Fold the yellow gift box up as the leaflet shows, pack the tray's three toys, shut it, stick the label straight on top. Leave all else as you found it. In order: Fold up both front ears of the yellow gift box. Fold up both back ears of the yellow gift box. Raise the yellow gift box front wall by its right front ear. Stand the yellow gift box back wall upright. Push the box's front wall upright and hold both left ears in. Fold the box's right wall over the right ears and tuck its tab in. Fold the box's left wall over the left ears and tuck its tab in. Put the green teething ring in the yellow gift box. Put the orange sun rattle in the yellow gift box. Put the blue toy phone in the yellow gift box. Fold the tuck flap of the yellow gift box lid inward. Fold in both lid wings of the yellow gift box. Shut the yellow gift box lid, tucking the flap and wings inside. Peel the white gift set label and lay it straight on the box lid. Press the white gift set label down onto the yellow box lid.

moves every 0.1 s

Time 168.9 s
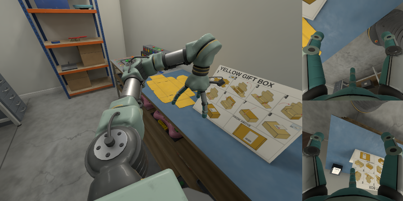C536 R599549271500600499463501593142t500418647i571541647m429541647e599508203 L547584358500600500537500407142t500582647i571459647m429459647e483550372 E569536

R499499498 L499498499
hold
hold
hold
hold
hold
hold
L500499498
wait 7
L499498499
hold
hold
R499500496500499500500t500501500i499500500m501500500 L500498496500497500500t500499500i499500500m501500500
R499507483500492499500t500509500i492496500m508496500 L503497484499483499500t500491500i492505500m508505500
R499515467500484498500t500512500i490494500m510494500 L507496470499467498500t500488500i490506500m510506500
R499522454500477497500t500511500i491494500m509494500 L510495459498454497500t500489500i490506500m510506500
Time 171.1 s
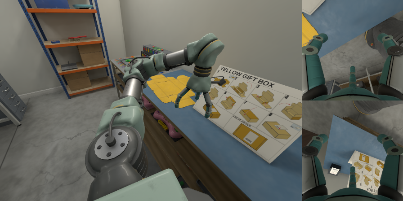C536 R600552266501600499454501589127t500428647i562536647m438536647e601509199 L549583353501600499555498416127t500572647i562464647m438464647e485551371 E569536

R499525448500474496500t500508499i491495499m509495499 L512495453498448497500t500492500i491505500m509505500e527506499
R498526447500473496500t500506500i491495500m509495500 L513495452497446496500t500494500i490506500m510506500e529505498
R497527447500472496500t500505500i491495500m509495500 L512495453497445496500t500495500i490505500m510505500e531503497
R497526447500472496500t500506500i490494500m510494500 L512495453497445496500t500495500i490505500m509505500e534502496
R498526447499473496500t500507500i490494500m510494500 L511494453497445497500t500493500i490506500m510506500e539501494
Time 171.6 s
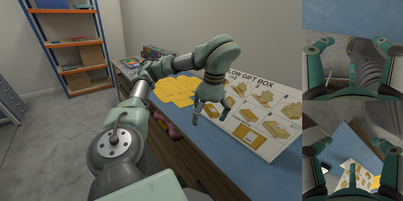C536 R599562246507600501425505566099t500439647i548528647m452528647e606515179 L554581336507600499596493474099t500562647i548472647m452472647e496552371 E569536

R498526447499473497500t500508500i490494500m510494500 L512495452497445497500t500492500i490506500m510506500e543500492
R498526447499473497500t500508500i490494497m510494497 L512494452497445497500t500492500i490506498m510506498e543496491
R498526447499473497500t500508500i490494494m510494494 L512495452497445496500t500492500i490506493m510506493e546493487
R498527447499473496500t500508500i490494490m510494490 L512494452497445496500t500492500i490506489m510506489e546490486
R498527447499473496500t500509500i491495489m509495489 L512495451497445496500t500492499i491505488m509505488e550487481
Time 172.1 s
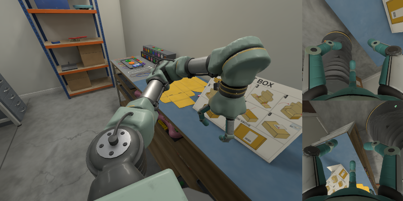C536 R599573225511599503407509534065t500451647i532518639m468518639e607523157 L559580317512599502588489546065t500549647i531482638m469482638e513550368 E569536

R498525449500474496500t500512493i496498494m504498494 L512495454497447497500t500489494i497502494m504502494e549486479
R498518463500481497500t500512490i497499496m503499496 L508496466497461498500t500488490i498501496m503501496e535488483
Rt500511487m501499498 L504497481498477499500t500488488
Rt500510496i493496496m507496496 Lt500491495i496503498m504503498
Rt500498501i500500499m500500499 Lt500491500i488507494m511507494
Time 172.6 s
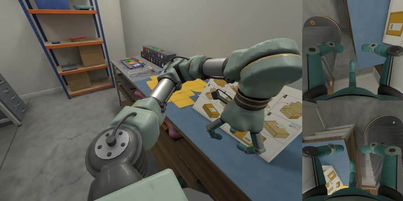C536 R599579215513599506402512515043t500469636i525515632m475514632e603528143 L562579307512599505561488578045t500531636i526485632m474485632e525546363 E569536

Rt500499499i501500500 Lt500502502i500500501m499500500
Rt500503497i497498499m503498499 Lt500501497i504498502
Rt500510496i489493494m511493494 L499499499t500502496
Rt500500499i502501501m498501501
R499498498t500497499 L498498498i501499500
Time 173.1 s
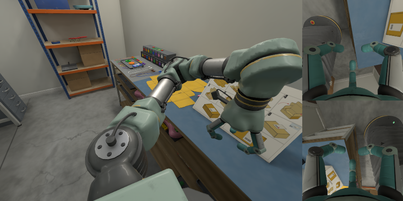C536 R599579214513599506402512515037t500471633i522513631m478513631e603528142 L562579307512599505561489578047t500531633i527484633m473484632e525546362 E569536

hold
Rm497502501
R499498499
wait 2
B500501500
B500505500
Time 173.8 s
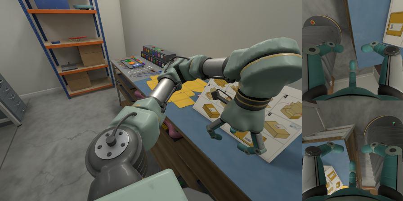C536 R599579214513599506402512515047t500468633i527516633m473516633e603528142 L562579307512599505561489578047t500531633i527484633m473484632e525546362 E569536

B499511500
B499517500
L498500503500500499500 B498523499
B498529499
L499499501 B497535499
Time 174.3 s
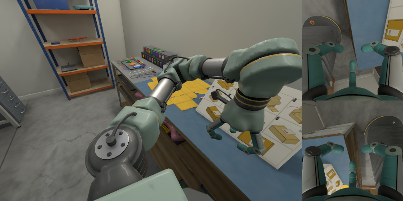C536 R599579214513599506402512515047t500468633i527516633m473516633e603528143 L562579307513599505561488578047t500531633i527484633m473484632e525546363 E569536

B497540500
B496545499
B496550499
B496554499
B496559499
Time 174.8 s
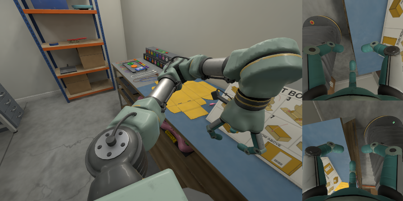C536 R599579214513599506402512515047t500468633i527516633m473516633e603528143 L562578307513599505561488578047t500531633i527484633m473484632e525546363 E569536

B495563499
B495567499
B495569499
B495572498
B494574498
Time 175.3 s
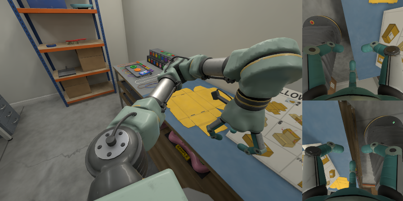C536 R599579214513599506402512515047t500468633i527516633m473516633e603528142 L562578307513599505561488578047t500531633i527484633m473484632e525546362 E569536

B494577499
B494578499
B494579499
B494579498
B494580498
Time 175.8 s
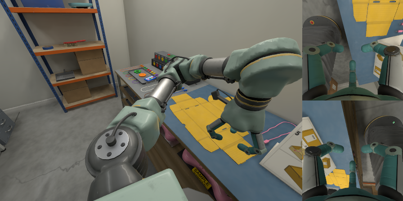C536 R599579214513599506402512515047t500468633i527516633m473516633e603528142 L562579307513599505561488578047t500531633i527484633m473484632e526546362 E569536

B494579498
B494578499
B494577499
L499499499 B495576499
B495573499
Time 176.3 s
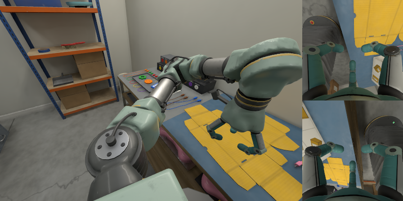C536 R599579214513599506402512515047t500468633i527516633m473516633e603528142 L562578307513599505561488578047t500531633i527484633m473484632e526546362 E569536

B495570499
B495567498
B495564498
B495560499
B496556499
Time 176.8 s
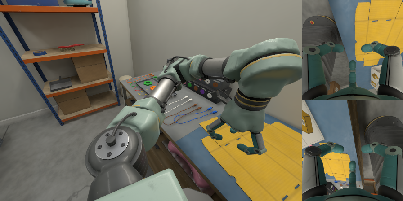C536 R599579214513599505402512515047t500468633i527516633m473516633e603528142 L562579307513599505561488578047t500531633i527484633m473484632e526546362 E569536

B496551499
B497546499
B497541500
B497536499
B497530499
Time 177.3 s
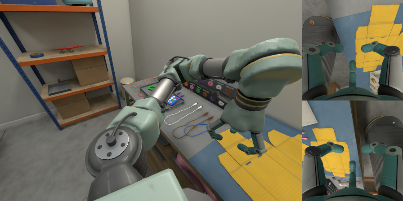C536 R599579214513599505402512515047t500468633i527516633m473516633e603528141 L562579307513599505561488578047t500531633i527484633m473484632e526546362 E569536

B498524499
B499519500
B499513500
B500507500
hold
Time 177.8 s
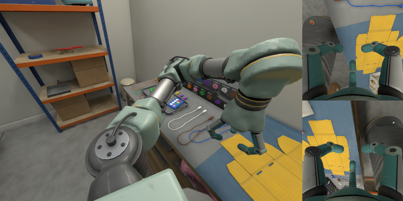C536 R599579214513599505402512515047t500468633i527516633m473516633e603528141 L562579307513599505561488578047t500531633i527484633m473484632e526546361 E569536

hold
hold
hold
hold
hold
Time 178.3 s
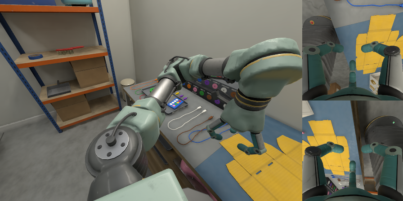C536 R599579214513599506402512515047t500468633i527516633m473516633e603528142 L562579307513599505561488578047t500531633i527484633m473484632e525546362 E569536

E491502
E470506
E437512
E402518
E372523
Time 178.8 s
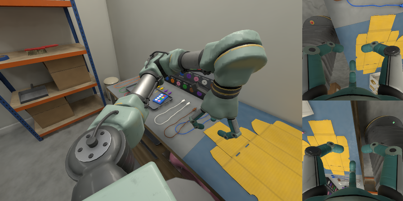C538 R600578233512599508401512496047t500468633i527516633m473516633e618527163 L546578318512599507545488588047t500531633i527484633m473484632e500545365 E557538

E353527
E345529
E350528
E368525
E397519
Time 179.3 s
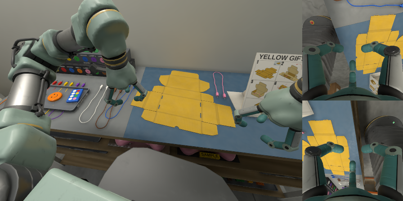C546 R571575301503599514430512429047t500468633i527516633m473516633e631525262 L474575326504599513473488596047t500531633i527484633m473484632e408542328 E514546

E433512
hold
hold
hold
hold
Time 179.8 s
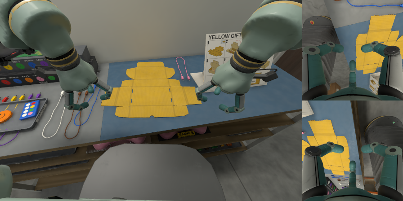C548 R553574315500599514448512415047t500468633i527516633m473516633e621524291 L453574317500599514452488587047t500531633i527484633m473484632e388542305 E501548

hold
hold
R495509517500487502500t500499502i502501503m498501503 L502506520500509499500t500501501i503499503m497498504
R490519537500475503500t500497504i504502505m496502505 L505514542500518497500t500504504i504498505m496497506
R486526557500466504500t500494506i505503506m495503506 L506521561500525496500t500507506i505497506m495497506
R486528568501465504500t500497503i503502503 L507525569500528496500t500503503i502498503m498499503
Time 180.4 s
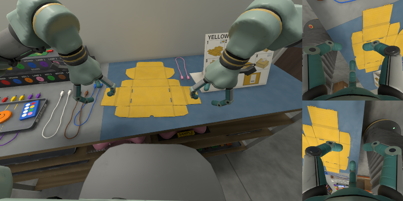C548 R550580327493599512470510405057t500464638i532518638m468518638e620528295 L454578330506599513467490594058t500536638i532481638m468481638e388544305 E501548

R487526573501466504500t500495506i504503506m495503506 L507525570501529496500t500505506i504497506m496498506
R488525573501467504500m497502505 L507525569501529496500i503498505
R488524574501468504500 L507524569502529495500
R488524574501468505500 L507524569501529495500
R488524575501469505500 L508524570501529495500
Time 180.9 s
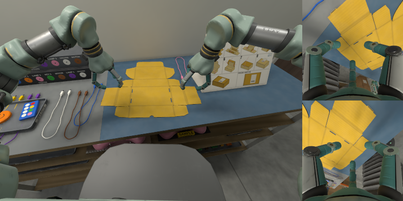C548 R544590356483598507514509401066t500460643i535521644m464521644e610535305 L457589357516598508506491599066t500540643i536479644m464479644e393549310 E501548

R488524574501470505500t500498501 L508524570501529496500t500501501
R489521570502473504500 L508522565502527496500
R491517564502477503500 L507521559502525496500t500501500
R492519556502482503500 L506524551502521496500
R494529546501486502500 L505533541501518497500
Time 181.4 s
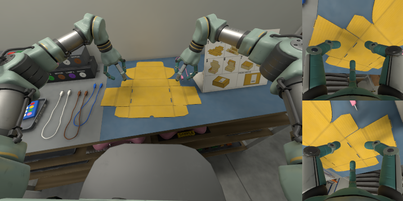C548 R540599382477597500545511411067t500458644i535521644m464521644e590540318 L460598381523597502538489592067t500541643i536479644m464479644e409550319 E501548

R495534533501490501500 L504536529501513498500
R497526519 L502528516
hold
hold
hold
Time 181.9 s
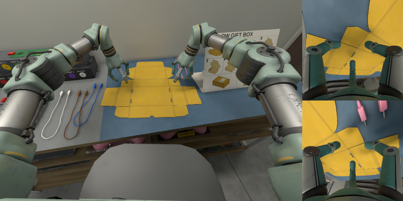C548 R539607389476597499551512415067t500458644i535521644m464521644e578547322 L461607387525597500546488588067t500542643i536479644m464479644e418554322 E501548

hold
hold
hold
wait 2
R500499497
R500499498
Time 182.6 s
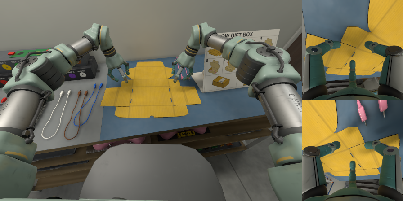C548 R539607389476597500551512415067t500458644i535521644m464521644e578547322 L461607387524597500546488588067t500542643i536479644m464479644e418555322 E501548

hold
hold
hold
R500510496500500501500 L501510498
R500521495 L501521497
R500528495 L501527497
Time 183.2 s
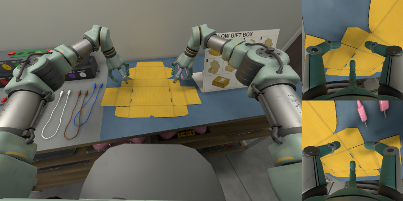C548 R539609389476597500551512415067t500458644i535521644m464521644e578548322 L461609387524597500546488588067t500542643i536479644m464479644e418556322 E501548

R499525496 L501524497
R498516495 L502516496
R497508493 L503508494
R496502492 L504503492
R496502490 L505501491
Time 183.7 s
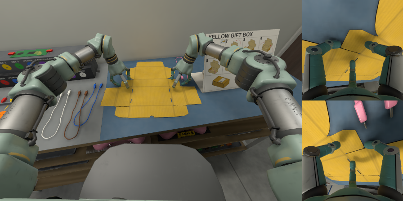C548 R539616388476597500551513415067t500458644i536520643m464521644e580552322 L462616386524597501546488588067t500542643i536480643m464479644e417560321 E501548

R497501484 L505501487500501500500e496507498
R499501477499502501500 L505501482500502500500e491508496
R501501468499503501500 L505500476500503500500e486510493
R503500463499504501500i499505501 L504500472500503500500i499497501
R503500464i500506501 L504500473500503499500i499496501
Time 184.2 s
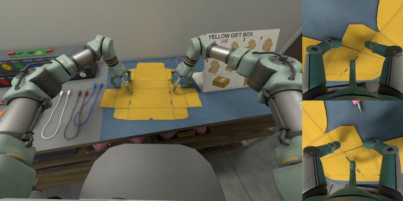C548 R538616380476597500549512414066t500458644i536517643m464521644e589552319 L463616380524597501549488586066t500542643i536482643m464479644e412562319 E501548

R503500471500503501500i500507501 L503500478i499495501
R504498484 L500498489
R506494495t500503497i498502497m503498496 L497494497499501500500t500497497i496498497m503502496
R506481495499501499500t500504499i497499499m504498499 L496481496t500496499i495501499m504502499
R504468487t500510498i489492496m512493497 L496468487499500501500t500489497i488507496m512507496
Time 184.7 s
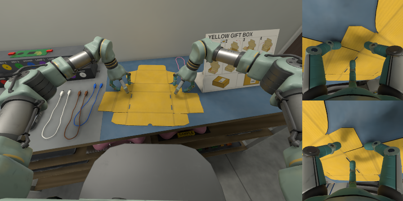C548 R540615373475597501547512412062t500461642i533520641m467519641e596551316 L463615375524597500551488585061t500539642i533480642m467481642e408563318 E501548

R502469466500500497500t500518493i479487490m521488491 L496469466500500503500t500482494i479513491m521512492
R501478446500500496500t500501496i499499494m500500494 L496479447500500504500t500502499i502500497m499499497
R500490432500500494500t500496495i505503495m494503495 L496491432500500506500t500505496i506497495m494497495
R500496427500500494500i508504498m492504497 L497497427500500506500i508496496m493496496
R499499425499500494500t500499497 L497499425500500506500t500500496
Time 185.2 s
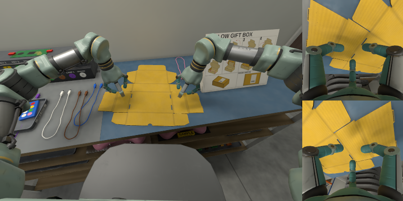C548 R541607355481598501547510412048t500467636i527516634m473516634e607544310 L462607357518598500551490585049t500534637i527484635m473484635e397559312 E501548

R500500425499500494500t500502496 L497500425500500506500t500498496i500500498m500500498
R500504428499500494500t500503499i495497498m505498498 L497503428499500506500t500495498i494504496m506503496
R500507435499500495500t500501499i500500499m500501500 L497506434499500505500t500499499i500500499m500500499
R500506454i501501500m499501500 L497507454t500500499i501499500
R500504474 L498504474
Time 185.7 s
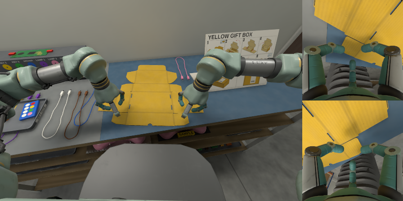C548 R541609329488599501547506412046t500468633i526515632m474516632e614544304 L460609330511599500551494586045t500531633i526485631m474485632e389560306 E501548

Li501499501m498499501
hold
hold
hold
R498513501500500499500 L499514501
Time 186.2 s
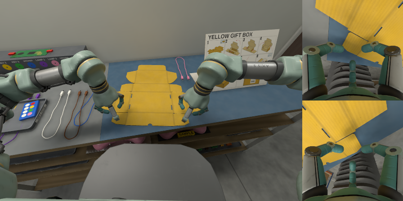C548 R541610326489599500548505412048t500468633i527516632m473516633e614544304 L460610328511599500551495586047t500532632i527484632m473484632e388561305 E501548

R496526503 L498527503501501501500
R496532503 L498533503
R497526502 L499527502
R498518500 L500518500500500500500
R498511499 L501511499
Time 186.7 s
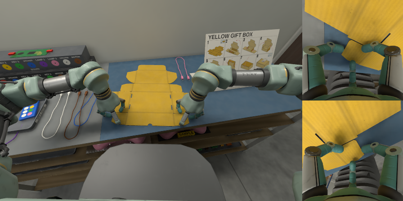C548 R540619327490599500548505412048t500468633i527516632m473516633e612550306 L460620329510599500552495585047t500532632i527484632m473484632e388566304 E501548

R499508499 L501507499
R500505499 L501505499
R500503499
hold
Li500500502
Ri500500502
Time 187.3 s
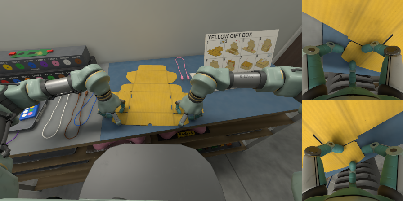C548 R540621328490599500548505412048t500468633i527516632m472516632e612551307 L460621330510600500552495585047t500532632i527484631m473484632e388567305 E501548

Li501500502
Lm500500501
R499501499500500500500 L502502499i501500503
R496499499i501500503 L504500499t500500501
R494498499t500501500m500499501 L506499499500500499500m499500502
R492498499500499502500 L508499499500500498500
R494498499500499507500 L507498499500500493500m499500500e497511495
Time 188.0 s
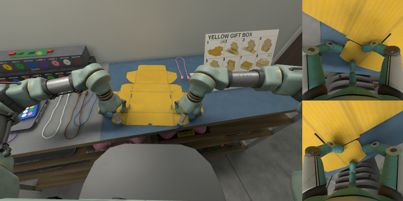C548 R538621328490599500548505412048t500469633i529517633m472515633e611551307 L461621330510599500552495585049t500532633i529483633m472484634e389567306 E501548

R497497499500500514500t500499500i499499501m500500499 L505497499499500486500i499501502m500500499
R500495499501500520500t500499500 L501495498499500480500t500500499
R501494499501500524500i497498500m500501500 L500495498499501476500i497502501
R502493499501500526500i496497500 L499494499500501474500i496503500
R502492499501500527500 L498493499500500473500i495503500
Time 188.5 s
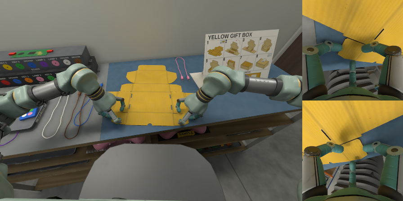C548 R538618328464593501545518412050t500468633i531518634m472516633e621557299 L462618330535594499549482585050t500532632i531482634m472484633e382573297 E501548

R502490499501500525500i495497499 L499491499500500475500i494503499
R500488499501500520500i494496499 L500488499500500479500i493504499
R498486500501500514500i493496498 L503486499500500485500
R495483500501499509500i492495498 L505484499500500490500i491505498
R493481499500499506500i490494497e502494499 L508482498i490506497
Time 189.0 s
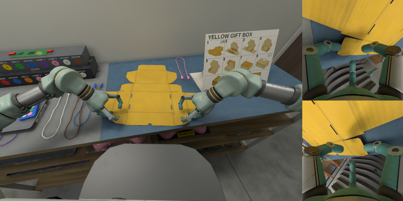C548 R538613328446584501540527412052t500468633i533519634m472516633e629561288 L461613330555584499543472586052t500532632i533481635m472484633e375576287 E501548

R490480499500499505500i489493497 L510481498500501495500i488507496
R486480499i488493496 L515480498i487508496
R481480499i488493497 L520480498i487508496
R474482499500500500500i489493498 L527482498499500500500
R468486499500500498500i494496501 L533486498499500502500
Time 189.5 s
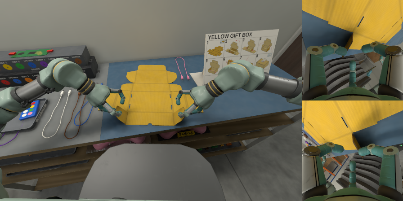C548 R533605328444583501539528412042t500468633i519511627m472516633e628557291 L467605330556583499543471586041t500532632i519489627m472484633e377574291 E501548

R464491500500500495500i499499503 L536491498500500505500i499500503
R462495500500500494500i504502505 L538496497500500506500i504498505
R461500500500500494500i508504507 L538500497500500506500i508496507
R462504499500500495500i511505508 L538504497500500505500i510495508
R464507499500500496500i508504504 L536507497500500504500i508496504
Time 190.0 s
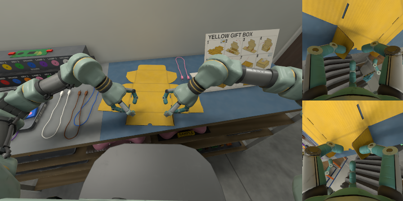C548 R518605328450587501541525412046t500468633i524514634m472516633e616555303 L481605329550587499545475586045t500532632i524486633m472484633e388573303 E501548

R467511499i507504502 L533511497i506496502
R471516499500500498500 L529516497500500502500i505497501
R476520499i503502500 L524520498500500502500
R482521499500500499500i502501499 L519521499
R487520499500500499500i500501499 L514520499i501499499
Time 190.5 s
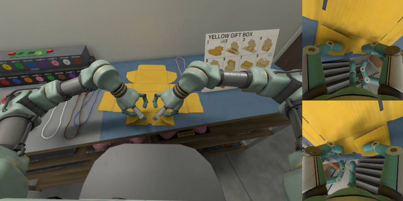C548 R508612328453588501542523412050t500468633i530517634m472516633e605558311 L491612328547588499546477586049t500532632i530483635m472484633e398577309 E501548

R491516499i499500499 L509515499501500501500i500500499
R494510499i499500499 L505510499i499500499
R497506499i499500499
Ri499500500 L502503498i499500500
Ri499500500
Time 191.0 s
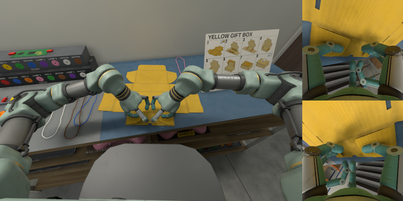C548 R507615328454589501542523413049t500468633i528516632m472516633e603560313 L493615329546589500546476585048t500532632i528484632m472484633e400579310 E501548

L501502499
hold
Ri499500501 Li500500502
Li500500502
Ri499500502
R499501499 Li500500502
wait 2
Ri501500502 Li501500502
hold
Li502499503
R502494499 L498494499
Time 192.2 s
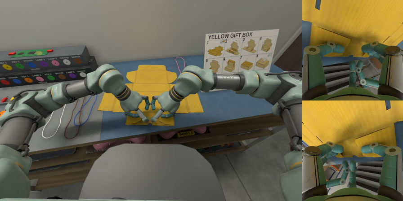C548 R507615328454589501542523412047t500468633i526515632m472516633e602560313 L493615329546589500546477585047t500532632i526485632m472484633e401579311 E501548

R508480499500500502500i502501502 L493481499500500498500
R517468499 L484469499500500497500i502499502
R527460498500500503500 L474460499500500496500i502499501
R536458497500500503500i501500500 L464458499500500496500i501499500
R545458497500500504500i500500499 L455457500500500496500i500500498
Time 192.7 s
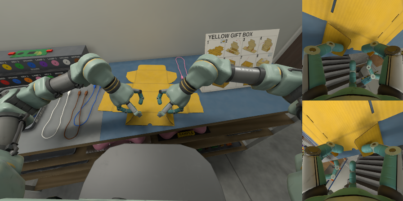C548 R515603328451587501542524412048t500468633i528516634m472516633e610555308 L485603329549587500545475586048t500532632i529483635m472484633e394574307 E501548

R547467511500500497500 L453467513500500503500
R546486534500500484500e502468497 L456486536500501516500
R541505557499499472500i500500499e473463519 L463505560500501528500
R537518573499499466500e451462533 L466518575500500535500
R533524579499500469500 L471523581501500531500
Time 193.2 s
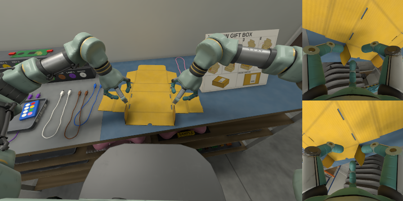C548 R533602345475597500547512413048t500468633i528516633m472516633e610543307 L468602347525597499551488585048t500532632i528484633m472484633e393560309 E501548

R527525581500500478500 L476525582501500522500
R522526580500501487500 L483526581502500513500
R517527578 L487527579
R513526569501500497500 L491524570
R509519547 L494517548
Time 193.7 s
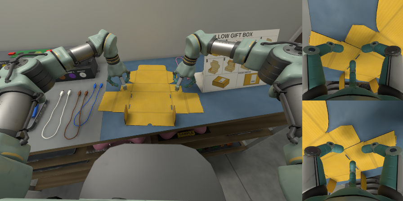C548 R541612375489599499548504412048t500468633i528516632m472516633e590543318 L461612377511599499552495585048t500532632i528484633m472484633e411554320 E501548

hold
L499503507
hold
hold
hold
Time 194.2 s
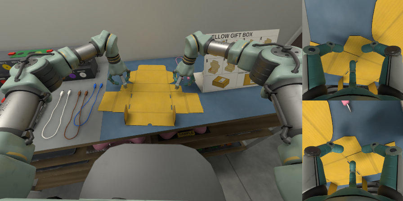C548 R542613379490599500548505412048t500468633i528516632m472516633e586545320 L460613381510599500552495585048t500532632i528484633m472484633e416555322 E501548

hold
hold
R499499500 L501499499
hold
hold
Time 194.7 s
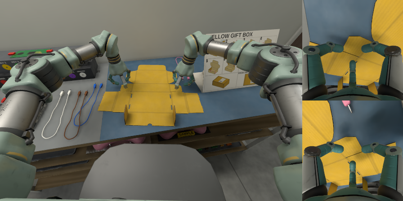C548 R541614380490599500548505413048t500468633i528516632m472516633e585545320 L461614381510599500552494585048t500532632i528484633m472484633e416555322 E501548

hold
L500499499
hold
R501499498
R501504498 L500503499
R501510497500501500500 L499510498499499500500
R500516497 L499515498
R500517497 L500516498
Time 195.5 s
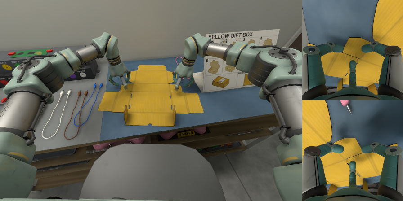C548 R541616379490599500547505412048t500468633i528516632m472516633e586547320 L460616381510599500552495585048t500532632i528484633m472484633e417557322 E501548

R499514498 L501514498
R499510498 L502511498
R497506498 L503506499
R495503499 L505503499
R493500499501500501500 L506500499500500499500
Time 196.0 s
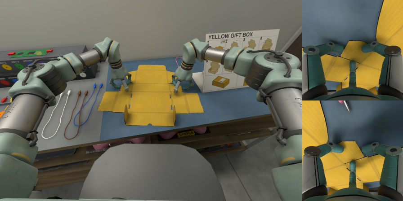C548 R541621379490600500547505412048t500468633i528516632m472516633e585550320 L461621381510599499551495586048t500532632i528484633m472484633e417559322 E501548

R493500499500500503500 L506499498500500498500i499500500
R495498499500500508500 L505498498500500492500
R498496498500500515500 L503496498500500485500i499501500
R500494498501500521500i498499501 L500494498499500479500
R501493498501500525500i497498501 L499493498499500476500i497502500
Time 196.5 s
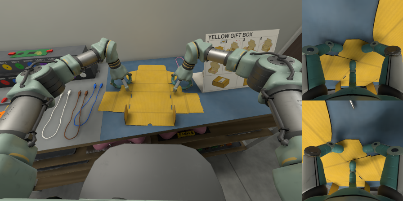C548 R539620380478598501546511412050t500468633i530517632m472516633e589552319 L463620381522598499550489586049t500532632i530483633m472484633e414562321 E501548

R502492498501500526500 L498492499499500474500i496502500
R502491499501500527500 L498491499500500474500
R501490499501500523500i495497500 L499489499500500476500i495502499
R500488499501500519500 L501487499500500481500i494503499
R497486498500499513500i494496499 L503485499500501487500
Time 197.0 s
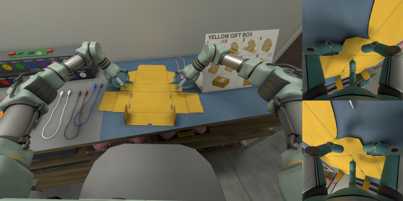C548 R540616380450586502540525412051t500468633i531518634m472516633e599559314 L462616382550586499545475586050t500532632i531482633m472484633e407568316 E501548

R495483498500499509500i493495498 L505483498500501492500i493504499
R492481498500499506500i492495498 L508481497500501494500i492505498
R489480498i491494497 L511479497
R484479498500500503500i490494497 L516479497i491506498
R479479498i490494497 L521479497i491505498
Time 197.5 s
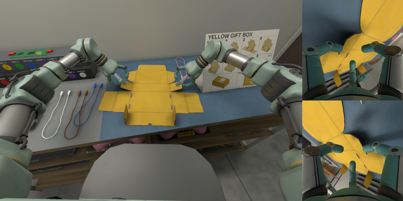C548 R538609380443582502539528412049t500468633i529517632m472516633e600558314 L464609382557582499543472586048t500532632i529484632m472484633e406566316 E501548

R472482499500500500500 L528482497500500501500i492505499e518497510
R466487499500499497500 L534487497500500503500e522497511
R462492499500499494500i500500503 L537493498500500505500i499500503
R460497499500500493500i504502505 L539497498500500506500i503497505
R460502499500500494500i507504507 L539502498500500506500i507495506
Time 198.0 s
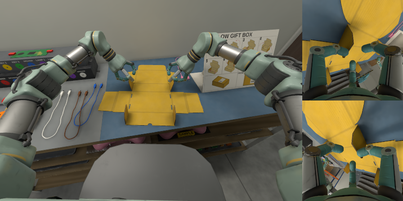C548 R527603380447585502540527412040t500468633i517510627m472516633e593554318 L475603382553585499544473586039t500532632i517491627m472484633e412564320 E501548

R462507499500500495500i510505508 L538506497500500505500i510493507
R465508500500500497500i507504504 L536508497500500504500i507495504
R468512499500500498500i506503502 L533512496i506496502
R472516499500500498500 L528517497500500502500
R477520499i503502500 L523520498
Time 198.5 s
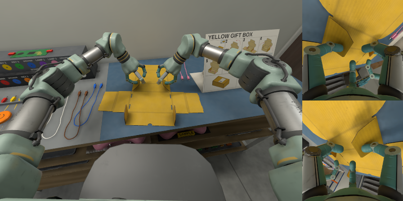C548 R513608380451587501541524412049t500468633i529516635m472516633e583554321 L489608381548588498546476586049t500532632i529483635m472484633e422565323 E501548

R483520499500500498500 L517520498500500501500
R488520499i500500499 L512519499500500501500i500500499
R491515498 L508515498i499501499
R495509498i499499499 L504510498
R498504499 Li499501499
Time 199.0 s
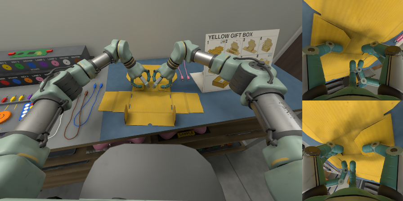C548 R508615380453588501542523412049t500468633i529516633m472516633e578558322 L494615381547588498546477586048t500532632i528483633m472484633e426568323 E501548

R498503498i499500500 L502503499
L502502499500500500500i500501500
hold
Li500501501
hold
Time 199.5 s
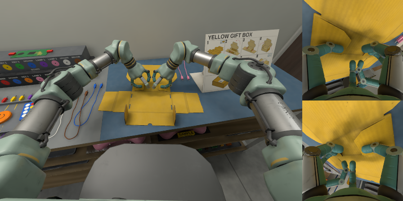C548 R508615380454589502542523412048t500468633i528516632m472516633e578558323 L494615381546589498546478586048t500532632i528484632m472484633e427568324 E501548

Li500501502
hold
Ri499500502
hold
Li501500502
hold
hold
Ri501501502
hold
Li502499502
hold
Ri502501502
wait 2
R500498498i502502502 L499497499
R506486498500500502500 L494485499500500498500i502499503
R513472498500500503500 L487472499
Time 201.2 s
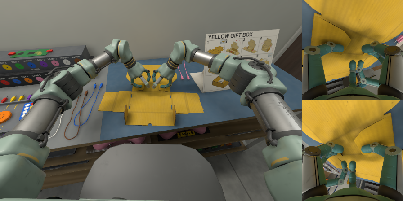C548 R509614380453588501542523412048t500468633i527516634m472516633e578558322 L493614381547588498546477586048t500532632i528484634m472484633e426568323 E501548

R524462498i502501501 L476461499501500497500
R534457497500500503500 L467458498500500497500
R543457496500500504500i500499499 L458457499500500496500i499500498
R544459491501500501500t500504500i496498499m503498500 L457461498499496497500
R532470473502500490500t500503499i495497498m505497498 L472473494496485501500
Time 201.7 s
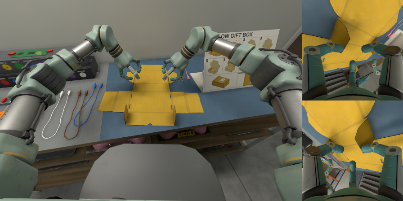C548 R523598379450587502541525412045t500470633i527516633m474515633e589550319 L480598381550586499543476587048t500532632i528484633m472484633e416560321 E501548

R517480452504501477500t500501500i499499499m501499500 L491488488492472506500i500500499
R505489434505501467500t500502500i497498499m502498500 L507498484489461511500e498502499
R502493425506502462500i498499500 L513503482488454513500
R501497422505502466500t500503500m502499500 L515505482487451514500
R501500421504501474500t500504498i496498498m504498498 L516506482487450514500
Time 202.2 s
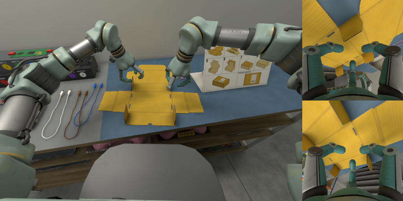C548 R527595354490599509547513413038t500473632i523513632m477513632e595533314 L481598376534593509494493600048t500532632i528484633m472484633e413559320 E501548

R500503420502501484500t500501500i499500500m501500500 L517505483487450514500
R499506421 L517506483487450515500
R499514429m499501501 L517505483486449515500
R499523441 L517506482487450514500
R499522461 L518512479488455513500
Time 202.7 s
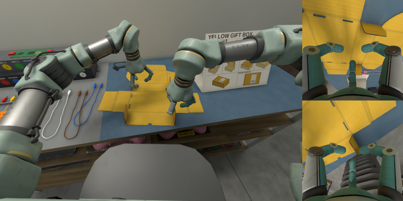C548 R527600326500599511548509413036t500474633i522513632m478513632e595529313 L487601369509599506433502574048t500532632i528484633m472484633e424555324 E501548

L519520474490462511500
R499505492 L521534465493475508500
L522545459496486504500e512538499
L517543465e506540497
L510533478
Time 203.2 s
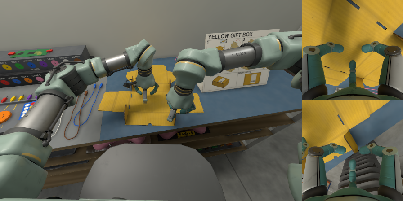C548 R527603323500599510548509413036t500474633i522513632m477513632e595531314 L494615356500600500414500552048t500532632i528484633m472484633e432563325 E501548

L504522490
L501516496
L500514498
L500512499
L499508499
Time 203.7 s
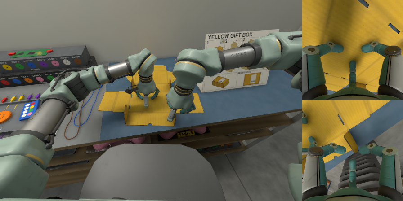C548 R527603323500599510548509413036t500474633i522513632m477513632e595532314 L495621355500600500414501552048t500532632i528484632m472484632e432569325 E501548

Lt500500501m500500501
L499507499
Li499500502
hold
Lt500500502m500500502
R500502500t500502499i499499499m501499499
R501510501t500504498i496497498m504497498 Li499500502
R501517501t500501500i500499500m500499500 Li499500502
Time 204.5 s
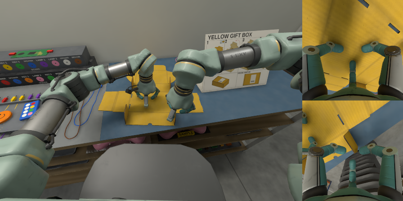C548 R527604324500599510548509413033t500475632i521512631m479512632e595532314 L495621356500600500414500552048t500532632i528484632m472484632e432569325 E501548

R501519501t500502500i498499500m502499500 Lm500499502
R500516501t500501501i499500501m501500501 Lt500500502i499500503
R499510501501499500500t500504501i497498501m504498501
Rt500504501i497498501 Lm500499503
R500502500t500504500i496498500m504498500
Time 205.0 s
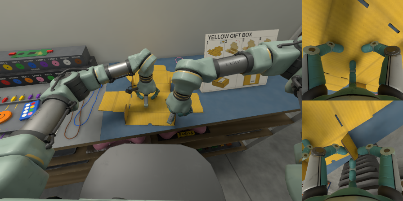C548 R527610324500599511548509413026t500479633i518511633m482510633e595536315 L495621356500600500414500552047t500532633i528484632m472484632e432569325 E501548

R500501500t500504500i496498500m504498500
R500501500t500504500i496498500m504498500
Rt500504500i496498500m504498500
Rt500504500i496497500m504497500
R500500500t500504500i496497500m504497500
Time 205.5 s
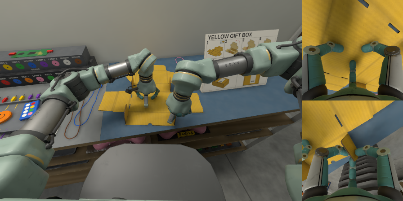C548 R527610325500599511548510413013t500485633i513507633m487507633e595537316 L495621356501600500414501552047t500532633i528484633m473485633e432569325 E501548

Rt500504500i496497500m504497500
Rt500505500i496498500m505498500 Lm500498502
Rt500505500i498499500m505498500
Rt500505500i500500499m505498500
Rt500501498i497499498m502499498 Lm500498501
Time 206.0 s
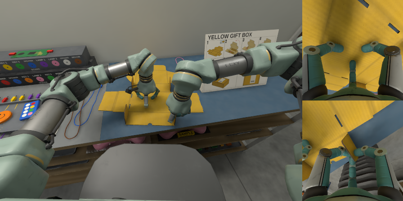C548 R527610325500599511548510413003t500491634i510506633m493504634e595537316 L495621356501600500414501552047t500532633i528484633m473484633e432569325 E501548

Rt500503497i493496496m504498496
Rt500505495i490494493m507496493 Li498500501
R499497502499500500500t500506496i489494493m509496493
R499494505i490494493
R500491510497500500500 Lt500500502
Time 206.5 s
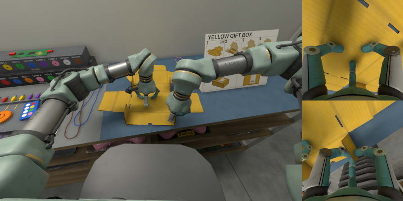C548 R527610325500599510548509413001t500492632i509505633m494503632e595537315 L495621356500600500414500552047t500531633i527484632m473484632e432569325 E501548

R500489515496500500500 Li499500502
R501488521495501500500
R501488527495500500500 Lt500500502
R501491531493500500500 Li500500502
R501494533491500500500t500505496 Li501500502
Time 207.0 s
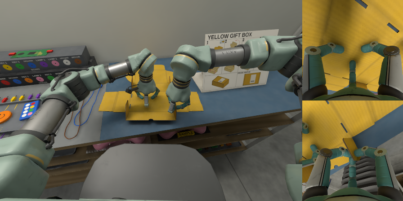C548 R527606333500600502548501412001t500493632i509507633m494503632e594535315 L495621356500600500414500552046t500531633i525484632m473484633e432569325 E501548

R500498533489500500500i490493492 Li502500502
R500503533489500501500 Li503500502
R500508531489500501500
R500512528489500501500 Li504501502
R500514524490500500500
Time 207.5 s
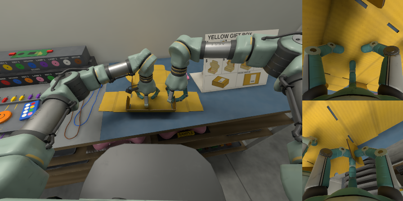C548 R528608345499599486548488413001t500493632i509507633m494503631e589537318 L495621356500600500414500552046t500531633i525484632m473484633e432569325 E501548

R500516520491500500500 Li505501502
R500514514
R500511508 Li505501502
R500507503 Li505500502
Li506500502
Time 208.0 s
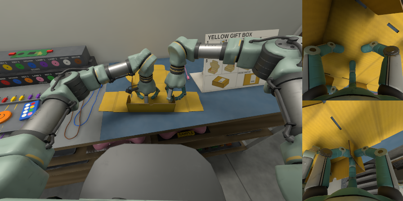C548 R528611349499598480548483414001t500493632i509507632m494503631e584540320 L495621356500600501414500552046t500531633i526484632m473484632e432569325 E501548

R499498495502500499500t500503497i492494495m505498496
R499492489505500499500t500499499i497497498m500501499
R499487481508500499500t500493501i503501500m493505501 Lm499499502
R499485476510500500500t500495501i502500500m495504501 Lt500501502
R499486474511500500500t500490502i507503501m491506502 Lm499500502
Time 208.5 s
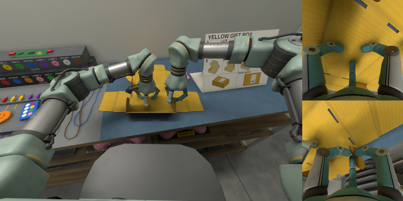C548 R528608344500599488548489413010t500487632i511507632m489506632e588537319 L495621356500600501414500552046t500530633i527485632m473484632e432569325 E501548

R499487475510500500500t500495500i504501500m496502501 Li505499503
R499489480508500500500t500493500i506504500m493504500
R499489486506500500500t500498500i502502500m497501500 Lt500502502
R499476495t500494500i506504500m494504500
R499463505502500500500t500498500i503501500m498501500
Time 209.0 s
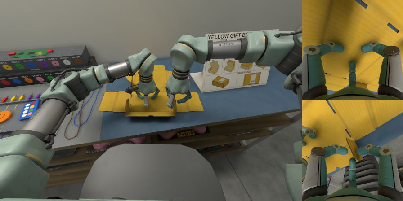C548 R527602338500600498548498412028t500478633i519511632m481511632e593533316 L495621356500600500414500552047t500531633i527485632m473484632e432569325 E501548

R500464525502500500500t500494500i505503500m495503500
R500476544503500499500t500496500 Li505498503
R501492560505500499500
R501501568506500499500
R502506571506500500500i501500500
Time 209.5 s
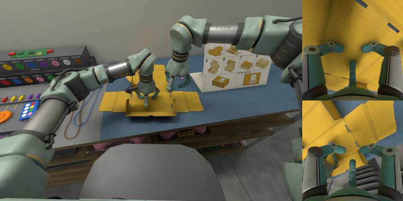C548 R528595357500600502548502412036t500474633i522513633m477513633e587528317 L496621356501600500414500552047t500531633i527485632m473484633e432569325 E501548

R502509572507500500500 Li505497503
R502516570507500500500
R501523566507500500500
R501521548
hold
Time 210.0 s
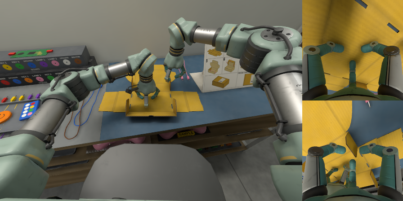C548 R528602383500600509548508413037t500473633i523513633m477513633e574536322 L496621356501600500414500552047t500531633i527485632m473484632e432569325 E501548

R501505510 Li505496504
hold
hold
hold
R498507503500499500500t500502499i498499499m502499499
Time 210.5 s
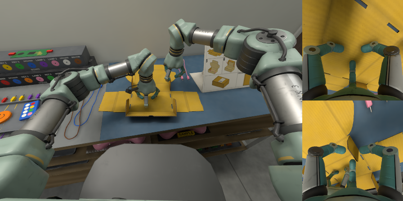C548 R529603384500599511548509413037t500473633i523513633m477513632e572537323 L495621356501600500414500552047t500531633i527485632m472484633e432569325 E501548

R498514506500498500500t500504499i495497498m505497498
R498519506t500501500i499500500m501500500
R499518504500498499500t500502499i498499499m502499499 Li506495504
R500512501t500502501i498499501m501499501
R500507500t500504501i497498501m503498501 Lm499500502
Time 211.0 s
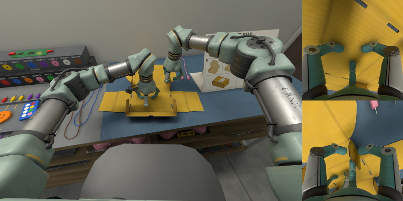C548 R528609386500599510550509414029t500477632i519511632m481511632e570541324 L496621356501600500414500552047t500531633i527485632m472484633e432569325 E501548

R500503499t500504501i497498501m503498501
Rt500504500i496498500m504498500
R499501499t500504500i496498500m504498500
Rt500504500i496498500m504498500
Rt500504500i496498500m504498500 Lt500503502
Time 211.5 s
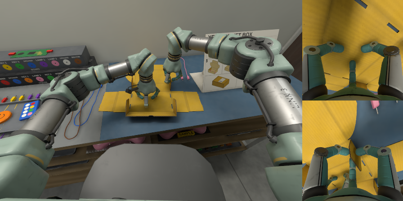C548 R528610386500599510551509414017t500484633i514508633m486508633e570542324 L496621356501600500415500552047t500531633i527485632m472484633e432569325 E501548

Rt500504500i496497500m504497500 Li506494504
Rt500504500i496497500m504497500
R500500499t500505500i496497500m504497500
Rt500505500i496498500m504498500
Rt500505500i499500500m505498500
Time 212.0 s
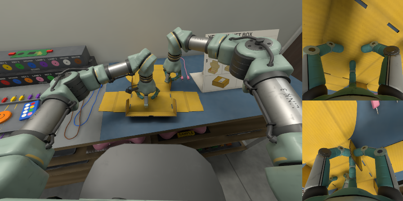C548 R528610386500599511551509414005t500490633i510505633m491505633e570542324 L496621356501600500415500552047t500531633i528484632m472484633e432569325 E501548

Rt500499500m505498500
Rt500501499i498499499m501500499 Lm499500501
Rt500504497i494497496m504498496
R500498498501500500500t500507496i491495494m507497494
R500495495t500507495i490494493m509496493 Li505495504
R500492490502500500500
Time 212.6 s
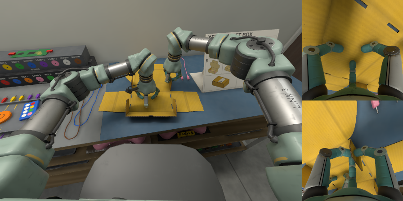C548 R528610386500599511551509414001t500492632i510505633m494502632e570542324 L496621355501600500415501552047t500531633i528484632m472484632e432569325 E501548

R500489485503500500500
R500488480505500500500i490495493
R500488475506500500500
R500490470508500500500
R500492468511500500500 Li504496504
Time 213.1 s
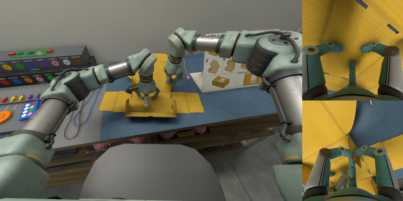C548 R528606378500598519551516415001t500492632i510504633m494502632e579538321 L496621355501600500415501552048t500530633i529483632m473483632e432569325 E501548

R499496467513500500500 Lt500503502m499501502
R499501466515500500500i489496493
R499506467515500500500 Li503496504m498502502
R499510468514500500500
R498514472513500501500 Li502497504
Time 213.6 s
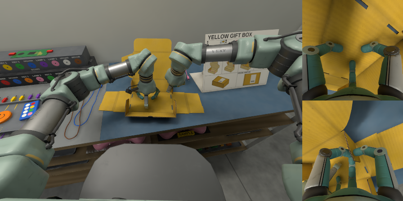C548 R528607368500592539550533420001t500492632i511504633m494502631e590536318 L496621355501600500415501552048t500531633i529483633m473484633e432569325 E501548

R498516476511500501500t500506496
R498516482509500501500
R499514488505500500500 Li502497504
R499512494
R500510497
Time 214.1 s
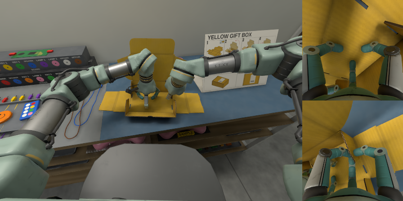C548 R528611363500588548550542424001t500492632i510504632m494502631e593538317 L496621356501600500415501552048t500531633i528484633m473484633e432569326 E501548

R500509499 Li501497503m498501501
R500508500
hold
Lt500502502
hold
Li501498503
L498504500t500504505i504496507m495499505
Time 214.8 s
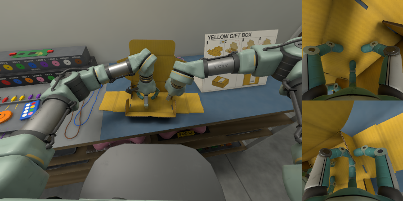C548 R528611362500588548550542424001t500492631i510505632m494502631e593539317 L496621356501600500415501552048t500531633i528483633m472484633e433569326 E501548

L498483500t500505505i505496507
L497460500501500500500t500507507i507494509m492498507
L495444495503504496500t500512509i510493509m492497507
L493438488507509490500t500503502i503499503m497497504
L487451477511518482500t500502501i499502499m501498501
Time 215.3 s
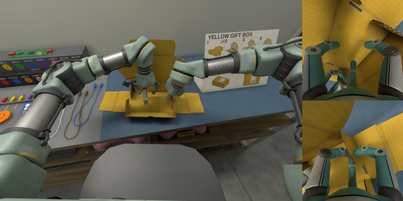C548 R528612362500588548550541424001t500492631i510505632m494502631e593539316 L495607354504600502416502555068t500541643i537477644m464481642e429561325 E501548

L482466470515525475500t500498498
L478476465518531470500t500498498i498502498m502500499
L476480463520533467500t500499499
L476481463520534467500
L477482463520533467500
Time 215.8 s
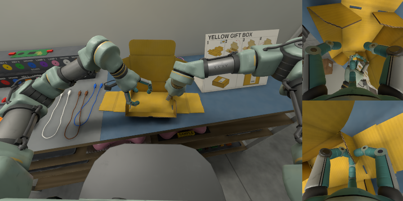C548 R528612362500588548550541424001t500492631i510505632m494502631e593539317 L488596342545588515447512584062t500539641i533480641m466480641e402573313 E501548

L477483463520533467500
L478484464520533467500e452547437
L479486467520532468500e462544439
L481492472519529470500
L486507486514522477500
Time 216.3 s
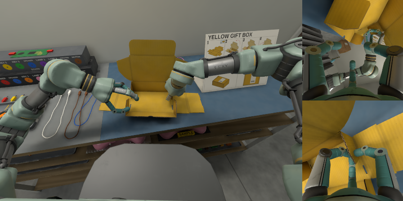C548 R528612362500588548550541424001t500492631i510505632m494502631e593539317 L481589328582557506493500600062t500539641i533480641m466480641e383590290 E501548

L492521499508513486500
L497521512500505493500
L500512519494499497500
L500501525488494499500
L500495529483491500500
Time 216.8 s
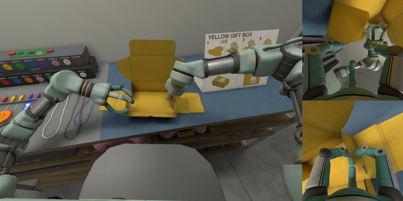C548 R528612362500588548550541424001t500492631i510505632m494502631e593539317 L479595332589545500501499600062t500539641i533480641m466480641e383597285 E501548

L498495532480490501500
L498496534479489501500
L498499535480490501500
L498502535482490500500i501501500
L499505534484491500500i501502500
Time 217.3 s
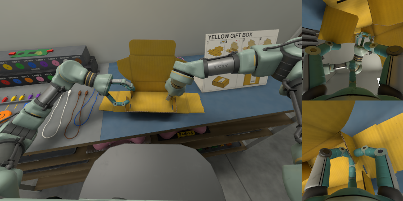C548 R528612362500588548550541424001t500492631i510505632m494502631e593539317 L478594345589545499488526596062t500539641i533479641m466480641e388594293 E501548

L498508532486492500500
L499509527487493500500
L498509522488494500500i502504500
L499508515490494500500
L499505510492496501500
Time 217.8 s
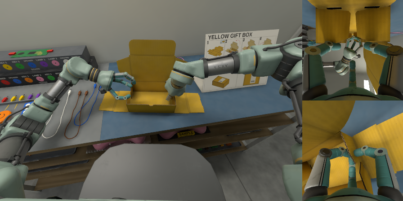C548 R528612362500588548550541424001t500492631i510505632m494502631e593539317 L477597355589545499479543588062t500539641i533478641m466480641e392593298 E501548

L500503506496497501500i503505500
hold
L501502501500499500500t500503501i502504501
Lt500504501i502504501
Lt500505501
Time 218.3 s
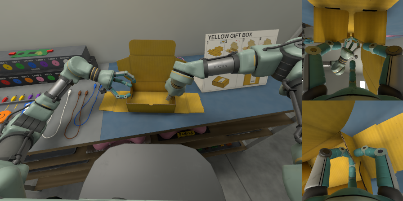C548 R528612362500588548550541424001t500492631i510505632m494502631e593539317 L477597357589545500476547585060t500536640i534480641m466480641e393593298 E501548

hold
Lt500505502
Lt500505502
Lt500506502i503503500
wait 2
Lt500506501
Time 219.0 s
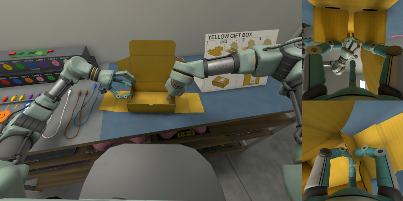C548 R528612362500588548550541424001t500492631i510505632m494502631e593539317 L477597357589545500476547585061t500538641i534481641m466480641e393593298 E501548

Rt500504498i493496496m505498497 L500502499500501500500i503502499
R501502501t500501499i498499499m501499499 L501502499500502500500t500507501
R501501501t500499500i501500500m499500500 L501502499500503500500
Rt500497500i502501500m498501500
R501499500t500496500i503502500m497502500 L501503499500502500500i502501500
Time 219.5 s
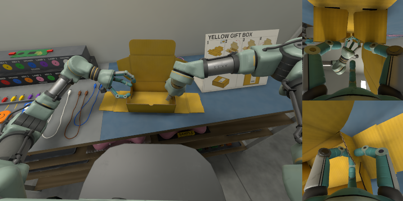C548 R528612362500588547550541424005t500490632i511506632m492503631e593539317 L477597357589545498478547586062t500539641i535481640m466480641e393592299 E501548

Rt500495500i505503500m494504500
R501491495500501500500t500495500i505503500m494505500 Li501502501
R501475487499503501500t500487501i511507500m488508501 Lt500507502
R504462480498510503500t500494501i504503501m495504502 L501503498i501502501
R508463481496522507500t500489501i509505501m490506502
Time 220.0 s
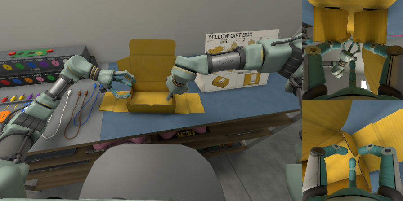C548 R529605358501589546545541421028t500478633i520512633m482510632e594535316 L477597357589545498479546586062t500539641i534481641m466480641e393592299 E501548

R513474487494534510500t500496500i503502500m496503500
R517485493492543512500t500491501i506504500m492505500 L501505499
R519490498491548514500 L501507499t500506501
R520493498490550514500t500495500 L501509499i501502500
R520494499490550515500 L501510498
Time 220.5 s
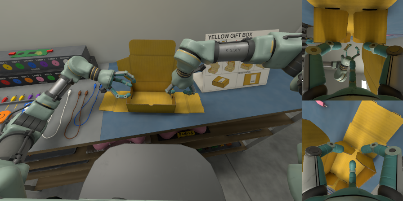C548 R536599356509594533486534407046t500468633i527516633m473515633e596534314 L477597357589545498479546586061t500538640i533480641m466480641e393592299 E501548

R520494498490550515500i501500500
R520494499490550515500
R520494499490550514500 Lt500509502
R521494499490550514500e514511494 L501507499i506502500
R521493499491549514500e516509492 Lt500510503
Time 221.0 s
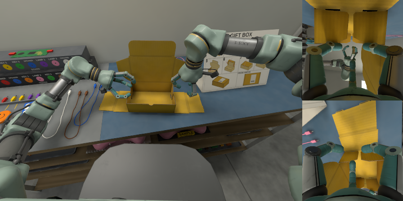C548 R543597355506599514424514436047t500468633i527516633m473515633e601538313 L477598357589545498479546586058t500536640i531481640m466480641e393592299 E501548

R521494498491550514500 Lt500511503i507502501
R521494498491550515500 Li508502501
R522499498491547514500
R527511498493539511500 Li509502502
R531528498495528508500 Lt500510502
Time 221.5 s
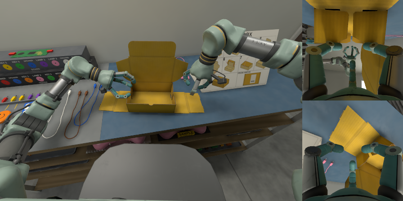C548 R552598354493600503401493493047t500468633i527516633m473515633e609544308 L477597357589545498479546586059t500537640i531481640m466480641e393592299 E501548

R537546498497516505500 Li510502502
R537553498
R527541498 Li510502501
R515523499 Lt500509501i511502501
hold
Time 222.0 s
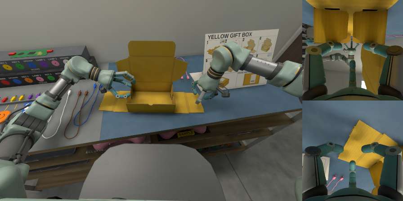C548 R563613353489599502401489503047t500468633i527516633m473515633e618555302 L476597357589545498479546586060t500537640i532481641m466480641e393592299 E501548

Li512502501
R499499499500500499500
Li512501501
Li512501501
Li513501501
hold
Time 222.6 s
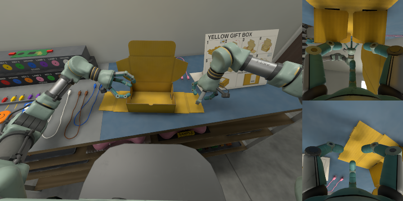C548 R563613353490599502401490503047t500468633i527516633m473515633e618555302 L476597357589545498479547586060t500538639i532481641m466480641e393592299 E501548

hold
R499498500 Li513501501
Lt500508502
Lt500508503i514500501
Lt500507503
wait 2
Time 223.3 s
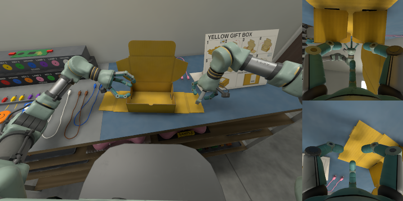C548 R563613353490599502401490503047t500468633i527516633m473515633e618555302 L476597357589545498479547586060t500537640i533481641m466480641e393592299 E501548

Li514500501
hold
hold
Li515500501
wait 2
R500504499 Lt500507501i515500502
R501511499
R500516499
R500517499
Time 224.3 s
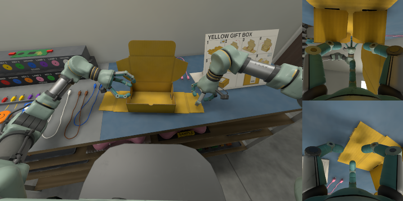C548 R563617353490599502401490503047t500468633i527516633m473515633e618556301 L476597357589545497479547586061t500538640i533480641m466480641e393592299 E501548

R499515499
R498512499
R497507500 Lt500508502
R495503500 Li516501501
R493501500500500501500
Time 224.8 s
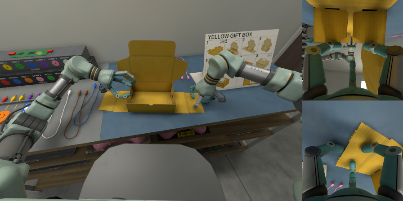C548 R562621353490599502401490503047t500468633i527516633m473515633e617559302 L476597357589545497479547586061t500538640i533481641m466480641e393592299 E501548

R493499499500500502500
R494498499502500507500
R497496499503500513500t500501500
R500494499505500519500
R501493499506500523500
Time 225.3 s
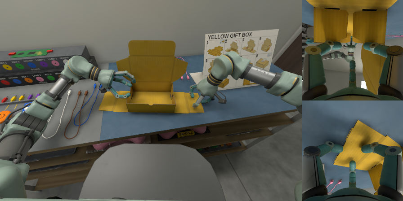C548 R560619353477597505403477502048t500466633i527516633m473515633e620562299 L476597357589545497479547586061t500538640i533481641m466480641e393592299 E501548

R502492499506500525500t500503499
R502490499507500526500
R501489499506500524500 Li516500501
R500487499506500521500t500504499
R498485499505500518500
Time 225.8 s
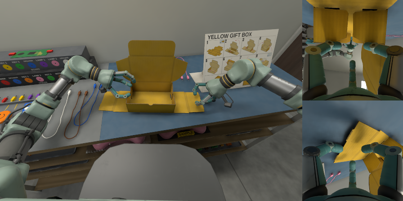C548 R561615353448585513415448500048t500466633i527516633m473515633e628568287 L476597357589545497479547586061t500538640i534481641m466480641e393592299 E501548

R496482499504500515500
R494479499503500514500t500505499
R491478499503500513500
R488481499503500513500t500505499 Lt500507502
R486485499503499512500t500505500
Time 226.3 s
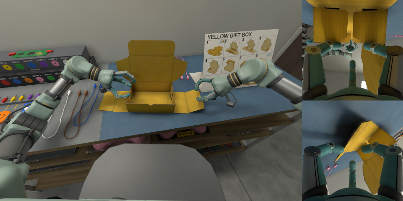C548 R559607353434574517425434497047t500469631i527516633m473515633e631570282 L476597357589545497479547586061t500538640i534481641m466480641e393592299 E501548

R484491499503499510500
R483498499502499508500
R481504499t500500503
R479509499t500497505
R475504499t500494507
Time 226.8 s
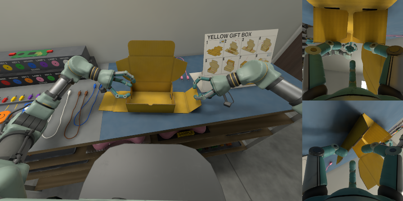C548 R555605354429568519430428495040t500479625i527516633m473515633e631572282 L476597358589545498479546586062t500538641i534481641m466480641e393592300 E501548

R472493499t500490509
R467482499t500487511
R467466501t500494503
R464464500
R458467500500500499500 Li516499501
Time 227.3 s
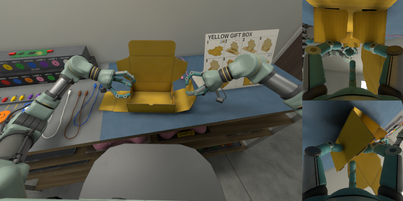C548 R543597354428568518431428495049t500465635i527516633m473515633e628571287 L476597357589545498479547586061t500538641i534481641m466480641e393592299 E501548

R453473501499500498500t500501499
R449479501499500496500
R446487502498500494500t500501500
R444494502498500491500
R444501502496500486500t500501502m499499500
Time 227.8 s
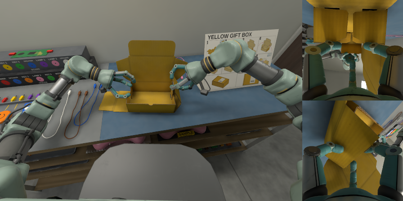C548 R524590355434573516425434496049t500468632i528518634m474518633e617566301 L476597358589545498479547586061t500538641i534481641m466480641e393592300 E501548

R444507502494500478500i499498499
R453514502491500470500t500500503m498497500
R462520502490500464500t500502503i497495497m498496500
R475524502490500462500t500503500i498498500m502497499
R486525501491500463500t500499500i499500500m500500499
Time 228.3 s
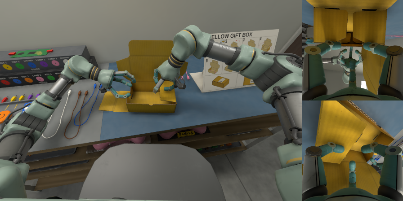C548 R510597355470595506405470502045t500470633i527515633m473515632e593551318 L477597357589545497479547586062t500538641i534480641m466480641e394592299 E501548

R496511500495500480500t500499500i500501500m500501500 Lt500508501i515500501
R505492499502501504500t500498501e508497497
R519471499507501526500e556517478
R535458497510501538500t500498500i502500501m499501501e583530463
R552457497508500535500t500496503i503501503m497502503e583531455 Lt500509502
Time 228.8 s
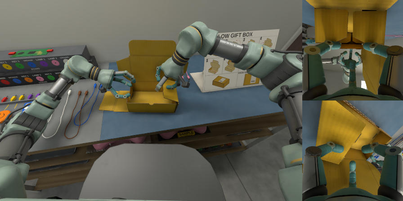C548 R514591355458590510409458501048t500468633i528516633m472516633e596549317 L477597357589545498479547586062t500538640i535480641m466480641e393592299 E501548

R562465498504500524500t500496503
R567474498500499514500 Li513501501
R568480498497498508500t500498501
R555485498496498505500 Lt500508503i512502502
R536491499t500501499
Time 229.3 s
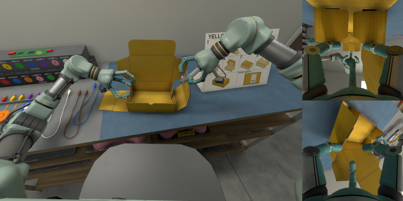C548 R538581354442581508419442500054t500464637i530517636m470517635e618553301 L476596357589545498479547586063t500538640i535480641m466480641e393592299 E501548

hold
hold
Li511502501
Lt500509502
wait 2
Li510502500
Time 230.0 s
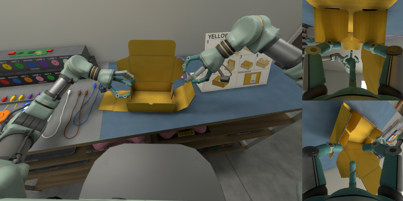C548 R541581354442581508419442500053t500465636i530517636m470517635e620553299 L476596357589545498479546586062t500538641i535480642m466480641e393592299 E501548

Li510503500
Lt500510501
hold
R500499499t500499501i501501502m499501502
R512500500501500501500t500498503i503502504m497501504 Li510501501
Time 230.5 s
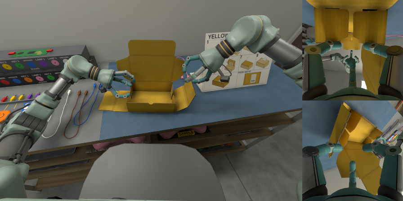C548 R541581354442581508419442500054t500465636i530517636m470518636e620553300 L477597357589545498479546586062t500538640i535481641m466480641e393592299 E501548

R530502500502500502500i501501502m499500502 Li509501501
R546507500504501505500t500496506i504502506m496502506 Lt500510502
R554512498506502507500
R547522498507502509500
R536532498507502510500
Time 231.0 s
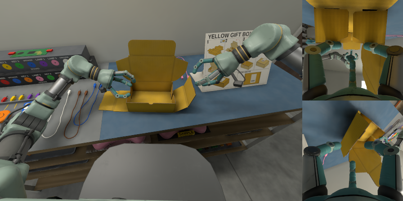C548 R556584354436576513423436498065t500460643i535520643m464520643e629557289 L476597357589545498479546586062t500538640i534481641m466480641e393592299 E501548

R517538499506501511500
R500538499504500511500t500499500
R488532500503500509500 Lt500510503i508501501
R482525500502500507500
R473515501 Li508500501
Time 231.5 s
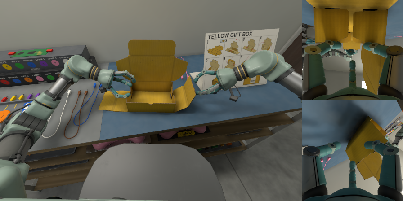C548 R557598354427566517432426494066t500459643i535520644m464520643e632567282 L476597357589545498479546586062t500538641i534481641m466480641e393592299 E501548

R462505501
R454495501500500501500
R451490501
R451489501500500497500i500501500
R452492501499500493500i500500499m501500499 Lt500511502
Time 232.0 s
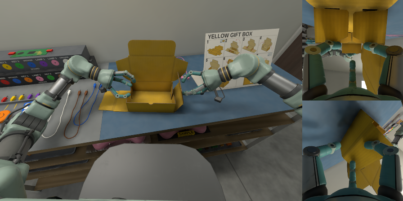C548 R541597355426565517434425494066t500459643i535520643m464520643e627570289 L477597357589545498479546586062t500538641i534481641m466480641e393592299 E501548

R451499501494499487500 Li508500501
R451506501489498480500t500501499i499500498m501499498
R459512501486497474500t500503499i497499499m503498499 Li507501501
R471513501486497471500t500509498i491495498m510494497
R483515501489498468500t500515495i484491494m518490493
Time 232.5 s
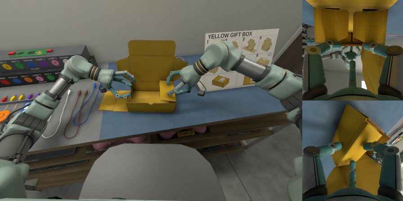C548 R525600355445583506417444500056t500463642i531518640m469518641e611561307 L477597357589545498479546586062t500538641i534480641m466480641e393592299 E501548

R491515501493500467500t500519492i478487490m523487489
R494516500497500467500t500511495i488492495m511494495
R495517499499500470500t500508496i496496491m504497491
R495518499500500473500t500504498i502500495m497500495 Lt500511501
R497519500499500477500t500503497i506503498m494502498
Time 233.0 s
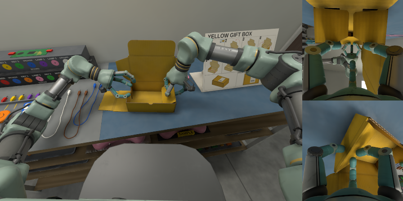C548 R524606355484599500401484503025t500471637i514509629m486509629e594548318 L477597357589545498479546586062t500538641i534481641m466480641e393592299 E501548

R499519500499500481500t500501496i510505503m490505503
R502516499499499486500t500505496i506503504m494502504 Lt500511502
R503512499500499489500t500501498i505502504m495502504
R504510499500500492500t500503498i493495498m507495498
R504508499499500494500t500508495i484490490m515490490
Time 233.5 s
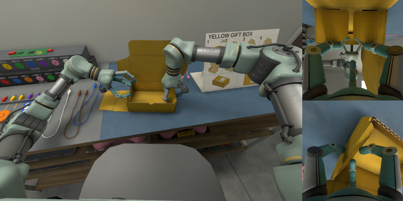C548 R526611355505600500400505502035t500472633i521513632m479513632e584545321 L477597357589545498479546586062t500538640i534480641m466480641e393592299 E501548

R505506499499500495500t500513494i480488486m519488486 Lt500511503i507501500
R506504500500500498500t500512494
R505503501500500501500t500515492i488490493m512490493
Ri490491495m510491496
R504502501t500514493i489490494m511491495 Li507501501
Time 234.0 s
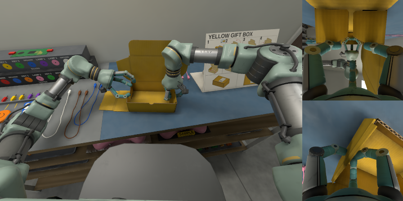C548 R527613355508600500400508503011t500478630i507506626m493506625e584545322 L477597357589545498479546586062t500538640i534481640m466480641e394592299 E501548

Rt500514494i488491493m511491494
Rt500511496i491493495m508493496
Rt500507498i495495497m505495498
Rt500504499i498497499m502497500
Rt500502500i500499501m499499501
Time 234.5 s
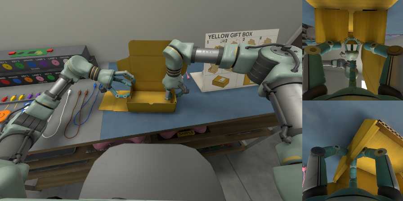C548 R527612355507600500400507503009t500480631i507505628m494505628e584545322 L477597357589545498479546586062t500538640i534481640m466480641e393592300 E501548

Rt500501500i502499502m498500502 Li507500502
Ri501499501m498499502 Lt500510502
R502503499t500504498i498497498m501497499
Rt500507497i494495496m505495496
R502502498500501501500t500512494i488491490m511491491
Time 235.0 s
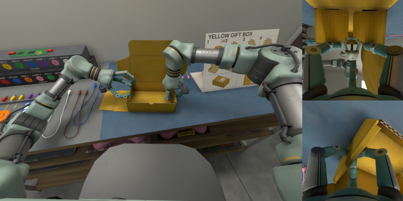C548 R528613355507600500400507503009t500481631i507506629m494506629e585545321 L477597357589545498479546586061t500538640i534480641m466480641e393592299 E501548

Rt500514492i486490487m514490487 Lt500510503
Rt500515492i484489486m515489487
Rt500515492m516489487 L503504497500500502500i507501501
Rm516489486 L510493492503500505500
L521483484507499512500t500511502
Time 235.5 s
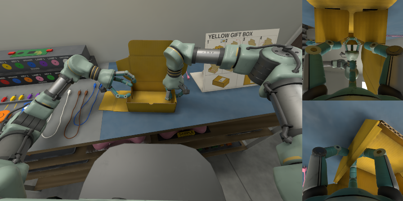C548 R528613355506600500400506504006t500483631i506505630m494505630e585545321 L478596356588548499477544587065t500542642i535481642m466480641e393591299 E501548

L540478471515498522500
L557476459523497532500t500499500i502499500e516464529
R501501498 L568481450529496538500t500493499i496499499e536452544
Rt500513492m515490486 L572488449531496541500t500492498i494499499
L570500453533495542500i495500499
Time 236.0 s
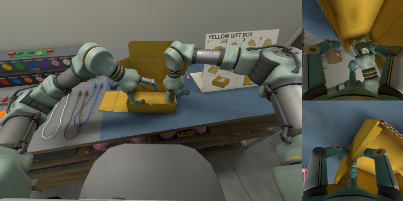C548 R528614354506600500400506504006t500483631i506505630m495505630e586546320 L500592340558579521463502593064t500541641i536480641m466480641e401578311 E501548

Ri485490486m514490486 L566510458533495542500
L561517462532495541500t500499500
L556520466530495538500e640409522
L549520475526495533500e633417502
L543519485521496526500e614432487
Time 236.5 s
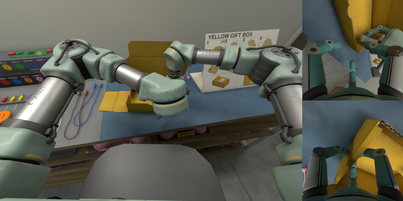C548 R528614354506600500400506504006t500483630i506505630m494505630e585546320 L522599328512581557471448580062t500539641i534481641m466480641e449544327 E501548

Rt500512493i485491486 L535517499513498517500e580459483
L530515508e549482487
R499502499 L520513511502500503500e524494493
R499504499t500511494i486491487m514491487 L511512507e512501497
R499505499 L504512502e505501499
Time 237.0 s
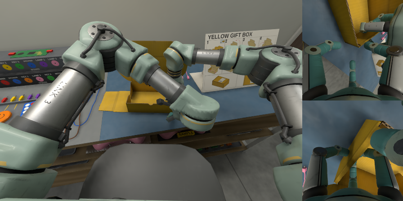C548 R528614355506600500400506504005t500483630i506505630m495505630e585546321 L531605331502577564476438575062t500539641i534481641m466480641e471534322 E501548

R499507498 L500513500e503504500
R499509498i485492487m513491488 L499514499e503505500
R499511498 L499515500e502508501
R500512499i485490487m514490487 L498517501e501513502
R500513499t500512494 L497518502t500495500
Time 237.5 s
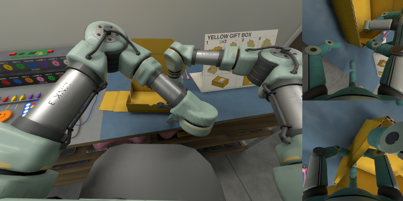C548 R528614356506600501400506504005t500483630i506505630m494505629e585546322 L532608331502575566476436573067t500546641i534481641m466480641e474534323 E501548

Rt500513493i485490486m515490486 L497518503t500492500
R500513499i484490485 Lt500489500
Lt500487500
Lt500484500
Rm515489486 Lt500482500
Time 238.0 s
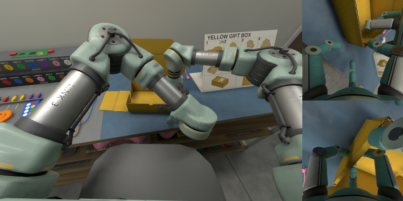C548 R528615357506600501400506504006t500483630i506505630m494505629e585547323 L532609332502573568477434571068t500548641i534481641m466480641e476534323 E501548

Lt500481500
Lt500479499
Lt500478498
L497515504t500477498
R500513499 Lt500476497
R500514499 L497516504t500475496
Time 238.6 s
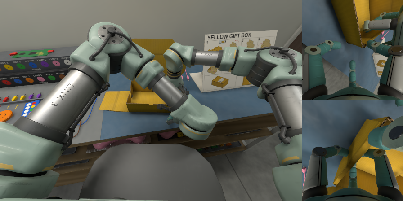C548 R528615357506600501400506504006t500483630i506505630m494505629e585547323 L532608332502572569476433571067t500546642i534481641m466480641e476534323 E501548

R500515499t500514493 Lt500474496
Lt500473495
Lt500472494
R500514499
hold
L498517503
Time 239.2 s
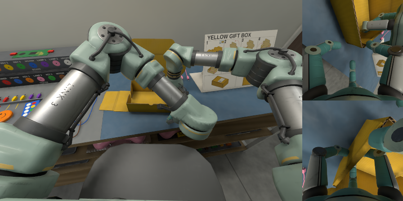C548 R528616357506600501400506504006t500483630i506505629m494505629e585548323 L531608332502572569476433570066t500544642i534481641m466480641e476534323 E501548

hold
hold
R500507499t500513493i485490486m515490487 L498509503
R500501499t500510496i489493491m511493491 L498501503
R500499499t500503498i496497497m504497497 L499493503t500473494
R500497499t500499500i501500500m499500500 L498488500t500486498i497502496m503502496
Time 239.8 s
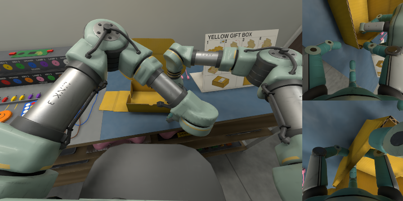C548 R528615355506600500400506504006t500482630i506505630m495505629e585547321 L531606332502574567476435572060t500536642i534481641m466480641e475532321 E501548

R500496499t500498500i502501500m498501500 L492485491t500493498i493504498m507504498
Rt500499500i500501500m499500500 L483482482496500499500t500499499
R499495497t500499500i500501500m499501500 L470478481496496497500t500501498i495502499m505503499
Rt500497500i502501500m497501500 L459476487494490495500i497502499
R498496498t500491501i511506501m486507501 L445474501489481492500t500499498i497502498m503502498
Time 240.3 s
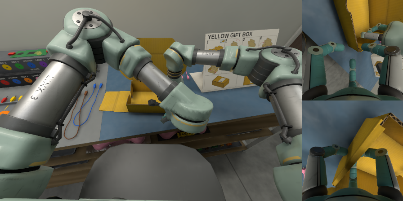C548 R528614354506600500400506504013t500478631i509507630m491507630e585546321 L522599327501578562471441575046t500533639i526485638m474485638e467527322 E501548

R499495499t500494502i509504502m487505502 L433472513484472488500t500502497i501499495m499499495
R499485499t500488503i516507502m483508502 L425471522481466486500t500499494i502499495m498499495
R499475497t500493502i517507501 L421473525480463484500t500496496i498501498m502502498
R500466495t500497501i516507500m494503501 L420482528480463484500t500487491i486508491m514508491
R502464494t500500501i515506502m495503503 L419493531480462484500t500501499i501499499m499499499
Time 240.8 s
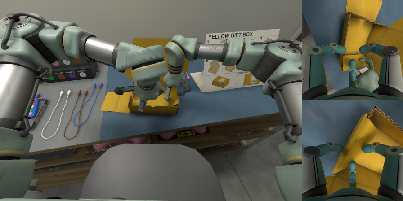C548 R528607353506600500400506504050t500467633i531517632m473516632e586542320 L493590335495592539429469563030t500524631i519489630m481489630e431529323 E501548

R506470495500500501500t500499502i503502503 L419502534479462484500m495497501
R511478495500500503500t500499501i498500503m496502504 L419508536479461484500
R516486496500500504500i495498502m498501502 L418510536479461483500
R518491496500500505500 L419513535480462484500
R514494496t500499501m501499500 L424521532483468486500
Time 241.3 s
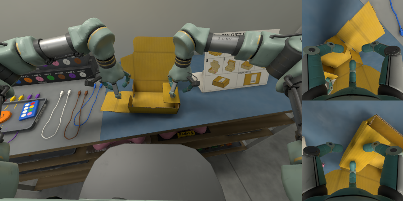C548 R533600352502600500400502504054t500466635i531518636m469518636e592538317 L461594348504599510402502522047t500532633i527484632m473484633e399542312 E501548

L431533528487475490500
L441549524492485494500
L450558519
L466547512
hold
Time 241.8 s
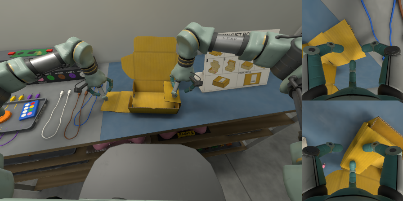C548 R534599352501600500400501504053t500465636i530517636m471517636e594538316 L441612356511599501401511504047t500532633i527484632m473484633e387555304 E501548

L494509501
Rm499501500
hold
L501499499
hold
hold
R501500499 L501498499
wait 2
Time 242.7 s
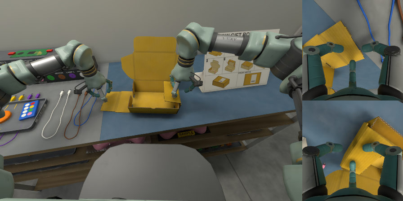C548 R534599352501600500400501504054t500465636i530517636m470517636e594538316 L440613357511599502401510504047t500532633i527484632m473484633e386556304 E501548

L523483499500505501500
L545468499500511502500
R502499499 L564455499501517503500
L571452499501519504500
L574458499501520505500
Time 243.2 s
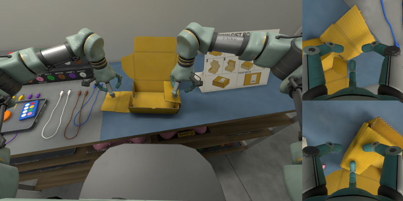C548 R534599352501600500400501504053t500465636i530517636m470518636e594538316 L455603357508600501402508518047t500532633i527484632m473484633e396549312 E501548

L577468499501521505500
Rm500499500 L581481499501522505500
L582493499500522504500
L572511498500519504500
L557529498500515503500
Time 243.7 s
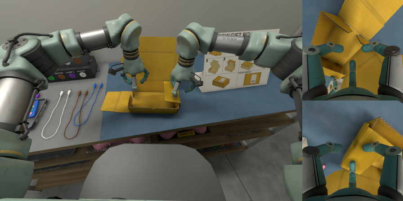C548 R534599352501600500400501504053t500465636i530517636m470517636e594538316 L486595357502600500411502545047t500532633i527484632m473484633e423541323 E501548

L535551498501510502500
L517564499
L505558499
L500542499
Rm500501500 L500525499
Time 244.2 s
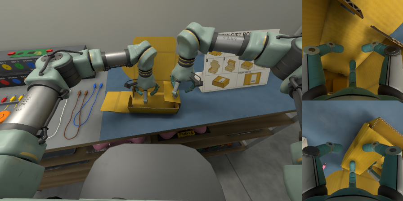C548 R534599352501600500400501504053t500465636i530517636m470517636e594538315 L495616357500600500415500553047t500532633i527484632m473484633e432554326 E501548

R499498498t500502498i497499497m503499497 L500517498
R500493498t500503499i497499499m503499499 L499513498
R501486499t500507497i491495496m509495496 L499511498
R503480499t500512495i485492493m515491493 L499507499
R505476499t500513493i484491489m516491489 L499507499i500500501
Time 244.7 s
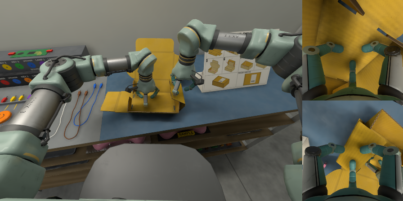C548 R534596352501600500400501503035t500473632i521512631m479512631e594536315 L495621357500600501415499553047t500532632i527484632m473484632e431557326 E501548

R509473499t500513492i484491489m515491489
R512471498t500513493i486492491m514492491 L499506499499500500500m499500501
R513465492500499500500t500506499i494497499m506497499 Lt500499501
R511462484500497500500t500495505i506504507m494504508
R503466475502488498500t500488508i513509509m487509510 Li500501502m499499502
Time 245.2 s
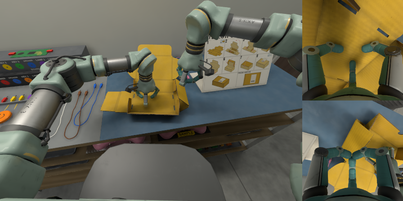C548 R539585350500600500400500503005t500487627i508504625m492504624e597529312 L495621357500600500415500553047t500532632i527484632m473484632e432557326 E501548

R495475469504478495500t500489506i513508508m487508508
R487489467507466493500 Lm498499502
R483499468508459491500 Li500501503
R480505470509454490500m498501501e489485500
R480508471509452489500e487485501 Lm498499502
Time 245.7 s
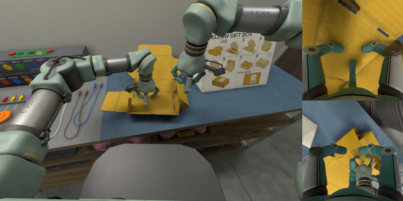C548 R535580339507599510408511462032t500476633i521512633m480512632e597522310 L495621357500600500415500553047t500531632i527484632m473484632e432557326 E501548

R480508471510451489500
R480508471510450490500 Lt500500501
R481508471510450490500 Lm498499502
R481508471509451490500
R481509471509451489500
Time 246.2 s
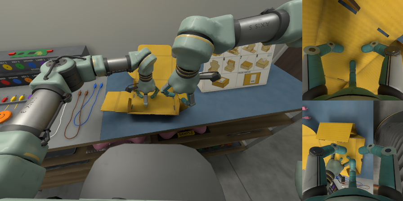C548 R528583328508595529455530416032t500476633i521512633m479512633e592516310 L495621357500600500415500553047t500531632i527484632m473485632e432557326 E501548

R482508472509454490500 Li501500503m497498503
R487506479506466493500
R493503488504480496500
hold
hold
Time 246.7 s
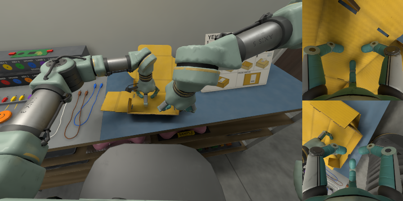C548 R523586321502592540497540408032t500476633i521512633m479512633e588514311 L495621357500600500415500553046t500531633i527484632m473485632e432557327 E501548

hold
Lt500501501
hold
Li502500503
R499499500 Lm496497503
Lt500501502
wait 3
R491515496498500500500
R482531493496500501500
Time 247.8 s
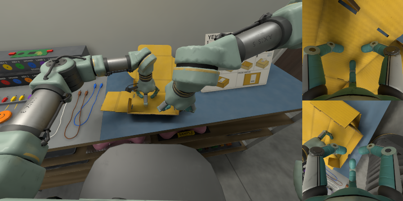C548 R522586321502592539497540408032t500476633i521512633m479512633e587514311 L495621358500600500415500553047t500531633i527484633m473484633e432557327 E501548

R474546490494501501500 Lm495497502
R472550491494501501500
R479546500e474533520
R489540510t500501500
R497532517t500503499i497498498m503498498 Li503500502
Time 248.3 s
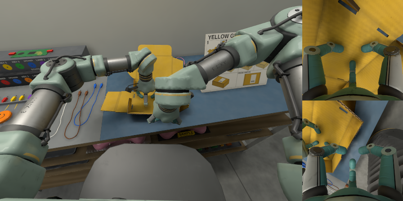C548 R514604320501594533496533406032t500476633i521512633m479512633e576527320 L495621357500600500415500553047t500531633i527484633m472484633e432557326 E501548

R500525518t500504500i497498500m503498500
R501516515t500505500i496498500m504498500
R501509511i497498501m503498501 Lm497498502
R500504507t500503500i496498500m504498500
Rt500503500i496497500m504498500
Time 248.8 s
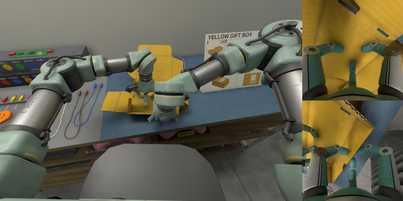C548 R514611325501594533496533406021t500482632i516509633m484509633e577532321 L495621357500600500415500553047t500531633i527484632m472484633e432557326 E501548

Rt500504500i496497500m504498500
R500500500t500504500i496497500m504498500
R500500500t500504500i496498500m504498500
R500500501t500504500i495498500m504497500
Rt500504500i495498500m504497500 Lm497499502
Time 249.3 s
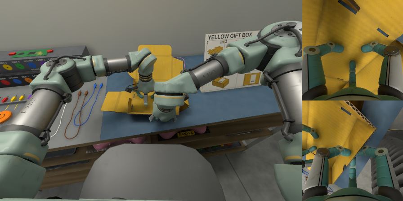C548 R514612326501594533496533406009t500487633i510506633m489506633e577533321 L495621357500600500415500553047t500531633i527484632m472484633e432557326 E501548

Rt500499500i495497500m504497500
Ri495496499m505497499
R500500500i495496499m505496499
Rt500502499i498498497m502498497 Lt500501501m498499502
Rt500505498i495497495m505497495
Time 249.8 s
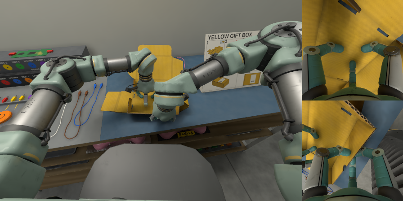C548 R514612326501594534496534406004t500486633i506504633m493504633e577533321 L495621358500600500415500553047t500531633i527484632m472484633e432557326 E501548

R500498503496500500500t500508496i492495492m508495492
R501494508490500500500i491495492 Li503500503
R501491514484500500500t500507496m508495493 Lt500500502
R501490518480500501500
R501491520479500501500i492494493
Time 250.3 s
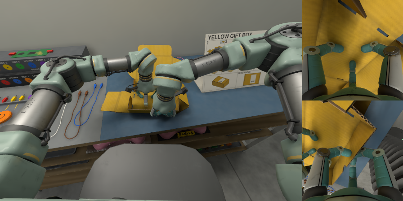C548 R514610330501598518496518402001t500489632i505504632m494504632e580533321 L495621358500600500415500553047t500531633i527484633m472484633e432557326 E501548

R501493521478500501500
R501496518482500501500m508495494 Lm498500502
R501499513488500501500
R500503507 Li504501502
R500506503 Lt500501501
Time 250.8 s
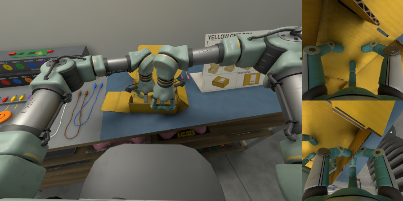C548 R514609334500600498496498400001t500489632i505504632m494504631e581535321 L495621358500600501415500553047t500531633i527484633m472484633e432557327 E501548

R500507501
Ri492494494
hold
Lm499500501
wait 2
L498493499t500504506i507498506m495498505
L497478500i509497508m493497507
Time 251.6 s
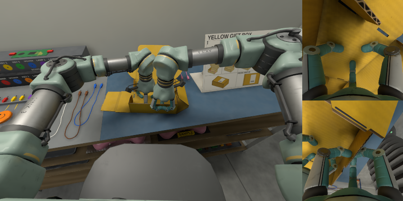C548 R514610335500600499496499400001t500490630i505505632m494505631e581536321 L495621358500600501415500553047t500531634i528484633m472484633e432557327 E501548

L494458503t500510510i512495510m491495509
L490441507t500505504i506497505m496497504
L484433509500499498500t500504502i499499501m500499502
L479434511500499494500t500500499i496500499m502501500
L479448518498498483500
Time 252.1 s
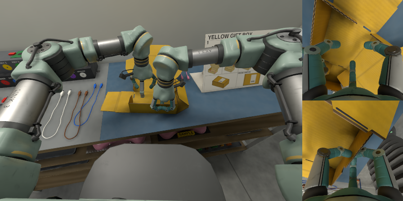C548 R514610334500600498496498400001t500490630i505505632m494505631e581536321 L491601360502600500415501552065t500539642i536480642m465480641e428544325 E501548

L481465526497498471500
L483480533496497460500
L485488536496496454500
L486491538497496452500
L487493538497496451500
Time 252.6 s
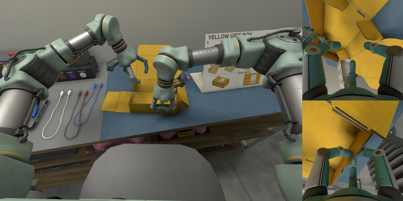C548 R514610334500600498496498400001t500490630i505505632m494505631e581536321 L486591372549587496424545548063t500539641i535480641m466480641e413554321 E501548

L487496537497495452500
L488501533497495455500
L491513521498496466500
L495524506499498478500
L498522491503501489500
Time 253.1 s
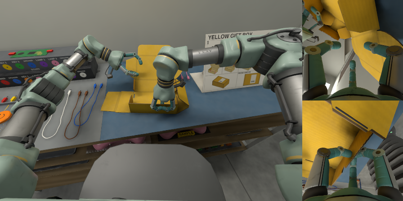C548 R514610334500600498496498400001t500490630i505505632m494505631e581536320 L483592383587549497457580543063t500539641i535480641m466480641e411573318 E501548

L498513481507503495500
L499501476511505498500
L498496474513507499500
L498495474514508500500
L498496474515508500500
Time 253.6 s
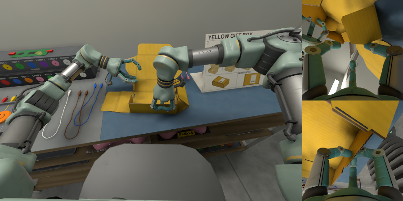C548 R514610334500600498496498400001t500490630i505505632m494505631e581536321 L482594375589545497464575556063t500539641i535480641m466480641e404579312 E501548

L498497474515508500500
L498499474515508500500
L498500475514507499500
L498502475513507499500
L498503476511506499500
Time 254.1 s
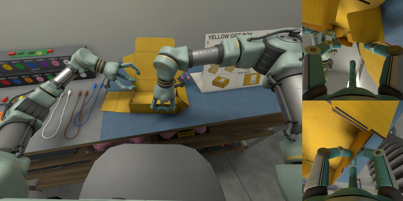C548 R514610334500600498496498400001t500490630i505505632m494505631e581536321 L481594366589545498471562573063t500539641i535480641m466480641e396583306 E501548

L499505476510506500500
L498506476510505500500e489512486
L499508477509505500500
L498508479507504500500
L499508481
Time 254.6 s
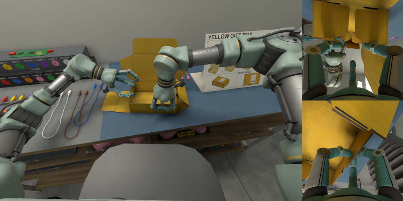C548 R514610334500600498496498400001t500490630i505505632m494505631e581536321 L480596357589545498476551583063t500539641i535480641m466480641e391586300 E501548

L500506486503502500500t500501500
L500505491503502499500
L500505496503502499500
L500506498
Li501501500
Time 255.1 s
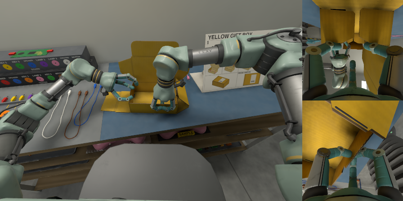C548 R514610335500600498496498400001t500490630i505505632m494505631e581536321 L480598353589545497479547586061t500538641i531479641m466480641e390588298 E501548

Lt500501500i503501500
Lt500502500
Li506502501
Lt500503501
Lt500504501i508502501
R501501500t500502499i496496497m504497497 Li509502501
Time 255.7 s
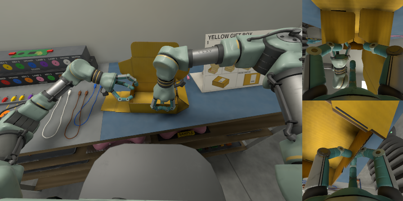C548 R514610335500600499496499400001t500490630i505505632m494505631e581536321 L480598353589545497479547586059t500537640i530480640m466480641e389588298 E501548

R503498501500499500500t500501500i499500500m501500500 Li509502502
R504496502t500498500i501501500m499501500 Lt500505502i510502502
R503495501t500497500i502501500m498501500
R503495500t500499500i501500499m500500499 Li511503502
R501495499t500498500i501500499m499500499 L502505500i511502501
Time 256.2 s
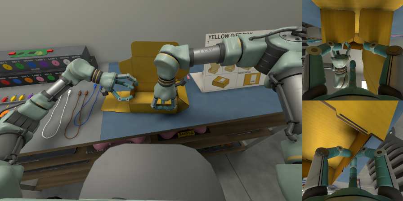C548 R515609335500600498497498400006t500488630i507507633m492507632e582535320 L480598353589545497479547586060t500538641i531480641m466480641e389588298 E501548

R501491499t500492501i510504500m491504500 Lt500505501
R500484499i513505500m488505500 Lt500505501i511502501
R501474499t500494501i510504500m491503500 L501506500i511502501
R501464499t500496501i506502500m495502500 Lt500506501i512502501
R503454500500502501500t500494501i505502500m495502500
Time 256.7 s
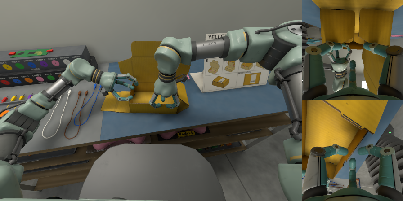C548 R515602335500600499497499400027t500479632i519511632m481511632e582531319 L480598353589545497479547586061t500538641i532480641m466480641e389588298 E501548

R506445502498506503500m496502501
R513447507496515507500t500494501i505503501m494503501 Li512503501
R523460512492527513500 Li513503501
R532475517489537518500t500494501i506503501m494503501 Lt500506501
R539486519487544522500
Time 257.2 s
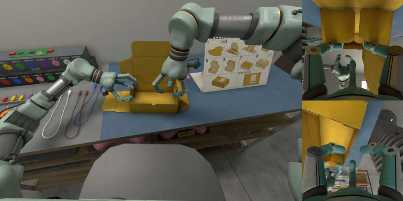C548 R520584338488599494474491404043t500471633i525515633m474515633e592525314 L480598353589545497479547586062t500539641i532480641m466480641e390588298 E501548

R542491520486547523500t500496501i505503503m495503503
R542492520486548523500t500496504i504502504m496502504 Li513503501
R541496520486548523500t500495506i505503507m495503507e554533468 Li513503501
R540502519486548523500t500495506 L501507500
R540509519486548523500t500495505i504502505m497502505 Li514503502
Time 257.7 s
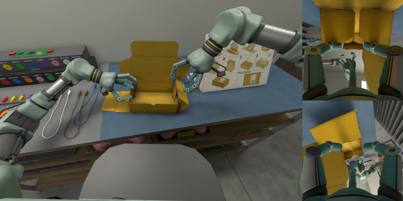C548 R534582346453588495430460441059t500463639i533519640m467519640e615539303 L479598353589545497479547586062t500539641i533480641m466480641e389588298 E501548

R540514519486548523500t500497503m498501503
R536519517487543521500t500499501
R529523513490535517500 Lt500506502i514504501
R520522508493524512500
R511515505496514507500t500499501 L500507500500500500500
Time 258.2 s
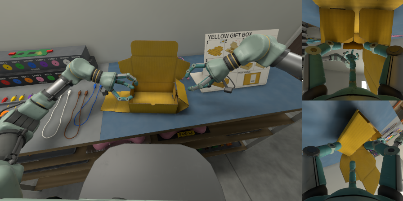C548 R547589353433573514425434492064t500461642i535520643m465520643e629552289 L479598354589545497479547586063t500539641i534480641m466480641e389588298 E501548

hold
hold
hold
R499499499
R499500499t500499501i500500501m499501501 Lt500505501
R496505499 Li513504500
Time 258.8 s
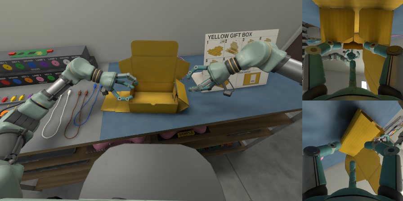C548 R548591354432571517427432497066t500460643i536520643m464520643e630554287 L479597354589545497479547586063t500539641i534480641m466480641e389588298 E501548

R493511499501500501500
R491516499501500502500 Lt500505500
R490518499501500503500
R488518499
R486517499
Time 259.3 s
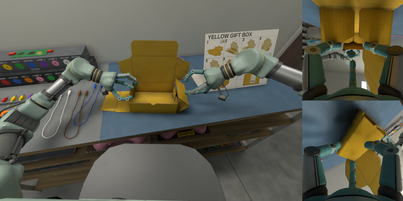C548 R545596353430570517429430496067t500459644i536520643m464521644e630558288 L479598354589545497479547586062t500539641i534481641m466480641e389588298 E501548

R482512500
R479505500 L500507499
R476500500500500498500
R474499500499500496500i499500500m502499500 L500506498t500505502i513503501
R473499501496500493500t500500499i500500499m501499499
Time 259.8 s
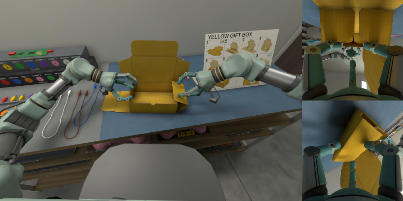C548 R537600353431570517428431497067t500459644i535520643m464521644e626559292 L479598354589545497479547586062t500539641i534481641m466480641e389588298 E501548

R472500501493499489500t500501500m501499500
R473501501490498485500t500505499i494496499m507496499
R475503501488497482500t500510498i488493497m512493497
R480505501489497481500t500516496i481489494m519489494
R485507500491498480500t500514496i484491494m516491494
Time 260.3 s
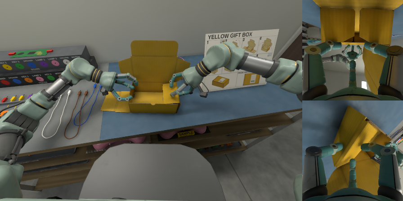C548 R528601354446584506416445502043t500467642i524514640m476514641e614552305 L479597353589545497479547586063t500540642i534481641m466480641e389588298 E501548

R489510499495499476500t500505499i496498499m504498499 Lt500503501
R491513499497499472500t500503497i499499494m501500494 L501507499t500503500
R491516499498500471500t500501497i503502496m496502496e450469527 Li512502502
R493518499499500472500t500502495i505503496m494503496
R496518499499500475500t500499495i509505499m490505498
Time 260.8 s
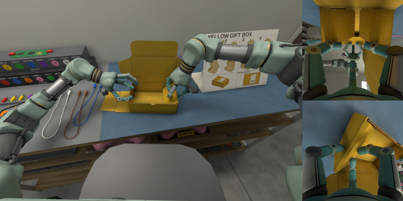C548 R526606354478598501402478504035t500469638i519511633m481512634e598540315 L479598353589545497479547586063t500540641i534481641m466480641e389588298 E501548

R499518499499500478500t500502496i506503500m494503499 Lt500502500
R502516499499500483500i504502500
R503513499500500486500t500501500i494496498m506496498 Lt500502501i513502501
R504509499500500490500t500507498i486492493m514492493 Lt500502501
R505506499500500492500t500513494i479488487m520488487
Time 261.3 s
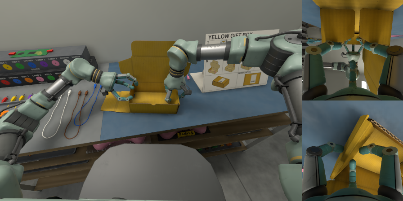C548 R528612354502600500400502504034t500470634i519511631m480512630e586536319 L480598353589545497479547586062t500539641i533481641m466480641e389588298 E501548

R505503499500500494500t500516493i482489487m518489487
R505502499i487492492m513492493
R503499500500500499500t500513492i490494497m509494498 L501506499
R501498500500500502500m510496498
Rt500508495i492497497m508497498
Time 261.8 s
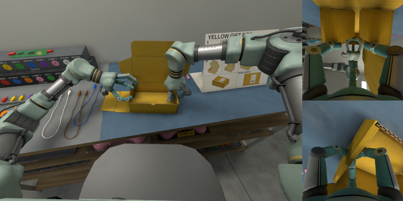C548 R530613354507600500400507504007t500481630i507502626m493503625e584535320 L479598353589545497479547586062t500539641i533481641m466480641e389588298 E501548

Rt500509497i491496497m509496498 Lt500502501
R500499500t500506498i494498499m505498499
Rt500504499i497500501m502500501 Li514502501
Rt500502499i499501501m500501501 Li514502500
Rt500501499i501501501m499501502
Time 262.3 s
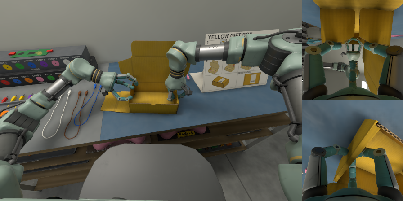C548 R530613354506600500400506504007t500481632i507503630m493504629e585536319 L479598353589545497479547586062t500539641i533481641m466480641e389588298 E501548

Ri501501501m498502502 Lt500502500
Rt500499500i502501501
Ri502501501m498501501
Rm498501501
Rm498501501 Li514502501
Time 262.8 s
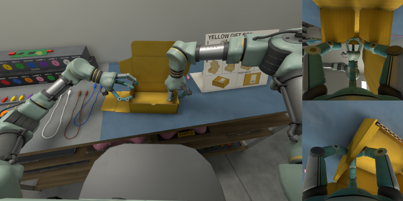C548 R530613354506600500400506504012t500479632i509505631m491506631e585536319 L479598353589545497479547586062t500539641i534481640m466480641e389588298 E501548

Ri501500501
hold
Rt500502500i500499500m501499500 Li514502502
R501499499t500504499i497497498m503498498
Rt500507497i493495495m507496495
Rt500511493i488492489m512493490
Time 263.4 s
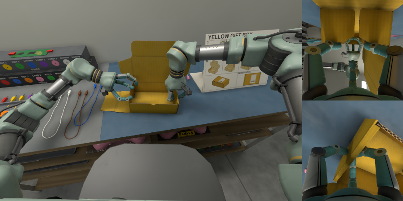C548 R530613354506600500400506504009t500480632i507504630m493505630e586536319 L479598353589545497479547586062t500539641i534480641m466480641e389588298 E501548

R501500499t500514491i485490485m515491486
R500500499i485491486
R500501499t500515491i483490485m516491486
R500502499
R500503499t500515491
R500505499i484491486m516491486
R500507499t500514491m515491487
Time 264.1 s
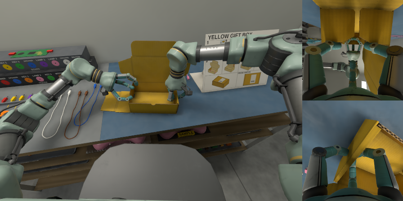C548 R530613354505600500400505504005t500482631i506503630m494503629e586536319 L479598353589545497479547586062t500539641i534481641m466480641e389588298 E501548

R500508499t500514492i485491487m515491488
R500509499 Lt500502501
hold
hold
L508494495503499504500
L518484488507499510500
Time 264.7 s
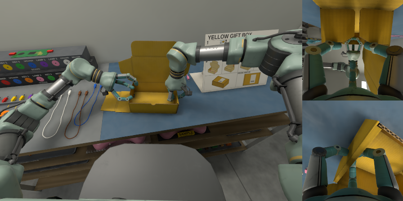C548 R530614354505600500400505504005t500482631i506503629m494503629e586536320 L480598354589546497478547586063t500540641i534481641m466480641e389588299 E501548

L538478475515498521500t500501500
L555477463523497530500t500499500
L568481455529496537500t500498499i498498499e539447548
L572487453532495541500i490498499
L570498456533495542500i489498499
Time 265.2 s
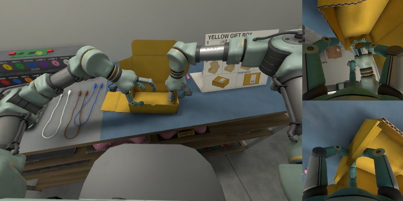C548 R530614354506600500400506504005t500482631i506503630m494504629e586536320 L499592340564575516465510593067t500539641i542481642m466481641e399572312 E501548

L567508461534495542500i492499499
L561516466533495541500e638407540
L556520470531495539500e652411517
L549520477527495534500e644426496
L544520486521496527500e624447481
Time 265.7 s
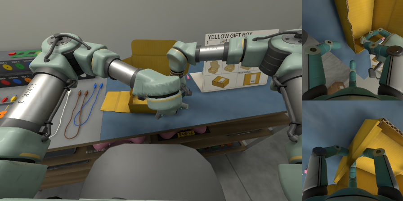C548 R530614354505600500400505504005t500482631i506504630m494504629e585536319 L522598328517583554470452583062t500539641i534480641m466481641e450538327 E501548

L537517497514498518500e589467478
L531515508e556486483
L522511511503500504500
L513507509
Ri484491486m515491487
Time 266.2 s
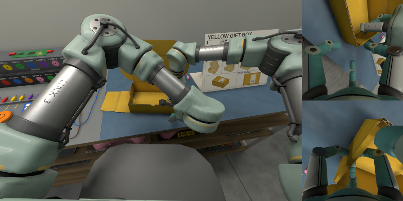C548 R530614354505600500400505504005t500482631i506504630m494504629e585536320 L533604330502577564477438575062t500539641i534480641m466481641e475530321 E501548

hold
hold
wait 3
L498499500
L497499500
hold
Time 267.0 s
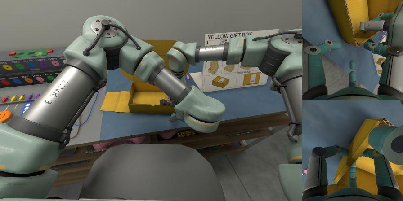C548 R530614354505600500400505504005t500482631i506504630m494504629e585536320 L534604330503577564477438575062t500539641i534480641m466481641e475531321 E501548

hold
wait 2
L499502500
L498504500
R499509498 L498509499
L498511499
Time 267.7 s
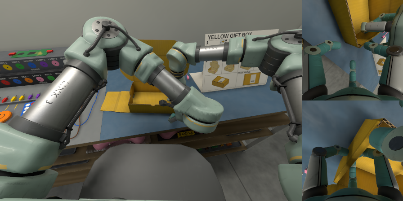C548 R530614354505600500400505504005t500482631i506504630m494504629e585536320 L533605330502577564477438575062t500539641i534480641m466481641e475531321 E501548

R499511498 L499514499
L499515500
R499512498t500515492i484490486m516490486 L498517500
R499513499i483490485 L498518502
L497517503t500493501
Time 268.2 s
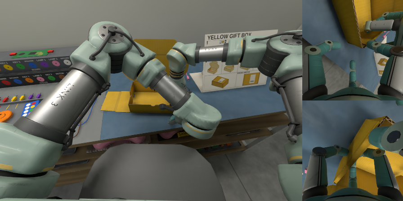C548 R530614355505600501400505504005t500482630i506504630m494504630e585537321 L534608330503575566477436573068t500546640i534480641m466481641e477534322 E501548

R499513499 L497515504t500490501
Rm516490485 Lt500487501
Lt500484500
Lt500482500
Lt500480500
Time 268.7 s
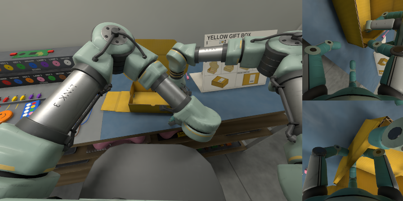C548 R530614355506600501400505504005t500482630i506504630m494504630e585537321 L534609330502573568477434572069t500548641i534480641m466481641e478534322 E501548

Lt500479499
Lt500478498
Rt500517490i481488481m518489482 L497510504t500477498
R498511499m519488482 L498503504t500476497
R497511499 L498496503t500476496
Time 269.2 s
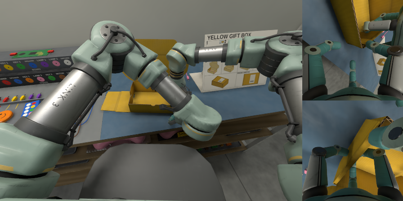C548 R530615355506600501400506504005t500482630i506504630m494504629e585537321 L533608331502573568477434572065t500542643i534480641m466481641e478533321 E501548

R496510499 L498489503t500476495
R496509499 L497488496
Rt500518490 L494491486t500483494
Ri480489481 L490497478t500489495
L487504475t500500499
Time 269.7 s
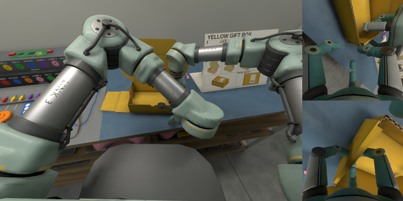C548 R529614354506600500400506505005t500482630i506503630m495503629e584537320 L531605326502576565477438575051t500521637i534480641m466481641e475530321 E501548

L485509478t500514503
L485515482t500516504
L488518488t500512502
L492518496
L495514503
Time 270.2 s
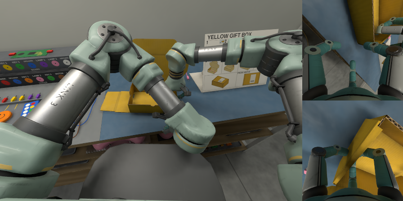C548 R529614354506600500400506504005t500482630i506503630m495503629e584537320 L527611321503577564477438575062t500538641i534480641m466481641e476533321 E501548

L497508508
L498503511
L499500511
L499499508
L499499505
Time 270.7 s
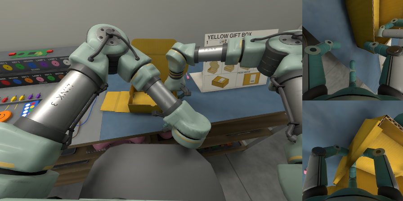C548 R529614354506600500400506504005t500482630i506503630m495503629e584537320 L527612324502577564477438575062t500538640i534480641m466481641e474535322 E501548

L499499499
L499499493
L499498487
L499495482
L498494484
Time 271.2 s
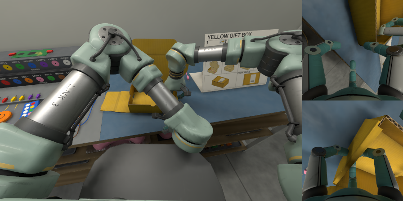C548 R529614354506600500400506504005t500482630i506503630m495503629e584537320 L527612321503577564477438575062t500538641i534480641m466481641e476535321 E501548

L498495489
hold
hold
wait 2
Ri481489482m518489483 L484483498498500496500
R498509498t500517491i481490483m517490484 L470468498494500492500
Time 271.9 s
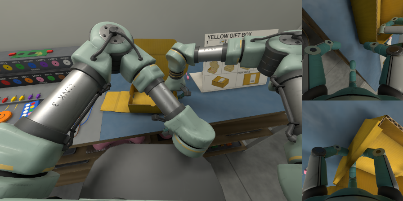C548 R529614354506600500400506504005t500482630i506503630m495503629e584537320 L526610319503577564477438575062t500538641i534480641m466481641e476533321 E501548

R499509498 L458459507487500484500e406485516
Ri482490484 L456461518481500476500
Rt500516491m517490485 L456466528476499470500
L457469534473499466500
Rm516490485 L455471538472499464500
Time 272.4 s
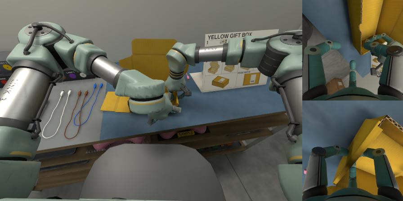C548 R530614354506600500400506504005t500482630i506503630m495503629e585537320 L511596324528586543462469587062t500538641i534480641m466481641e431537325 E501548

L452472542471499462500
L447477546470499461500
L442483551469499460500
L440489555469498460500
L441493558470498460500
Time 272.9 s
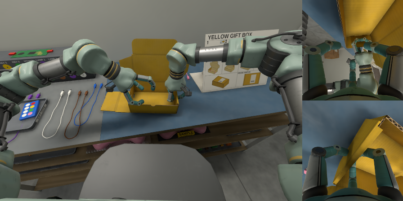C548 R530614354506600500400506504005t500482630i506503630m495503629e586537320 L493588341569572510460527587062t500539641i534480641m466481641e390562307 E501548

L451499555476498465500
L469508550484499475500
L485515538492500485500
L497520525497501493500
L500519513
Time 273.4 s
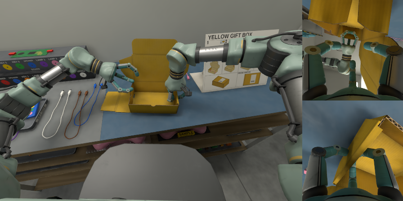C548 R530614354506600500400506504005t500482630i506503630m495503629e586537320 L480590359589545497473558577062t500539641i534480641m466481641e389575303 E501548

L501516503
L500511497
L500508491
L500506488501500500500
L499506486502501500500
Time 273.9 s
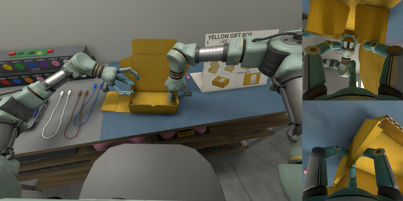C548 R530614354506600500400506504005t500482630i506503630m495503629e585537320 L480595359589545497474558577062t500539641i534480641m466481641e389577302 E501548

L499505487504502500500
L499505489506504500500
L499506492508505500500
L499506494509505500500
L499506496508504500500
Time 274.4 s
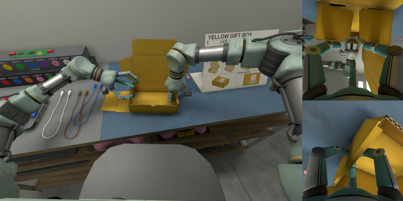C548 R530614354506600500400506504005t500482630i506503630m495503629e585537320 L480597355589545497478550583062t500537640i534480641m466481641e387579300 E501548

L499507498505503500500t500502501
hold
L500506501501501500500t500503500
Li502502500
Li503503501
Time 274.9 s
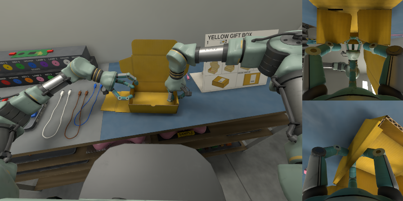C548 R530615354506600500400506504005t500482630i506503630m495503629e585537320 L480598355589545497480546587060t500537640i531478640m466481641e387579300 E501548

hold
Lt500504501i504504501
Li505504501
Lt500505502i505505501
R500508498 Li506505501
R500506498 Li506506501
R500503498t500516492i483490485 Li507506501
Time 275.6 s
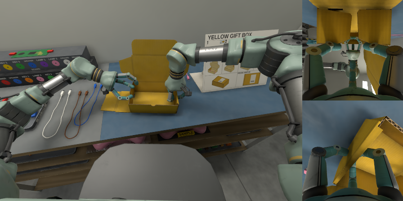C548 R530614354506600500400506504005t500482630i506503630m495503630e585537320 L480598355589545497480546587060t500537640i531479641m466481641e387579300 E501548

R500501498m516491486 Li507506500
R500499498t500512494i487493489m512493489 Li508506500
R499498498t500504498i495497497m505497497 Lt500506501
Rt500499500i500499500m500499500 Li508505501
Rt500498500i501500500m499500500 Li509504501
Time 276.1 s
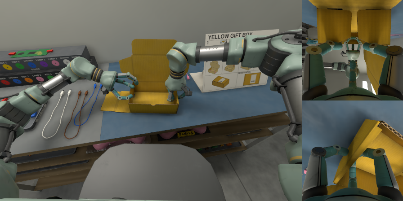C548 R530614354505600500400505504007t500481631i507503631m494504631e586536319 L480597355589545497480546587059t500537640i532483640m466481641e386579300 E501548

R499499499t500498499i501501499m499501499 Li509503501
R499499499 Lt500507502i509501501
Rt500498499i502501499m498501499
Rt500498499m498501500 L501506499
Ri502501500 Li509500502
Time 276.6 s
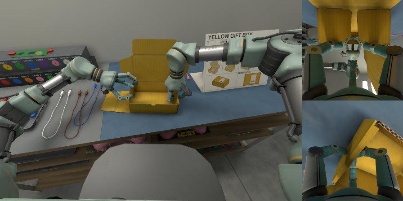C548 R530614353506600500400506504013t500477630i509506630m492506630e585536319 L480597355589545497480546587059t500537640i533483640m466481641e387579299 E501548

Ri502500500m498500500 Li510499502
Rt500493502i503501503m491504503
Rt500502503 Li510498501
Rm494503502
Li511498501
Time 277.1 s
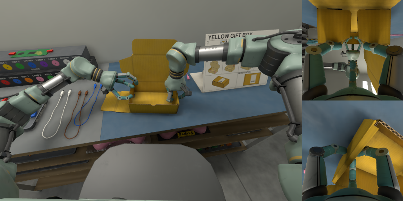C548 R530614353506600500400506504021t500477633i511507633m484509632e585536320 L480597355589545497480546587060t500537640i533481641m466481641e387579300 E501548

Rt500503500i507503500m498501500
Rt500503499i508504500
R500499500t500503499i508503500
hold
Rt500503499i501500500 Lt500507501i511500502
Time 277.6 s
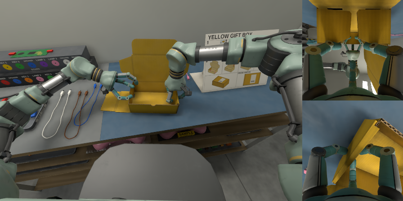C548 R530614354506600500400506504027t500479633i520511633m483511632e585536320 L479597355589545497480546587061t500538640i533480641m466481641e386579300 E501548

Ri499499500
Ri498499500
Rt500503498m500499501 Li512500501
hold
Lt500500501i501502500m503501499
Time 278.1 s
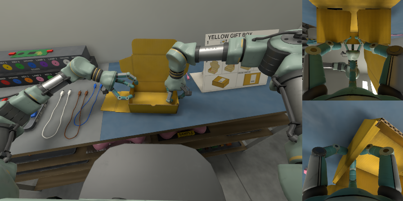C548 R530614354506600500400506504025t500479633i518510633m483511633e585536320 L479597355589545497480546587061t500538640i533480641m466481641e386579300 E501548

Rt500503498i499499500 L501508499499500500500t500494499i493505498m508505498
Rm500499500 L502509499t500488496i485510494m516509494
R500499499 L503508499t500484492i479515489m522513489
L503506498t500484492i480514488m521512488
Rt500503498m500498499 L503504497t500510501i509496497m491495497
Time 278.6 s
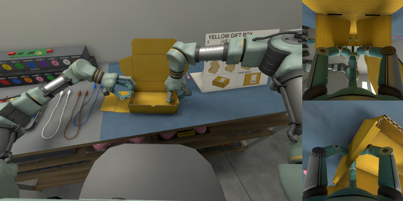C548 R530614353506600500400506504024t500480632i517510633m483510633e585536319 L480600354589545496480546586012t500518632i510494630m490494630e387580299 E501548

R500499499502500500500 L503502497t500515500i516491502
R501500500506500499500i499500499 L502502497499500500500t500514500
R501501501511500499500t500503499 L502502498t500508499i509495501m493496501
R501502501516500499500 Lt500501501i506497501
R500502502520500499500i501500500 Lt500498500i502499500
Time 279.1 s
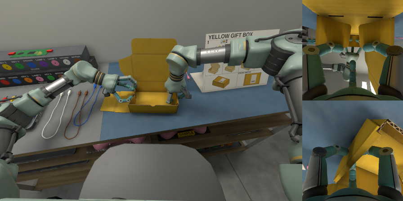C548 R530614354507599511400506505023t500481632i517510632m483510632e587536318 L481602354589545496480547586051t500535634i529484633m472484633e387581299 E501548

R500503502522500499500
R500503503522500500500t500501500m499499500 Li499500500
R500503502520500500500
R500502502517500500500
R500501501513500500500
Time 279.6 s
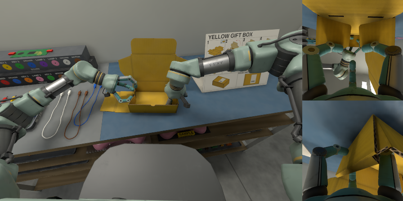C548 R530616356507592538400505506024t500481632i518510632m483510632e589536318 L481602354589545496480547586049t500532633i528484633m472484633e387581299 E501548

R500501501509501500500t500500501
R500500500
Ri500499500
R501499499501500500500i500499501
hold
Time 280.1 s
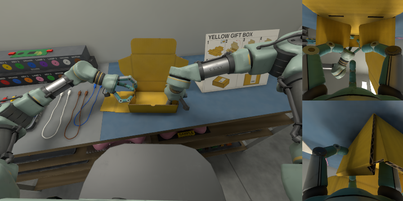C548 R530616357507590543400505507024t500480633i518510633m482510632e589536318 L481602354589545496480547586049t500532633i528484633m472484633e387581299 E501548

Rt500500499
hold
hold
Rm500500501 L502498499
L503498498
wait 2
R501499498i500499499m500500499
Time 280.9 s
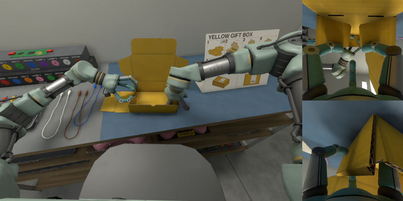C548 R530616356507590543400505507025t500480632i518510633m482510633e589536317 L481601354589545496480547586049t500532633i528484633m472484633e387581299 E501548

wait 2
R501499499
L500499499
L496497499
L492495499t500502502i502499503m498498503
L490491500
L490487502t500502503i503498505m496498505
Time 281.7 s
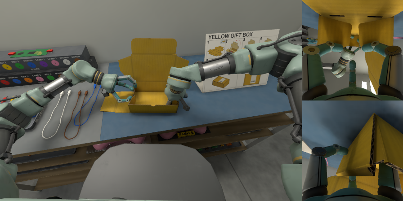C548 R530616356507590543400505507025t500480632i518510633m482510632e590536317 L479601354589545496480547586052t500534634i530483635m471483635e386580298 E501548

Rt500501500 L495480505498499500500t500502504
L499474507495499500500t500502503i502499503m498499503
L506475507494499500500t500504504i502499503m498499503
L510481506495499500500t500503503
L509490503
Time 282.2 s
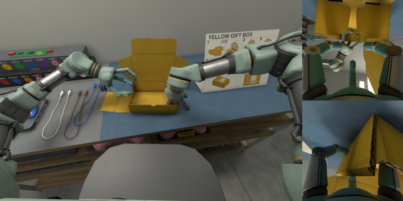C548 R530616356507590543400505507025t500480633i518510633m482510632e590536317 L479593356589545495479552583061t500538640i534481640m466481640e388576301 E501548

L506495501
L503498499499500500500
hold
hold
L501498499
L501501499
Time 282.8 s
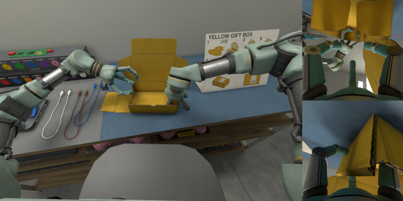C548 R530616356507590543400505507025t500480633i518510633m482510632e590536317 L480592357589545494479553582062t500539641i534480641m466481641e389576302 E501548

Rt500500501 L501505499500500501500
L502509499
L501510499
L501508499
Rt500500499 L501507498
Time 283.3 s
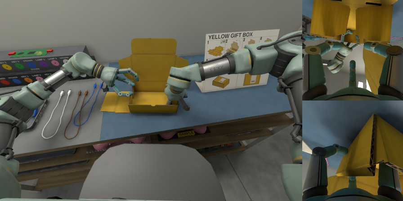C548 R530616356507590543400505507025t500480634i518510633m482510632e590536317 L480595357589545494478553582062t500539641i534480641m466481641e389577302 E501548

L501505497
L501504495
L500503493
Rt500501499 L500504492
L501504492
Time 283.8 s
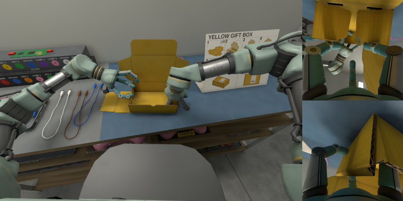C548 R530616356507590543400505507025t500479633i518510633m482510632e590536318 L480597356589545494478553582061t500538640i534480641m466481641e388578301 E501548

L501503493t500502500
Ri499498500 L501503494501500500500
L501503495503500500500
Rt500501500 L501504495505500500500t500502501
L501505496505500500500
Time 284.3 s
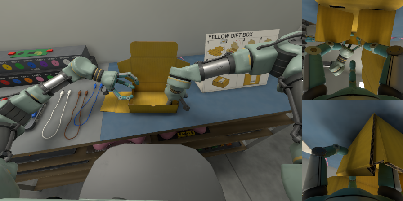C548 R530616356507590543400505507024t500480632i517510633m482510632e590536318 L480598354589546496478550584061t500539640i532480640m466481641e387579300 E501548

L500506497505500500500
L501506499i504501501
Ri500499499 L501505500503500500500i506502501
L501505501502500500500i507502501
L501505501502500500500i508502502
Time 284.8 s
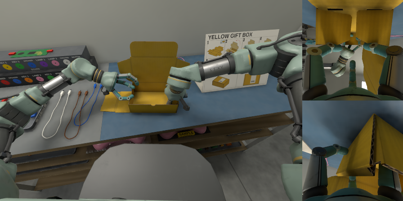C548 R530616357507590544400505507024t500480633i517510633m482510632e590536318 L480598354589546498478546586058t500537640i528478640m466481641e386579299 E501548

Li510502502
hold
Lt500504501i511502502
L501505499i512502502
Li513502502
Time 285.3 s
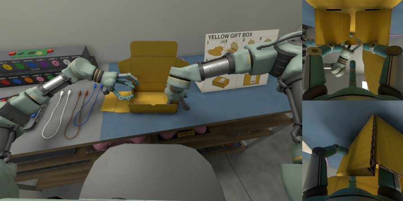C548 R530616357507590544400505507024t500480633i517510633m482510632e589536318 L480598355589546499478545587058t500536640i528478640m466481641e387579299 E501548

Lt500504500i514503502
R501499501501499501500 Li515503502
R501499502502498501500 Li516503501
R501498504504497502500i500500499 Lt500504501i516503501
R501498505505496503500 Li517504501
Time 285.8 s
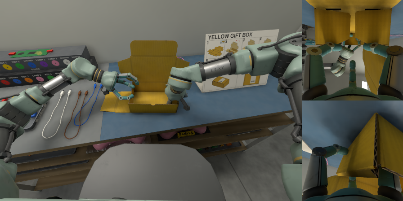C548 R530616357506589545400504505024t500480633i518510632m482510632e590537318 L480598355589546499478545587059t500537639i530479640m466481641e387579299 E501548

R501498506505497504500 Li518504501
R501498506504497503500e508503497 Li518504501
R500499504503498502500i499499500e503501499 Li519504501
hold
Rt500499500 Li519502501
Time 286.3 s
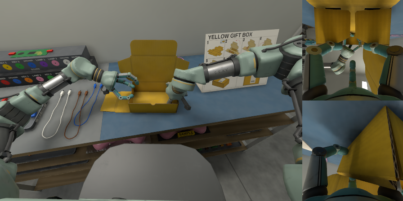C548 R530615360501587550400500502024t500480633i517510632m482510632e593537317 L480598355589546498478545587059t500538639i531482640m466481641e387579300 E501548

Ri498498501m503499501 Li519501501
R501499499t500504498i496497498m505498498 Lt500502500i520501501
Rt500509496i491494494m510495494
Rt500512493i487492490m513493490 Li521500501
Rt500509495i491494494m508495494 Lt500501501
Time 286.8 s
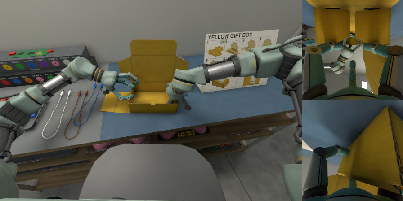C548 R530616360501587550400500502010t500484631i510506628m491506628e593537316 L480598355589546498478545587060t500538639i532482640m466481641e387579299 E501548

Rt500507497i497498500m503497499
Ri499498501m500497501
Rt500509495i497496499m503495499 Li521500502
R499498499i497496497m503495497 Li522499502
Rt500510493i496495496m504494496 Lt500501501
R500498499t500513492i494494496m506493496
Li522499501
hold
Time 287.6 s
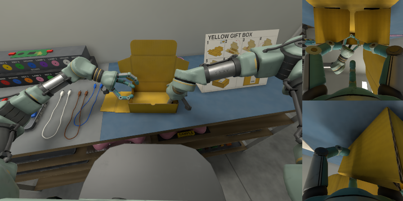C548 R530615359501587550400500502007t500485632i508506629m493506629e593537316 L480598355589546498478545586060t500537640i533481641m466481641e387579300 E501548

Ri494493495m505492495
hold
Lt500501500i522498501
hold
Li523498501
hold
Rt500513491i495493496m504491495
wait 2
L501507495
R501499500 Li524497500
L501507494t500502500
R501501499
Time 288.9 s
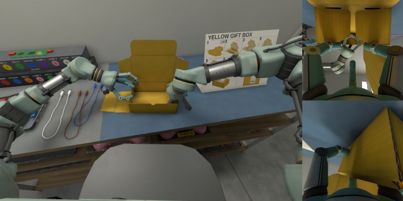C548 R530615359500587550400500501007t500485633i508506630m493506630e594537316 L480598355589546498478545586063t500538640i535479641m466481641e387579299 E501548

R501503499t500514489i496493496m503490495 Lt500501500
R501505499 Lt500501501i521500500
R501508499 Lt500500501
R501511499e501516502 Li520502501
R501513499i497493497m503490496e502520502
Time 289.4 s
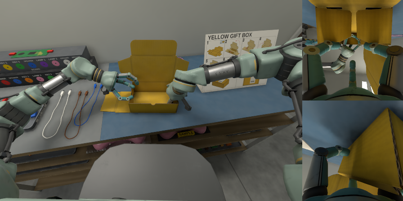C548 R530616360500586551400500501007t500485631i507506629m492506629e594538317 L480598355589546498478545586063t500539641i535479641m466481641e386579300 E501548

R501515499e502520502 Li519502501
R501517499t500511494i492494493m508493493e501518502 Li519503501
R501517499
R501515499
Lt500501501i519504501
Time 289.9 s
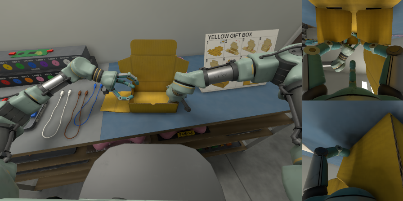C548 R531618360501586551400500501006t500485630i506507628m493507629e595542317 L480597355589546498478545586063t500538641i535479641m466481641e387579300 E501548

Li518504501
hold
Li518505501
Li517505501
Lt500501500
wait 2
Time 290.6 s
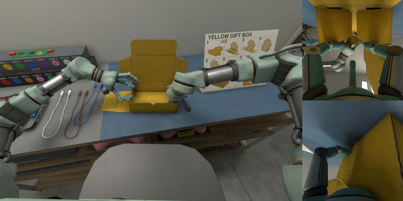C548 R531619360501586551400500501006t500485630i506507628m493507629e595543317 L480597355589546498478545586062t500539641i535480641m466481641e387579300 E501548

R501509498502500500500
R501509498504500500500 Li517504502
R501509498506500500500
R501510498506501500500t500511495i494493495e501516501 Li516504501
R500512498505501500500e502520501 Lt500502500
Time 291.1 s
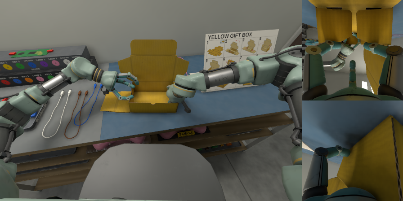C548 R531618360500584555400499501006t500486631i505507628m493507629e595543317 L480597355589546498478545587062t500539641i534481642m466481641e386579300 E501548

R500515499
R500517499
R500519499
R501521499
hold
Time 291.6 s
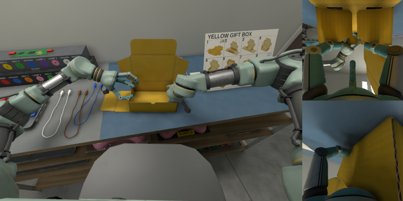C548 R530618361499583555400498500006t500486631i505507628m492507629e596546317 L480597355589546499478545587062t500540641i534481642m466481641e386579301 E501548

R501522499
Ri495493495 Li516503500
hold
hold
R501515499501501498500 Lt500500501
R500510499497501498500 Li516502501
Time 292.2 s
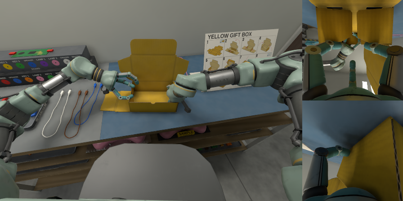C548 R530618361498584555400498500006t500486631i505507628m492507629e597546317 L480597355589546499478545587062t500539641i534481641m466481641e387579301 E501548

R500505499491502497500
R500501500485502497500
R500499500479502496500 Li515502501
R500498500474502497500 Lt500502500
R500498500472501497500
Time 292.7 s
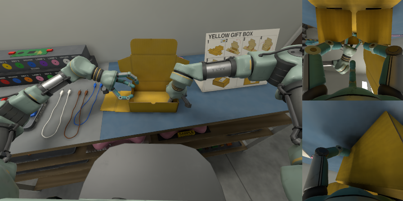C548 R531618360503593536400502502006t500486631i505507628m493507629e593543318 L480597355589546498478545587061t500538641i534481641m466481641e386579300 E501548

R500499500471501498500 L501506498t500503500
R500499499474501498500 L501502498
R500500499477501499500 L501498498
R499500499485500500500 L501493500498500500500t500503501
L501490502496500500500
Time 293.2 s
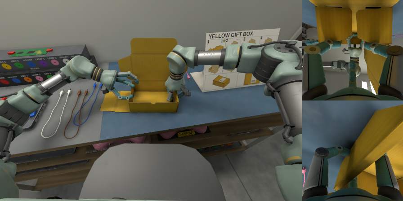C548 R531618358506600502400506502006t500486632i505507629m493507629e586542320 L480596354589546498478546586065t500540641i538482642m466481641e386578299 E501548

L501490505492500499500i510501500
L501492507491500499500t500499500i506502500
L501497507492500499500t500498499i501503499
L501502504i494499500
L501506500i489498499
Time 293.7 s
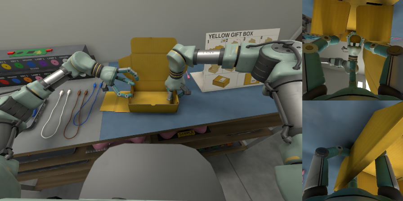C548 R531618358505600500400505502006t500486632i505507629m493507629e585542320 L480594357589545493479554581069t500539641i546484641m466481641e389577302 E501548

L500506498i489497499
L500506496i492498499
L500505495i496499500
L500505493t500501501
L500505493
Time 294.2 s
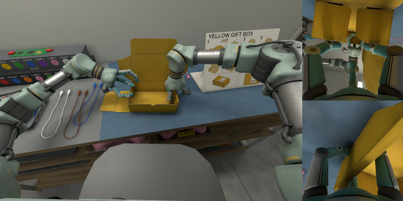C548 R531618358505600500400505502006t500486632i505507629m493507629e585542320 L480596356589545493479554581061t500537640i534481641m466481641e389578301 E501548

hold
Lt500503501
L501502498t500504501
hold
Lt500505501
hold
Rt500515489i490490489m513489489 Lt500506501
Rt500516488i489489488m514489487 L501502498
Lt500506502
R501500498i488489488 Lt500506502
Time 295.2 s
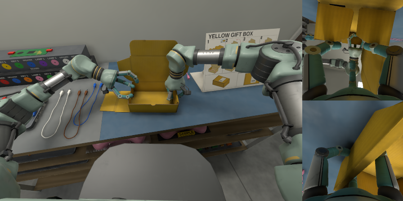C548 R531618359505600500400505502006t500486632i505507629m493507629e585542320 L480596355589545494479554582061t500538641i534481641m466481641e388578301 E501548

hold
R501501498 Lt500506501
L501503498501500500500
L501502497507500500500
L501502496513500500500t500506501
L500500495518500500500
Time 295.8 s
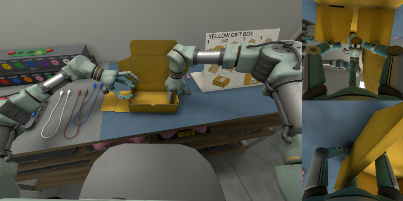C548 R531618358505600500400505501006t500486632i505507629m493507629e585543320 L480596354589545496479549585063t500540641i533480641m466481641e387578300 E501548

L500499496519499500500
L501499498516500500500
L501500501511500500500t500497500i505502501
L501502502507500500500t500495499i506502501
L501503503505500500500i507502501
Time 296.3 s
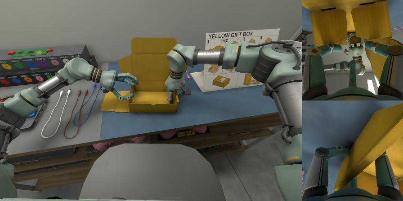C548 R531618359505600500400505501006t500486632i505507629m493507629e585543320 L480596354589545505479533592062t500541642i528477640m466481641e385579297 E501548

L501503503504500500500i509505501
Li511506501
L501503501503500500500i512506501
L501502500
Li511504501
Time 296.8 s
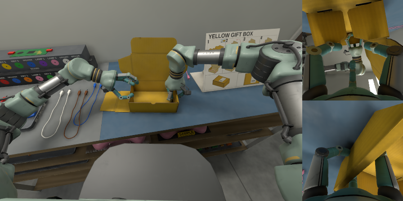C548 R531618358505600500400505501006t500486632i505507629m493507629e585543320 L480596355589545506479530593060t500539641i530480640m466481641e385579297 E501548

Li512504501
hold
L502501499t500503504i516501505m497498504
L507491495502500503500i517501506
L515481489503500508500t500503504i519500506m498498504
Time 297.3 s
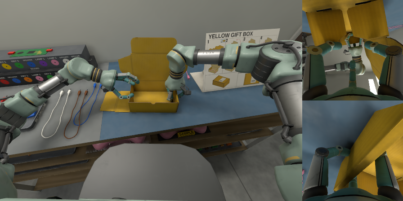C548 R531618358505600500400505502006t500486632i505507629m493507629e585543320 L481595355589546506478530593066t500542644i533481643m463479644e385579297 E501548

L532475475506501518500t500504503i521498505m497498503
Rt500517487i489490489m514488487 L549475462508502528500t500504502i518496503m497498502
Ri488489487 L562477453511502535500t500505501i507494501m496498501
L567481449512502539500t500507500i496494499m494497500
L569492450513502543500i492496498
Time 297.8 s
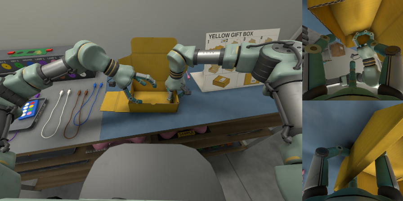C548 R531618358505600500400505501006t500486632i505507629m493507629e585542320 L498588342568573510474512596087t500549647i552476648m458476647e395560310 E501548

L569502451513502546500t500505500i495497499m495497500
L568512454514502547500i498498499
L565516457514502546500
L557518468512502539500
L548518480509501529500
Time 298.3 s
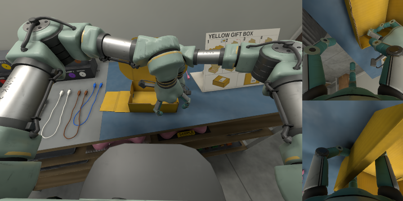C548 R530618358505600500400505501006t500486632i505507629m493507629e585542320 L522592325515596523480480596091t500553647i547473647m454473647e445530324 E501548

L537518496505501518500
L528517507
L518515510
R500502499 L510513507
R500503499 L504513502
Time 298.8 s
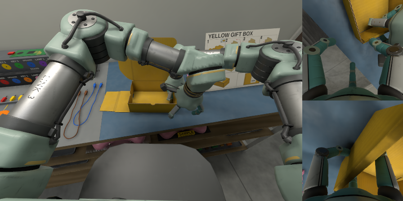C548 R530618358505600500400505501006t500486632i505507629m493507629e585542320 L533599326500596527484473595091t500553647i547473647m454473647e466528322 E501548

R500505499 L501513500
L499514499
R500507499 L499515499
L498519499
R500507499 L498522500
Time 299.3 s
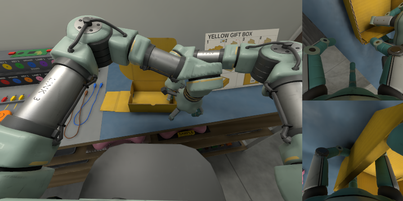C548 R531618359505600501400505502006t500486631i505507629m493507629e585543321 L534603327500595530484470594093t500556646i547473647m454473647e467531323 E501548

R500507499 L498524502497500500500t500497501
L498526503t500495501
R500507499 L498525503t500493502
L497524504t500492503
Lt500490503
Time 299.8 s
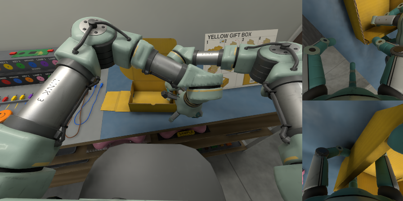C548 R531619361505600501400505502006t500487631i505508629m493508629e585544323 L534605328500593537483464592096t500561645i547473647m454473647e469532324 E501548

Lt500487503
R500507499 Lt500483503
Rt500515489 Lt500480503
Lt500478503
Lt500476503
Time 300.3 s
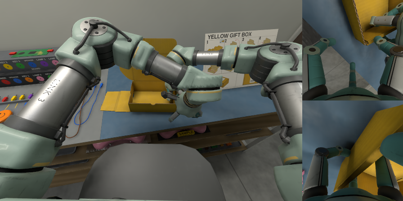C548 R531619360505600501400505501006t500487630i505508629m493508629e585544322 L534605328500593538483463591098t500564646i547473647m454473647e469532324 E501548

Lt500474502
Lt500473501
Lt500472501
L497520500t500471500
Lt500470500
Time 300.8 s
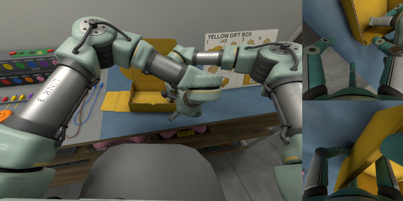C548 R531619360505600501400505502006t500487630i505508629m493508629e585544322 L534605329500593538483463591096t500561646i547473647m454473647e469531324 E501548

Rt500515491m514486485 Lt500469500
R499506499 Lt500468499
L497519498
R499505499 L498514498t500468499
R500503499 L498507498t500468498
R500501499 L499501498t500468498
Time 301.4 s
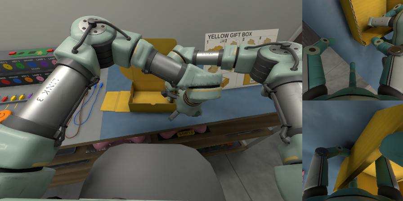C548 R531619360505600500400505502006t500486630i505508629m493508629e585543322 L534604329500593537483463592094t500557647i547473647m454473647e469531323 E501548

R500499499 L499496496
R500498499 L499492495t500472497
R500496499t500514492i490489489m513487486 L500489494
Rt500511494i493491492m509489489 L500489494t500481497
R499496499t500507496i496494495m507493493 L499491496t500491498
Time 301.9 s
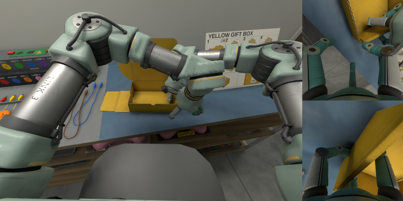C548 R531618358505600500400505501006t500486631i505508629m493508630e585543320 L534601327500595530484470594076t500531645i547473647m454473647e467529322 E501548

Rt500502499i498498499m502497498 L499493498t500510501
R498497498t500499500i501500500m499500500 Lt500521502
Rt500498500i501501500m499501500 Lt500521502
Lt500514500
R499498499
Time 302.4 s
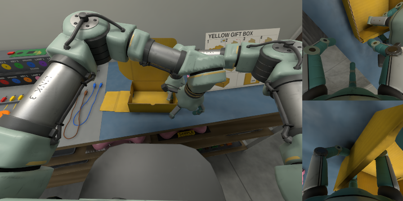C548 R531618358505600500400505502010t500484631i506509630m492509630e585542320 L534599326500596528484473595090t500551647i547473647m454473647e466529322 E501548

Rt500498500i503501500m498501500
Rt500497499 Lt500501500
Ri502501500
R498499499t500500501i505501501m496500501
Rt500499502i507501502m494501502
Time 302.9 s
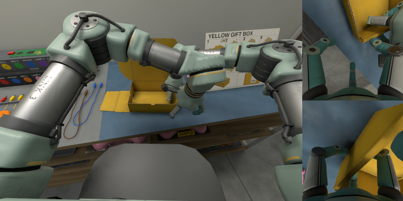C548 R530617358505600500400505502015t500481631i509510630m489510630e585542320 L534599326500596528484473595092t500554646i547473647m454473647e466529322 E501548

Rt500498502i507501502m494501502
Ri505500502
Ri503500501m497500501
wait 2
Ri501500500
hold
Rm499500500
hold
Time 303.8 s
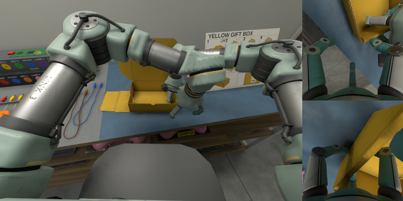C548 R530618358505600500400505502025t500479633i518510632m482510633e584542320 L534599326500596528484473595092t500554646i547473647m454473647e466529322 E501548

hold
hold
R499498499
R498498499 L498499499
L497499499
hold
R498498499
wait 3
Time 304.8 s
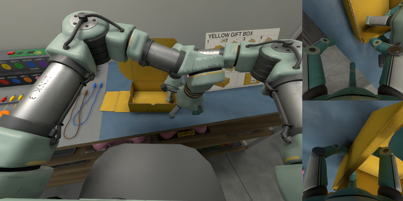C548 R530617358505600500400505502025t500479633i518510632m482510633e584542320 L533599326500596528484473595092t500554646i547473647m454473647e465529322 E501548

R499498496 L489492491t500497500i497502500m503502500
R499497493t500499500i501500500m499501500 L477486485500498499500t500490500i488507499m512507499
R499494490 L460479488498491498500t500495500i496503500m504503500
R499489489t500496500i504502500m497502500 L447475497496482496500t500496500i496502500m504502500
R498483490m497502500 L436472510494472494500t500487498i485509497m515508497
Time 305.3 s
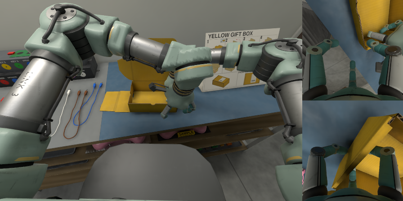C548 R530616356505600500400505502030t500477633i520511632m480511633e585541320 L521593324500597526473475593075t500547646i539477646m461477646e456525323 E501548

R498477492t500497500i503502500m497502500 L429472520493466493500t500495499i496502497m504502497
R498473493500500501500t500496500i504502500m496502500 L425475525492462492500t500497498i499501499m501501499
R499470495500500502500i503502500 L423480528491460492500t500497499i498501499m502501499
R500470496500500504500t500494500i505503500m495503500 L423491529491459492500t500499496i500500496m500500496
R502470497500499504500t500497500i502502500m497502500 L423502531491459492500t500497494i498501494m501501494
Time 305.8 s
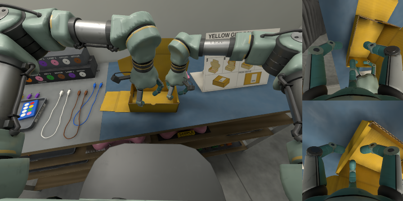C548 R529605354503600500400503502043t500470633i525514632m475515633e588535318 L492586334500599514428491568058t500538642i532482642m469482642e425526320 E501548

R507475497500499504500t500495502i505503503m494503503 L423511533491459492500i500500494m500500494
R512480497 L423515534491458492500t500496494i498501494m502501494
R516486497 L422517534491458492500i497502494m504502494
R517491497i502501501m499501501 L423518534492459492500i497502496
R513495497 L428527530494466493500t500498498
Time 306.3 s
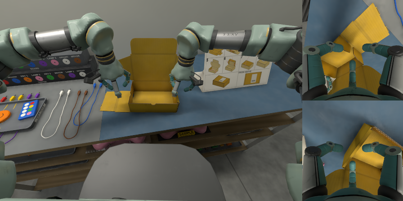C548 R534599353500600500400500501052t500467635i529517635m470517636e593532315 L462592347507600504402506519050t500534635i528484633m472484633e399537312 E501548

R508497498 L435538526495474495500t500498497e463529479
Rt500499501 L444552521t500496500i495503498m505503498e471531482
L452557517t500494500i490506495m510506495
L467546510t500500499i500499500m499500500
L482526505
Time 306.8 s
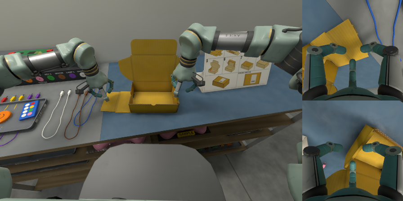C548 R536600353500600500400500501053t500466636i530517636m470517636e595532314 L442612355510599501401510501040t500530633i523486631m477487631e387549304 E501548

hold
Li503499501
L501499499
hold
L501499499500499500500
hold
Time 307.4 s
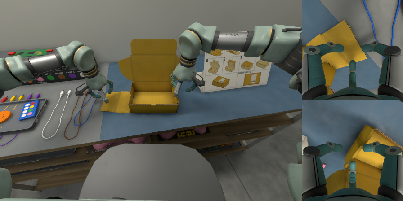C548 R536600353500600500400500501053t500466636i530517636m470517636e595532314 L441613355510599502401510501047t500532632i527484633m473484632e386551304 E501548

R501499499
R502499499
hold
hold
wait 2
R501503498 L502506499501501500500
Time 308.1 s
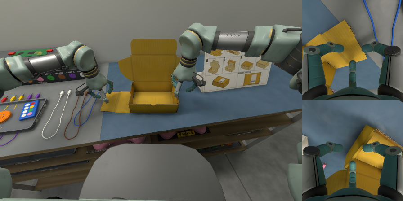C548 R536600353500600500400500501053t500466636i530517636m470517636e595532314 L442613355510599502401510501047t500532632i527484633m473484632e386551304 E501548

R501507497500501500500 L503512499
R502512497 L503517499
R502514498 L503516499
R502511498 L503513499
R503511498 L503510500
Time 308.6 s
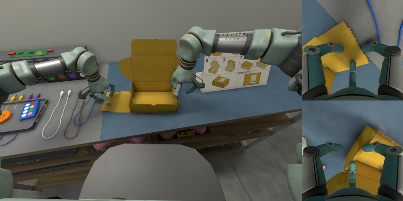C548 R536602353499600501400499501053t500466636i530517634m470517635e596534315 L442619355510599502401510501047t500532632i527484633m473484632e387554305 E501548

R503510498 L504506501
Ri500501503 L506503501
L508500500500500499500
Ri500501504m500501503 L508499499500500497500
R503509498499500499500 L506497499502500491500i500499500
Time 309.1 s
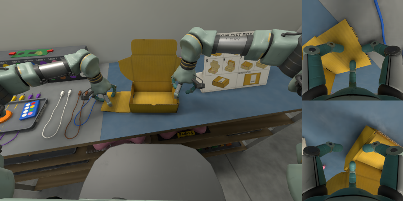C548 R536602353499600501400499501053t500466636i530517634m470517634e596534315 L444621356511599503401511501048t500533632i527485633m473484632e388555306 E501548

L503496499503500484500t500498500
Ri500501504m501501503 L501494498504501478500
Ri501501504m501501503 L500493498505501475500t500496500
Ri501502505 L500492498505500474500t500495500
Rm501501503 L500490498505500474500
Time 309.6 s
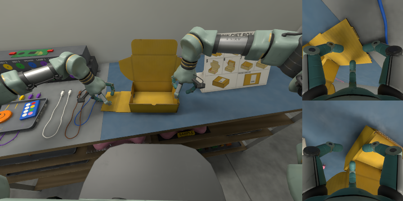C548 R537602353498600501400498501053t500466636i530517635m470517635e597535315 L445618356536593508407536503049t500535633i527484633m473484632e380561297 E501548

L501489499504500477500t500494499
L502488499504500479500
Rm501502503 L504485499503500482500t500493499
L507481499503500484500t500492498
Ri502503504 L509478499503501486500
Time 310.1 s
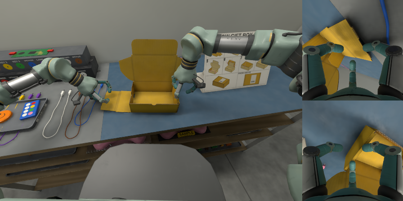C548 R537602353498600501400498501053t500466636i530517635m470517636e597534315 L444613356558580512419558505049t500535634i527484633m473484632e374565289 E501548

L512478499503501486500t500491498
L515482499502501487500t500492498
Rm500502502 L517487498502500488500
L519495498501500490500t500497501
Ri502503504 L519502498501500493500t500500503
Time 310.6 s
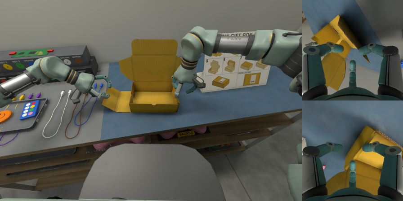C548 R537602353498600501400498501053t500466636i530517636m470517636e597534315 L448606356570570515429570507042t500524628i527484633m473484632e372567286 E501548

L520507497500501495500t500503505
L522509497t500507508
Rm500502501 L525500497t500510509
L526485499t500508506
Ri503503504 L528468499t500504501
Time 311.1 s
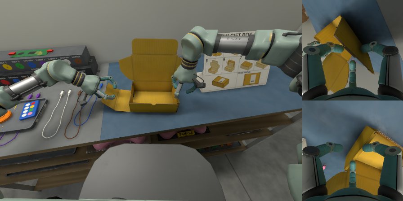C548 R537602353498600501400498502053t500466636i530517635m470518636e597534315 L455606355573567515432573508047t500531634i527484633m473484632e374569288 E501548

L532463499t500502500
L539465499500500501500t500501500
L545469499499500502500
L549476499499500504500t500499500
L552482499499500505500e530485534
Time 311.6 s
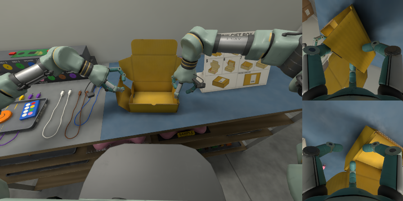C548 R537602353498600500400498502053t500466636i530518635m470518636e597534315 L469593355572568514430571508049t500534634i527484633m473484632e380564297 E501548

Rm501501502 L554491499499500508500t500499500e533484535
Ri504502504 L555497499498500511500t500499501
L555503499496500518500t500499501i500501500
L552507499494500525500t500499501
L547514499493500533500t500495502
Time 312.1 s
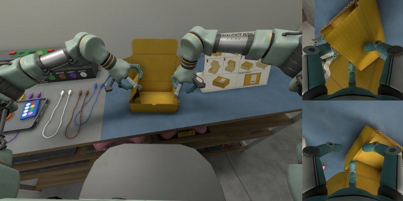C548 R537602353499600501400499502052t500466636i530516635m470516636e598534315 L488591355557581512418557505054t500539633i528483633m472480634e397554312 E501548

L539523499493500537500t500490501
Ri504505505 L528528499493500537500t500489501i498503499m500503500
Rm500502502 L511522501494500531500t500499500i499501499m500501499
L499503501498500510500m501500500
Rm499499501 L491483500503500486500
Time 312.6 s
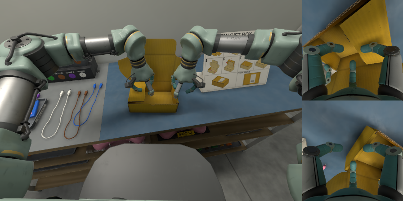C548 R536602353498600501400498501054t500466636i530519636m470519636e596534315 L496600355517599503401517502046t500530633i527484633m472485632e422540323 E501548

Ri504501504 L475465500506499467500t500502501
Rm499499501 L459456500508499460500t500504503i503498503m497498503
Ri504501504 L444460500505500468500t500505504
Rm499499502 L436468501501501479500t500505503
Ri505502505 L433477501498501489500
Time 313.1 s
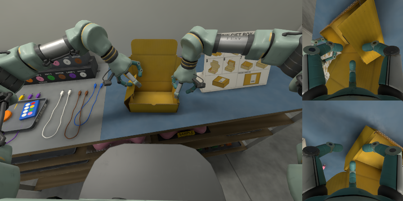C548 R537602353498600500400498501053t500466636i529517635m470517635e597534315 L483586355554584510416554504053t500535636i530483635m470483635e394550311 E501548

Rm500500502 L436482502496501494500t500502500
L453487501497501497500t500500499
L473492500t500499499
Lt500498499
hold
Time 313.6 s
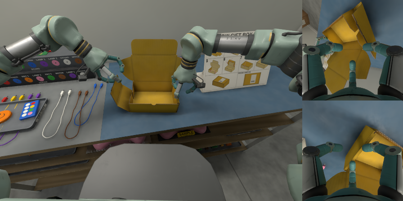C548 R536602353498600501400498501053t500466636i530517635m470517635e597534315 L465582355559581506419558504054t500535636i530483635m470483635e384550302 E501548

Ri506503505
Ri506503505m499501502
hold
hold
Ri506504505 L503500501
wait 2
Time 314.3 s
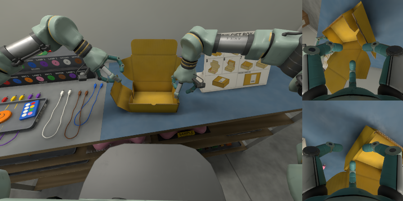C548 R536602353498600501400498501053t500466636i530517635m470517636e596534315 L465582356558581506419558504053t500534636i530483635m470483635e384550302 E501548

hold
R502511498
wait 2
L484500500501500498500t500503504i503498504m497499504
Ri507504505 L466503500502499496500i504498505m496498505
L450507500504499494500t500506507i505497507m495497507
Rm498501502 L448514500506498492500
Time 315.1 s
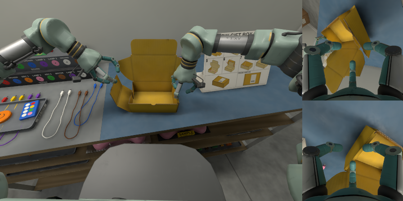C548 R536602353498600501400498501053t500466636i530517635m470517635e596534315 L457583356561579508421561504062t500538640i534480640m466480641e379551297 E501548

L457524500506498490500
L471534500506498489500i500500501
L490538499504499489500
L505537499503500490500e495525489
Ri507504506 L515530499502500491500e500518497
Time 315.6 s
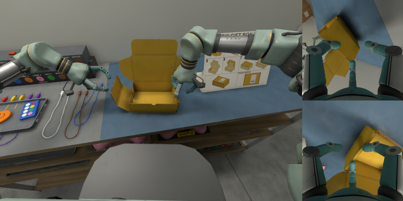C548 R536602353498600501400498501053t500466636i530517635m470517635e597534315 L447594356571569514430571507067t500541644i536479643m464479643e372561287 E501548

L520523500502500494500e503516501
L530512499501500496500e508512509
Rm497501502 L541502499e513507517
L548494499
L549489499500500501500
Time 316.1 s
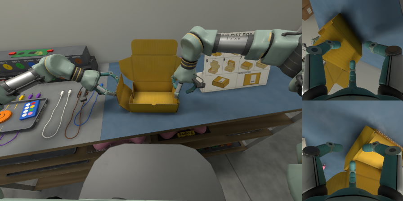C548 R536602353498600500400498501053t500466636i530517635m470517636e597534315 L459600356575564515434575509066t500541644i535480643m464479643e374565290 E501548

L548490499499500504500
L547493498498500509500t500499500i499501500m502501500
Ri508505505 L548501498494501516500t500499499i500500499m501501499
L547508498490503522500t500498497i498501497m503502497
L537512500487503528500t500497499i497501499m504502499
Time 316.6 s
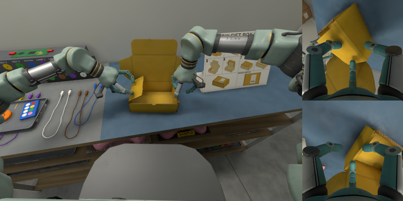C548 R536602353498600500400498501053t500466636i530517635m470517636e597534315 L477598355566574510425566506062t500540642i533482641m466480642e386561303 E501548

L525514501488503531500t500491497i491504497m511506496
Ri508505506 L514515501492501533500t500484494i483510493m518511492
L509516500496500534500m516510492
L507518500499500532500t500492498i494505498m505503498
Ri509505506 L506519500500500530500t500495499i502500501m498500501
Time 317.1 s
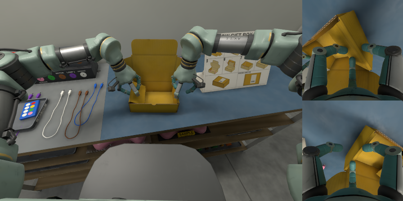C548 R537602353498600500400498501053t500466636i530517635m470517635e597534315 L482604356529596500404529502033t500532639i517489634m483489635e406547318 E501548

L504522500500500526500t500496499i505498502m495498502
L501526501500500523500t500495496i506498500m494498500
L499524503500500517500t500496495i506498498m494498498
L498521503500500513500t500500496i496504497m505504497
Rm497501503 L497518503500500510500t500498497i491506496m510507496
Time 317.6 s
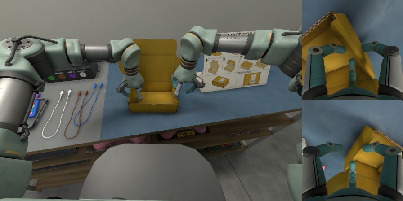C548 R536602353498600500400498501053t500466636i530517635m470518635e596534315 L481612356500600501400500501039t500532635i522486633m478487634e420542323 E501548

L496517503500500508500t500493496i485509493m515509492
Ri510505506 L495513504500500506500t500486494i482511488m518511488
L495511504t500484492i483511486m517511485
L497507503t500489495i490507492m510507492
Rm497500502 L498504503500501499500t500488495i486506493m513506493
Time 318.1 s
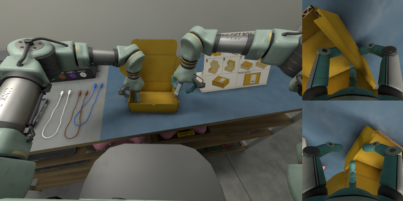C548 R536602353498600501400498501053t500466636i530518636m470518636e596534315 L479617358492600500400492501009t500523629i507498625m494498625e424543324 E501548

L499503503500501498500t500490496i488505494
Rm497500502 L499502503t500488496i486506493m513506493
Lt500489495i486506490m514506490
L500502504
L500502504t500489494i485507488m514507488
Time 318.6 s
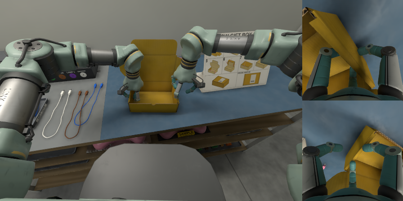C548 R536602354498600501400498501053t500466636i530517636m470517636e596534315 L478617358494600501400494501006t500521629i507498628m495498628e423543324 E501548

Ri511505505 Lt500486494i482508487m517508487
L500501503
Lt500486493
Lt500486492i481509485m517509485
L500503503
Rm496501502
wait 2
L500502503500501499500
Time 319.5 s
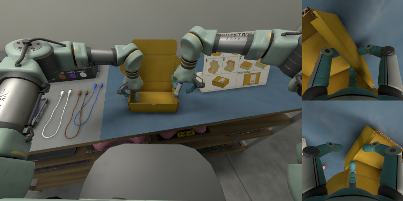C548 R536602354498600501400498501053t500466636i530518635m470517636e596534315 L478617359494600500400494501005t500520630i506498630m495498630e422543324 E501548

L500500503500501498500
Ri512505505 L500499503500501496500
Rm496501502 L500498502500501495500
L500497501500501494500
L500497500500500494500i482509483
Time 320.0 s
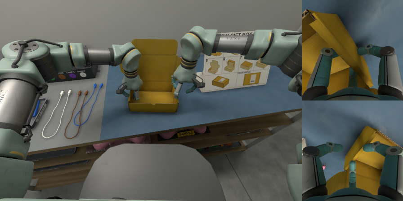C548 R536602353498600500400498502054t500466636i531518635m470517635e596534315 L478616359499600501400498502005t500519631i506498631m495498630e420544323 E501548

Ri510504506 L500498500500500495500m518509483
hold
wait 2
Ri510504506
Rm496502502
hold
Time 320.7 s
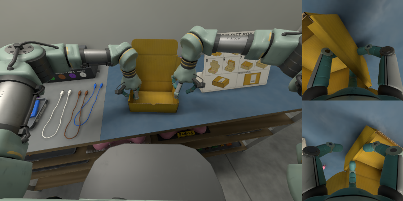C548 R536602353498600500400498502054t500466636i531518635m470517635e596534315 L478616358503600501400503502004t500519631i506498631m495498631e417545322 E501548

Ri509503506
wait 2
L501500500
R502509498t500498502i513505509m493505506 L501501500
R500500497500499498500t500496504i514506510m492505507 L501502500500500502500
R495491494501496498500t500498502i515506510m491506507 L502503500
R478485485502486496500t500495505i518508510m488507508 L502503500500500503500
R459481475505476495500t500498503i517507507m492505506 L502504500
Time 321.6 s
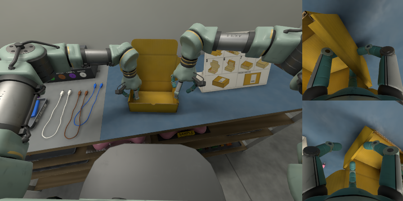C548 R535599352499600500400499498068t500462640i537520644m461522643e595532314 L478616358501600500400501502005t500519631i506498631m495498630e418544322 E501548

R442478466507466494500t500495506i515507506m498501504
R433477461508461493500t500497504i498500501m503499502e448470510
R430481459508458493500t500494503i494499498m501499500e442470509
R429487460508455493500t500492502i495499498m497502500
R429495462509453493500t500493501
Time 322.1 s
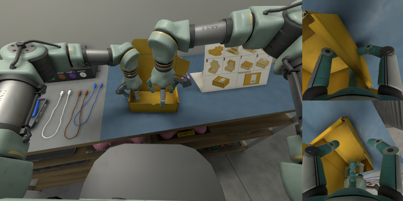C548 R510592338505599512414510450080t500453646i543525647m458524647e576521318 L479616358500600501400500502005t500519631i506498631m495498630e419544323 E501548

R430502463509451493500i500501499m498501499
R430507465509450493500t500496500i502502500m497502500
R433510468509452493500i502502500
R442512478507461494500i502501500
R454513490505473496500
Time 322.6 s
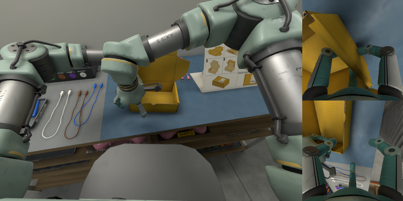C548 R483594326503596526464526410090t500447647i545526647m454526647e549517318 L479616359500600501400500502005t500519631i506498631m495498630e419544323 E501548

R466514504503485498500
R475514512
R485510512
hold
R498501503
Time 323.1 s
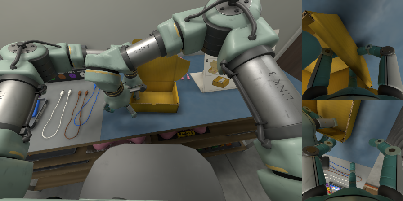C548 R473599328501596529476528407090t500447647i546526647m454527647e539521318 L479616358500600501400500502005t500519631i506498631m495498630e419544323 E501548

hold
hold
hold
R501503499
R501507500
R501511500
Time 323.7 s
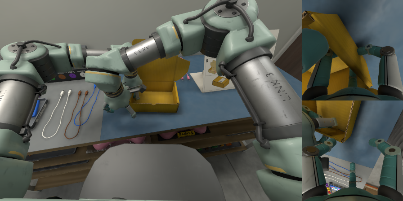C548 R473601329501596529476529407090t500447647i546527647m454527647e539522319 L479616359500600501400500502005t500519631i506498631m495498630e419544323 E501548

R501514500 L501505499499501501500
R502515499 L502506499
R502517499 L502507499500500502500
R503521500499500500500 L502507499500500502500
R503524501 L502508499
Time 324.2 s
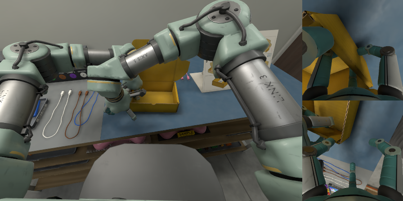C548 R473604329501594533476532408093t500443646i546527647m454527647e537524320 L479617359499600501400499502005t500519630i506498631m495498631e420545324 E501548

R503525502t500505501
R503526503t500506502 L502507499t500487493
R503525504t500508503 Lt500487494
R504524503t500511503 Li482510482
Rt500515503
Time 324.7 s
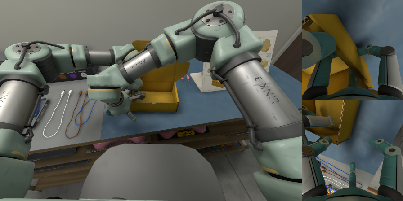C548 R472606330502592538476537410097t500437645i546527647m454527647e535525321 L478618360498600501400498502005t500519629i506497631m495497631e421545325 E501548

R501499502499500500500i502501500m499501500 L500501501500500500500
Rt500518503 L500500501
R500499501t500519503
Rt500516501
Rt500514500
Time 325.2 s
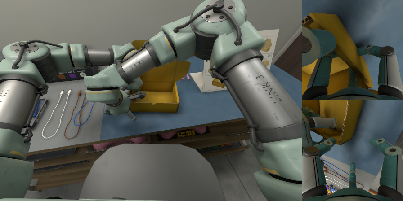C548 R473605330502591540475540412094t500445648i547527647m453527647e534523318 L478617359498600501400498502004t500519630i506497631m495497631e420544323 E501548

Rt500505499i497498500m502498500 Lt500488494i483509484m516509484
Rt500511498i486492498m513492498 Lt500490495i484508485m515509485
R500503497t500521497i475485495m525485495 Li485508487m514508487
Rt500529495i471483492m529483492 Lt500491496i486508487
R500502497t500505500i509506501m491506501 L499500501t500495498i492504494m507504494
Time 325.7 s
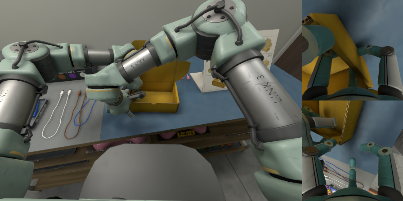C548 R472605330502592539475539411051t500450646i522512642m478512642e534523318 L478617359499600501400498502005t500519630i506497631m495497631e420544323 E501548

R501501495i519511504 Lt500499500i499500500m501500500
R501498494t500503501i518511504m482511504 Lt500502500i501499500m499499500
R503493494t500507501 L499500500t500503500i502499500m498499500
R508488489t500506500i499499500m501499500 L499499498t500501500i500500499m499500499
R515484481t500505500 L499497497t500502500i502499499m498499499
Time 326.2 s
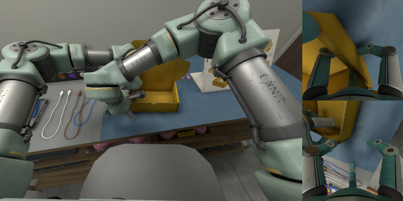C548 R473603327502593537476537410079t500452647i541524647m459524647e535522317 L478617358498600501400498502009t500521630i508496632m493496631e420544322 E501548

R522482476t500505500i496497499m504497499 L500494495t500506501i511494500m488493500
R527481473499500501500t500505499i496498498m504498498 L501491495t500505502i512493501m488494501
R538483477497501501500t500505497i496498496m504498496 L502482494t500505502i510494501m489494501
R552485483494501501500t500505495i496498495m504498495 L502470494i506496501m493496501
R567487490492502501500t500505494i496498494m504497494 L501459493t500503501i506496500m493496500
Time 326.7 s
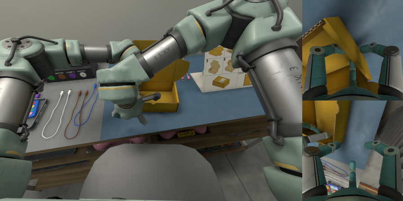C548 R487597318501594534475533409064t500459643i534520642m466520642e546516317 L478611357499600501400498502034t500528632i521488633m480488632e419541322 E501548

R576489494490503501500t500505494i496498494m504497494 L501453493t500501501m495497501
R581490495489503501500t500505494i496497494m504497494 L493456491500501500500t500503500i506496500m494497500
R582490496489503501500i496497495m504498495 L478464489500504500500t500503500
R582491496489503500500t500506496i496497496m504498496e593503476 L457475485499507500500t500505504i506497504m494497504
R581490496489503500500t500501498i496498497m504498497e591504467 L439486482499510500500t500504504
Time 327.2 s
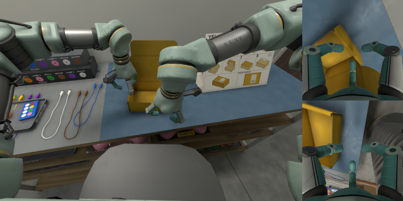C548 R518593317500598520470519406048t500468635i528516634m472516633e581516314 L470597353499600501400498507050t500533635i529483635m471484635e412532318 E501548

R580491496489503500500t500506497i496498498m504498498e588505460 L426493480499511500500t500504504i505497506m495497506
R580490496489503501500t500501498i496498499 L420497479500512500500t500503503
R581490496489503501500t500502499m502499500 L418498479500513500500t500505506i505497507m495497507
R581490496489503501500t500501500 L418498478500513500500t500505506
R581491496490503501500t500503500 L419498478499513500500t500505506i504498506m496497506
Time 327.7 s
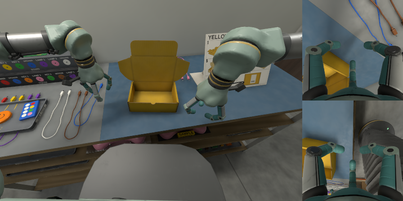C548 R550590315499600505466504406040t500471633i523513632m476514632e615520296 L439596346499600502403499523066t500540643i536479644m464480643e388531302 E501548

R581491496490502501500 L419498478499512500500t500504504i503498504m497498504
R568492496491502500500 L419499479499513501500t500506503i504498502m496498502
R544495497494501500500 L418499479500513501500t500506501i504498501m496498501
R521497498 L418499479500513501500t500507500i506497500m494497500
L418498479500513500500t500505500
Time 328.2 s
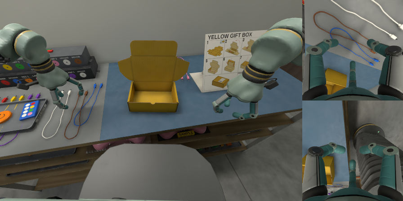C548 R570588314497600495465495407039t500473633i523513632m476514632e630525279 L407596338499600501408499540082t500549646i542476647m458476647e369534280 E501548

L418498479500513500500t500506500i506497500m494496500e475510452
L419498479499513500500
L419498479500513501500t500505500i504497500m496497500
L419498478499513501500i503498500
L419498478500513501500
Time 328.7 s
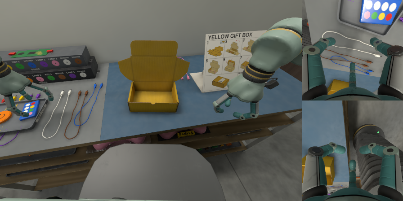C548 R571588314498600495465495407039t500473633i523513632m476514632e631525279 L375596330500600501416500555095t500556646i548472647m452472647e360540262 E501548

L419498478500513500500
L419498479500513500500
R500499499 L419498479500513501500
L419498479499513501500
L419498478500513501500
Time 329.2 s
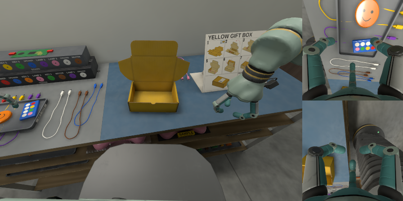C548 R571588315498600495465495407039t500473633i523513632m476514632e631525279 L343596322501600501427500568096t500556646i549472647m452472646e358545253 E501548

L433497481499511501500
L456497487
L480497494
L495497498500502501500
hold
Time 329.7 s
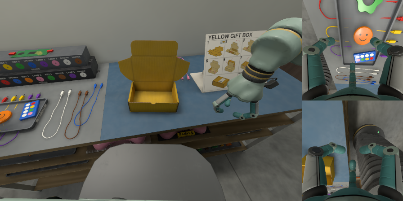C548 R571588314498600495465495407039t500473633i523513632m476514632e631525279 L328595318501600500433501574096t500556646i549472647m452472646e358544255 E501548

L501498499
hold
B500501500
B501509501
B503524502
B505539503
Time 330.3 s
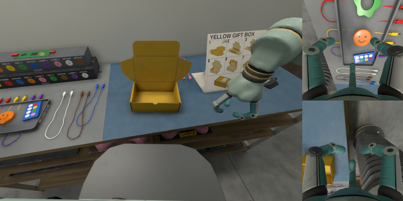C548 R570588315497600496465495407039t500473633i523513632m476514632e630525279 L327594318500600500433499574096t500556646i549472647m452472646e357544255 E501548

B506547503
B506545504
B505535503
B502518502
hold
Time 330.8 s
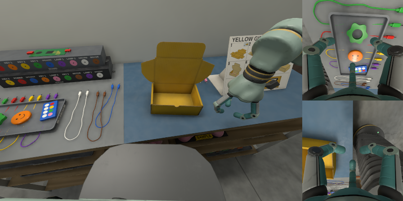C548 R572587314499600495464495407039t500473633i523513632m476514632e634525278 L330597318501600500433501574096t500556646i549472647m452472646e361544254 E501548

hold
hold
hold
hold
hold
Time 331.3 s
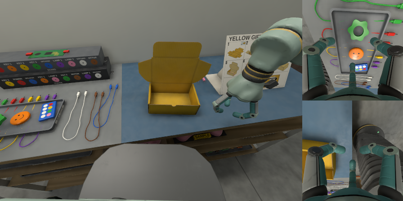C548 R571588315498600495465495407039t500473633i523513632m476514632e631525279 L328596318501600500433500574096t500556646i549472647m452472646e359544255 E501548

hold
hold
hold
hold
hold
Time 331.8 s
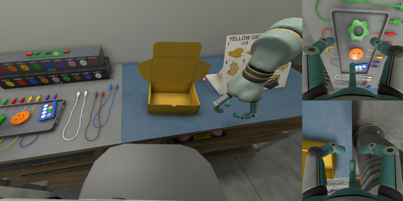C548 R571588315498600495465495407039t500473633i523513632m476514632e631525279 L328595318500600500433500574096t500556646i549472647m452472646e358544255 E501548

L492510503500504500500t500498500i498501500m502501500
L485520506500509500500t500496500i496502500m504503500
L479530509500512501500t500491500i489506500m511506500
L479534510500513501500t500499500i499501500m502501500
L484537507501510501500t500493500i491505499m509505499
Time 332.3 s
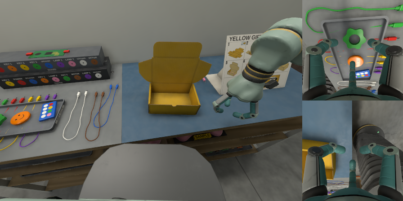C548 R571588315498600495465495407039t500473633i523513632m476514632e631525279 L322605321500600499443501582083t500551646i543475647m458476647e360544261 E501548

L490537504t500501500i502499500m497499500
L496532501
L499524499t500501500i502499500m498499500
L501515499500500500500t500499500
Lt500498500
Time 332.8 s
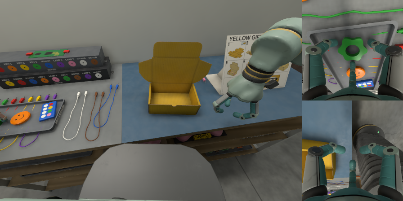C548 R571588314498600495465495407039t500473633i523513632m476514632e631525279 L320616322500600500446500584082t500549646i542476646m458476646e361548265 E501548

L501502499
hold
hold
Lt500497500i497502500m503501500
Lt500496500i494503500m506503500
L501499499t500490499i487508499m513507499
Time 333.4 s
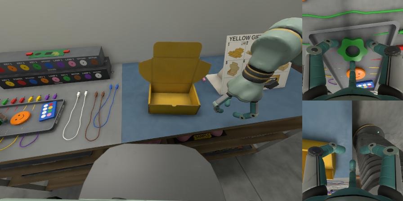C548 R571588314498600495465495407039t500473633i523513632m476514632e631525279 L320617322500600500446500584074t500545647i539477646m461477646e361548265 E501548

Lt500484497i480512496m520512496
Lt500498500i498501500m503502499
Lt500493499i491505499m509505498
Lt500488498i485508497m515509496
Lt500483497i480512495m520512494
Lt500483496i479512494
hold
hold
Li480512495m520512494
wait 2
L501490499
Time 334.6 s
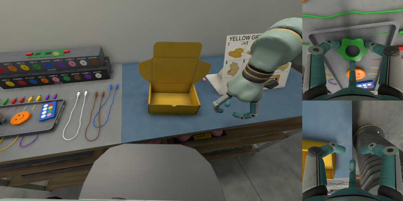C548 R570588314498600495465495407039t500473633i523513632m476514632e631525279 L320617322500600500446500584070t500543646i538478646m464478646e361548265 E501548

L502480499
L505463499
L513452500500501500500
L532455502500503500500
L552467505500504500500
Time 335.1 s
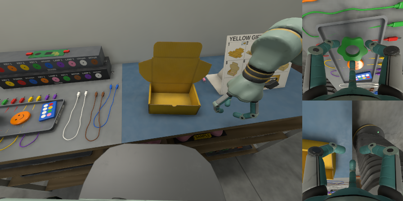C548 R571588314498600495465495407039t500473633i523513632m476514632e631525279 L323605322500600500447500584070t500543646i538478646m464478646e360544262 E501548

L569482507500506500500
L577490508500506500500
L581493509500507500500
L583494509500507500500
L584494509500507500500
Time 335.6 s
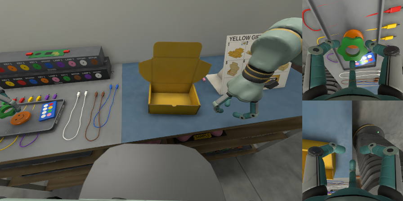C548 R571588314498600495465495407039t500473633i523513632m476514632e631525279 L351600326499600500454500589070t500543646i538478646m464478646e358545256 E501548

L584494508500507499500
L583494509500507499500
L583494509500507499500
L583495509500507499500
L583495509500507499500e516484539
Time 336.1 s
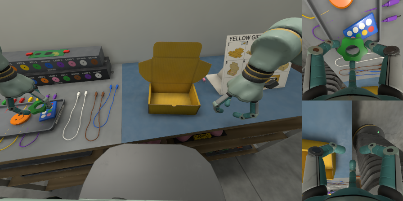C548 R570588314498600495465495407039t500473633i523513632m476514632e631525279 L384598330499600500462500593070t500543646i538478646m464478646e361542264 E501548

L583495508500507499500e519483542
L582494508500507499500e524483547
L582494508500507499500e528485550
L582494509500507499500e533484552
L582495509500507499500
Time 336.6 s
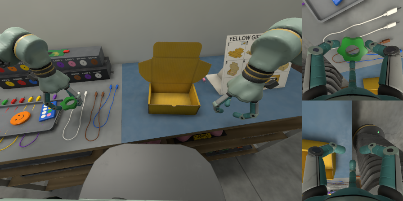C548 R570588314498600495465495407039t500473633i523513632m476514632e631525279 L416597334500600500471500596070t500543646i538478646m464478646e370536281 E501548

L582495509500507499500
L582495509500507500500
L582495508500507500500
L582495509500507499500
L582495508500507499500
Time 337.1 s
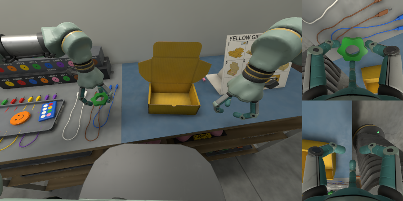C548 R570588314498600495465495407039t500473633i523513632m476514632e630525278 L448595338499600500481500598070t500543646i538478646m464478646e388531302 E501548

L582495509501506499500
L582494509501507499500
L582495509501507499500i480513495m519513494
L581495509500507499500
L581495508500507500500
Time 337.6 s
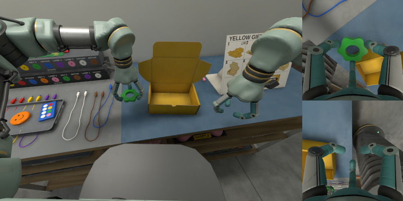C548 R570588314498600495465495407039t500473633i523513632m476514632e630525278 L480594342500600500490500599070t500543646i538478646m464479646e415529318 E501548

L581495508500507500500
L581495508501507500500
L581495509501507499500
L581494509501507499500
L576495508500506499500
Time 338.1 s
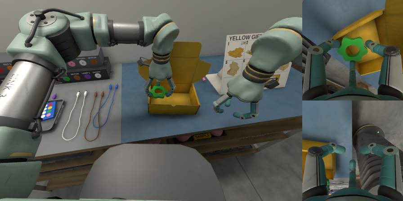C548 R570588314498600495465495407039t500473633i523513632m476514632e630525278 L513592346500600500500500600070t500543646i538478646m463479646e446528324 E501548

L555496505
L531497502
L510498500501501499500
hold
hold
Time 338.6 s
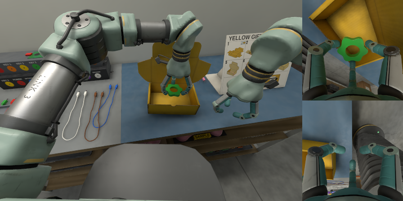C548 R570588314498600495465495407039t500473633i523513632m476514632e630524279 L527591348500600500503500600070t500543646i538478646m463479646e460529323 E501548

hold
hold
hold
L498498498
hold
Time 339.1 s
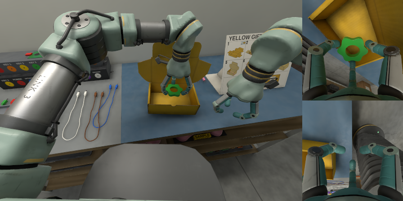C548 R570588314498600495465495407039t500473633i523513632m476514632e630525278 L527591348500600500503500600070t500543646i538478646m463479646e460529323 E501548

Li481514494m520512494
hold
hold
L499521499
L498542499
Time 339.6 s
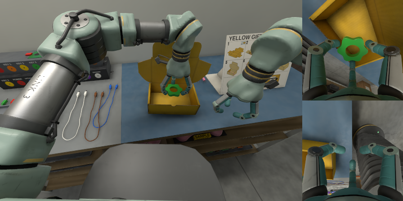C548 R570588314498600495465495407039t500473633i523513632m476514632e630525278 L527592348500600500503500600070t500544646i538479646m464479646e460529323 E501548

L498558498
L498558499
L499547499
L499536499
L499524498
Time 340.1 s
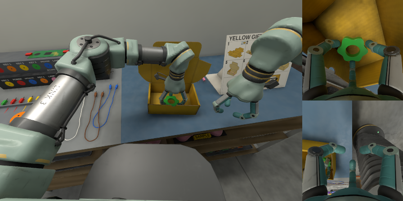C548 R570588314498600495465495407039t500473633i523513632m476514632e630525278 L526613348500600500503500600070t500544646i538479646m464479646e460542326 E501548

L499516498t500488497i485509496m514509496
Lt500496499i495503499m505503499
Lt500501501i501500501m499500501
L499499499t500502501i502499501m498499501
Lt500503500i503498500m498498500
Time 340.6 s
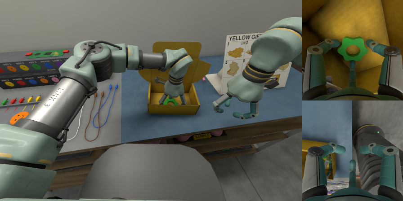C548 R570588314498600496465495407039t500473633i523513632m476514632e630525278 L526617348500600500503500600075t500547647i539478647m462478647e460545326 E501548

Lm498499500
Lm499499500
hold
Lt500502500i503498500m497498500
Lm495498500
Lm495497500
Lm497499500
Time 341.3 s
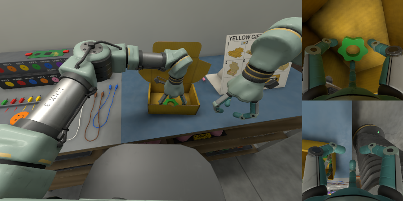C548 R570588314498600495465495407039t500473633i523513632m476514632e630525278 L526617348500600500503500600083t500550646i543476646m457475647e460545326 E501548

Lm499500500
L499497499
L499495499t500502500i502498500m499499500
L499485499
L499473499
L498455499
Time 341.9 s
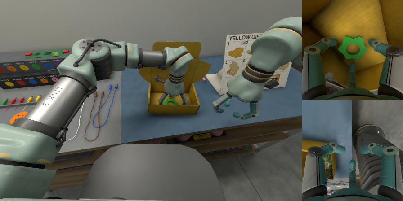C548 R570588314498600495465495407039t500473633i523513632m476514632e630525278 L526614348500600500503500600087t500552647i545474646m456474647e460543326 E501548

L494442498
L479445497
L461457494500499500500
L440475492500498500500
L427487491500497500500
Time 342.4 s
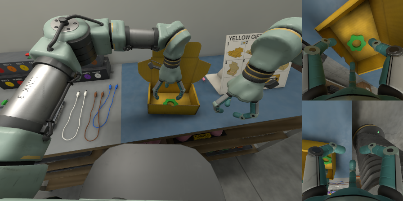C548 R570588314498600495465495407039t500473633i523513632m476514632e630525279 L517596347500600500503500600088t500552646i545474646m456474646e450530325 E501548

L419495490
L416498489499497500500
L416499488
L416499488499497501500
L417499488500497501500
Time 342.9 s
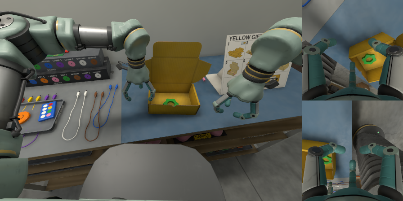C548 R570588314498600495465495407039t500473633i523513632m476514632e630525278 L485595343501600500499500600088t500552646i545474646m456474646e419529320 E501548

L416499488500497501500
L416498489500497500500
L416498489
L416499489499497500500
L417499489
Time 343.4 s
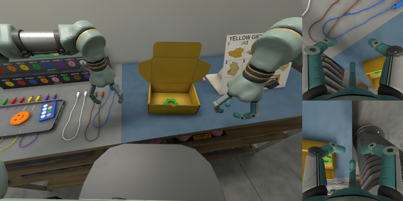C548 R570588314498600495465495407039t500473633i523513632m476514632e631525278 L453595339501600500495500600088t500552646i545474646m456474646e391530304 E501548

L417499488499497501500
L417499489500497501500
L417499489500497501500
L417499489500497501500
L417499489500497500500
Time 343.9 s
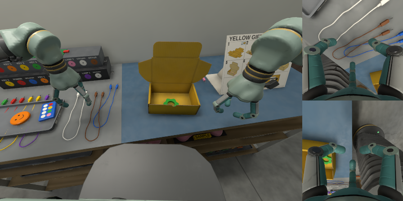C548 R570588314498600495465495407039t500473633i523513632m476514632e631525279 L420595335500600500491500600088t500552646i545474646m456474646e372533284 E501548

L417499489500497500500
L417499488
L417498488500498501500
L417498489500497501500
L418498489500497501500
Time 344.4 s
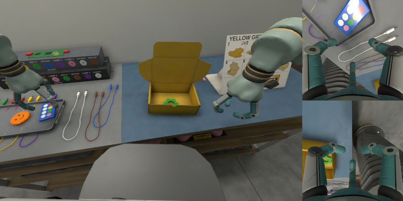C548 R570588314498600495465495407039t500473633i523513632m476514632e631525279 L387595331501600500488500599088t500552646i545474646m456474647e362539265 E501548

L418499489500497501500
L418499489500498501500
L418499489500497501500e496504487
L422498489e499498494
L443498491500498501500e500497498
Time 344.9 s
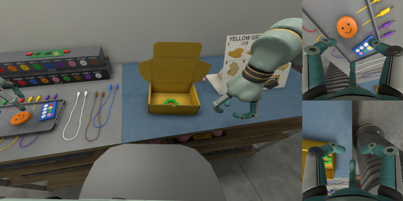C548 R570588314498600495465495407039t500473633i523513632m476514632e631525279 L355595327501600500483500599088t500552646i545474646m456474646e359543257 E501548

L468498494
hold
hold
hold
hold
hold
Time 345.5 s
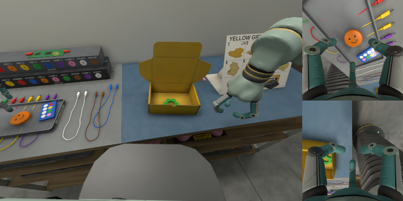C548 R571588314498600495465495407039t500473633i523513632m476514632e631525279 L346595326500600500483500598088t500552646i545474646m456474646e359542257 E501548

hold
L502498500
hold
hold
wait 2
L501521499
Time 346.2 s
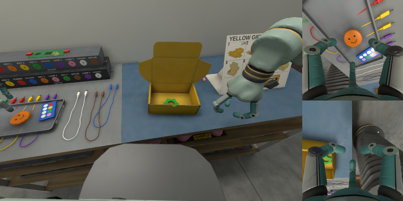C548 R570588314498600495465495407039t500473633i523513632m476514632e631525279 L347595326500600500483500598088t500552646i545474646m456474647e359542257 E501548

L501543499
L501555498
L501551499
L501538499
L501526499t500499500i499500500m500501500
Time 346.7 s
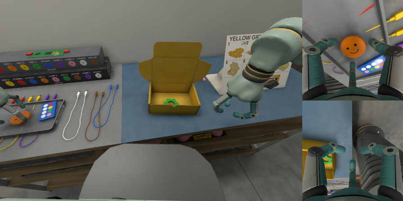C548 R571588314498600495465495407039t500473633i523513632m476514632e631525279 L347613326500600499483501599088t500552646i545474646m456474646e359547257 E501548

L501515499t500495500i494504500m506504500
Lt500498500i498502500m502501500
L501502499t500494500i492505500m508504500
Lt500501500i501499500m499499500
Lt500501500
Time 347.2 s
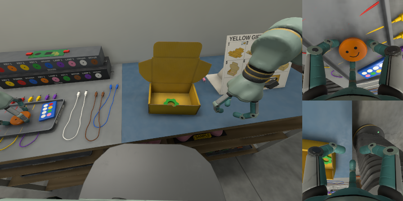C548 R571588314498600495465495407039t500473633i523513632m476514632e631525279 L347617326500600500483500598078t500548647i540477646m460477647e358548257 E501548

Lt500499500i501499500m499500500
Lt500498500
Lt500496500i496502500m503502500
Lm504502500
Lt500492499i489506499m511506499
Lt500486497i483510496m518510496
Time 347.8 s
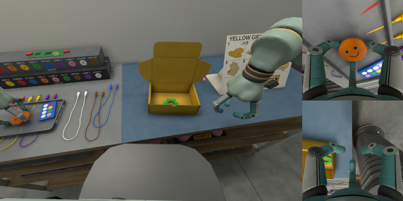C548 R570588314498600495465495407039t500473633i523513632m476514632e631525279 L347617326500600500483500598071t500544646i537478646m463478647e358548257 E501548

Lt500486497i484509496m517510496
Lt500485497i482510495m519511494
Lt500485497i481511495m519512494
hold
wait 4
L501489499
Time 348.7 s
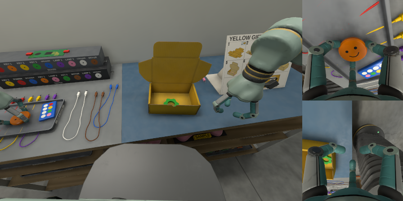C548 R571588314498600495465495407039t500473633i523513632m476514632e631525279 L347617326500600500483500598068t500542646i536479646m464479646e358548257 E501548

L502479499
L505462499
L511451500
L530455502500501500500
L551468505500502500500
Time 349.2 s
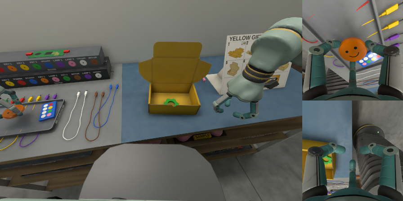C548 R571588314498600495465495407039t500473633i523513632m476514632e631525279 L351603327500600500483500599068t500542646i536479646m464479646e359546256 E501548

L569481507500503500500
L578489508
L581492508500503500500
L582494508
L582494508500503500500
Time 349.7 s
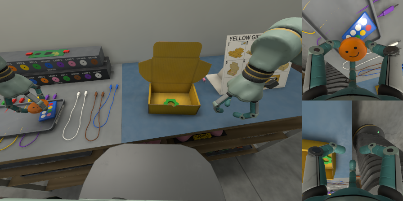C548 R570588314498600495465495407039t500473633i523513632m476514632e631525279 L381599331499600500487500599068t500542646i536479646m464479646e360543262 E501548

L582494508500503499500
L582495508500503499500
L582495508500503499500e524484547
L582494508
L582494508500503499500
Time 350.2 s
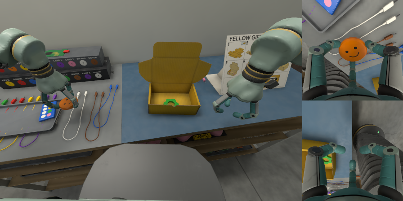C548 R570588314498600495465495407039t500473633i523513632m476514632e631525279 L413598334500600500490500600068t500542646i536479646m464479646e367537278 E501548

L582494508
L582495508500503499500
L581494508
L581494508500503500500
L581494508500503500500
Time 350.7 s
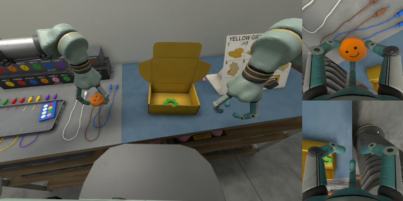C548 R570588314498600495465495407039t500473633i523513632m476514632e631525279 L445596338500600500494500600068t500542646i536479646m464479646e384533299 E501548

L582494508500503500500
L582495508500503499500e565493543
L581494508500503499500e568494539
L581494508
L581494508501503499500
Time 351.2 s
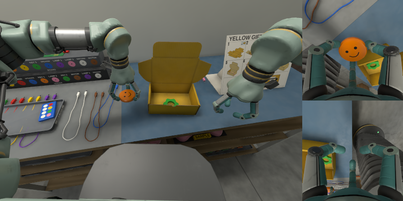C548 R570588314498600495465495407039t500473633i523513632m476514632e630525278 L477594342500600499498501600068t500542646i536479646m464479646e409530316 E501548

L581495508
L580495508501503499500
L580494508500503499500
L580494508500503500500
L580494508500503500500
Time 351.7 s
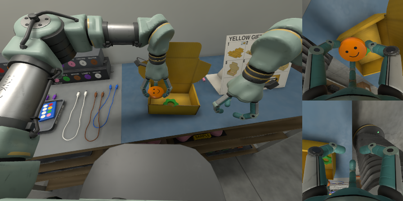C548 R570588314498600495465495407039t500473633i523513632m476514632e630525278 L509592346500600499502501600068t500542646i536479646m464479646e439530324 E501548

L576494508i481509495
L555495505501502499500
L531497502501501499500
hold
hold
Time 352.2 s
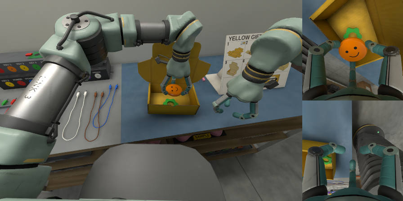C548 R570588314498600495465495407039t500473633i523513632m476514632e630525279 L527591348500600500504500600068t500542646i536479646m464479646e460530323 E501548

hold
hold
hold
hold
L497499498
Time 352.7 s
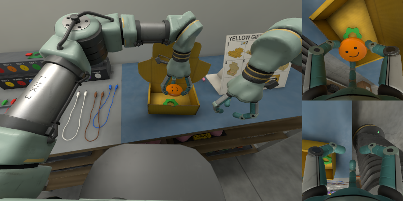C548 R570588314498600495465495407039t500473633i523513632m476514632e630525278 L527591348500600500504500600068t500542646i536479646m464479646e460530323 E501548

hold
hold
hold
hold
L499525499
L499549499
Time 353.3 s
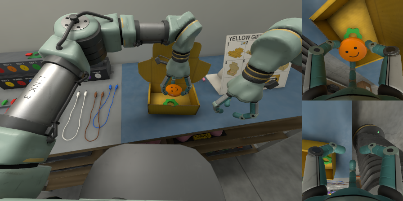C548 R570588314498600495465495407039t500473633i523513632m476514632e630525279 L526592348500600500504500600068t500542646i536479646m464479646e460530324 E501548

L499562499
L499555499
L499539499i482511495m519512494
L499526498t500489498i486508497m515509497
L499513498t500496499i495503499m505503499
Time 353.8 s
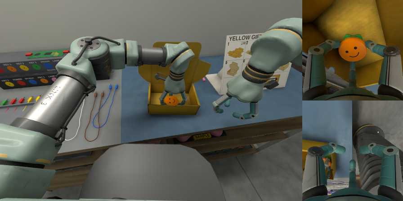C548 R570588314498600495465495407039t500473633i523513632m476514632e630525278 L526613348500600500504500600068t500542646i536479646m464479646e460543326 E501548

Lt500501500i500499500m499500500
Lt500502500i502499500m498499500
hold
hold
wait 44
Lt500502500i501499500m499499500
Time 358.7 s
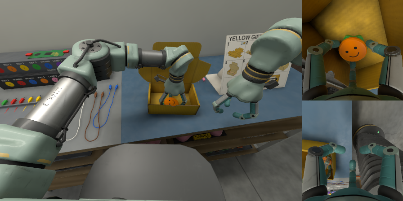C548 R570588314498600495465495407039t500473633i523513632m476514632e630525278 L526614348500600500504500600074t500546646i538478646m461478646e460544326 E501548

Li502498500m498499500
Lt500502500
Lt500502500i503499500m498499500
Lm498499500
Li502499500m498499500
Lt500504500i504498500m496498500
Lm497498500
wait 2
L499498499
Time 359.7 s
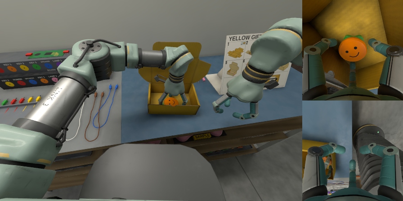C548 R570588314498600495465495407039t500473633i523513632m476514632e630525278 L526614348500600500504500600086t500551646i544475646m456475646e460544326 E501548

L499497499
L499495499t500503500i503498500m497498500
L499486499
L499474499t500503500i503498500m497498500
L497456499t500504500i504498500m496498500
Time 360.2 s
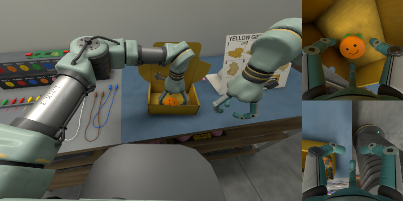C548 R570588314498600495465495407039t500473633i523513632m476514632e630525278 L526610348500600500504500600093t500555646i547473646m453473646e460542326 E501548

L491445498500502500500
L472451497500506500500t500506500i505497500m495497500
L450466495500510500500t500503500i503498500m497498500
L430483494500514500500t500504500i504498500m496498500
L420493494500516500500
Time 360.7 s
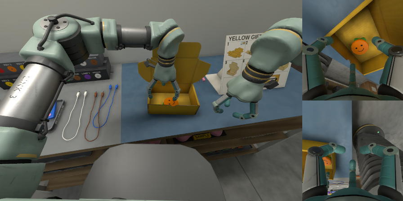C548 R570588314498600495465495407039t500473633i523513632m476514632e630525279 L511595347500600501515499599105t500561646i553470646m447470647e447531325 E501548

L416497493499517500500m498499500
L416499492499517500500
L416499492499517500500
L416499492500517500500
L415499492500517501500
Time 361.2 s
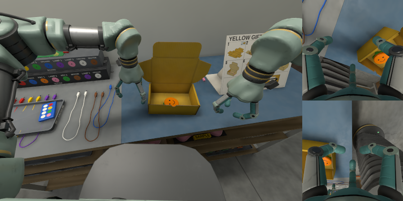C548 R570588314498600495465495407039t500473633i523513632m476514632e630525278 L479595344501600500537500593108t500562646i554469646m446469647e416529319 E501548

L415499493500517501500
L416498493500517501500
L416499493500517500500
L416499492500518500500
L416499492500518500500
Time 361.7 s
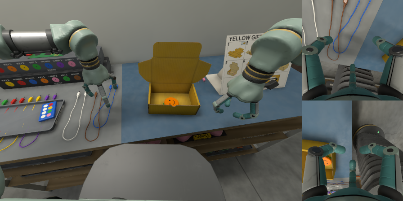C548 R570588314498600495465495407039t500473633i523513632m476514632e631525278 L446595342501600500558499582108t500562646i554469646m446469647e390529303 E501548

L416498493500518501500
L416499493500517501500
L416499493500517501500
L416499493500517500500
L416499493500518500500
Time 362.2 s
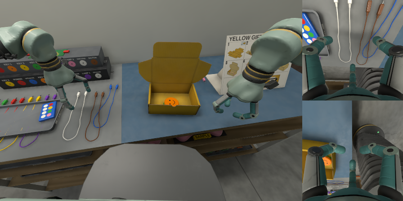C548 R570588314498600495465495407039t500473633i523513632m476514632e631525279 L413595340501600500575499566108t500562646i554469646m446469647e372532284 E501548

L416499493500518501500
L417498493500518501500
L417498493500518501500
L417498493500518501500
L421499493500517501500
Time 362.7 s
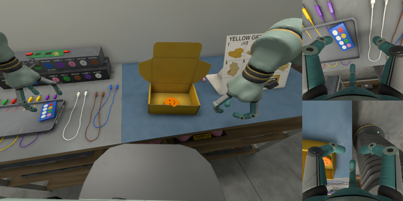C548 R570588314498600495465495407039t500473633i523513632m476514632e631525279 L380595337501600500589499546108t500562646i554469646m446469647e364536269 E501548

L442499494500512501500
hold
hold
hold
hold
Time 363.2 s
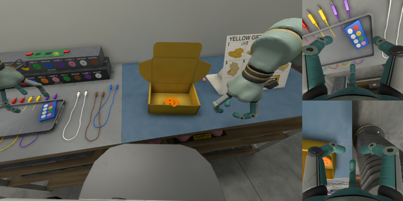C548 R570588314498600495465495407039t500473633i523513632m476514632e631525279 L368595336500600500592500539108t500562646i554469646m446469647e362537266 E501548

hold
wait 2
L502498499
hold
hold
L501498499
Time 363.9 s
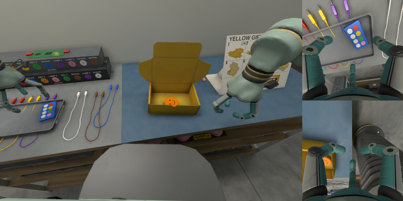C548 R570588314498600495465495407039t500473633i523513632m476514632e631525279 L369595336500600500592500539108t500562646i554469646m446469647e362537266 E501548

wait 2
L501521501t500498500i498501500m502501500
L502543502
L502556501
L502552500
L501538499
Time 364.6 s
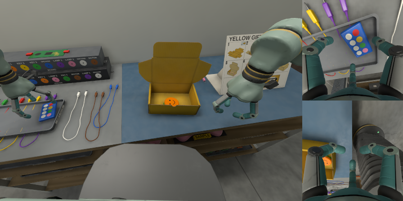C548 R570588314498600495465495407039t500473633i523513632m476514632e631525279 L369609337500600500592500539104t500560646i552470646m448470647e362542267 E501548

L501526499t500497500i497501500m503501500
L502514498t500497501i494503501m505503501
L502507497t500498500i497502500m503501500
L503502497t500497500i497502500m503502500
L503500496500501500500i496502500m503502500
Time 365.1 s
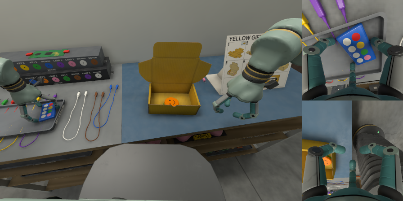C548 R570588314498600495465495407039t500473633i523513632m476514632e631525279 L369617337500600500592500539096t500557646i548473647m452472647e362545267 E501548

Lt500497500m504502500
L502498497t500497500
L502498498500500500500t500497500
Li495503500m504503500
Lt500492500i487508499m512507499
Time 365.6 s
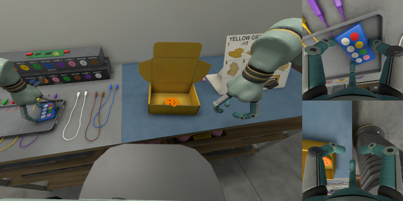C548 R570588314498600495465495407039t500473633i523513632m476514632e631525279 L370617336500600500592500538088t500553646i544474647m456474647e362545267 E501548

Lt500486499i480512497m519512497
Lt500483498i483511496m518511496
Lt500477497i486512496m515513496
Lt500476496i491513497m509512497
Lt500479497i492515497m506513497
Lt500480497i493516497m506515497
hold
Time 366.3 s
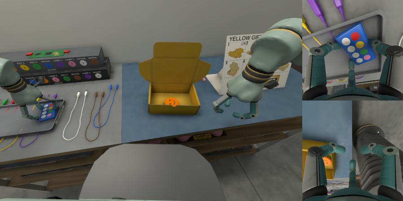C548 R570588314498600495465495407039t500473633i523513632m476514632e631525279 L370617336500600500592500538071t500553646i532477645m468478645e362545267 E501548

Li494517497m505516497
hold
Li495516497m504515497
Li496516497
Li497516497m503515497
hold
Li497516497m501515498
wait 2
L500490499
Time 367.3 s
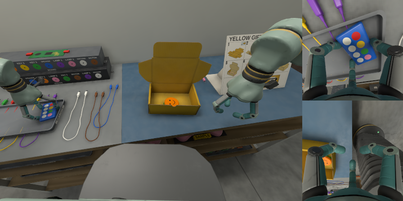C548 R570588314498600495465495407039t500473633i523513632m476514632e631525279 L370617336500600500592500538071t500555646i532479646m468480646e362545267 E501548

L501479499
L504462499500499500500
L512451499500497500500
L532455501500494500500
L552467503500489500500
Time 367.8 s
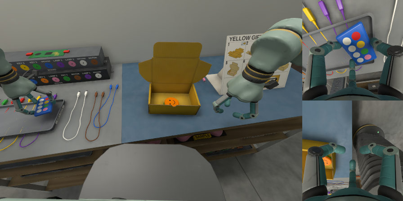C548 R571588314498600495465495407039t500473633i523513632m476514632e631525279 L373604336500600500591500541071t500555646i532479645m468480646e362541266 E501548

L570481504500486500500
L579489505500484500500
L582493505500483500500
L583493505500483500500
L583494504500483499500
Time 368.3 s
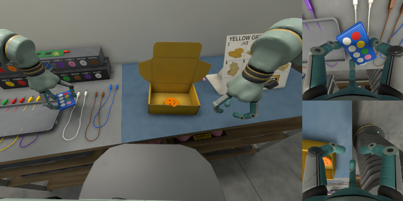C548 R570588314498600495465495407039t500473633i523513632m476514632e631525279 L402599339499600500581501558071t500555646i532479645m468480646e367537277 E501548

L583493504500483499500
L583493504500482499500e536489548
L583493504500482500500
L583494505500482500500
L583494505500483499500
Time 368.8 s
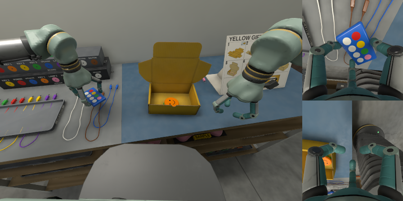C548 R570588314498600495465495407039t500473633i523513632m476514632e631525279 L435597341499600500565501576071t500555646i532479645m468480646e381533296 E501548

L582494505500483499500
L582493504500482499500
L582493504500482499500
L583493504500482500500
L583494505501483500500
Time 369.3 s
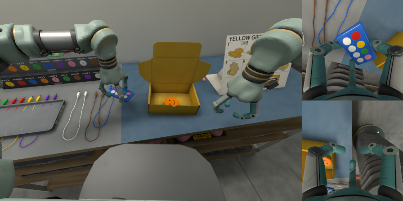C548 R570588314498600495465495407039t500473633i523513632m476514632e630525278 L467595343500600499546501589071t500555646i532479645m468480646e403532314 E501548

L582494505501483500500
L582494505501483499500
L581493504500483499500
L581493504500483499500
L581493504500483499500
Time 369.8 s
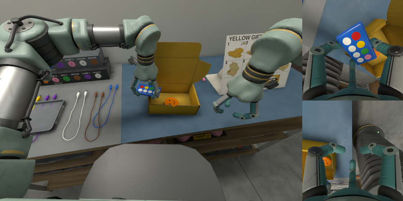C548 R570588314498600495465495407039t500473633i523513632m476514632e630525278 L499593346500600499524501597071t500555646i532479645m468480646e433531324 E501548

L582493505501483499500
L577494504501483500500
L556495502501488500500
L531497500
hold
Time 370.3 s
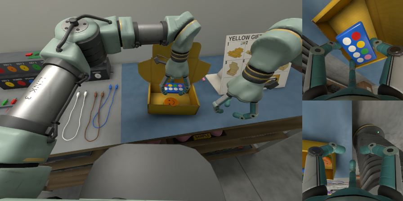C548 R570588314498600495465495407039t500473633i523513632m476514632e629525278 L526592347499600500504501600071t500555646i532479645m468480646e459532324 E501548

hold
hold
L499498499
L500510499
L500532499
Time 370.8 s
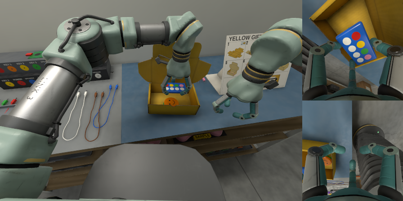C548 R570588314498600495465495407039t500473633i523513632m476514632e630525278 L527592348500600500504500600071t500555646i532479645m468480646e460532324 E501548

L499548499
L498550499
L498539499
L499526499
L499516499t500489499i497505499m502505499
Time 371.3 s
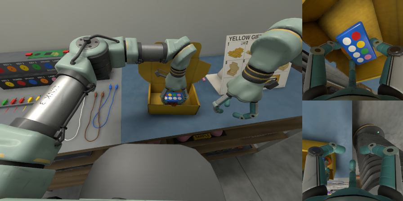C548 R570588314498600495465495407039t500473633i523513632m476514632e630525278 L527609348500600500504500600071t500555646i532479645m468480646e460543326 E501548

Lt500501500i499500500m501500500
Lt500501500i501499501m499499501
Lt500502500i503500501m497499501
Lm498500501
hold
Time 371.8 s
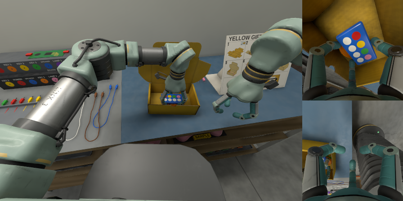C548 R570588314498600495465495407039t500473633i523513632m476514632e630525278 L527611348500600500504500600076t500558646i534478646m466478647e460544326 E501548

Lt500503500i504499500m497499500
Li504498500
hold
Lt500498500i508496500m492496500
L499498498t500495500i508497500m491496500
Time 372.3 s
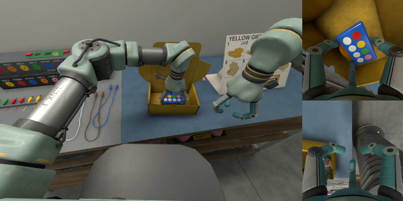C548 R570588314498600495465495407039t500473633i523513632m476514632e630525278 L527611348500600500504500600086t500559646i541475647m460476647e460544326 E501548

Lt500494500i507497500
Li504499500m495498500
hold
Lt500502500i504498500m496498500
Li504498500
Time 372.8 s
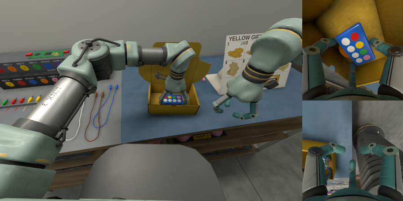C548 R570588314498600495465495407039t500473633i523513632m476514632e630525279 L527611348500600500504500600094t500556646i547473647m453472647e460544326 E501548

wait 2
L499498499m499500500
L499497499
L499493499
L499487499
L499480499t500497500i497502500m503502500
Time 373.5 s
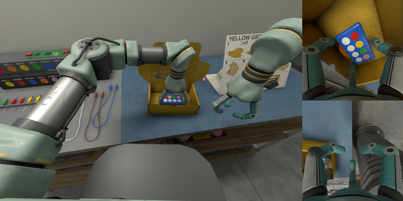C548 R570588314498600495465495407039t500473633i523513632m476514632e630525278 L527609348500600500504500600097t500557646i549472647m451472647e460543326 E501548

L499473499t500492501i491505500m509505500
L498471499t500499501i499501500m501500500
L498473499t500495500i493504500m506503500
L498477499t500499500i498501500m502501500
L499480499t500497500
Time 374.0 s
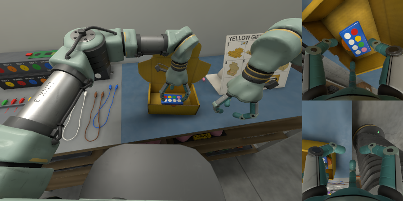C548 R570588314498600495465495407039t500473633i523513632m476514632e630525279 L527600348500600500504500600083t500551647i542476647m457475647e460537325 E501548

L498482499t500495500i497502500m503502500
L496485497501501499500
L493489496502504498500t500495500i496503499m504503499
L489493494503506496500t500497498i498501499m502501499
R497489505499503503500 L486496493503508496500t500495499i494503499m506504499
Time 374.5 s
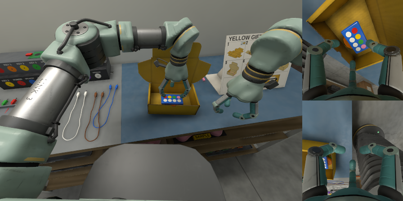C548 R570588314498600495465495407039t500473633i523513632m476514632e630525279 L525595347502600502507498600073t500545646i538478646m461478646e457533325 E501548

R495473518496508508500 L485498492504508495500t500497497i496502496m504502496
R493457530494513513500 L485499492504509495500t500495494i496502494m504502494
R492447537493515516500 L485499491504509495500t500496494i497501494m503501494
R491444539492516517500 L485499492504509496500t500496494i497502494m503502494
R490443540492516518500 L485498491504509496500t500496495i496502494m504502494
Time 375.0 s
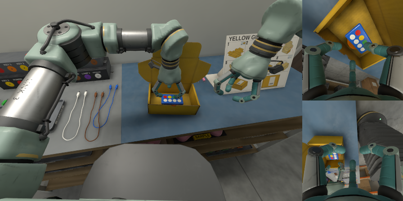C548 R568574325482598490453482414039t500473633i523513632m476514632e628522280 L520594344508599506518492598058t500537639i532481639m468481639e446534325 E501548

R489445541492517518500 L485498492504509496500t500492494i496502494m504502494
R488448544492517518500 L484498492504509495500t500494496i496502496m504502496
R488452547492517518500 L484499492504509495500t500492497i496503498m504503498
R487454550492517518500 L484499491504509495500i496503499m504503499
R487457552492517518500 L485500492504509495500t500494500i496503500m505503500
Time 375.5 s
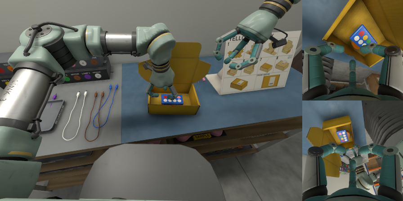C548 R563553342456589486442460430039t500473633i523513632m476514632e619518289 L514594342516598511530485594041t500527633i525485633m474485633e436535325 E501548

R486458552492517518500 L485501492504509496500t500496500i496503500m505503500
R486464551492517518500 L485502492504509496500t500495500i496502500m505503500
R485475550492517517500 L485502491504509496500i495502500m505503500
R485488547492516516500 L485502491504509495500t500501499i498501499m502501499
R484500545493516516500 L485503492504509495500t500498498i494503497m506503497
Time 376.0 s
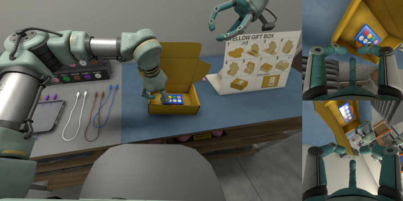C548 R557541363433574489440438449039t500473633i523513632m476514632e605518302 L509595339523596514540478589028t500521632i520489633m481489633e426538323 E501548

R484509537494513513500 L485503492505509495500t500501500i498501499m502501499
R484516526496510510500 L485503492504509496500t500497498i494503497m506503497
R487516515 L487502493504508496500t500500501i501500501m499499501
Lt500498499i498501499m502501499
Lt500500501i503499502m497498502
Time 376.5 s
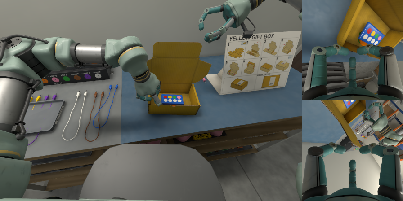C548 R551545374423564494443428461039t500473633i523513632m476514632e600525309 L505597336530594516548471583022t500520631i516491631m485491631e417541321 E501548

L498499498t500500501i502499502
R498500498
hold
hold
hold
hold
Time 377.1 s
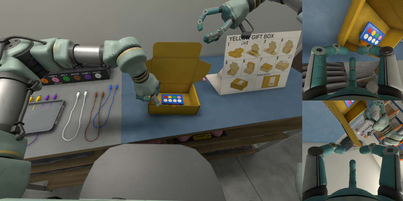C548 R551546374423564494443428461039t500473633i523513632m476514632e600525309 L504597336530594516549470582025t500520632i518490633m482490632e416541321 E501548

R498498496 L499499499
L498499499
hold
R498499497
hold
hold
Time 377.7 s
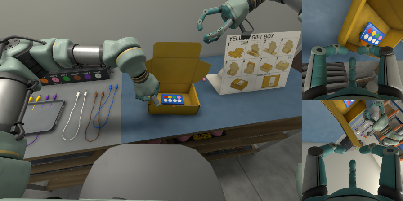C548 R551546374423564494443428461039t500473633i523513632m476514632e601525309 L504597336530594516549470582025t500520632i518490633m482490632e416541321 E501548

hold
R491506494505501500500 L500506499
R484512490509501500500 L501512499
R477517489509501500500t500502499i497498499m504498499e523511488 L501515499
R475517492t500503500i498499500m503498500 L501513498500499500500
R476516495503500500500t500502499i498499499m502499499 L500509499
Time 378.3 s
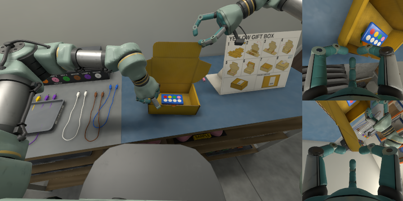C548 R545550372423564500443431455035t500474632i522512632m478513632e607528305 L504601336530594516548470582025t500520632i518490633m482490632e416544322 E501548

R479514497t500504498i494497497m505497497
R484510498t500503501i497498501m504498501
R490507498t500503501
R494503498t500503501i498499502m502499502 L500502499i503498503
Rt500504500i496498500m504498500
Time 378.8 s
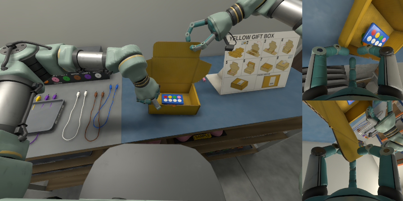C548 R539554372423564500443432454026t500479632i518510633m482510633e608530306 L504601337530594516548470583023t500520632i516491630m482490632e417544322 E501548

R498500497t500504500i496498500m504497500
Rt500504500i496498500m504497500 Li504497504
Rt500504500i497498500m503498500
Rt500499500i499500500 Li505497505
Rt500503498i494497497m506497496 Li505496505
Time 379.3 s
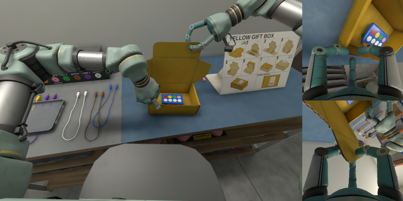C548 R539555371423564501443432454015t500483632i513508632m488507633e608530305 L504601337530594516548470583023t500520632i516491631m482490632e417544322 E501548

Rt500505497i492496495m508496495 Li506496505
R499499499t500505498i494496496m506497496 Li506496505
Rt500501500i498499499m502499499 Li506496506
R499499499t500502499i496497497m504498497 Li507496506
R499499498502500500500t500503498i494496496m506497496 Li507495506
R499500495510500500500
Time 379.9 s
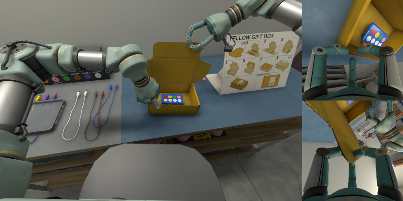C548 R539555371423564501443432454004t500488630i509505630m492502629e608530305 L504601337530594517548470583024t500520632i516491631m482490632e417544322 E501548

R499499491520500499500t500505498i492496495m507497496 Li508495506
R499499487528500499500
R499499485533500499500t500505498i491495495m508498496
R499501481542500499500t500505497i490493493m509498495 Li509495506
R498503477550500498500m510498494 Li509494506
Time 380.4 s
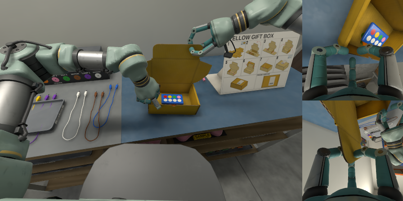C548 R539555367424559527442458431003t500490630i508506630m492500630e620533296 L504601337530594517548470583024t500520632i517491632m482490632e417544322 E501548

R498508473555501498500t500506496i490492492m511498493
R498512471553500498500
R497518474546500499500t500505496m513500492 Li508494506
R497523479538499499500i491490493 Li508494506
R497529485531499499500i492490494m514502492
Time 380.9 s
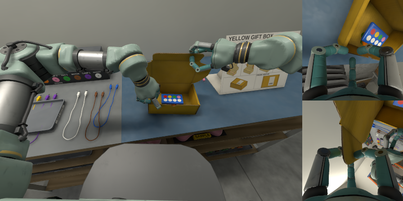C548 R539559359426532559441510420003t500490630i507507629m492500629e635543280 L504601337530594517548470582025t500520632i518490633m482490632e417544323 E501548

R498534491528499499500i493490494 L499504500499500500500
R498536497526499499500 Li508493506
R498537503525500499500i490492492m509498493
R499535506522500499500
R499526506
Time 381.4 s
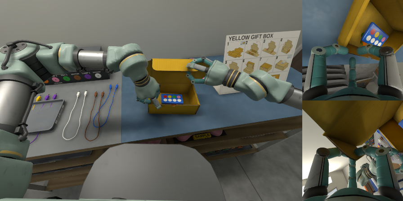C548 R538570358425511565443538428004t500489629i513505632m496502628e637562275 L504601337529594516548471583025t500520632i518490633m482490632e417544323 E501548

R499513504503501500500
R499497500489501501500
R499487496477501501500e501463506
R499478496472501501500t500505498i484494490m504497497e500453508
R499472499473501501500t500502500i490497494m499500500e497453509 Le498504500
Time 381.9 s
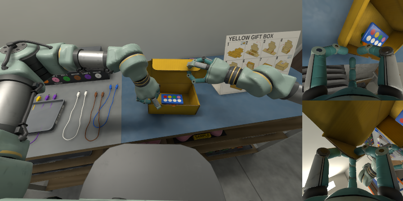C548 R538568357425521563442524423003t500489630i513505633m496502628e637559276 L504601337529594516548471583025t500520632i518489633m482490632e417544322 E501548

R499471502476500501500t500496502i498502498m492505503
R499476504479500500500t500495503i501503500m490506504
R499483503482500500500t500491503i505505501m487508504
R500488501486500500500t500492502m492504502
R503491498t500493501i505503501m495503501
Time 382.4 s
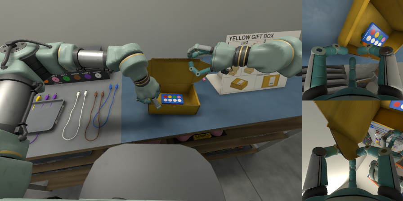C548 R539560358425536556441504419023t500480633i516510633m483509633e635546279 L504601337529594516548471583025t500520632i518490633m482490632e417543322 E501548

R507491494t500497500i503502500
R514489489498500500500t500498500i503502500m497502500
R522486483
R522486482
R516490487
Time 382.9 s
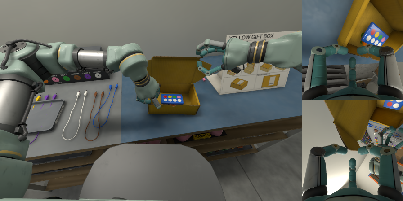C548 R546556354425538555441501419030t500477633i519512633m480511633e638546273 L504601337529594516548471583025t500520632i518490633m482490632e417543322 E501548

R507495493
Li508494506
hold
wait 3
R499499501
hold
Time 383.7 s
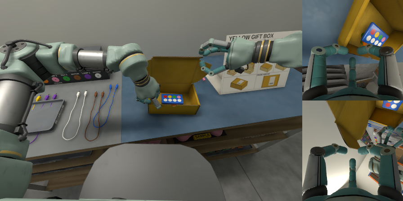C548 R547555353425538555441501419030t500477633i519512633m480512633e639546271 L504601337529594516548471583025t500520632i518490633m482490632e417543322 E501548

hold
hold
hold
R505502501505493495500t500497500i503501500m498502500 L497496499500501499500t500503500i511492506m497499500
R511506502510485490500e499511504 L495487499500502498500i512492505
R517508503514479486500t500499500i501500500m499500500e498518507 L493479499501503497500t500502500i511492505m499499500
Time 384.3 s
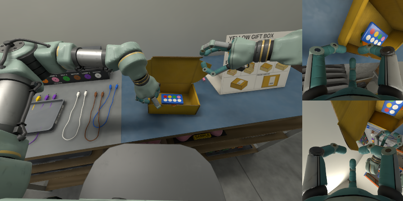C548 R549557354423539551449509415034t500475633i522512633m478513633e639547271 L504599337530594516549471582034t500523633i525485636m480489632e416543322 E501548

R520509503517474483500t500498500i502501500m498501500e496523513 L486471506502507494500t500504500i512492502m496498500
R523510503520470480500 L479464514504513490500t500504500i501500497
R526512506523466477500 L470460527505518486500i495504495
R528514511525462475500e484509531 L465457540506521484500i493505496e468505484
R530515518526460474500 L463457550506522483500
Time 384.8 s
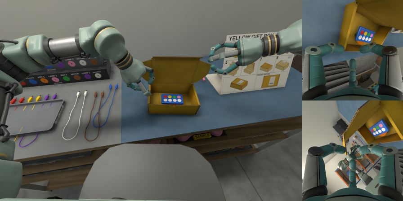C548 R559562356419551529495543410038t500473633i523513633m477514633e636553277 L495585346546588513559459570039t500527633i525485633m477487632e403542316 E501548

R531516526526459473500 L463458557507523483500
R531516532527459473500 L465460561507522483500
R530515534527459472500 L469464565507520485500
R526512529523464476500 L476472557505515488500
R517506518516476484500 L486482538
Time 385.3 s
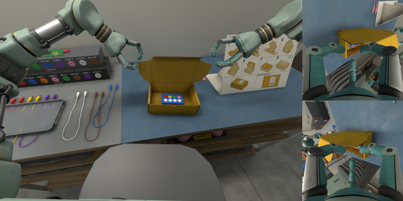C548 R571569368431571509555561442038t500473633i523513633m477514633e625547294 L484571369565576504564442550038t500527633i524486633m477487632e400544314 E501548

R509502508 L493491518
hold
hold
R499499498500500499500 L499499499501500500500
R499499499
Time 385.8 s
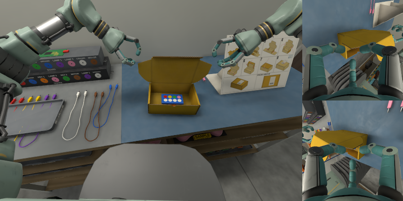C548 R573570369433574508561561449038t500473633i523513633m477514633e622545297 L483569372567574504564440547038t500527633i524486633m477487632e402543315 E501548

hold
R498499499 L500500499
R493504499501499500500 L505504499501501500500
R487510500502499499500t500501500i499500500m501499500 L510511500502503500500
R483515501502498499500 L515516501t500498499i496502498m503502499
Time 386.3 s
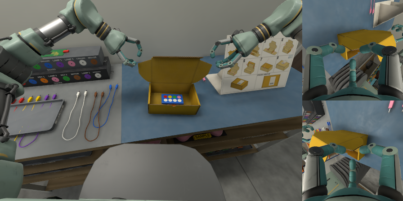C548 R571572369434574508562561450037t500474633i523513633m477513633e621545297 L485572372567574503565439546038t500527633i524486633m477487632e403544315 E501548

R481518501t500504500i497498500m503498500 L517519501t500498500i498502500m502501500
R483517501t500503498i497498498m503498498 L516517500i498501499m502501499
R485514499t500502500i498498500m502499500 L513515498t500496498i495503497m506503497
R489510499t500503500i496498500m504498500 L510510497t500496500i496502500m504502500
R492506498 L507507497
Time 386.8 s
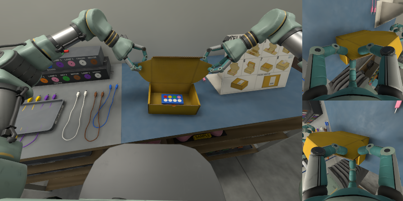C548 R565578370434575508563561451028t500478633i519511633m481511632e621549298 L490578372567574503566439545026t500522632i518489631m482490631e406548317 E501548

R494504498t500504500i495498500m504498500 Lt500497501i498501502m502501502
Rt500504500i495497500m504497500 L502502498t500497501i497502501m503502501
R498500498t500504500m504497500 Lt500497500i496502500m504502500
Rt500504500i497498500m504498500 L500500498t500496500i496503500m504502500
R499499497t500504500 Lt500496500i496502500m503502500
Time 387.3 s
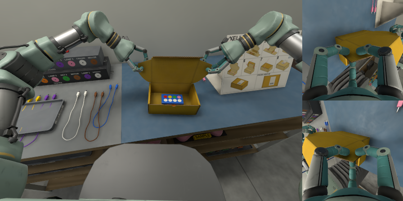C548 R564579370434575508563561451015t500484633i513508633m487508633e621550298 L491579372567574503566439545017t500517632i514492632m486492632e406549318 E501548

Rt500502499i496497498m503498498 Lt500496500
Rt500501500i499499500m501499500 Lt500498499i496502498m504502498
Rt500501499i497498498m502499499 Lt500499500i500501500m501500500
Rt500502499m502499499
Ri497498498m503498498 Lt500498501i498501501m501501501
Rt500504498i495498497m505497497 Lt500499499i498501499m501501499
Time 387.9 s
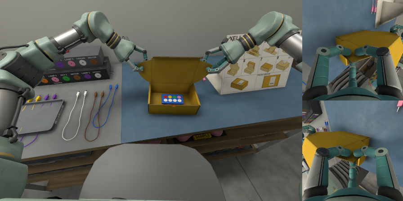C548 R564579369434575508563561451008t500487632i510505631m490506631e621550298 L491579372567574503566439545010t500513633i511494633m489494632e406549318 E501548

R499499499 L500499498t500496497i494503496m506504496
Rt500504498i495498497m505497497 Lt500499499i498501499m501501499
Rt500504498i494497496m506497496 Lt500496498i495503497m505503497
Rm507496496 Lt500493497i491505494m509505494
R499499498501501500500m507496495 L499499498501499500500t500492495i489506491m511507491
R499499493503509499500t500503497i494498496 L499499494503492501500t500492495i489505492m512507491
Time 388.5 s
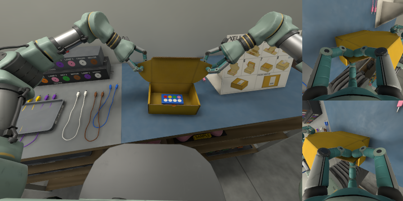C548 R564579369434575508562561451003t500490631i507502630m491505631e621550298 L492579372567574504565439545002t500510631i507498630m491495631e406549317 E501548

R499499488506518498500t500504497 L499500488506483501500
R497500482505529500500m508496495 L500500481505472500500e474506486
R495500479503536502500t500506497i492498495m510495494 L501501478503464497500e475510486
R493500478500539506500t500507496i490497494m511494493 L504501478500461494500
R491500481498538508500t500507496i490497493m512494492 L506501480497461492500
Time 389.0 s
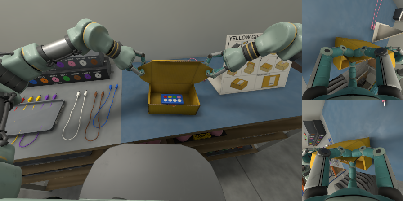C548 R564580364443573537538563433002t500491631i507501630m491506630e631554285 L491580367560573533543436564002t500509630i507499630m491494631e397551313 E501548

R488500484496536510500i489497493m512493492 L509500483495464491500
R486499485495534510500 L511500484494465490500
R485499486494533511500i490498493 L512500485493467489500
R484499488493531512500 L514500487493468488500
R483499491493530514500 L515500489492470487500
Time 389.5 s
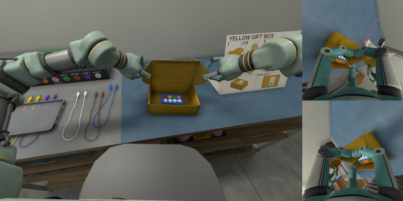C548 R560581359454569556495560420002t500491630i506501630m491506631e636556278 L495581362550569553500439580001t500509630i506499630m491494631e398552313 E501548

R482500492493529515500 L517500490492471486500
R480500494492529517500 L518500491491471484500
R477500495490531522500i491497493m513492490 L521500492489469478500
R475500498489533527500e489511518 L523500495487467474500
R476500500488532528500 L522500497486468473500
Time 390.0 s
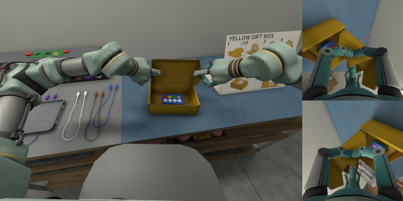C548 R553581358462565565447542426003t500491630i506501629m489507633e633559282 L501581360543565563452457577003t500509630i506499630m489493633e407557318 E501548

R480499502489528524500 L519500499487472477500
R486499502492519516500 L513500500491482485500
R493499501496508506500 L506500499495493494500
R500499500501494495500 L498500498501506505500
R507499498505484487500 L492500498505516513500e488490496
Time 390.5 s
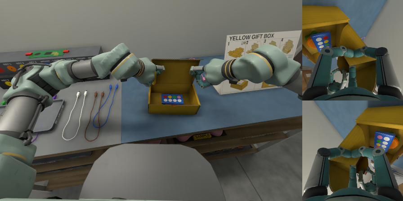C548 R550581358464565567430529434003t500491630i506501629m489508634e630560286 L504581360541564565435471570003t500509629i506499629m489493634e413560320 E501548

R511499498507477482500 L488499498508523518500e481486493
R514498499508473479500i492497494m514491488 L485499499510528520500t500493497i492503494e476485490
R517498502509466477500t500503499i496500497m510493492 L481498503511534521500t500496499i496500497m510507491e473488487
R520497506510461477500t500498502i503504502m502498497e508485488 L478498506512539522500t500502501i503496501m503502496e469487484
R519497506509465480500t500493503i508507503m497501499 L480498507510534519500t500507503i508494503m498499499e475490487
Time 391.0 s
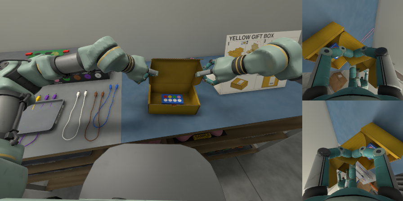C548 R556580358456569558473552419005t500490630i507503630m489506633e634557281 L498581360548568555479448583005t500510630i507497629m488494633e404555317 E501548

R515497506508475485500t500494503i507506503 L484497506509525514500i507495503
R510497504506485490500t500490502i509507502m494504500 L490497504507515509500t500510503i509494503m494496500
R507496501505492494500t500496500i504503501m497502500 L493496501505509505500t500504501i504497501m497498500
R506493497t500494500i506503501m495503501 L492493498t500506500i506496501m495497500
R507489493t500498500i503501500m497502500 L491489494t500502500i503498500m498498500
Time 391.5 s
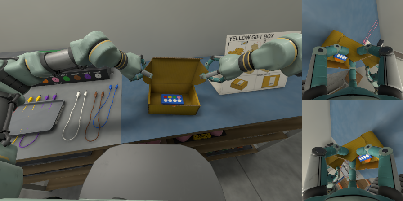C548 R560580359454570555495560420024t500479633i517510633m483510633e636554278 L494580361550569551500440580024t500521633i517490633m483491633e398552313 E501548

R510483488t500495500i505503500m495503500 L487484489t500505500i506497500m495497500
R513479484 L485480485t500504500i504498500
R511482486m497502500 L487483487
L491488492m498499500
hold
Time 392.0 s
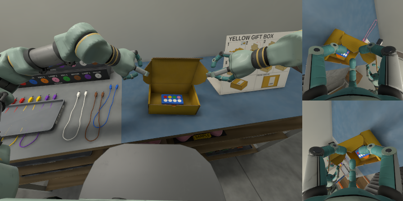C548 R564574355454570555495560420034t500475632i521513633m478512633e638552273 L490574358550569552500440580034t500525633i521488633m479488633e394549311 E501548

hold
hold
hold
R516489492t500496500i503501500m497502500 L482490493500499501500t500503500i503498500m497498500
R532480487499501500500 L467481488499498501500
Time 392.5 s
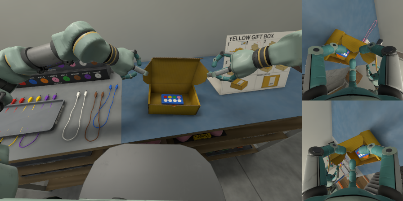C548 R566573354454570555495560420037t500473632i523513633m477513633e638552272 L488573357550570552500440580037t500527633i523487633m477487633e393549310 E501548

R538476486495505503500t500494500i505503500m495503500 L461477488494494498500t500506500i505497500m495497500
R530478489489510506500t500497500i503502500m498501500 L468479491488489495500t500503500i503498500m498499500
R516485497481517510500t500495502i506503503m495503503 L482484498481483492500t500505502i505497503m495497503
R506489504476522512500t500496503i505503504m495503504 L492489504475478489500i505497504m495497504
R499492507472525514500t500493506i506504506m494504506 L500492507472475488500t500507506i506496506m494496506
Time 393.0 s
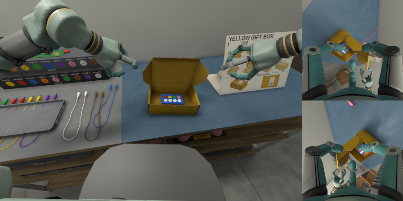C548 R576567352456575549474541413052t500466635i530517636m470517636e640549269 L478567356547576546480459589052t500533635i530483636m470483636e388545305 E501548

R497493507472526515500t500497504i503502504m496502504 L502493507471473487500t500503504i504498504m496498504
R496492507471527515500t500495507i505503507m495503507 L503492507471473487500t500507507i505497506m495497506
R496492506471527515500t500497503i502501502m498501502 L503493506471473487500t500503502i501499502m498499502
R496492507471527515500t500494506i505503506m495503506 L503493507470473487500t500506507i505497507m495497507
R496493507471527515500t500498502i501501502m499501502 L503494507470474487500t500501502i501499502m499499502
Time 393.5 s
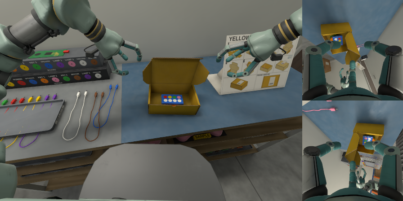C548 R575564355455583533439498421068t500459644i537521644m463521644e635545279 L480565358547583531444502583069t500542644i537479644m463479644e394543310 E501548

R496494508472526515500t500494503i506503504m494503504e486490521 L503494507470474487500t500505504i506497504m494497504
R496494507472526515500t500498502i501500502m499500502e486492520 L503493507471474487500t500502502i501500502m499500502
R496493507472526515500t500492502i507503502m494503502 L502493507471473487500t500509502i507496502m493496502
R497493507471527515500t500497501i502501501m499501501 L502493507471473487500t500503501i502499501m498499501
R497493507471527515500t500492500i507504500m493504500 L502494507470473487500t500508500i507496500m493496500
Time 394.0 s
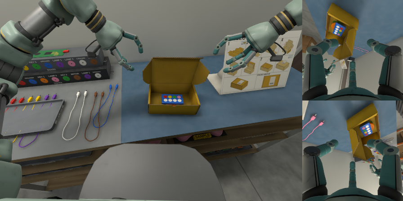C548 R574562358447583518420458457080t500452647i542524647m458524647e630542286 L481562361554583515423541549081t500548647i542476647m458476647e399544313 E501548

R497494507471527515500t500496500i503502500m497502500 L502494507470473487500t500504500i503498500m497498500
R497494507472526515500t500492500i507504500m493504500 L503495507470474487500t500508500i507496500m493496500
R497494507472526515500t500497500i503502500m497502500 L502494506471474487500t500504500i503498500m497498500
R497494506472526515500t500493500i507504500m493504500 L502495506471474487500t500507500i507496500m493496500
R496495506472527515500t500496500i503502500m496502500 L502494506471473487500t500504500i504498500m496498500
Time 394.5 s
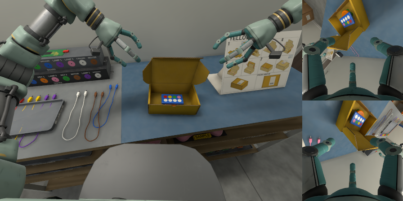C548 R572560360435576508425435507099t500442647i550529647m450529647e626542291 L483560363565576504424565498100t500558647i550471647m450471647e402548315 E501548

R495495507472526515500t500493500i506504500m493504500 L504495507471474487500t500507500i506496500m494496500
R491497509474524514500t500495500 L507496508473476488500
R480501514480518511500 L520501512480482491500
R466508519488512506500 L533508516487488494500
R455517520494506503500 L546517517
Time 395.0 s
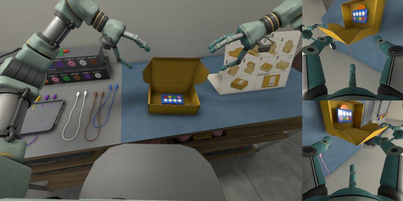C548 R565560366426567506442432545110t500437647i554532647m445532647e622546296 L490560368574567501439568459110t500563647i554468647m446468647e407553318 E501548

R452522517 L548523514
R463519511 L536519508
L520511503
R491502500
hold
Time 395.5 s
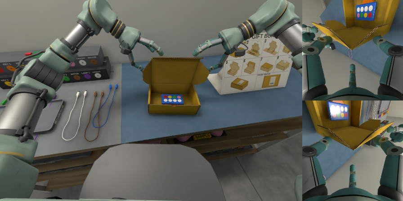C548 R554566370426567506443432547110t500437647i554532647m445532647e617550301 L501566371574567501440567457110t500563647i554468647m445468647e416557322 E501548

hold
hold
R499501496497502503500t500505500i499499500m502499500 L500500496497497497500t500497500i500501500m501501500
R498502493494505506500t500510500i493496500m507496500 L501502493493495494500t500492500i493504500m508505500
R496503491492506509500t500504500i497498500m504498500 L501503491491494491500t500495500i498502500m503502500
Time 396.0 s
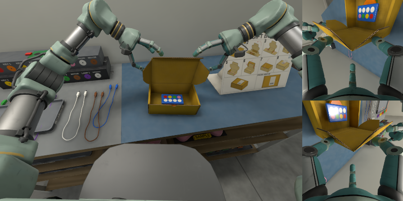C548 R554567369424564506447432551101t500443647i551529647m449529647e618551301 L501567370576564501443568453102t500559647i551470647m449471647e416559321 E501548

R495502491492506511500t500502500i497498500m504498500 L502503490491494490500i497502500m503502500
R494502491494505512500i497498500m503498500 L503502490493495489500t500499500i497502500m502501500
R494503491496504512500m504498500 L504503490495496488500m503502500
R494503490499502512500t500502500i496498500m504498500 L505503489498498488500t500497500m504502500
R494503487503500510500t500504500i496498500m504498500 L504503488502500489500t500496500i497502500m504502500
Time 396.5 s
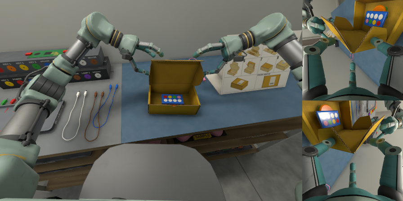C548 R552568366415552507461429558093t500444647i547527647m454527647e621558297 L503568367585552501457571445095t500557647i548472647m453473647e413569319 E501548

R494504482510499506500i496498500m504498500 L503504482510501493500m504502500
R495505476518498500500t500507500i496498500m504497500 L502506477517502498500t500493500i497502500m504502500
R495507472523497496500t500503500i496498500m504497500 L501507472523503502500t500492500i497502500m504502500
R495508470525497493500t500505500i496498500m504497500 L501509470526504505500t500491499i493504499m504503499
R495511472525496492500t500505500i496497500m504498500 L501511472526504506500t500496500i496502500m504503500
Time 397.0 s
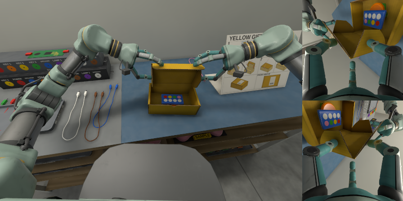C548 R551571357415550517458417537080t500452646i541525647m459523647e628564288 L504571359586551510455583466080t500547646i543475647m459476646e407576315 E501548

R494513475523496491500i496497499m505498498 L502514474524504507500t500495499i494504498m504503499
R494515478522496490500t500505499i501499500m504498497 L503515477522504508500t500499500i501500500m504502498
R493517479521496488500t500505498i502500500m505497495 L503517478521504510500t500501500m504502496
R493518480521496487500t500501500i499498500m503498498 L504518480521504512500m505503494
R493519482521496485500t500504500i490493498m506496500 L504519481522504514500t500494499i494504499m505503500
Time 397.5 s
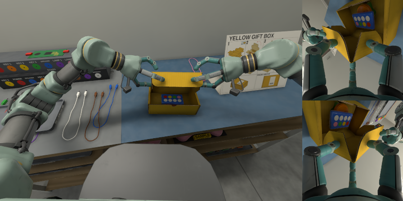C548 R549578349422556528444417509071t500456645i540524646m466520643e634566279 L505578351579556522443582494073t500546646i542475647m466481642e402578312 E501548

R494519484520496483500t500503501 L503519483522503516500t500491499i491506499m505503502
R494520486520497480500t500505500i490493498m505497498 L503520485521503518500t500491498i491506499m504502501
R495520487518497476500t500504500i494494499 L503519487520503522500t500493497m504502498
R496519489517497472500i497496499 L503518489519503526500e515466516
R496519490514497469500t500502499i499496499m501500499 L502519490517503530500i498503500e522459520
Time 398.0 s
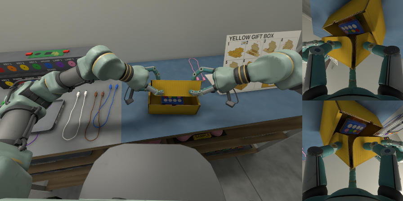C548 R548586344439568541422438487056t500462646i531520645m472516641e636564276 L506586346563569537423561518057t500537643i533480646m471483642e403571314 E501548

R497521491512498468500 L501521490515502531500m501500499e526457520
R497524491513499472500m501500499 L500525490514501527500t500498499m501501499e527467517
R498526490514500479500t500502499i499498499 L499526490515501520500i498503500
R498521492511500487500i497498498 L499521491511500512500t500499499
R499511494m501499499 L499512494t500499498i496503499m501501498
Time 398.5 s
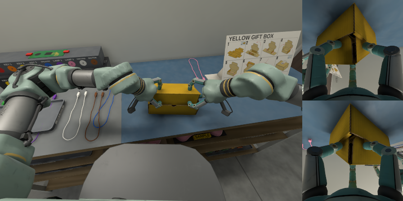C548 R548596341462576552408468478055t500463644i532518644m471516640e633562281 L506596343541576550409531528056t500535642i534481646m471484641e412560320 E501548

R500503496502500497500 L498504496502500503500
R502500495499500498500t500500499i497498499 L496501495499500502500
R503501492496500497500 L494501492496500503500i497502499
R504501490494500496500 L494501490494500504500
R504502489492500494500t500499500i500499500m501500500 L494503489492500506500t500502501i500501499m502500500
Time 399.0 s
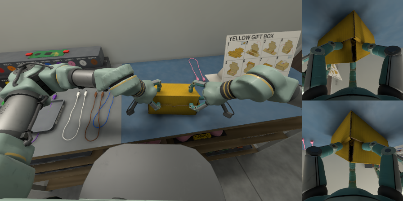C548 R549597339465579550407471479054t500463643i530517643m470517640e633562281 L504597340538579547408529527054t500534640i530481645m469483640e413559321 E501548

R503504488490500493500t500494503i506503503m495503505 L494504489491500507500t500507505i505498502m496497505
R503506488488500492500t500492503i509505504m492506506 L494506488489500509500t500510506i509496502m492495506
R503508488486500490500i508505503m492505505 L494508488487501511500m493495505
R502510490485500489500m494504503 L496510489485500512500m495496504
R501511492484500489500 L498511492485500512500i502499500m498497502
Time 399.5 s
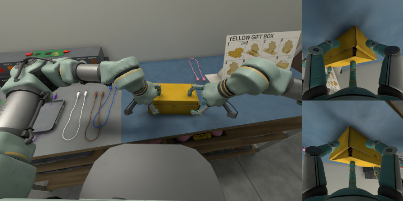C548 R551601334475590535403480483074t500456646i539522646m460523647e631559286 L502601336527590534405520523074t500545647i538478646m459477647e416555322 E501548

R499510495486500490500m498502501 L499511495486500511500
R499508497488500492500m500501500 L499509497488500510500
R499507498492500494500m502500500 L499508498m502499500
R499505499m502499499 L499506498m503500500
R499504499 L499505498m504500500
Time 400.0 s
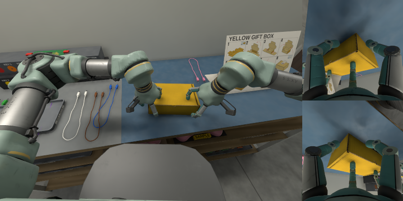C548 R551604333483596524402486486076t500455646i539522646m458524647e626556293 L502604335518596523403514521077t500545647i538477646m456476647e421553324 E501548

R499502499m503498500 L500504499m506501500
R499493499 L500494500m508501500
R499481499t500503498i497499498m505498501 L500483500t500497497i498502497m506501500
R499467499499498499500m505497500 L499469499498501501500i498502498
R499456497499495499500t500505495i495497494m504497496 L496459497499503501500t500495495i496503495m504503497
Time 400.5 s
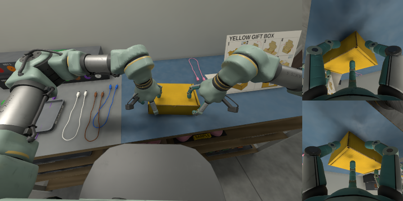C548 R551598333484596523402487485069t500458644i536521645m462522647e625554293 L502599334518596521403513521070t500542644i536479644m461477647e422551323 E501548

R500458491499483496500m504497494 L482461492499510503500t500496496i497502496m504503496
R500466486499470494500t500504494i496498494m504498494 L468467488498519505500t500496495i496502494m504503494
R500476482498458491500t500504495i497498495m504498494 L452475484497528508500t500496495i497502495m504503494
R499481480497452490500t500503498i499499500m501500500e496474501 L442479481496534509500t500496496i496502494m504503494
R499483479497449489500t500505500i494496499m507496499 L436482479496538510500i496502494m504503494
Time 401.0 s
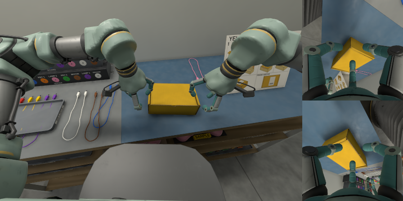C548 R551587327485598513417495444056t500465638i531518638m468519640e624544294 L487587329515598513413506549054t500535636i530483635m469482638e411540319 E501548

R499484479497448489500t500500499i496498495m504498494 L434483477496539510500t500499498i496502496m504502494
R499484478498448489500t500501496i498499494m502499494 L434484476496540511500t500499498m504502496
R499484478498448489500t500501495i499500496m500500495 L435484476496540511500t500498498
R500484478498448489500t500503496m501499498 L435484476495540511500t500497498
R500485479497450489500 L438484478495538510500t500498500i498501499
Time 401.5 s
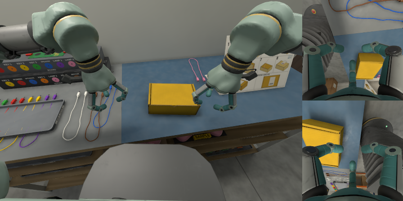C548 R552581319495600502474501404047t500468633i527516633m473516633e621534295 L461582320505600502450500586046t500532633i527485633m473484633e392532306 E501548

R500489484498463492500t500501501i498499499 L455488483496528507500t500497499i494504497m506503497
Rt500502501i494496497m506497497 L474493490t500501500i499501500m502501499
Rt500500501i498499500m502499499 Lt500497498i495503498m506503497
Rt500504498i495497498m506497497 L499498499500502501500t500500499i503498501m497499501
R501499499500499500500t500500499i503502501m498501501 Li503498501
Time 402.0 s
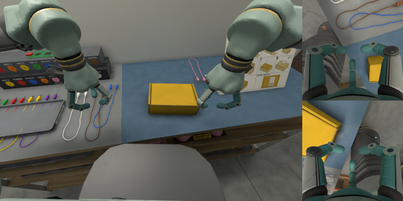C548 R552579316500600500499500400038t500471633i522513631m478513631e619529296 L452579317500600499467501595040t500530632i523487631m476486631e385529299 E501548

Ri503502501 Lm496498502
Rt500499500m496502502 L500499499
Ri502501501
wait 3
R501499499
L500499499
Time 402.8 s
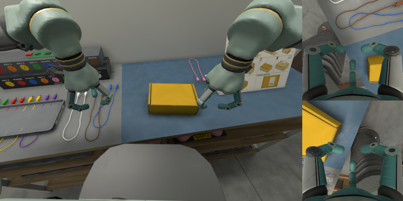C548 R552579316500600500499500400044t500470632i526515632m474515633e619529296 L452579317500600499468501595045t500531632i526485632m474485633e385528299 E501548

hold
hold
hold
B500499500
B501495500
B502488500
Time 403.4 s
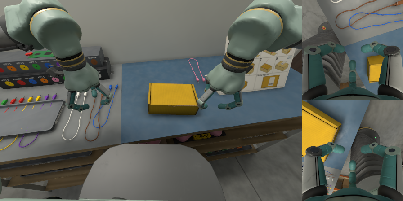C548 R553579316500600500499500400044t500470632i526515632m474515633e620529296 L452580317500600499467501595045t500531632i526485632m474485633e386528299 E501548

B503481500
B504475500
B505469500
B506463500
L501499499 B507458499
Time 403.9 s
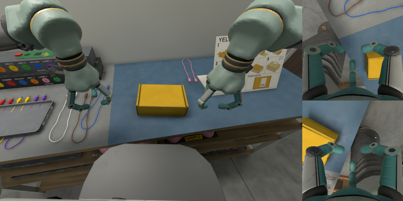C548 R553579316500600500499500400044t500470632i526515632m474515633e618529295 L453580317500600499467501595045t500531632i526485632m474485633e384528299 E501548

B508453499
B508448499
B509442500
B510438500
B511434500
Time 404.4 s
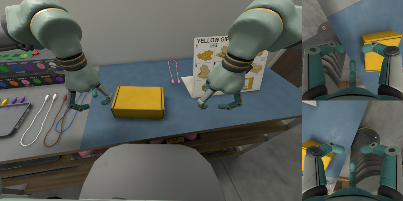C548 R553579316500600500499500400044t500470632i526515632m474515633e616529295 L453580317500600499467501595045t500531632i526485632m474485633e382528299 E501548

B511431499
B511428499
B511426500
B512424500
B513423500
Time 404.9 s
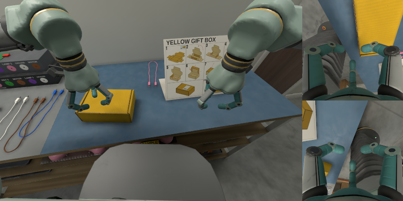C548 R553579316500600500499500400044t500470632i526515632m474515633e616529295 L452580317500600500467500595045t500531632i526485632m474485633e382529298 E501548

B513422499
B512422499
B512422499
B513423500
B513424500
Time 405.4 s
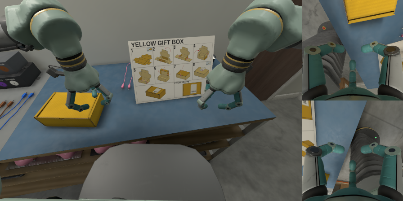C548 R552579316500600500499500400044t500470632i526515632m474515633e615529295 L452579317500600500467500595045t500531632i526485632m474485633e381529299 E501548

B512426500
B511428499
B511431499
B510434499
B510439500
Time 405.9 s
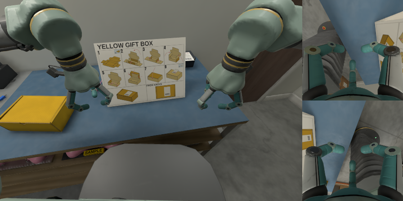C548 R552579316500600500499500400044t500470632i526515632m474515633e616529295 L452579317500600499467500595045t500531632i526485632m474485633e382528298 E501548

B509443500
B508448500
B507452500
B507458500
B506463500
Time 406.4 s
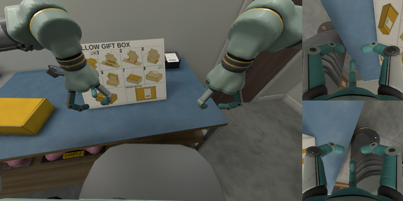C548 R552579316500600500499500400044t500470632i526515632m474515633e617529295 L452579317500600499467500595045t500531632i526485632m474485633e383528299 E501548

B505470499
B504476499
B503482500
B502488500
hold
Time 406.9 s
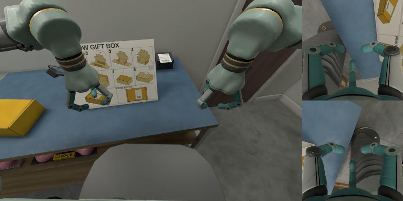C548 R552579316500600500499500400044t500470632i526515632m474515633e618529296 L452579317500600499467500595045t500531632i526485632m474485633e384529298 E501548

hold
hold
hold
hold
R501499499
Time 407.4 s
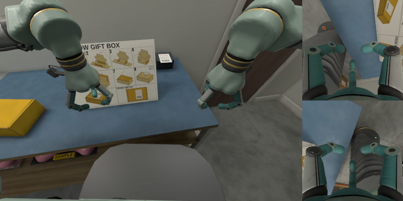C548 R553579316500600500499500400044t500470632i526515632m474515633e619529296 L452580317500600499467501595045t500531632i526485632m474485633e385528299 E501548

hold
hold
hold
R495503522506499500500
R491507546512499501500
R487512567517498501500
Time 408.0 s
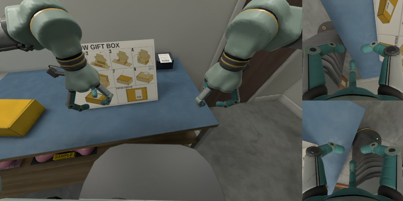C548 R551580321500600504500504400044t500470632i526515633m474515633e618530297 L452580317500600500467500595045t500531632i526485632m474485633e385529299 E501548

R485513575520498501500
R485513577521497500500
R485513576521497501500
R485513576521497501500
R485513576521497501500
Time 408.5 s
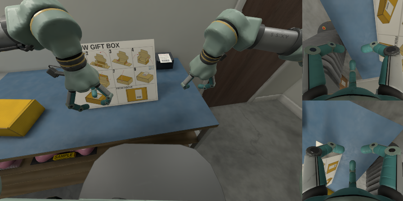C548 R545586351498595530503530405044t500470632i526515633m474515633e611534305 L452580317500600499467500595045t500531632i526485632m474485633e385528299 E501548

R483513576522498501500
R481514576522498501500
R478514575521498501500
R476514575521497501500
R475513574521497501500
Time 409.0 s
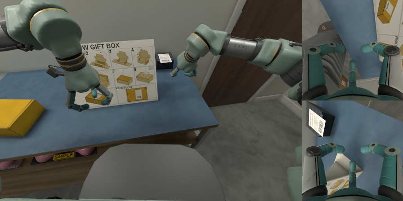C548 R538591382495584554505554416044t500470632i526515633m474515633e601543313 L452580317500600499467500595045t500531632i526485632m474485633e385528299 E501548

R475514574521497501500
R474514574521498501500
R476513570520498501500
R482509551515498500500
R490505528509499500500
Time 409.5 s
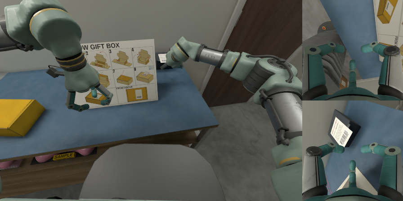C548 R528596411492567573507574433044t500470632i526515633m474515633e586555320 L452580317500600499467501595045t500531632i526485632m474485633e386528298 E501548

hold
hold
hold
hold
R498512514501500501500t500503499i498499499m502499499
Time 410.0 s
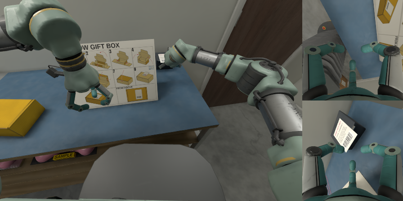C548 R527597414492565576507576436044t500470632i526515633m474515633e584557321 L452580317500600500467500595045t500531632i526485632m474485633e385528299 E501548

R496524527t500505499i495497498m505497498
R495527533501500501500t500501500i499500500m501500500
R497520529t500502500i497498499m503499499
R498508522t500502501i499499501m502499501
R500502516t500504501i497498501m503498501
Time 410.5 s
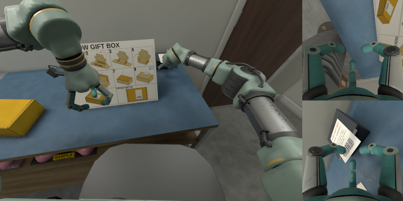C548 R525604424491564576507577436036t500474632i522513631m478513632e574563323 L452580317500600499467501595045t500531632i526485632m474485633e386528298 E501548

R500499510t500504500i497498501m503498501
R500499505t500504500i496498500m504498500
R500499502t500503500i496498500m503498500
Rt500500499i498499499m502499499
Rt500501500i499499500m501499500
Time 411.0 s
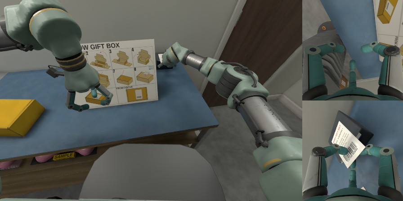C548 R525605428491564577507577437026t500479632i518510632m482511632e570563324 L452580317500600499467501595045t500531632i526485632m474485633e386528298 E501548

Rt500501499i498499499m503498499
Rt500502501i498499501m502499501
Rt500501500i499499500m501499500
Rt500503499i495497498m504498498
Rt500500499i499500500m501499500
Rt500502499i496498498m504498498
Rt500502501i499499501m501499501
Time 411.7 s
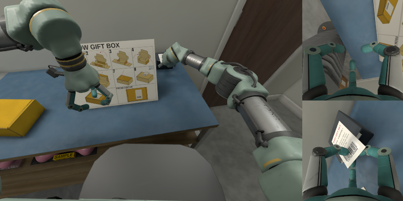C548 R525605428491564577507577437018t500481631i514508631m486508631e570563324 L452580317500600499467501595045t500531632i526485632m474485633e386528298 E501548

Rt500504501m502499501
Rt500499501i501500501m500500501
Rt500502499i496498498m504498498
Rt500501500i499500500m501499500
R501495499t500504499i496498498m504498498
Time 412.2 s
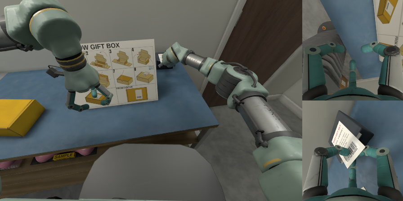C548 R525605428491564577507577437012t500484632i511507631m489506631e570563324 L452580317500600499467501595045t500531632i526485632m474485633e386528298 E501548

R501491499t500499501i497498502m503498502
R501490499m503498501
Ri497498501m503498501
R501494499i496498500m504498500
R501495499i495497500m504498500
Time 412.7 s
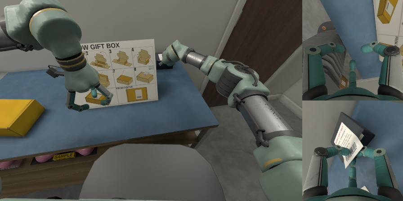C548 R525602428491564577507577437006t500483633i507504633m493504633e570562324 L452580317500600499467501595045t500531632i526485632m474485633e386528298 E501548

Rt500503499i498499498m502499498
R500497499t500506497i494497495m506497495
Rt500506500i497499499m503499499
Rt500504501
Rt500499500i497500498m503500498
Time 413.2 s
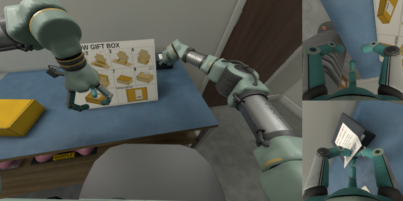C548 R525602428491564577507577437001t500489633i506503633m494503633e570561324 L452580317500600499467501595045t500531632i526485632m474485633e386528299 E501548

Rt500502498i494497495m506497496
R501496499t500504496i491495492m509495492
R501489500
R501480500t500506497i490496493m510496493
R501470500t500505497
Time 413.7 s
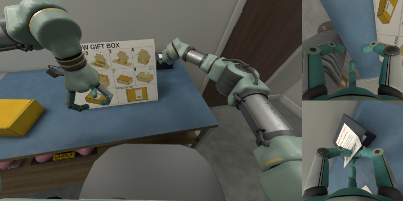C548 R525600429491564577507577437000t500489631i506502632m494502632e569560324 L452580317500600499467501595045t500531632i526485632m474485633e386528298 E501548

R501464496
R501456489t500505497i490496493
R504456476
R507458460e537470492
R512467445499501500500
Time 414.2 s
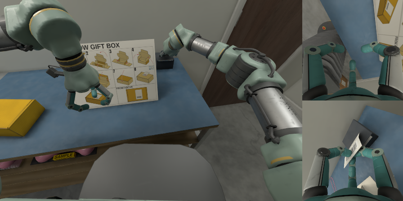C548 R525585423491564577507577437000t500489631i506502632m494502632e576551323 L452580317500600499467501595045t500531632i526485632m474485633e386528298 E501548

R516476435498502500500
R518485429496503500500
R519490426496503500500
R517491425496503500500
R514492424496503500500
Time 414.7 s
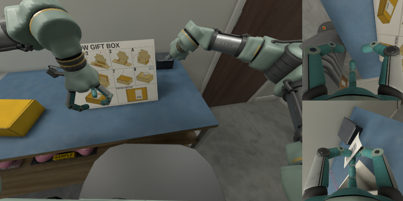C548 R532578397494566575505575434000t500489631i506502632m495502632e595542316 L452580317500600499467501595045t500531632i526485632m474485633e385529299 E501548

R511491424496503500500
R508491424495503500500
R504491424495504500500
R496492426495504499500e505474491
R486493428496504499500
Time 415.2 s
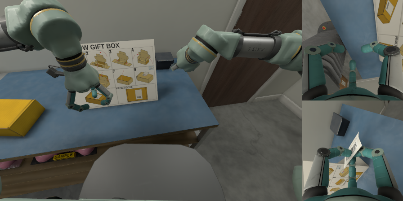C548 R535575368497570572501572430000t500489631i506502632m495502632e605534309 L452580317500600499467501595045t500531632i526485632m474485633e385529299 E501548

R474493431496503499500
R466493432496503500500
R461493434496503500500
R467494444
R479496464
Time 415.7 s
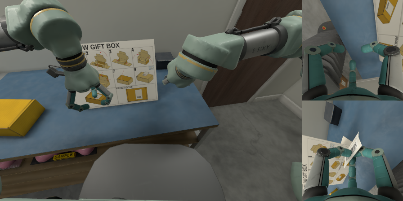C548 R523573342500573569499569427000t500489631i506502632m495502632e592522313 L452580317500600499467501595045t500531632i526485632m474485633e386528299 E501548

R491498482
R498499494499500500500
R500499498499500500500
hold
hold
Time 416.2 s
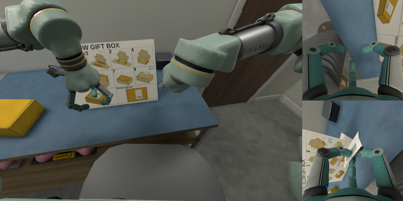C548 R521572338501574568498568426000t500489631i506502632m495502632e587520313 L452580317500600499467501595045t500531632i526485632m474485633e385528299 E501548

hold
B499503500
B498509500
B497517500
B495524500
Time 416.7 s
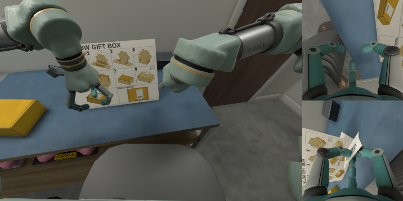C548 R520572338501574568498568426000t500489631i506502632m495502632e586520313 L452579317500600499467500595045t500531632i526485632m474485633e384528299 E501548

B493531500
B492537500
R499498498 B491544500
B490549500
B489554500
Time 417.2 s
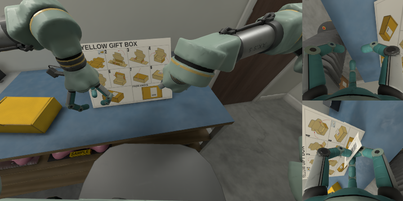C548 R520572338501574568498568426000t500489631i506502632m495502632e587520313 L452579317500600499467500595045t500531632i526485632m474485633e385528299 E501548

B488559500
B487564500
B486568500
B485570500
B485573500
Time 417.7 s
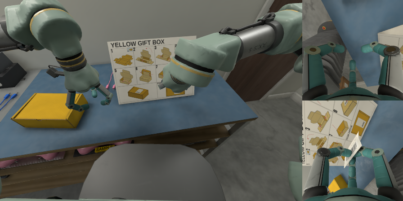C548 R521572338501574568499568426000t500489631i506502632m495502632e587520313 L452580317500600499467501595045t500531632i526485632m474485633e385528299 E501548

B484574501
B484576501
B484576500
B485576500
B484575500
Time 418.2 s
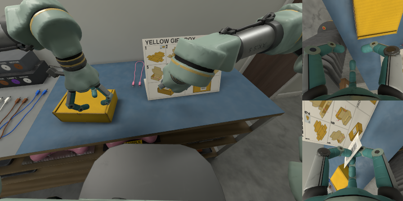C548 R521572338501574568499568426000t500489631i506502632m495502632e588520314 L452580317500600499467501595045t500531632i526485632m474485633e386529299 E501548

B484574500
B485571500
B486568500
B487564500
B487561500
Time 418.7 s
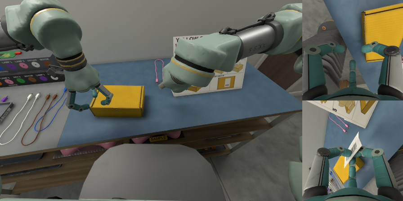C548 R521572338501574568499568426000t500489631i506502632m495502632e588520314 L453580317500600499468501595045t500531632i526485632m474485633e386528299 E501548

B488556500
B490551500
B491544500
B492538500
B493532500
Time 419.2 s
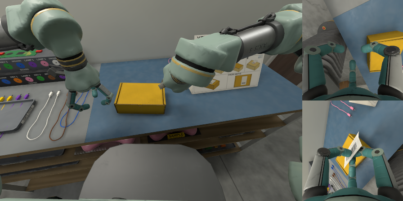C548 R521572338501574568499568426000t500489631i506502632m495502632e589520313 L453580317500600499467501595045t500531632i526485632m474485633e387528299 E501548

B495526500
B496519500
B498511500
B499505500
hold
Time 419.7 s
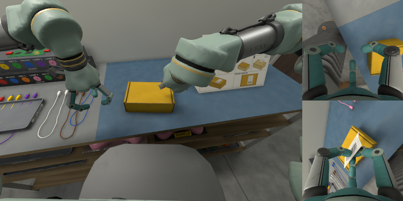C548 R521572338501574568499568426000t500489631i506502632m495502632e589520314 L453580317500600499467501595045t500531632i526485632m474485633e387528299 E501548

hold
hold
hold
hold
hold
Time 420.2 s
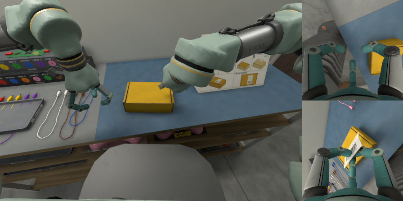C548 R521572338501574568499568426000t500489631i506502632m495502632e588520313 L452580317500600499467501595045t500531632i526485632m474485633e386528299 E501548

hold
R500499501 L503499502500500499500t500501500m501500500
R491501509501500500500 L509502520498502494500t500497500i497501500m503502500
R480502519502499500500 L517504541496504487500i496502500m504503500
R472504528503499500500e475501509 L524507559495506482500m504503500
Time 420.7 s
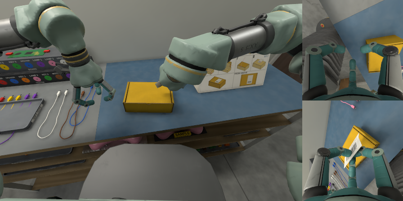C548 R517573341501573568499568427000t500489631i506502632m495502632e585520315 L455580325507600497470505595039t500528632i523486632m477487633e386530301 E501548

R468505532503499500500e471500509 L527509567495507479500t500495500i496502500m504502500
R468505532504499500500e470498508 L529509568495507479500i496502500m504502500
R470505529504499500500e471497507 L532509566495506479500t500496500i496502500
R477508523e476501506 L540509559495506480500t500497500m502501500
R485511515 L548510553496505481500t500500499m502501499
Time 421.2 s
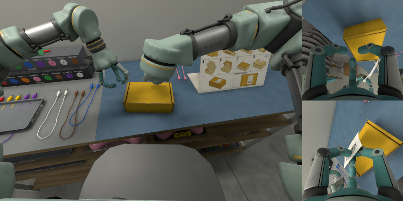C548 R506576353501570571500571430000t500489631i506502632m495502632e574519317 L469584350534593487482520596028t500523632i519489632m481489633e396539310 E501548

R492516508 L555511547496505482500t500497498i494504497m507504496
R497517503e495510505 L557511542497505483500t500499500i499501499m502501499
R499513500e496506503 L543508530498503488500t500496499i495503498m505503498
L525504516499502493500t500500502i503498502m497498502
R501502498
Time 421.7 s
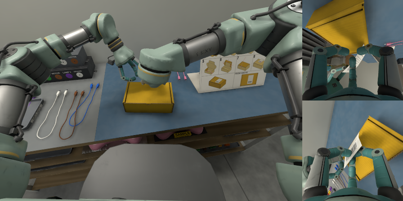C548 R504581354500570572500572430000t500489631i506502632m495502632e571521318 L486588363549585481491527596022t500520632i516491631m484491631e412547320 E501548

hold
hold
R501499499
hold
hold
R501498499 L501498498
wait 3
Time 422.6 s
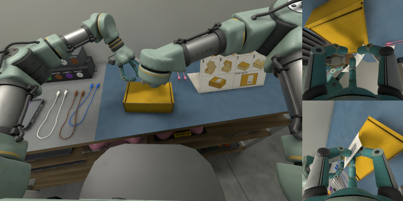C548 R504581354500570572500572430000t500489631i506502632m495502632e571521318 L486587363549585481492526596026t500521633i518489632m482490632e413547320 E501548

R501499499
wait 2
R500505498
R500511497e496504502 L502500499
R500516494e493500501 L509503499
R500517491 L516506499
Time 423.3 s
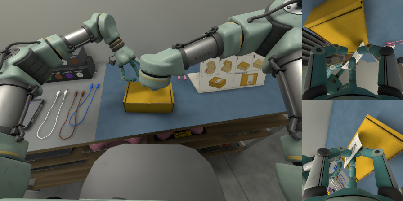C548 R504585354500570572500572430000t500489631i506502632m495502632e570521319 L487588363549585481492526596026t500521633i518489632m482490632e413547320 E501548

R500516488 L523508499
R500516486 L525509498
R500517486e491504503 L526510497
R500518486e489501502 L526511495
R500518488e489501502 L525510494
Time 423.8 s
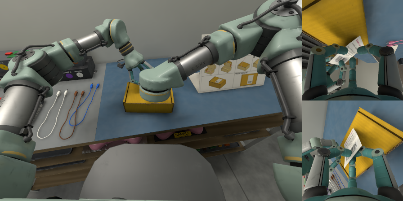C548 R504592349500570572500572430000t500489631i506502632m495502632e567522319 L497592363549585481492527596026t500521633i518489632m482490632e419550323 E501548

R500518489 L525510493
R500519490 L525510493
R500519491 L525511493
R500514494 L521513494
L515514495
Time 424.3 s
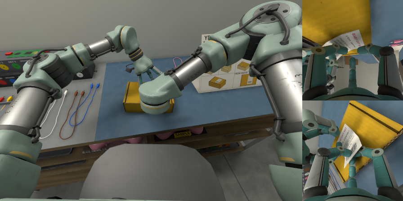C548 R504599346500570572500572430000t500489631i506502632m495502632e563525321 L506597361549585481492527596026t500521633i518489632m482490632e425553324 E501548

L509514496
L504513497
L501511498
L501509499
Rt500504498i493497495m506497495 Li501501501
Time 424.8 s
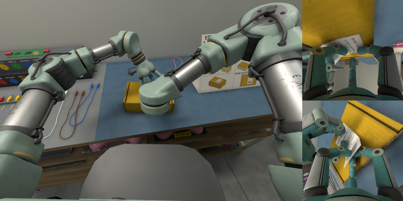C548 R504600346500570572500572430000t500489632i506503633m495503632e563525321 L507601361549585481492526596025t500520632i517488632m482490632e426556325 E501548

Rt500501500i499500498m500500498 Lt500501500
Rt500500501i503503500m496502500 L501506498i502502501
Ri504502500m496502500 Li502503501
Lt500502502i502503501
Rt500497500i504502500m496502500 Lt500503502i502503501
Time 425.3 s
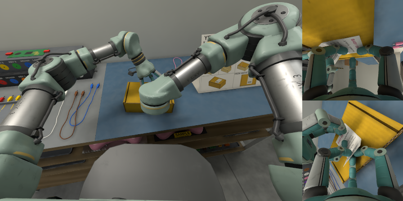C548 R504599346500570572500572430006t500489633i509506633m491505633e563525321 L507601361549585482491525596025t500520631i518489632m482490632e426556325 E501548

Ri504502500
R501499499 Lt500503502
Ri501501500
Rt500497500i502501500m497502500 Lt500503503
Li503502501
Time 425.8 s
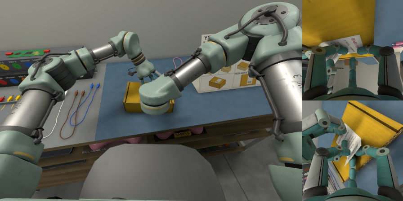C548 R504599346500570572500572430015t500485633i513508633m487508633e563525321 L507601361549585482491525596025t500520632i518490632m482490632e426556325 E501548

R501498500
Lt500504503
Rt500497500i503502500m498501500 Li503501501
hold
hold
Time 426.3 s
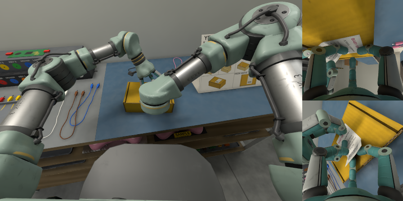C548 R504599346500570572500572430022t500481633i516510633m484509633e563525321 L507601361549585482491525596025t500520632i518490632m482490632e426556325 E501548

Lt500505503
R501499498
R501499493
R501499487 Li503500501
R500498481e490491498
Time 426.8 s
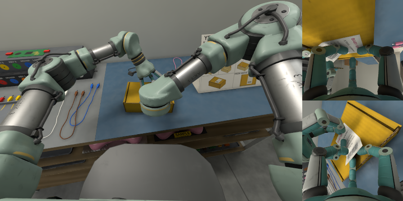C548 R504599344500570572500572430023t500481633i517510633m484509633e563525321 L507601361549585482491525596025t500520632i518490632m482490632e426556325 E501548

R500497481t500501500i499499500e488486496
R500496493496501500500e498489496 Lt500506503
R501497509493502500500e511496498 Lt500506504
R502500521e518506501
R503503525e515509502 Li503499502
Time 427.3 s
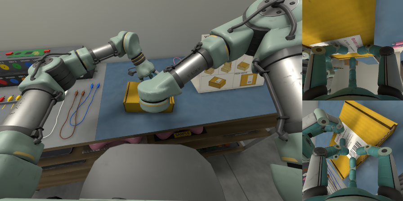C548 R504599345501574568499568426021t500481633i516509633m484509633e562521320 L507601361549585482491525596026t500521632i519490632m482490632e426556325 E501548

R502507520498500500500
R501509513 Lt500506504
R501508504
R500506497 Li503499502
R500504491
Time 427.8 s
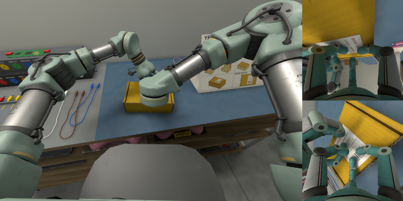C548 R504601348501574567499567426020t500482633i516507633m484508632e564524321 L507601361549585482491525596026t500521632i519490633m482490632e426556325 E501548

R500503488 Lt500507504i503498502
R501502489i500503500m500502501
Ri500504500
Rm500504501 Li502498501
Ri501505501m501504501
Rm501505501 Li502499501
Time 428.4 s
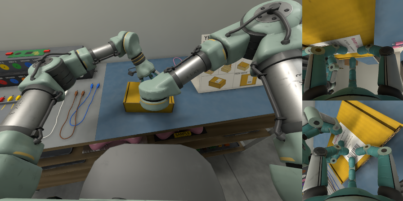C548 R504601346501574567499567426019t500482633i516508632m484508632e563524321 L507601361549585482491525596027t500521632i519489633m482490632e426556325 E501548

R501502498i501505502
R501499498t500497500i504507502m497507501 L501501499t500511503i505498501m497498500
R501493497i505508502m496507501 L500494499t500512504
R504485495498501501500t500494500i508510501m493508501 L495482498t500516503i508496500m494497500
R509475494496502503500i507507500m493506500 L486469496i505497500
R516466493492504505500t500494500i507504500m493503500 L474459491500499500500t500509500i504498499m494497500
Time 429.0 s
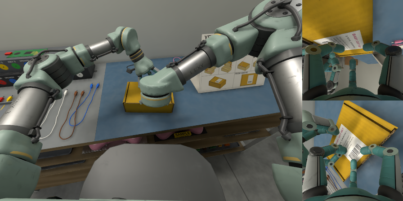C548 R505597344501576565497565424038t500475633i523517633m478516633e565522319 L505596360549585481491526596047t500536635i526485633m476487632e425554324 E501548

R523459491487505508500i503499500m497499500 L463455485500498502500t500498498i501499499
R530457491483507510500t500494500i503499500m496499500 L454460480502496505500t500498500i503498502m495497503
R536458491480508511500i502499500 L448468475502493508500t500497500
R541464492477510512500t500495502i504501503m495502503 L444475472503491510500t500501504i505497506m495497506
R545471493475511514500t500496502 L441479470503490511500
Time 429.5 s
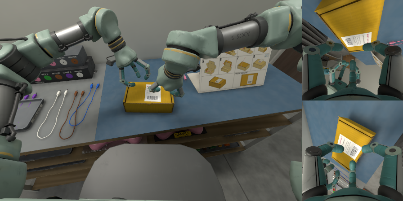C548 R518582341496590544481543412049t500468634i528517635m472516635e587518313 L486582352543589488482522596055t500536637i531482637m469482637e408544318 E501548

R548477493473512515500t500495505i505502506m495503506 L440479469503489512500
R550481493471512516500i504502504 L440480469503489512500m499499501
R550482493471512516500 L441480469503489512500
R551483493471512516500 L441480470504489512500
R542485494476510514500 L451483474503491510500t500501501
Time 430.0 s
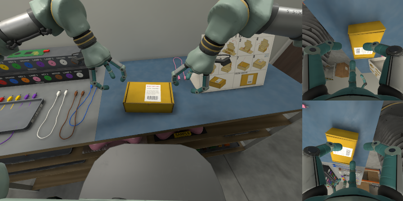C548 R537575338480597509461501408058t500464638i533519639m467519640e610525302 L462575341530595498464513593058t500536638i533481639m468481639e389536305 E501548

R527490495484506509500 L468489483
R512495497t500499501 L485495491
hold
hold
R500499499500500500500
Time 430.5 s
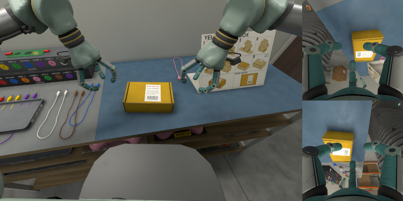C548 R541574337474597500458489410059t500463639i533519639m468519640e615527299 L456574338526596500461511591059t500537639i533481639m468481639e384533299 E501548

hold
hold
hold
hold
hold
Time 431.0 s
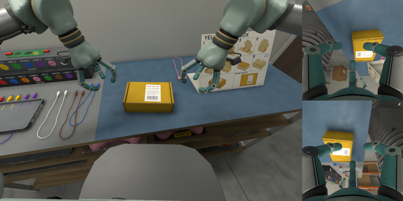C548 R541573337474597500458489410059t500463639i533519639m468519640e615527299 L456573338526597500461511591059t500537639i533481639m468481639e384533299 E501548

hold
hold
hold
hold
hold
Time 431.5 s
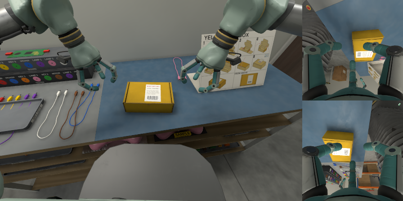C548 R541574337474597500458489410059t500463639i533519639m468519640e615527299 L456573338526597500461511591059t500537639i533481639m468481639e384533300 E501548

done
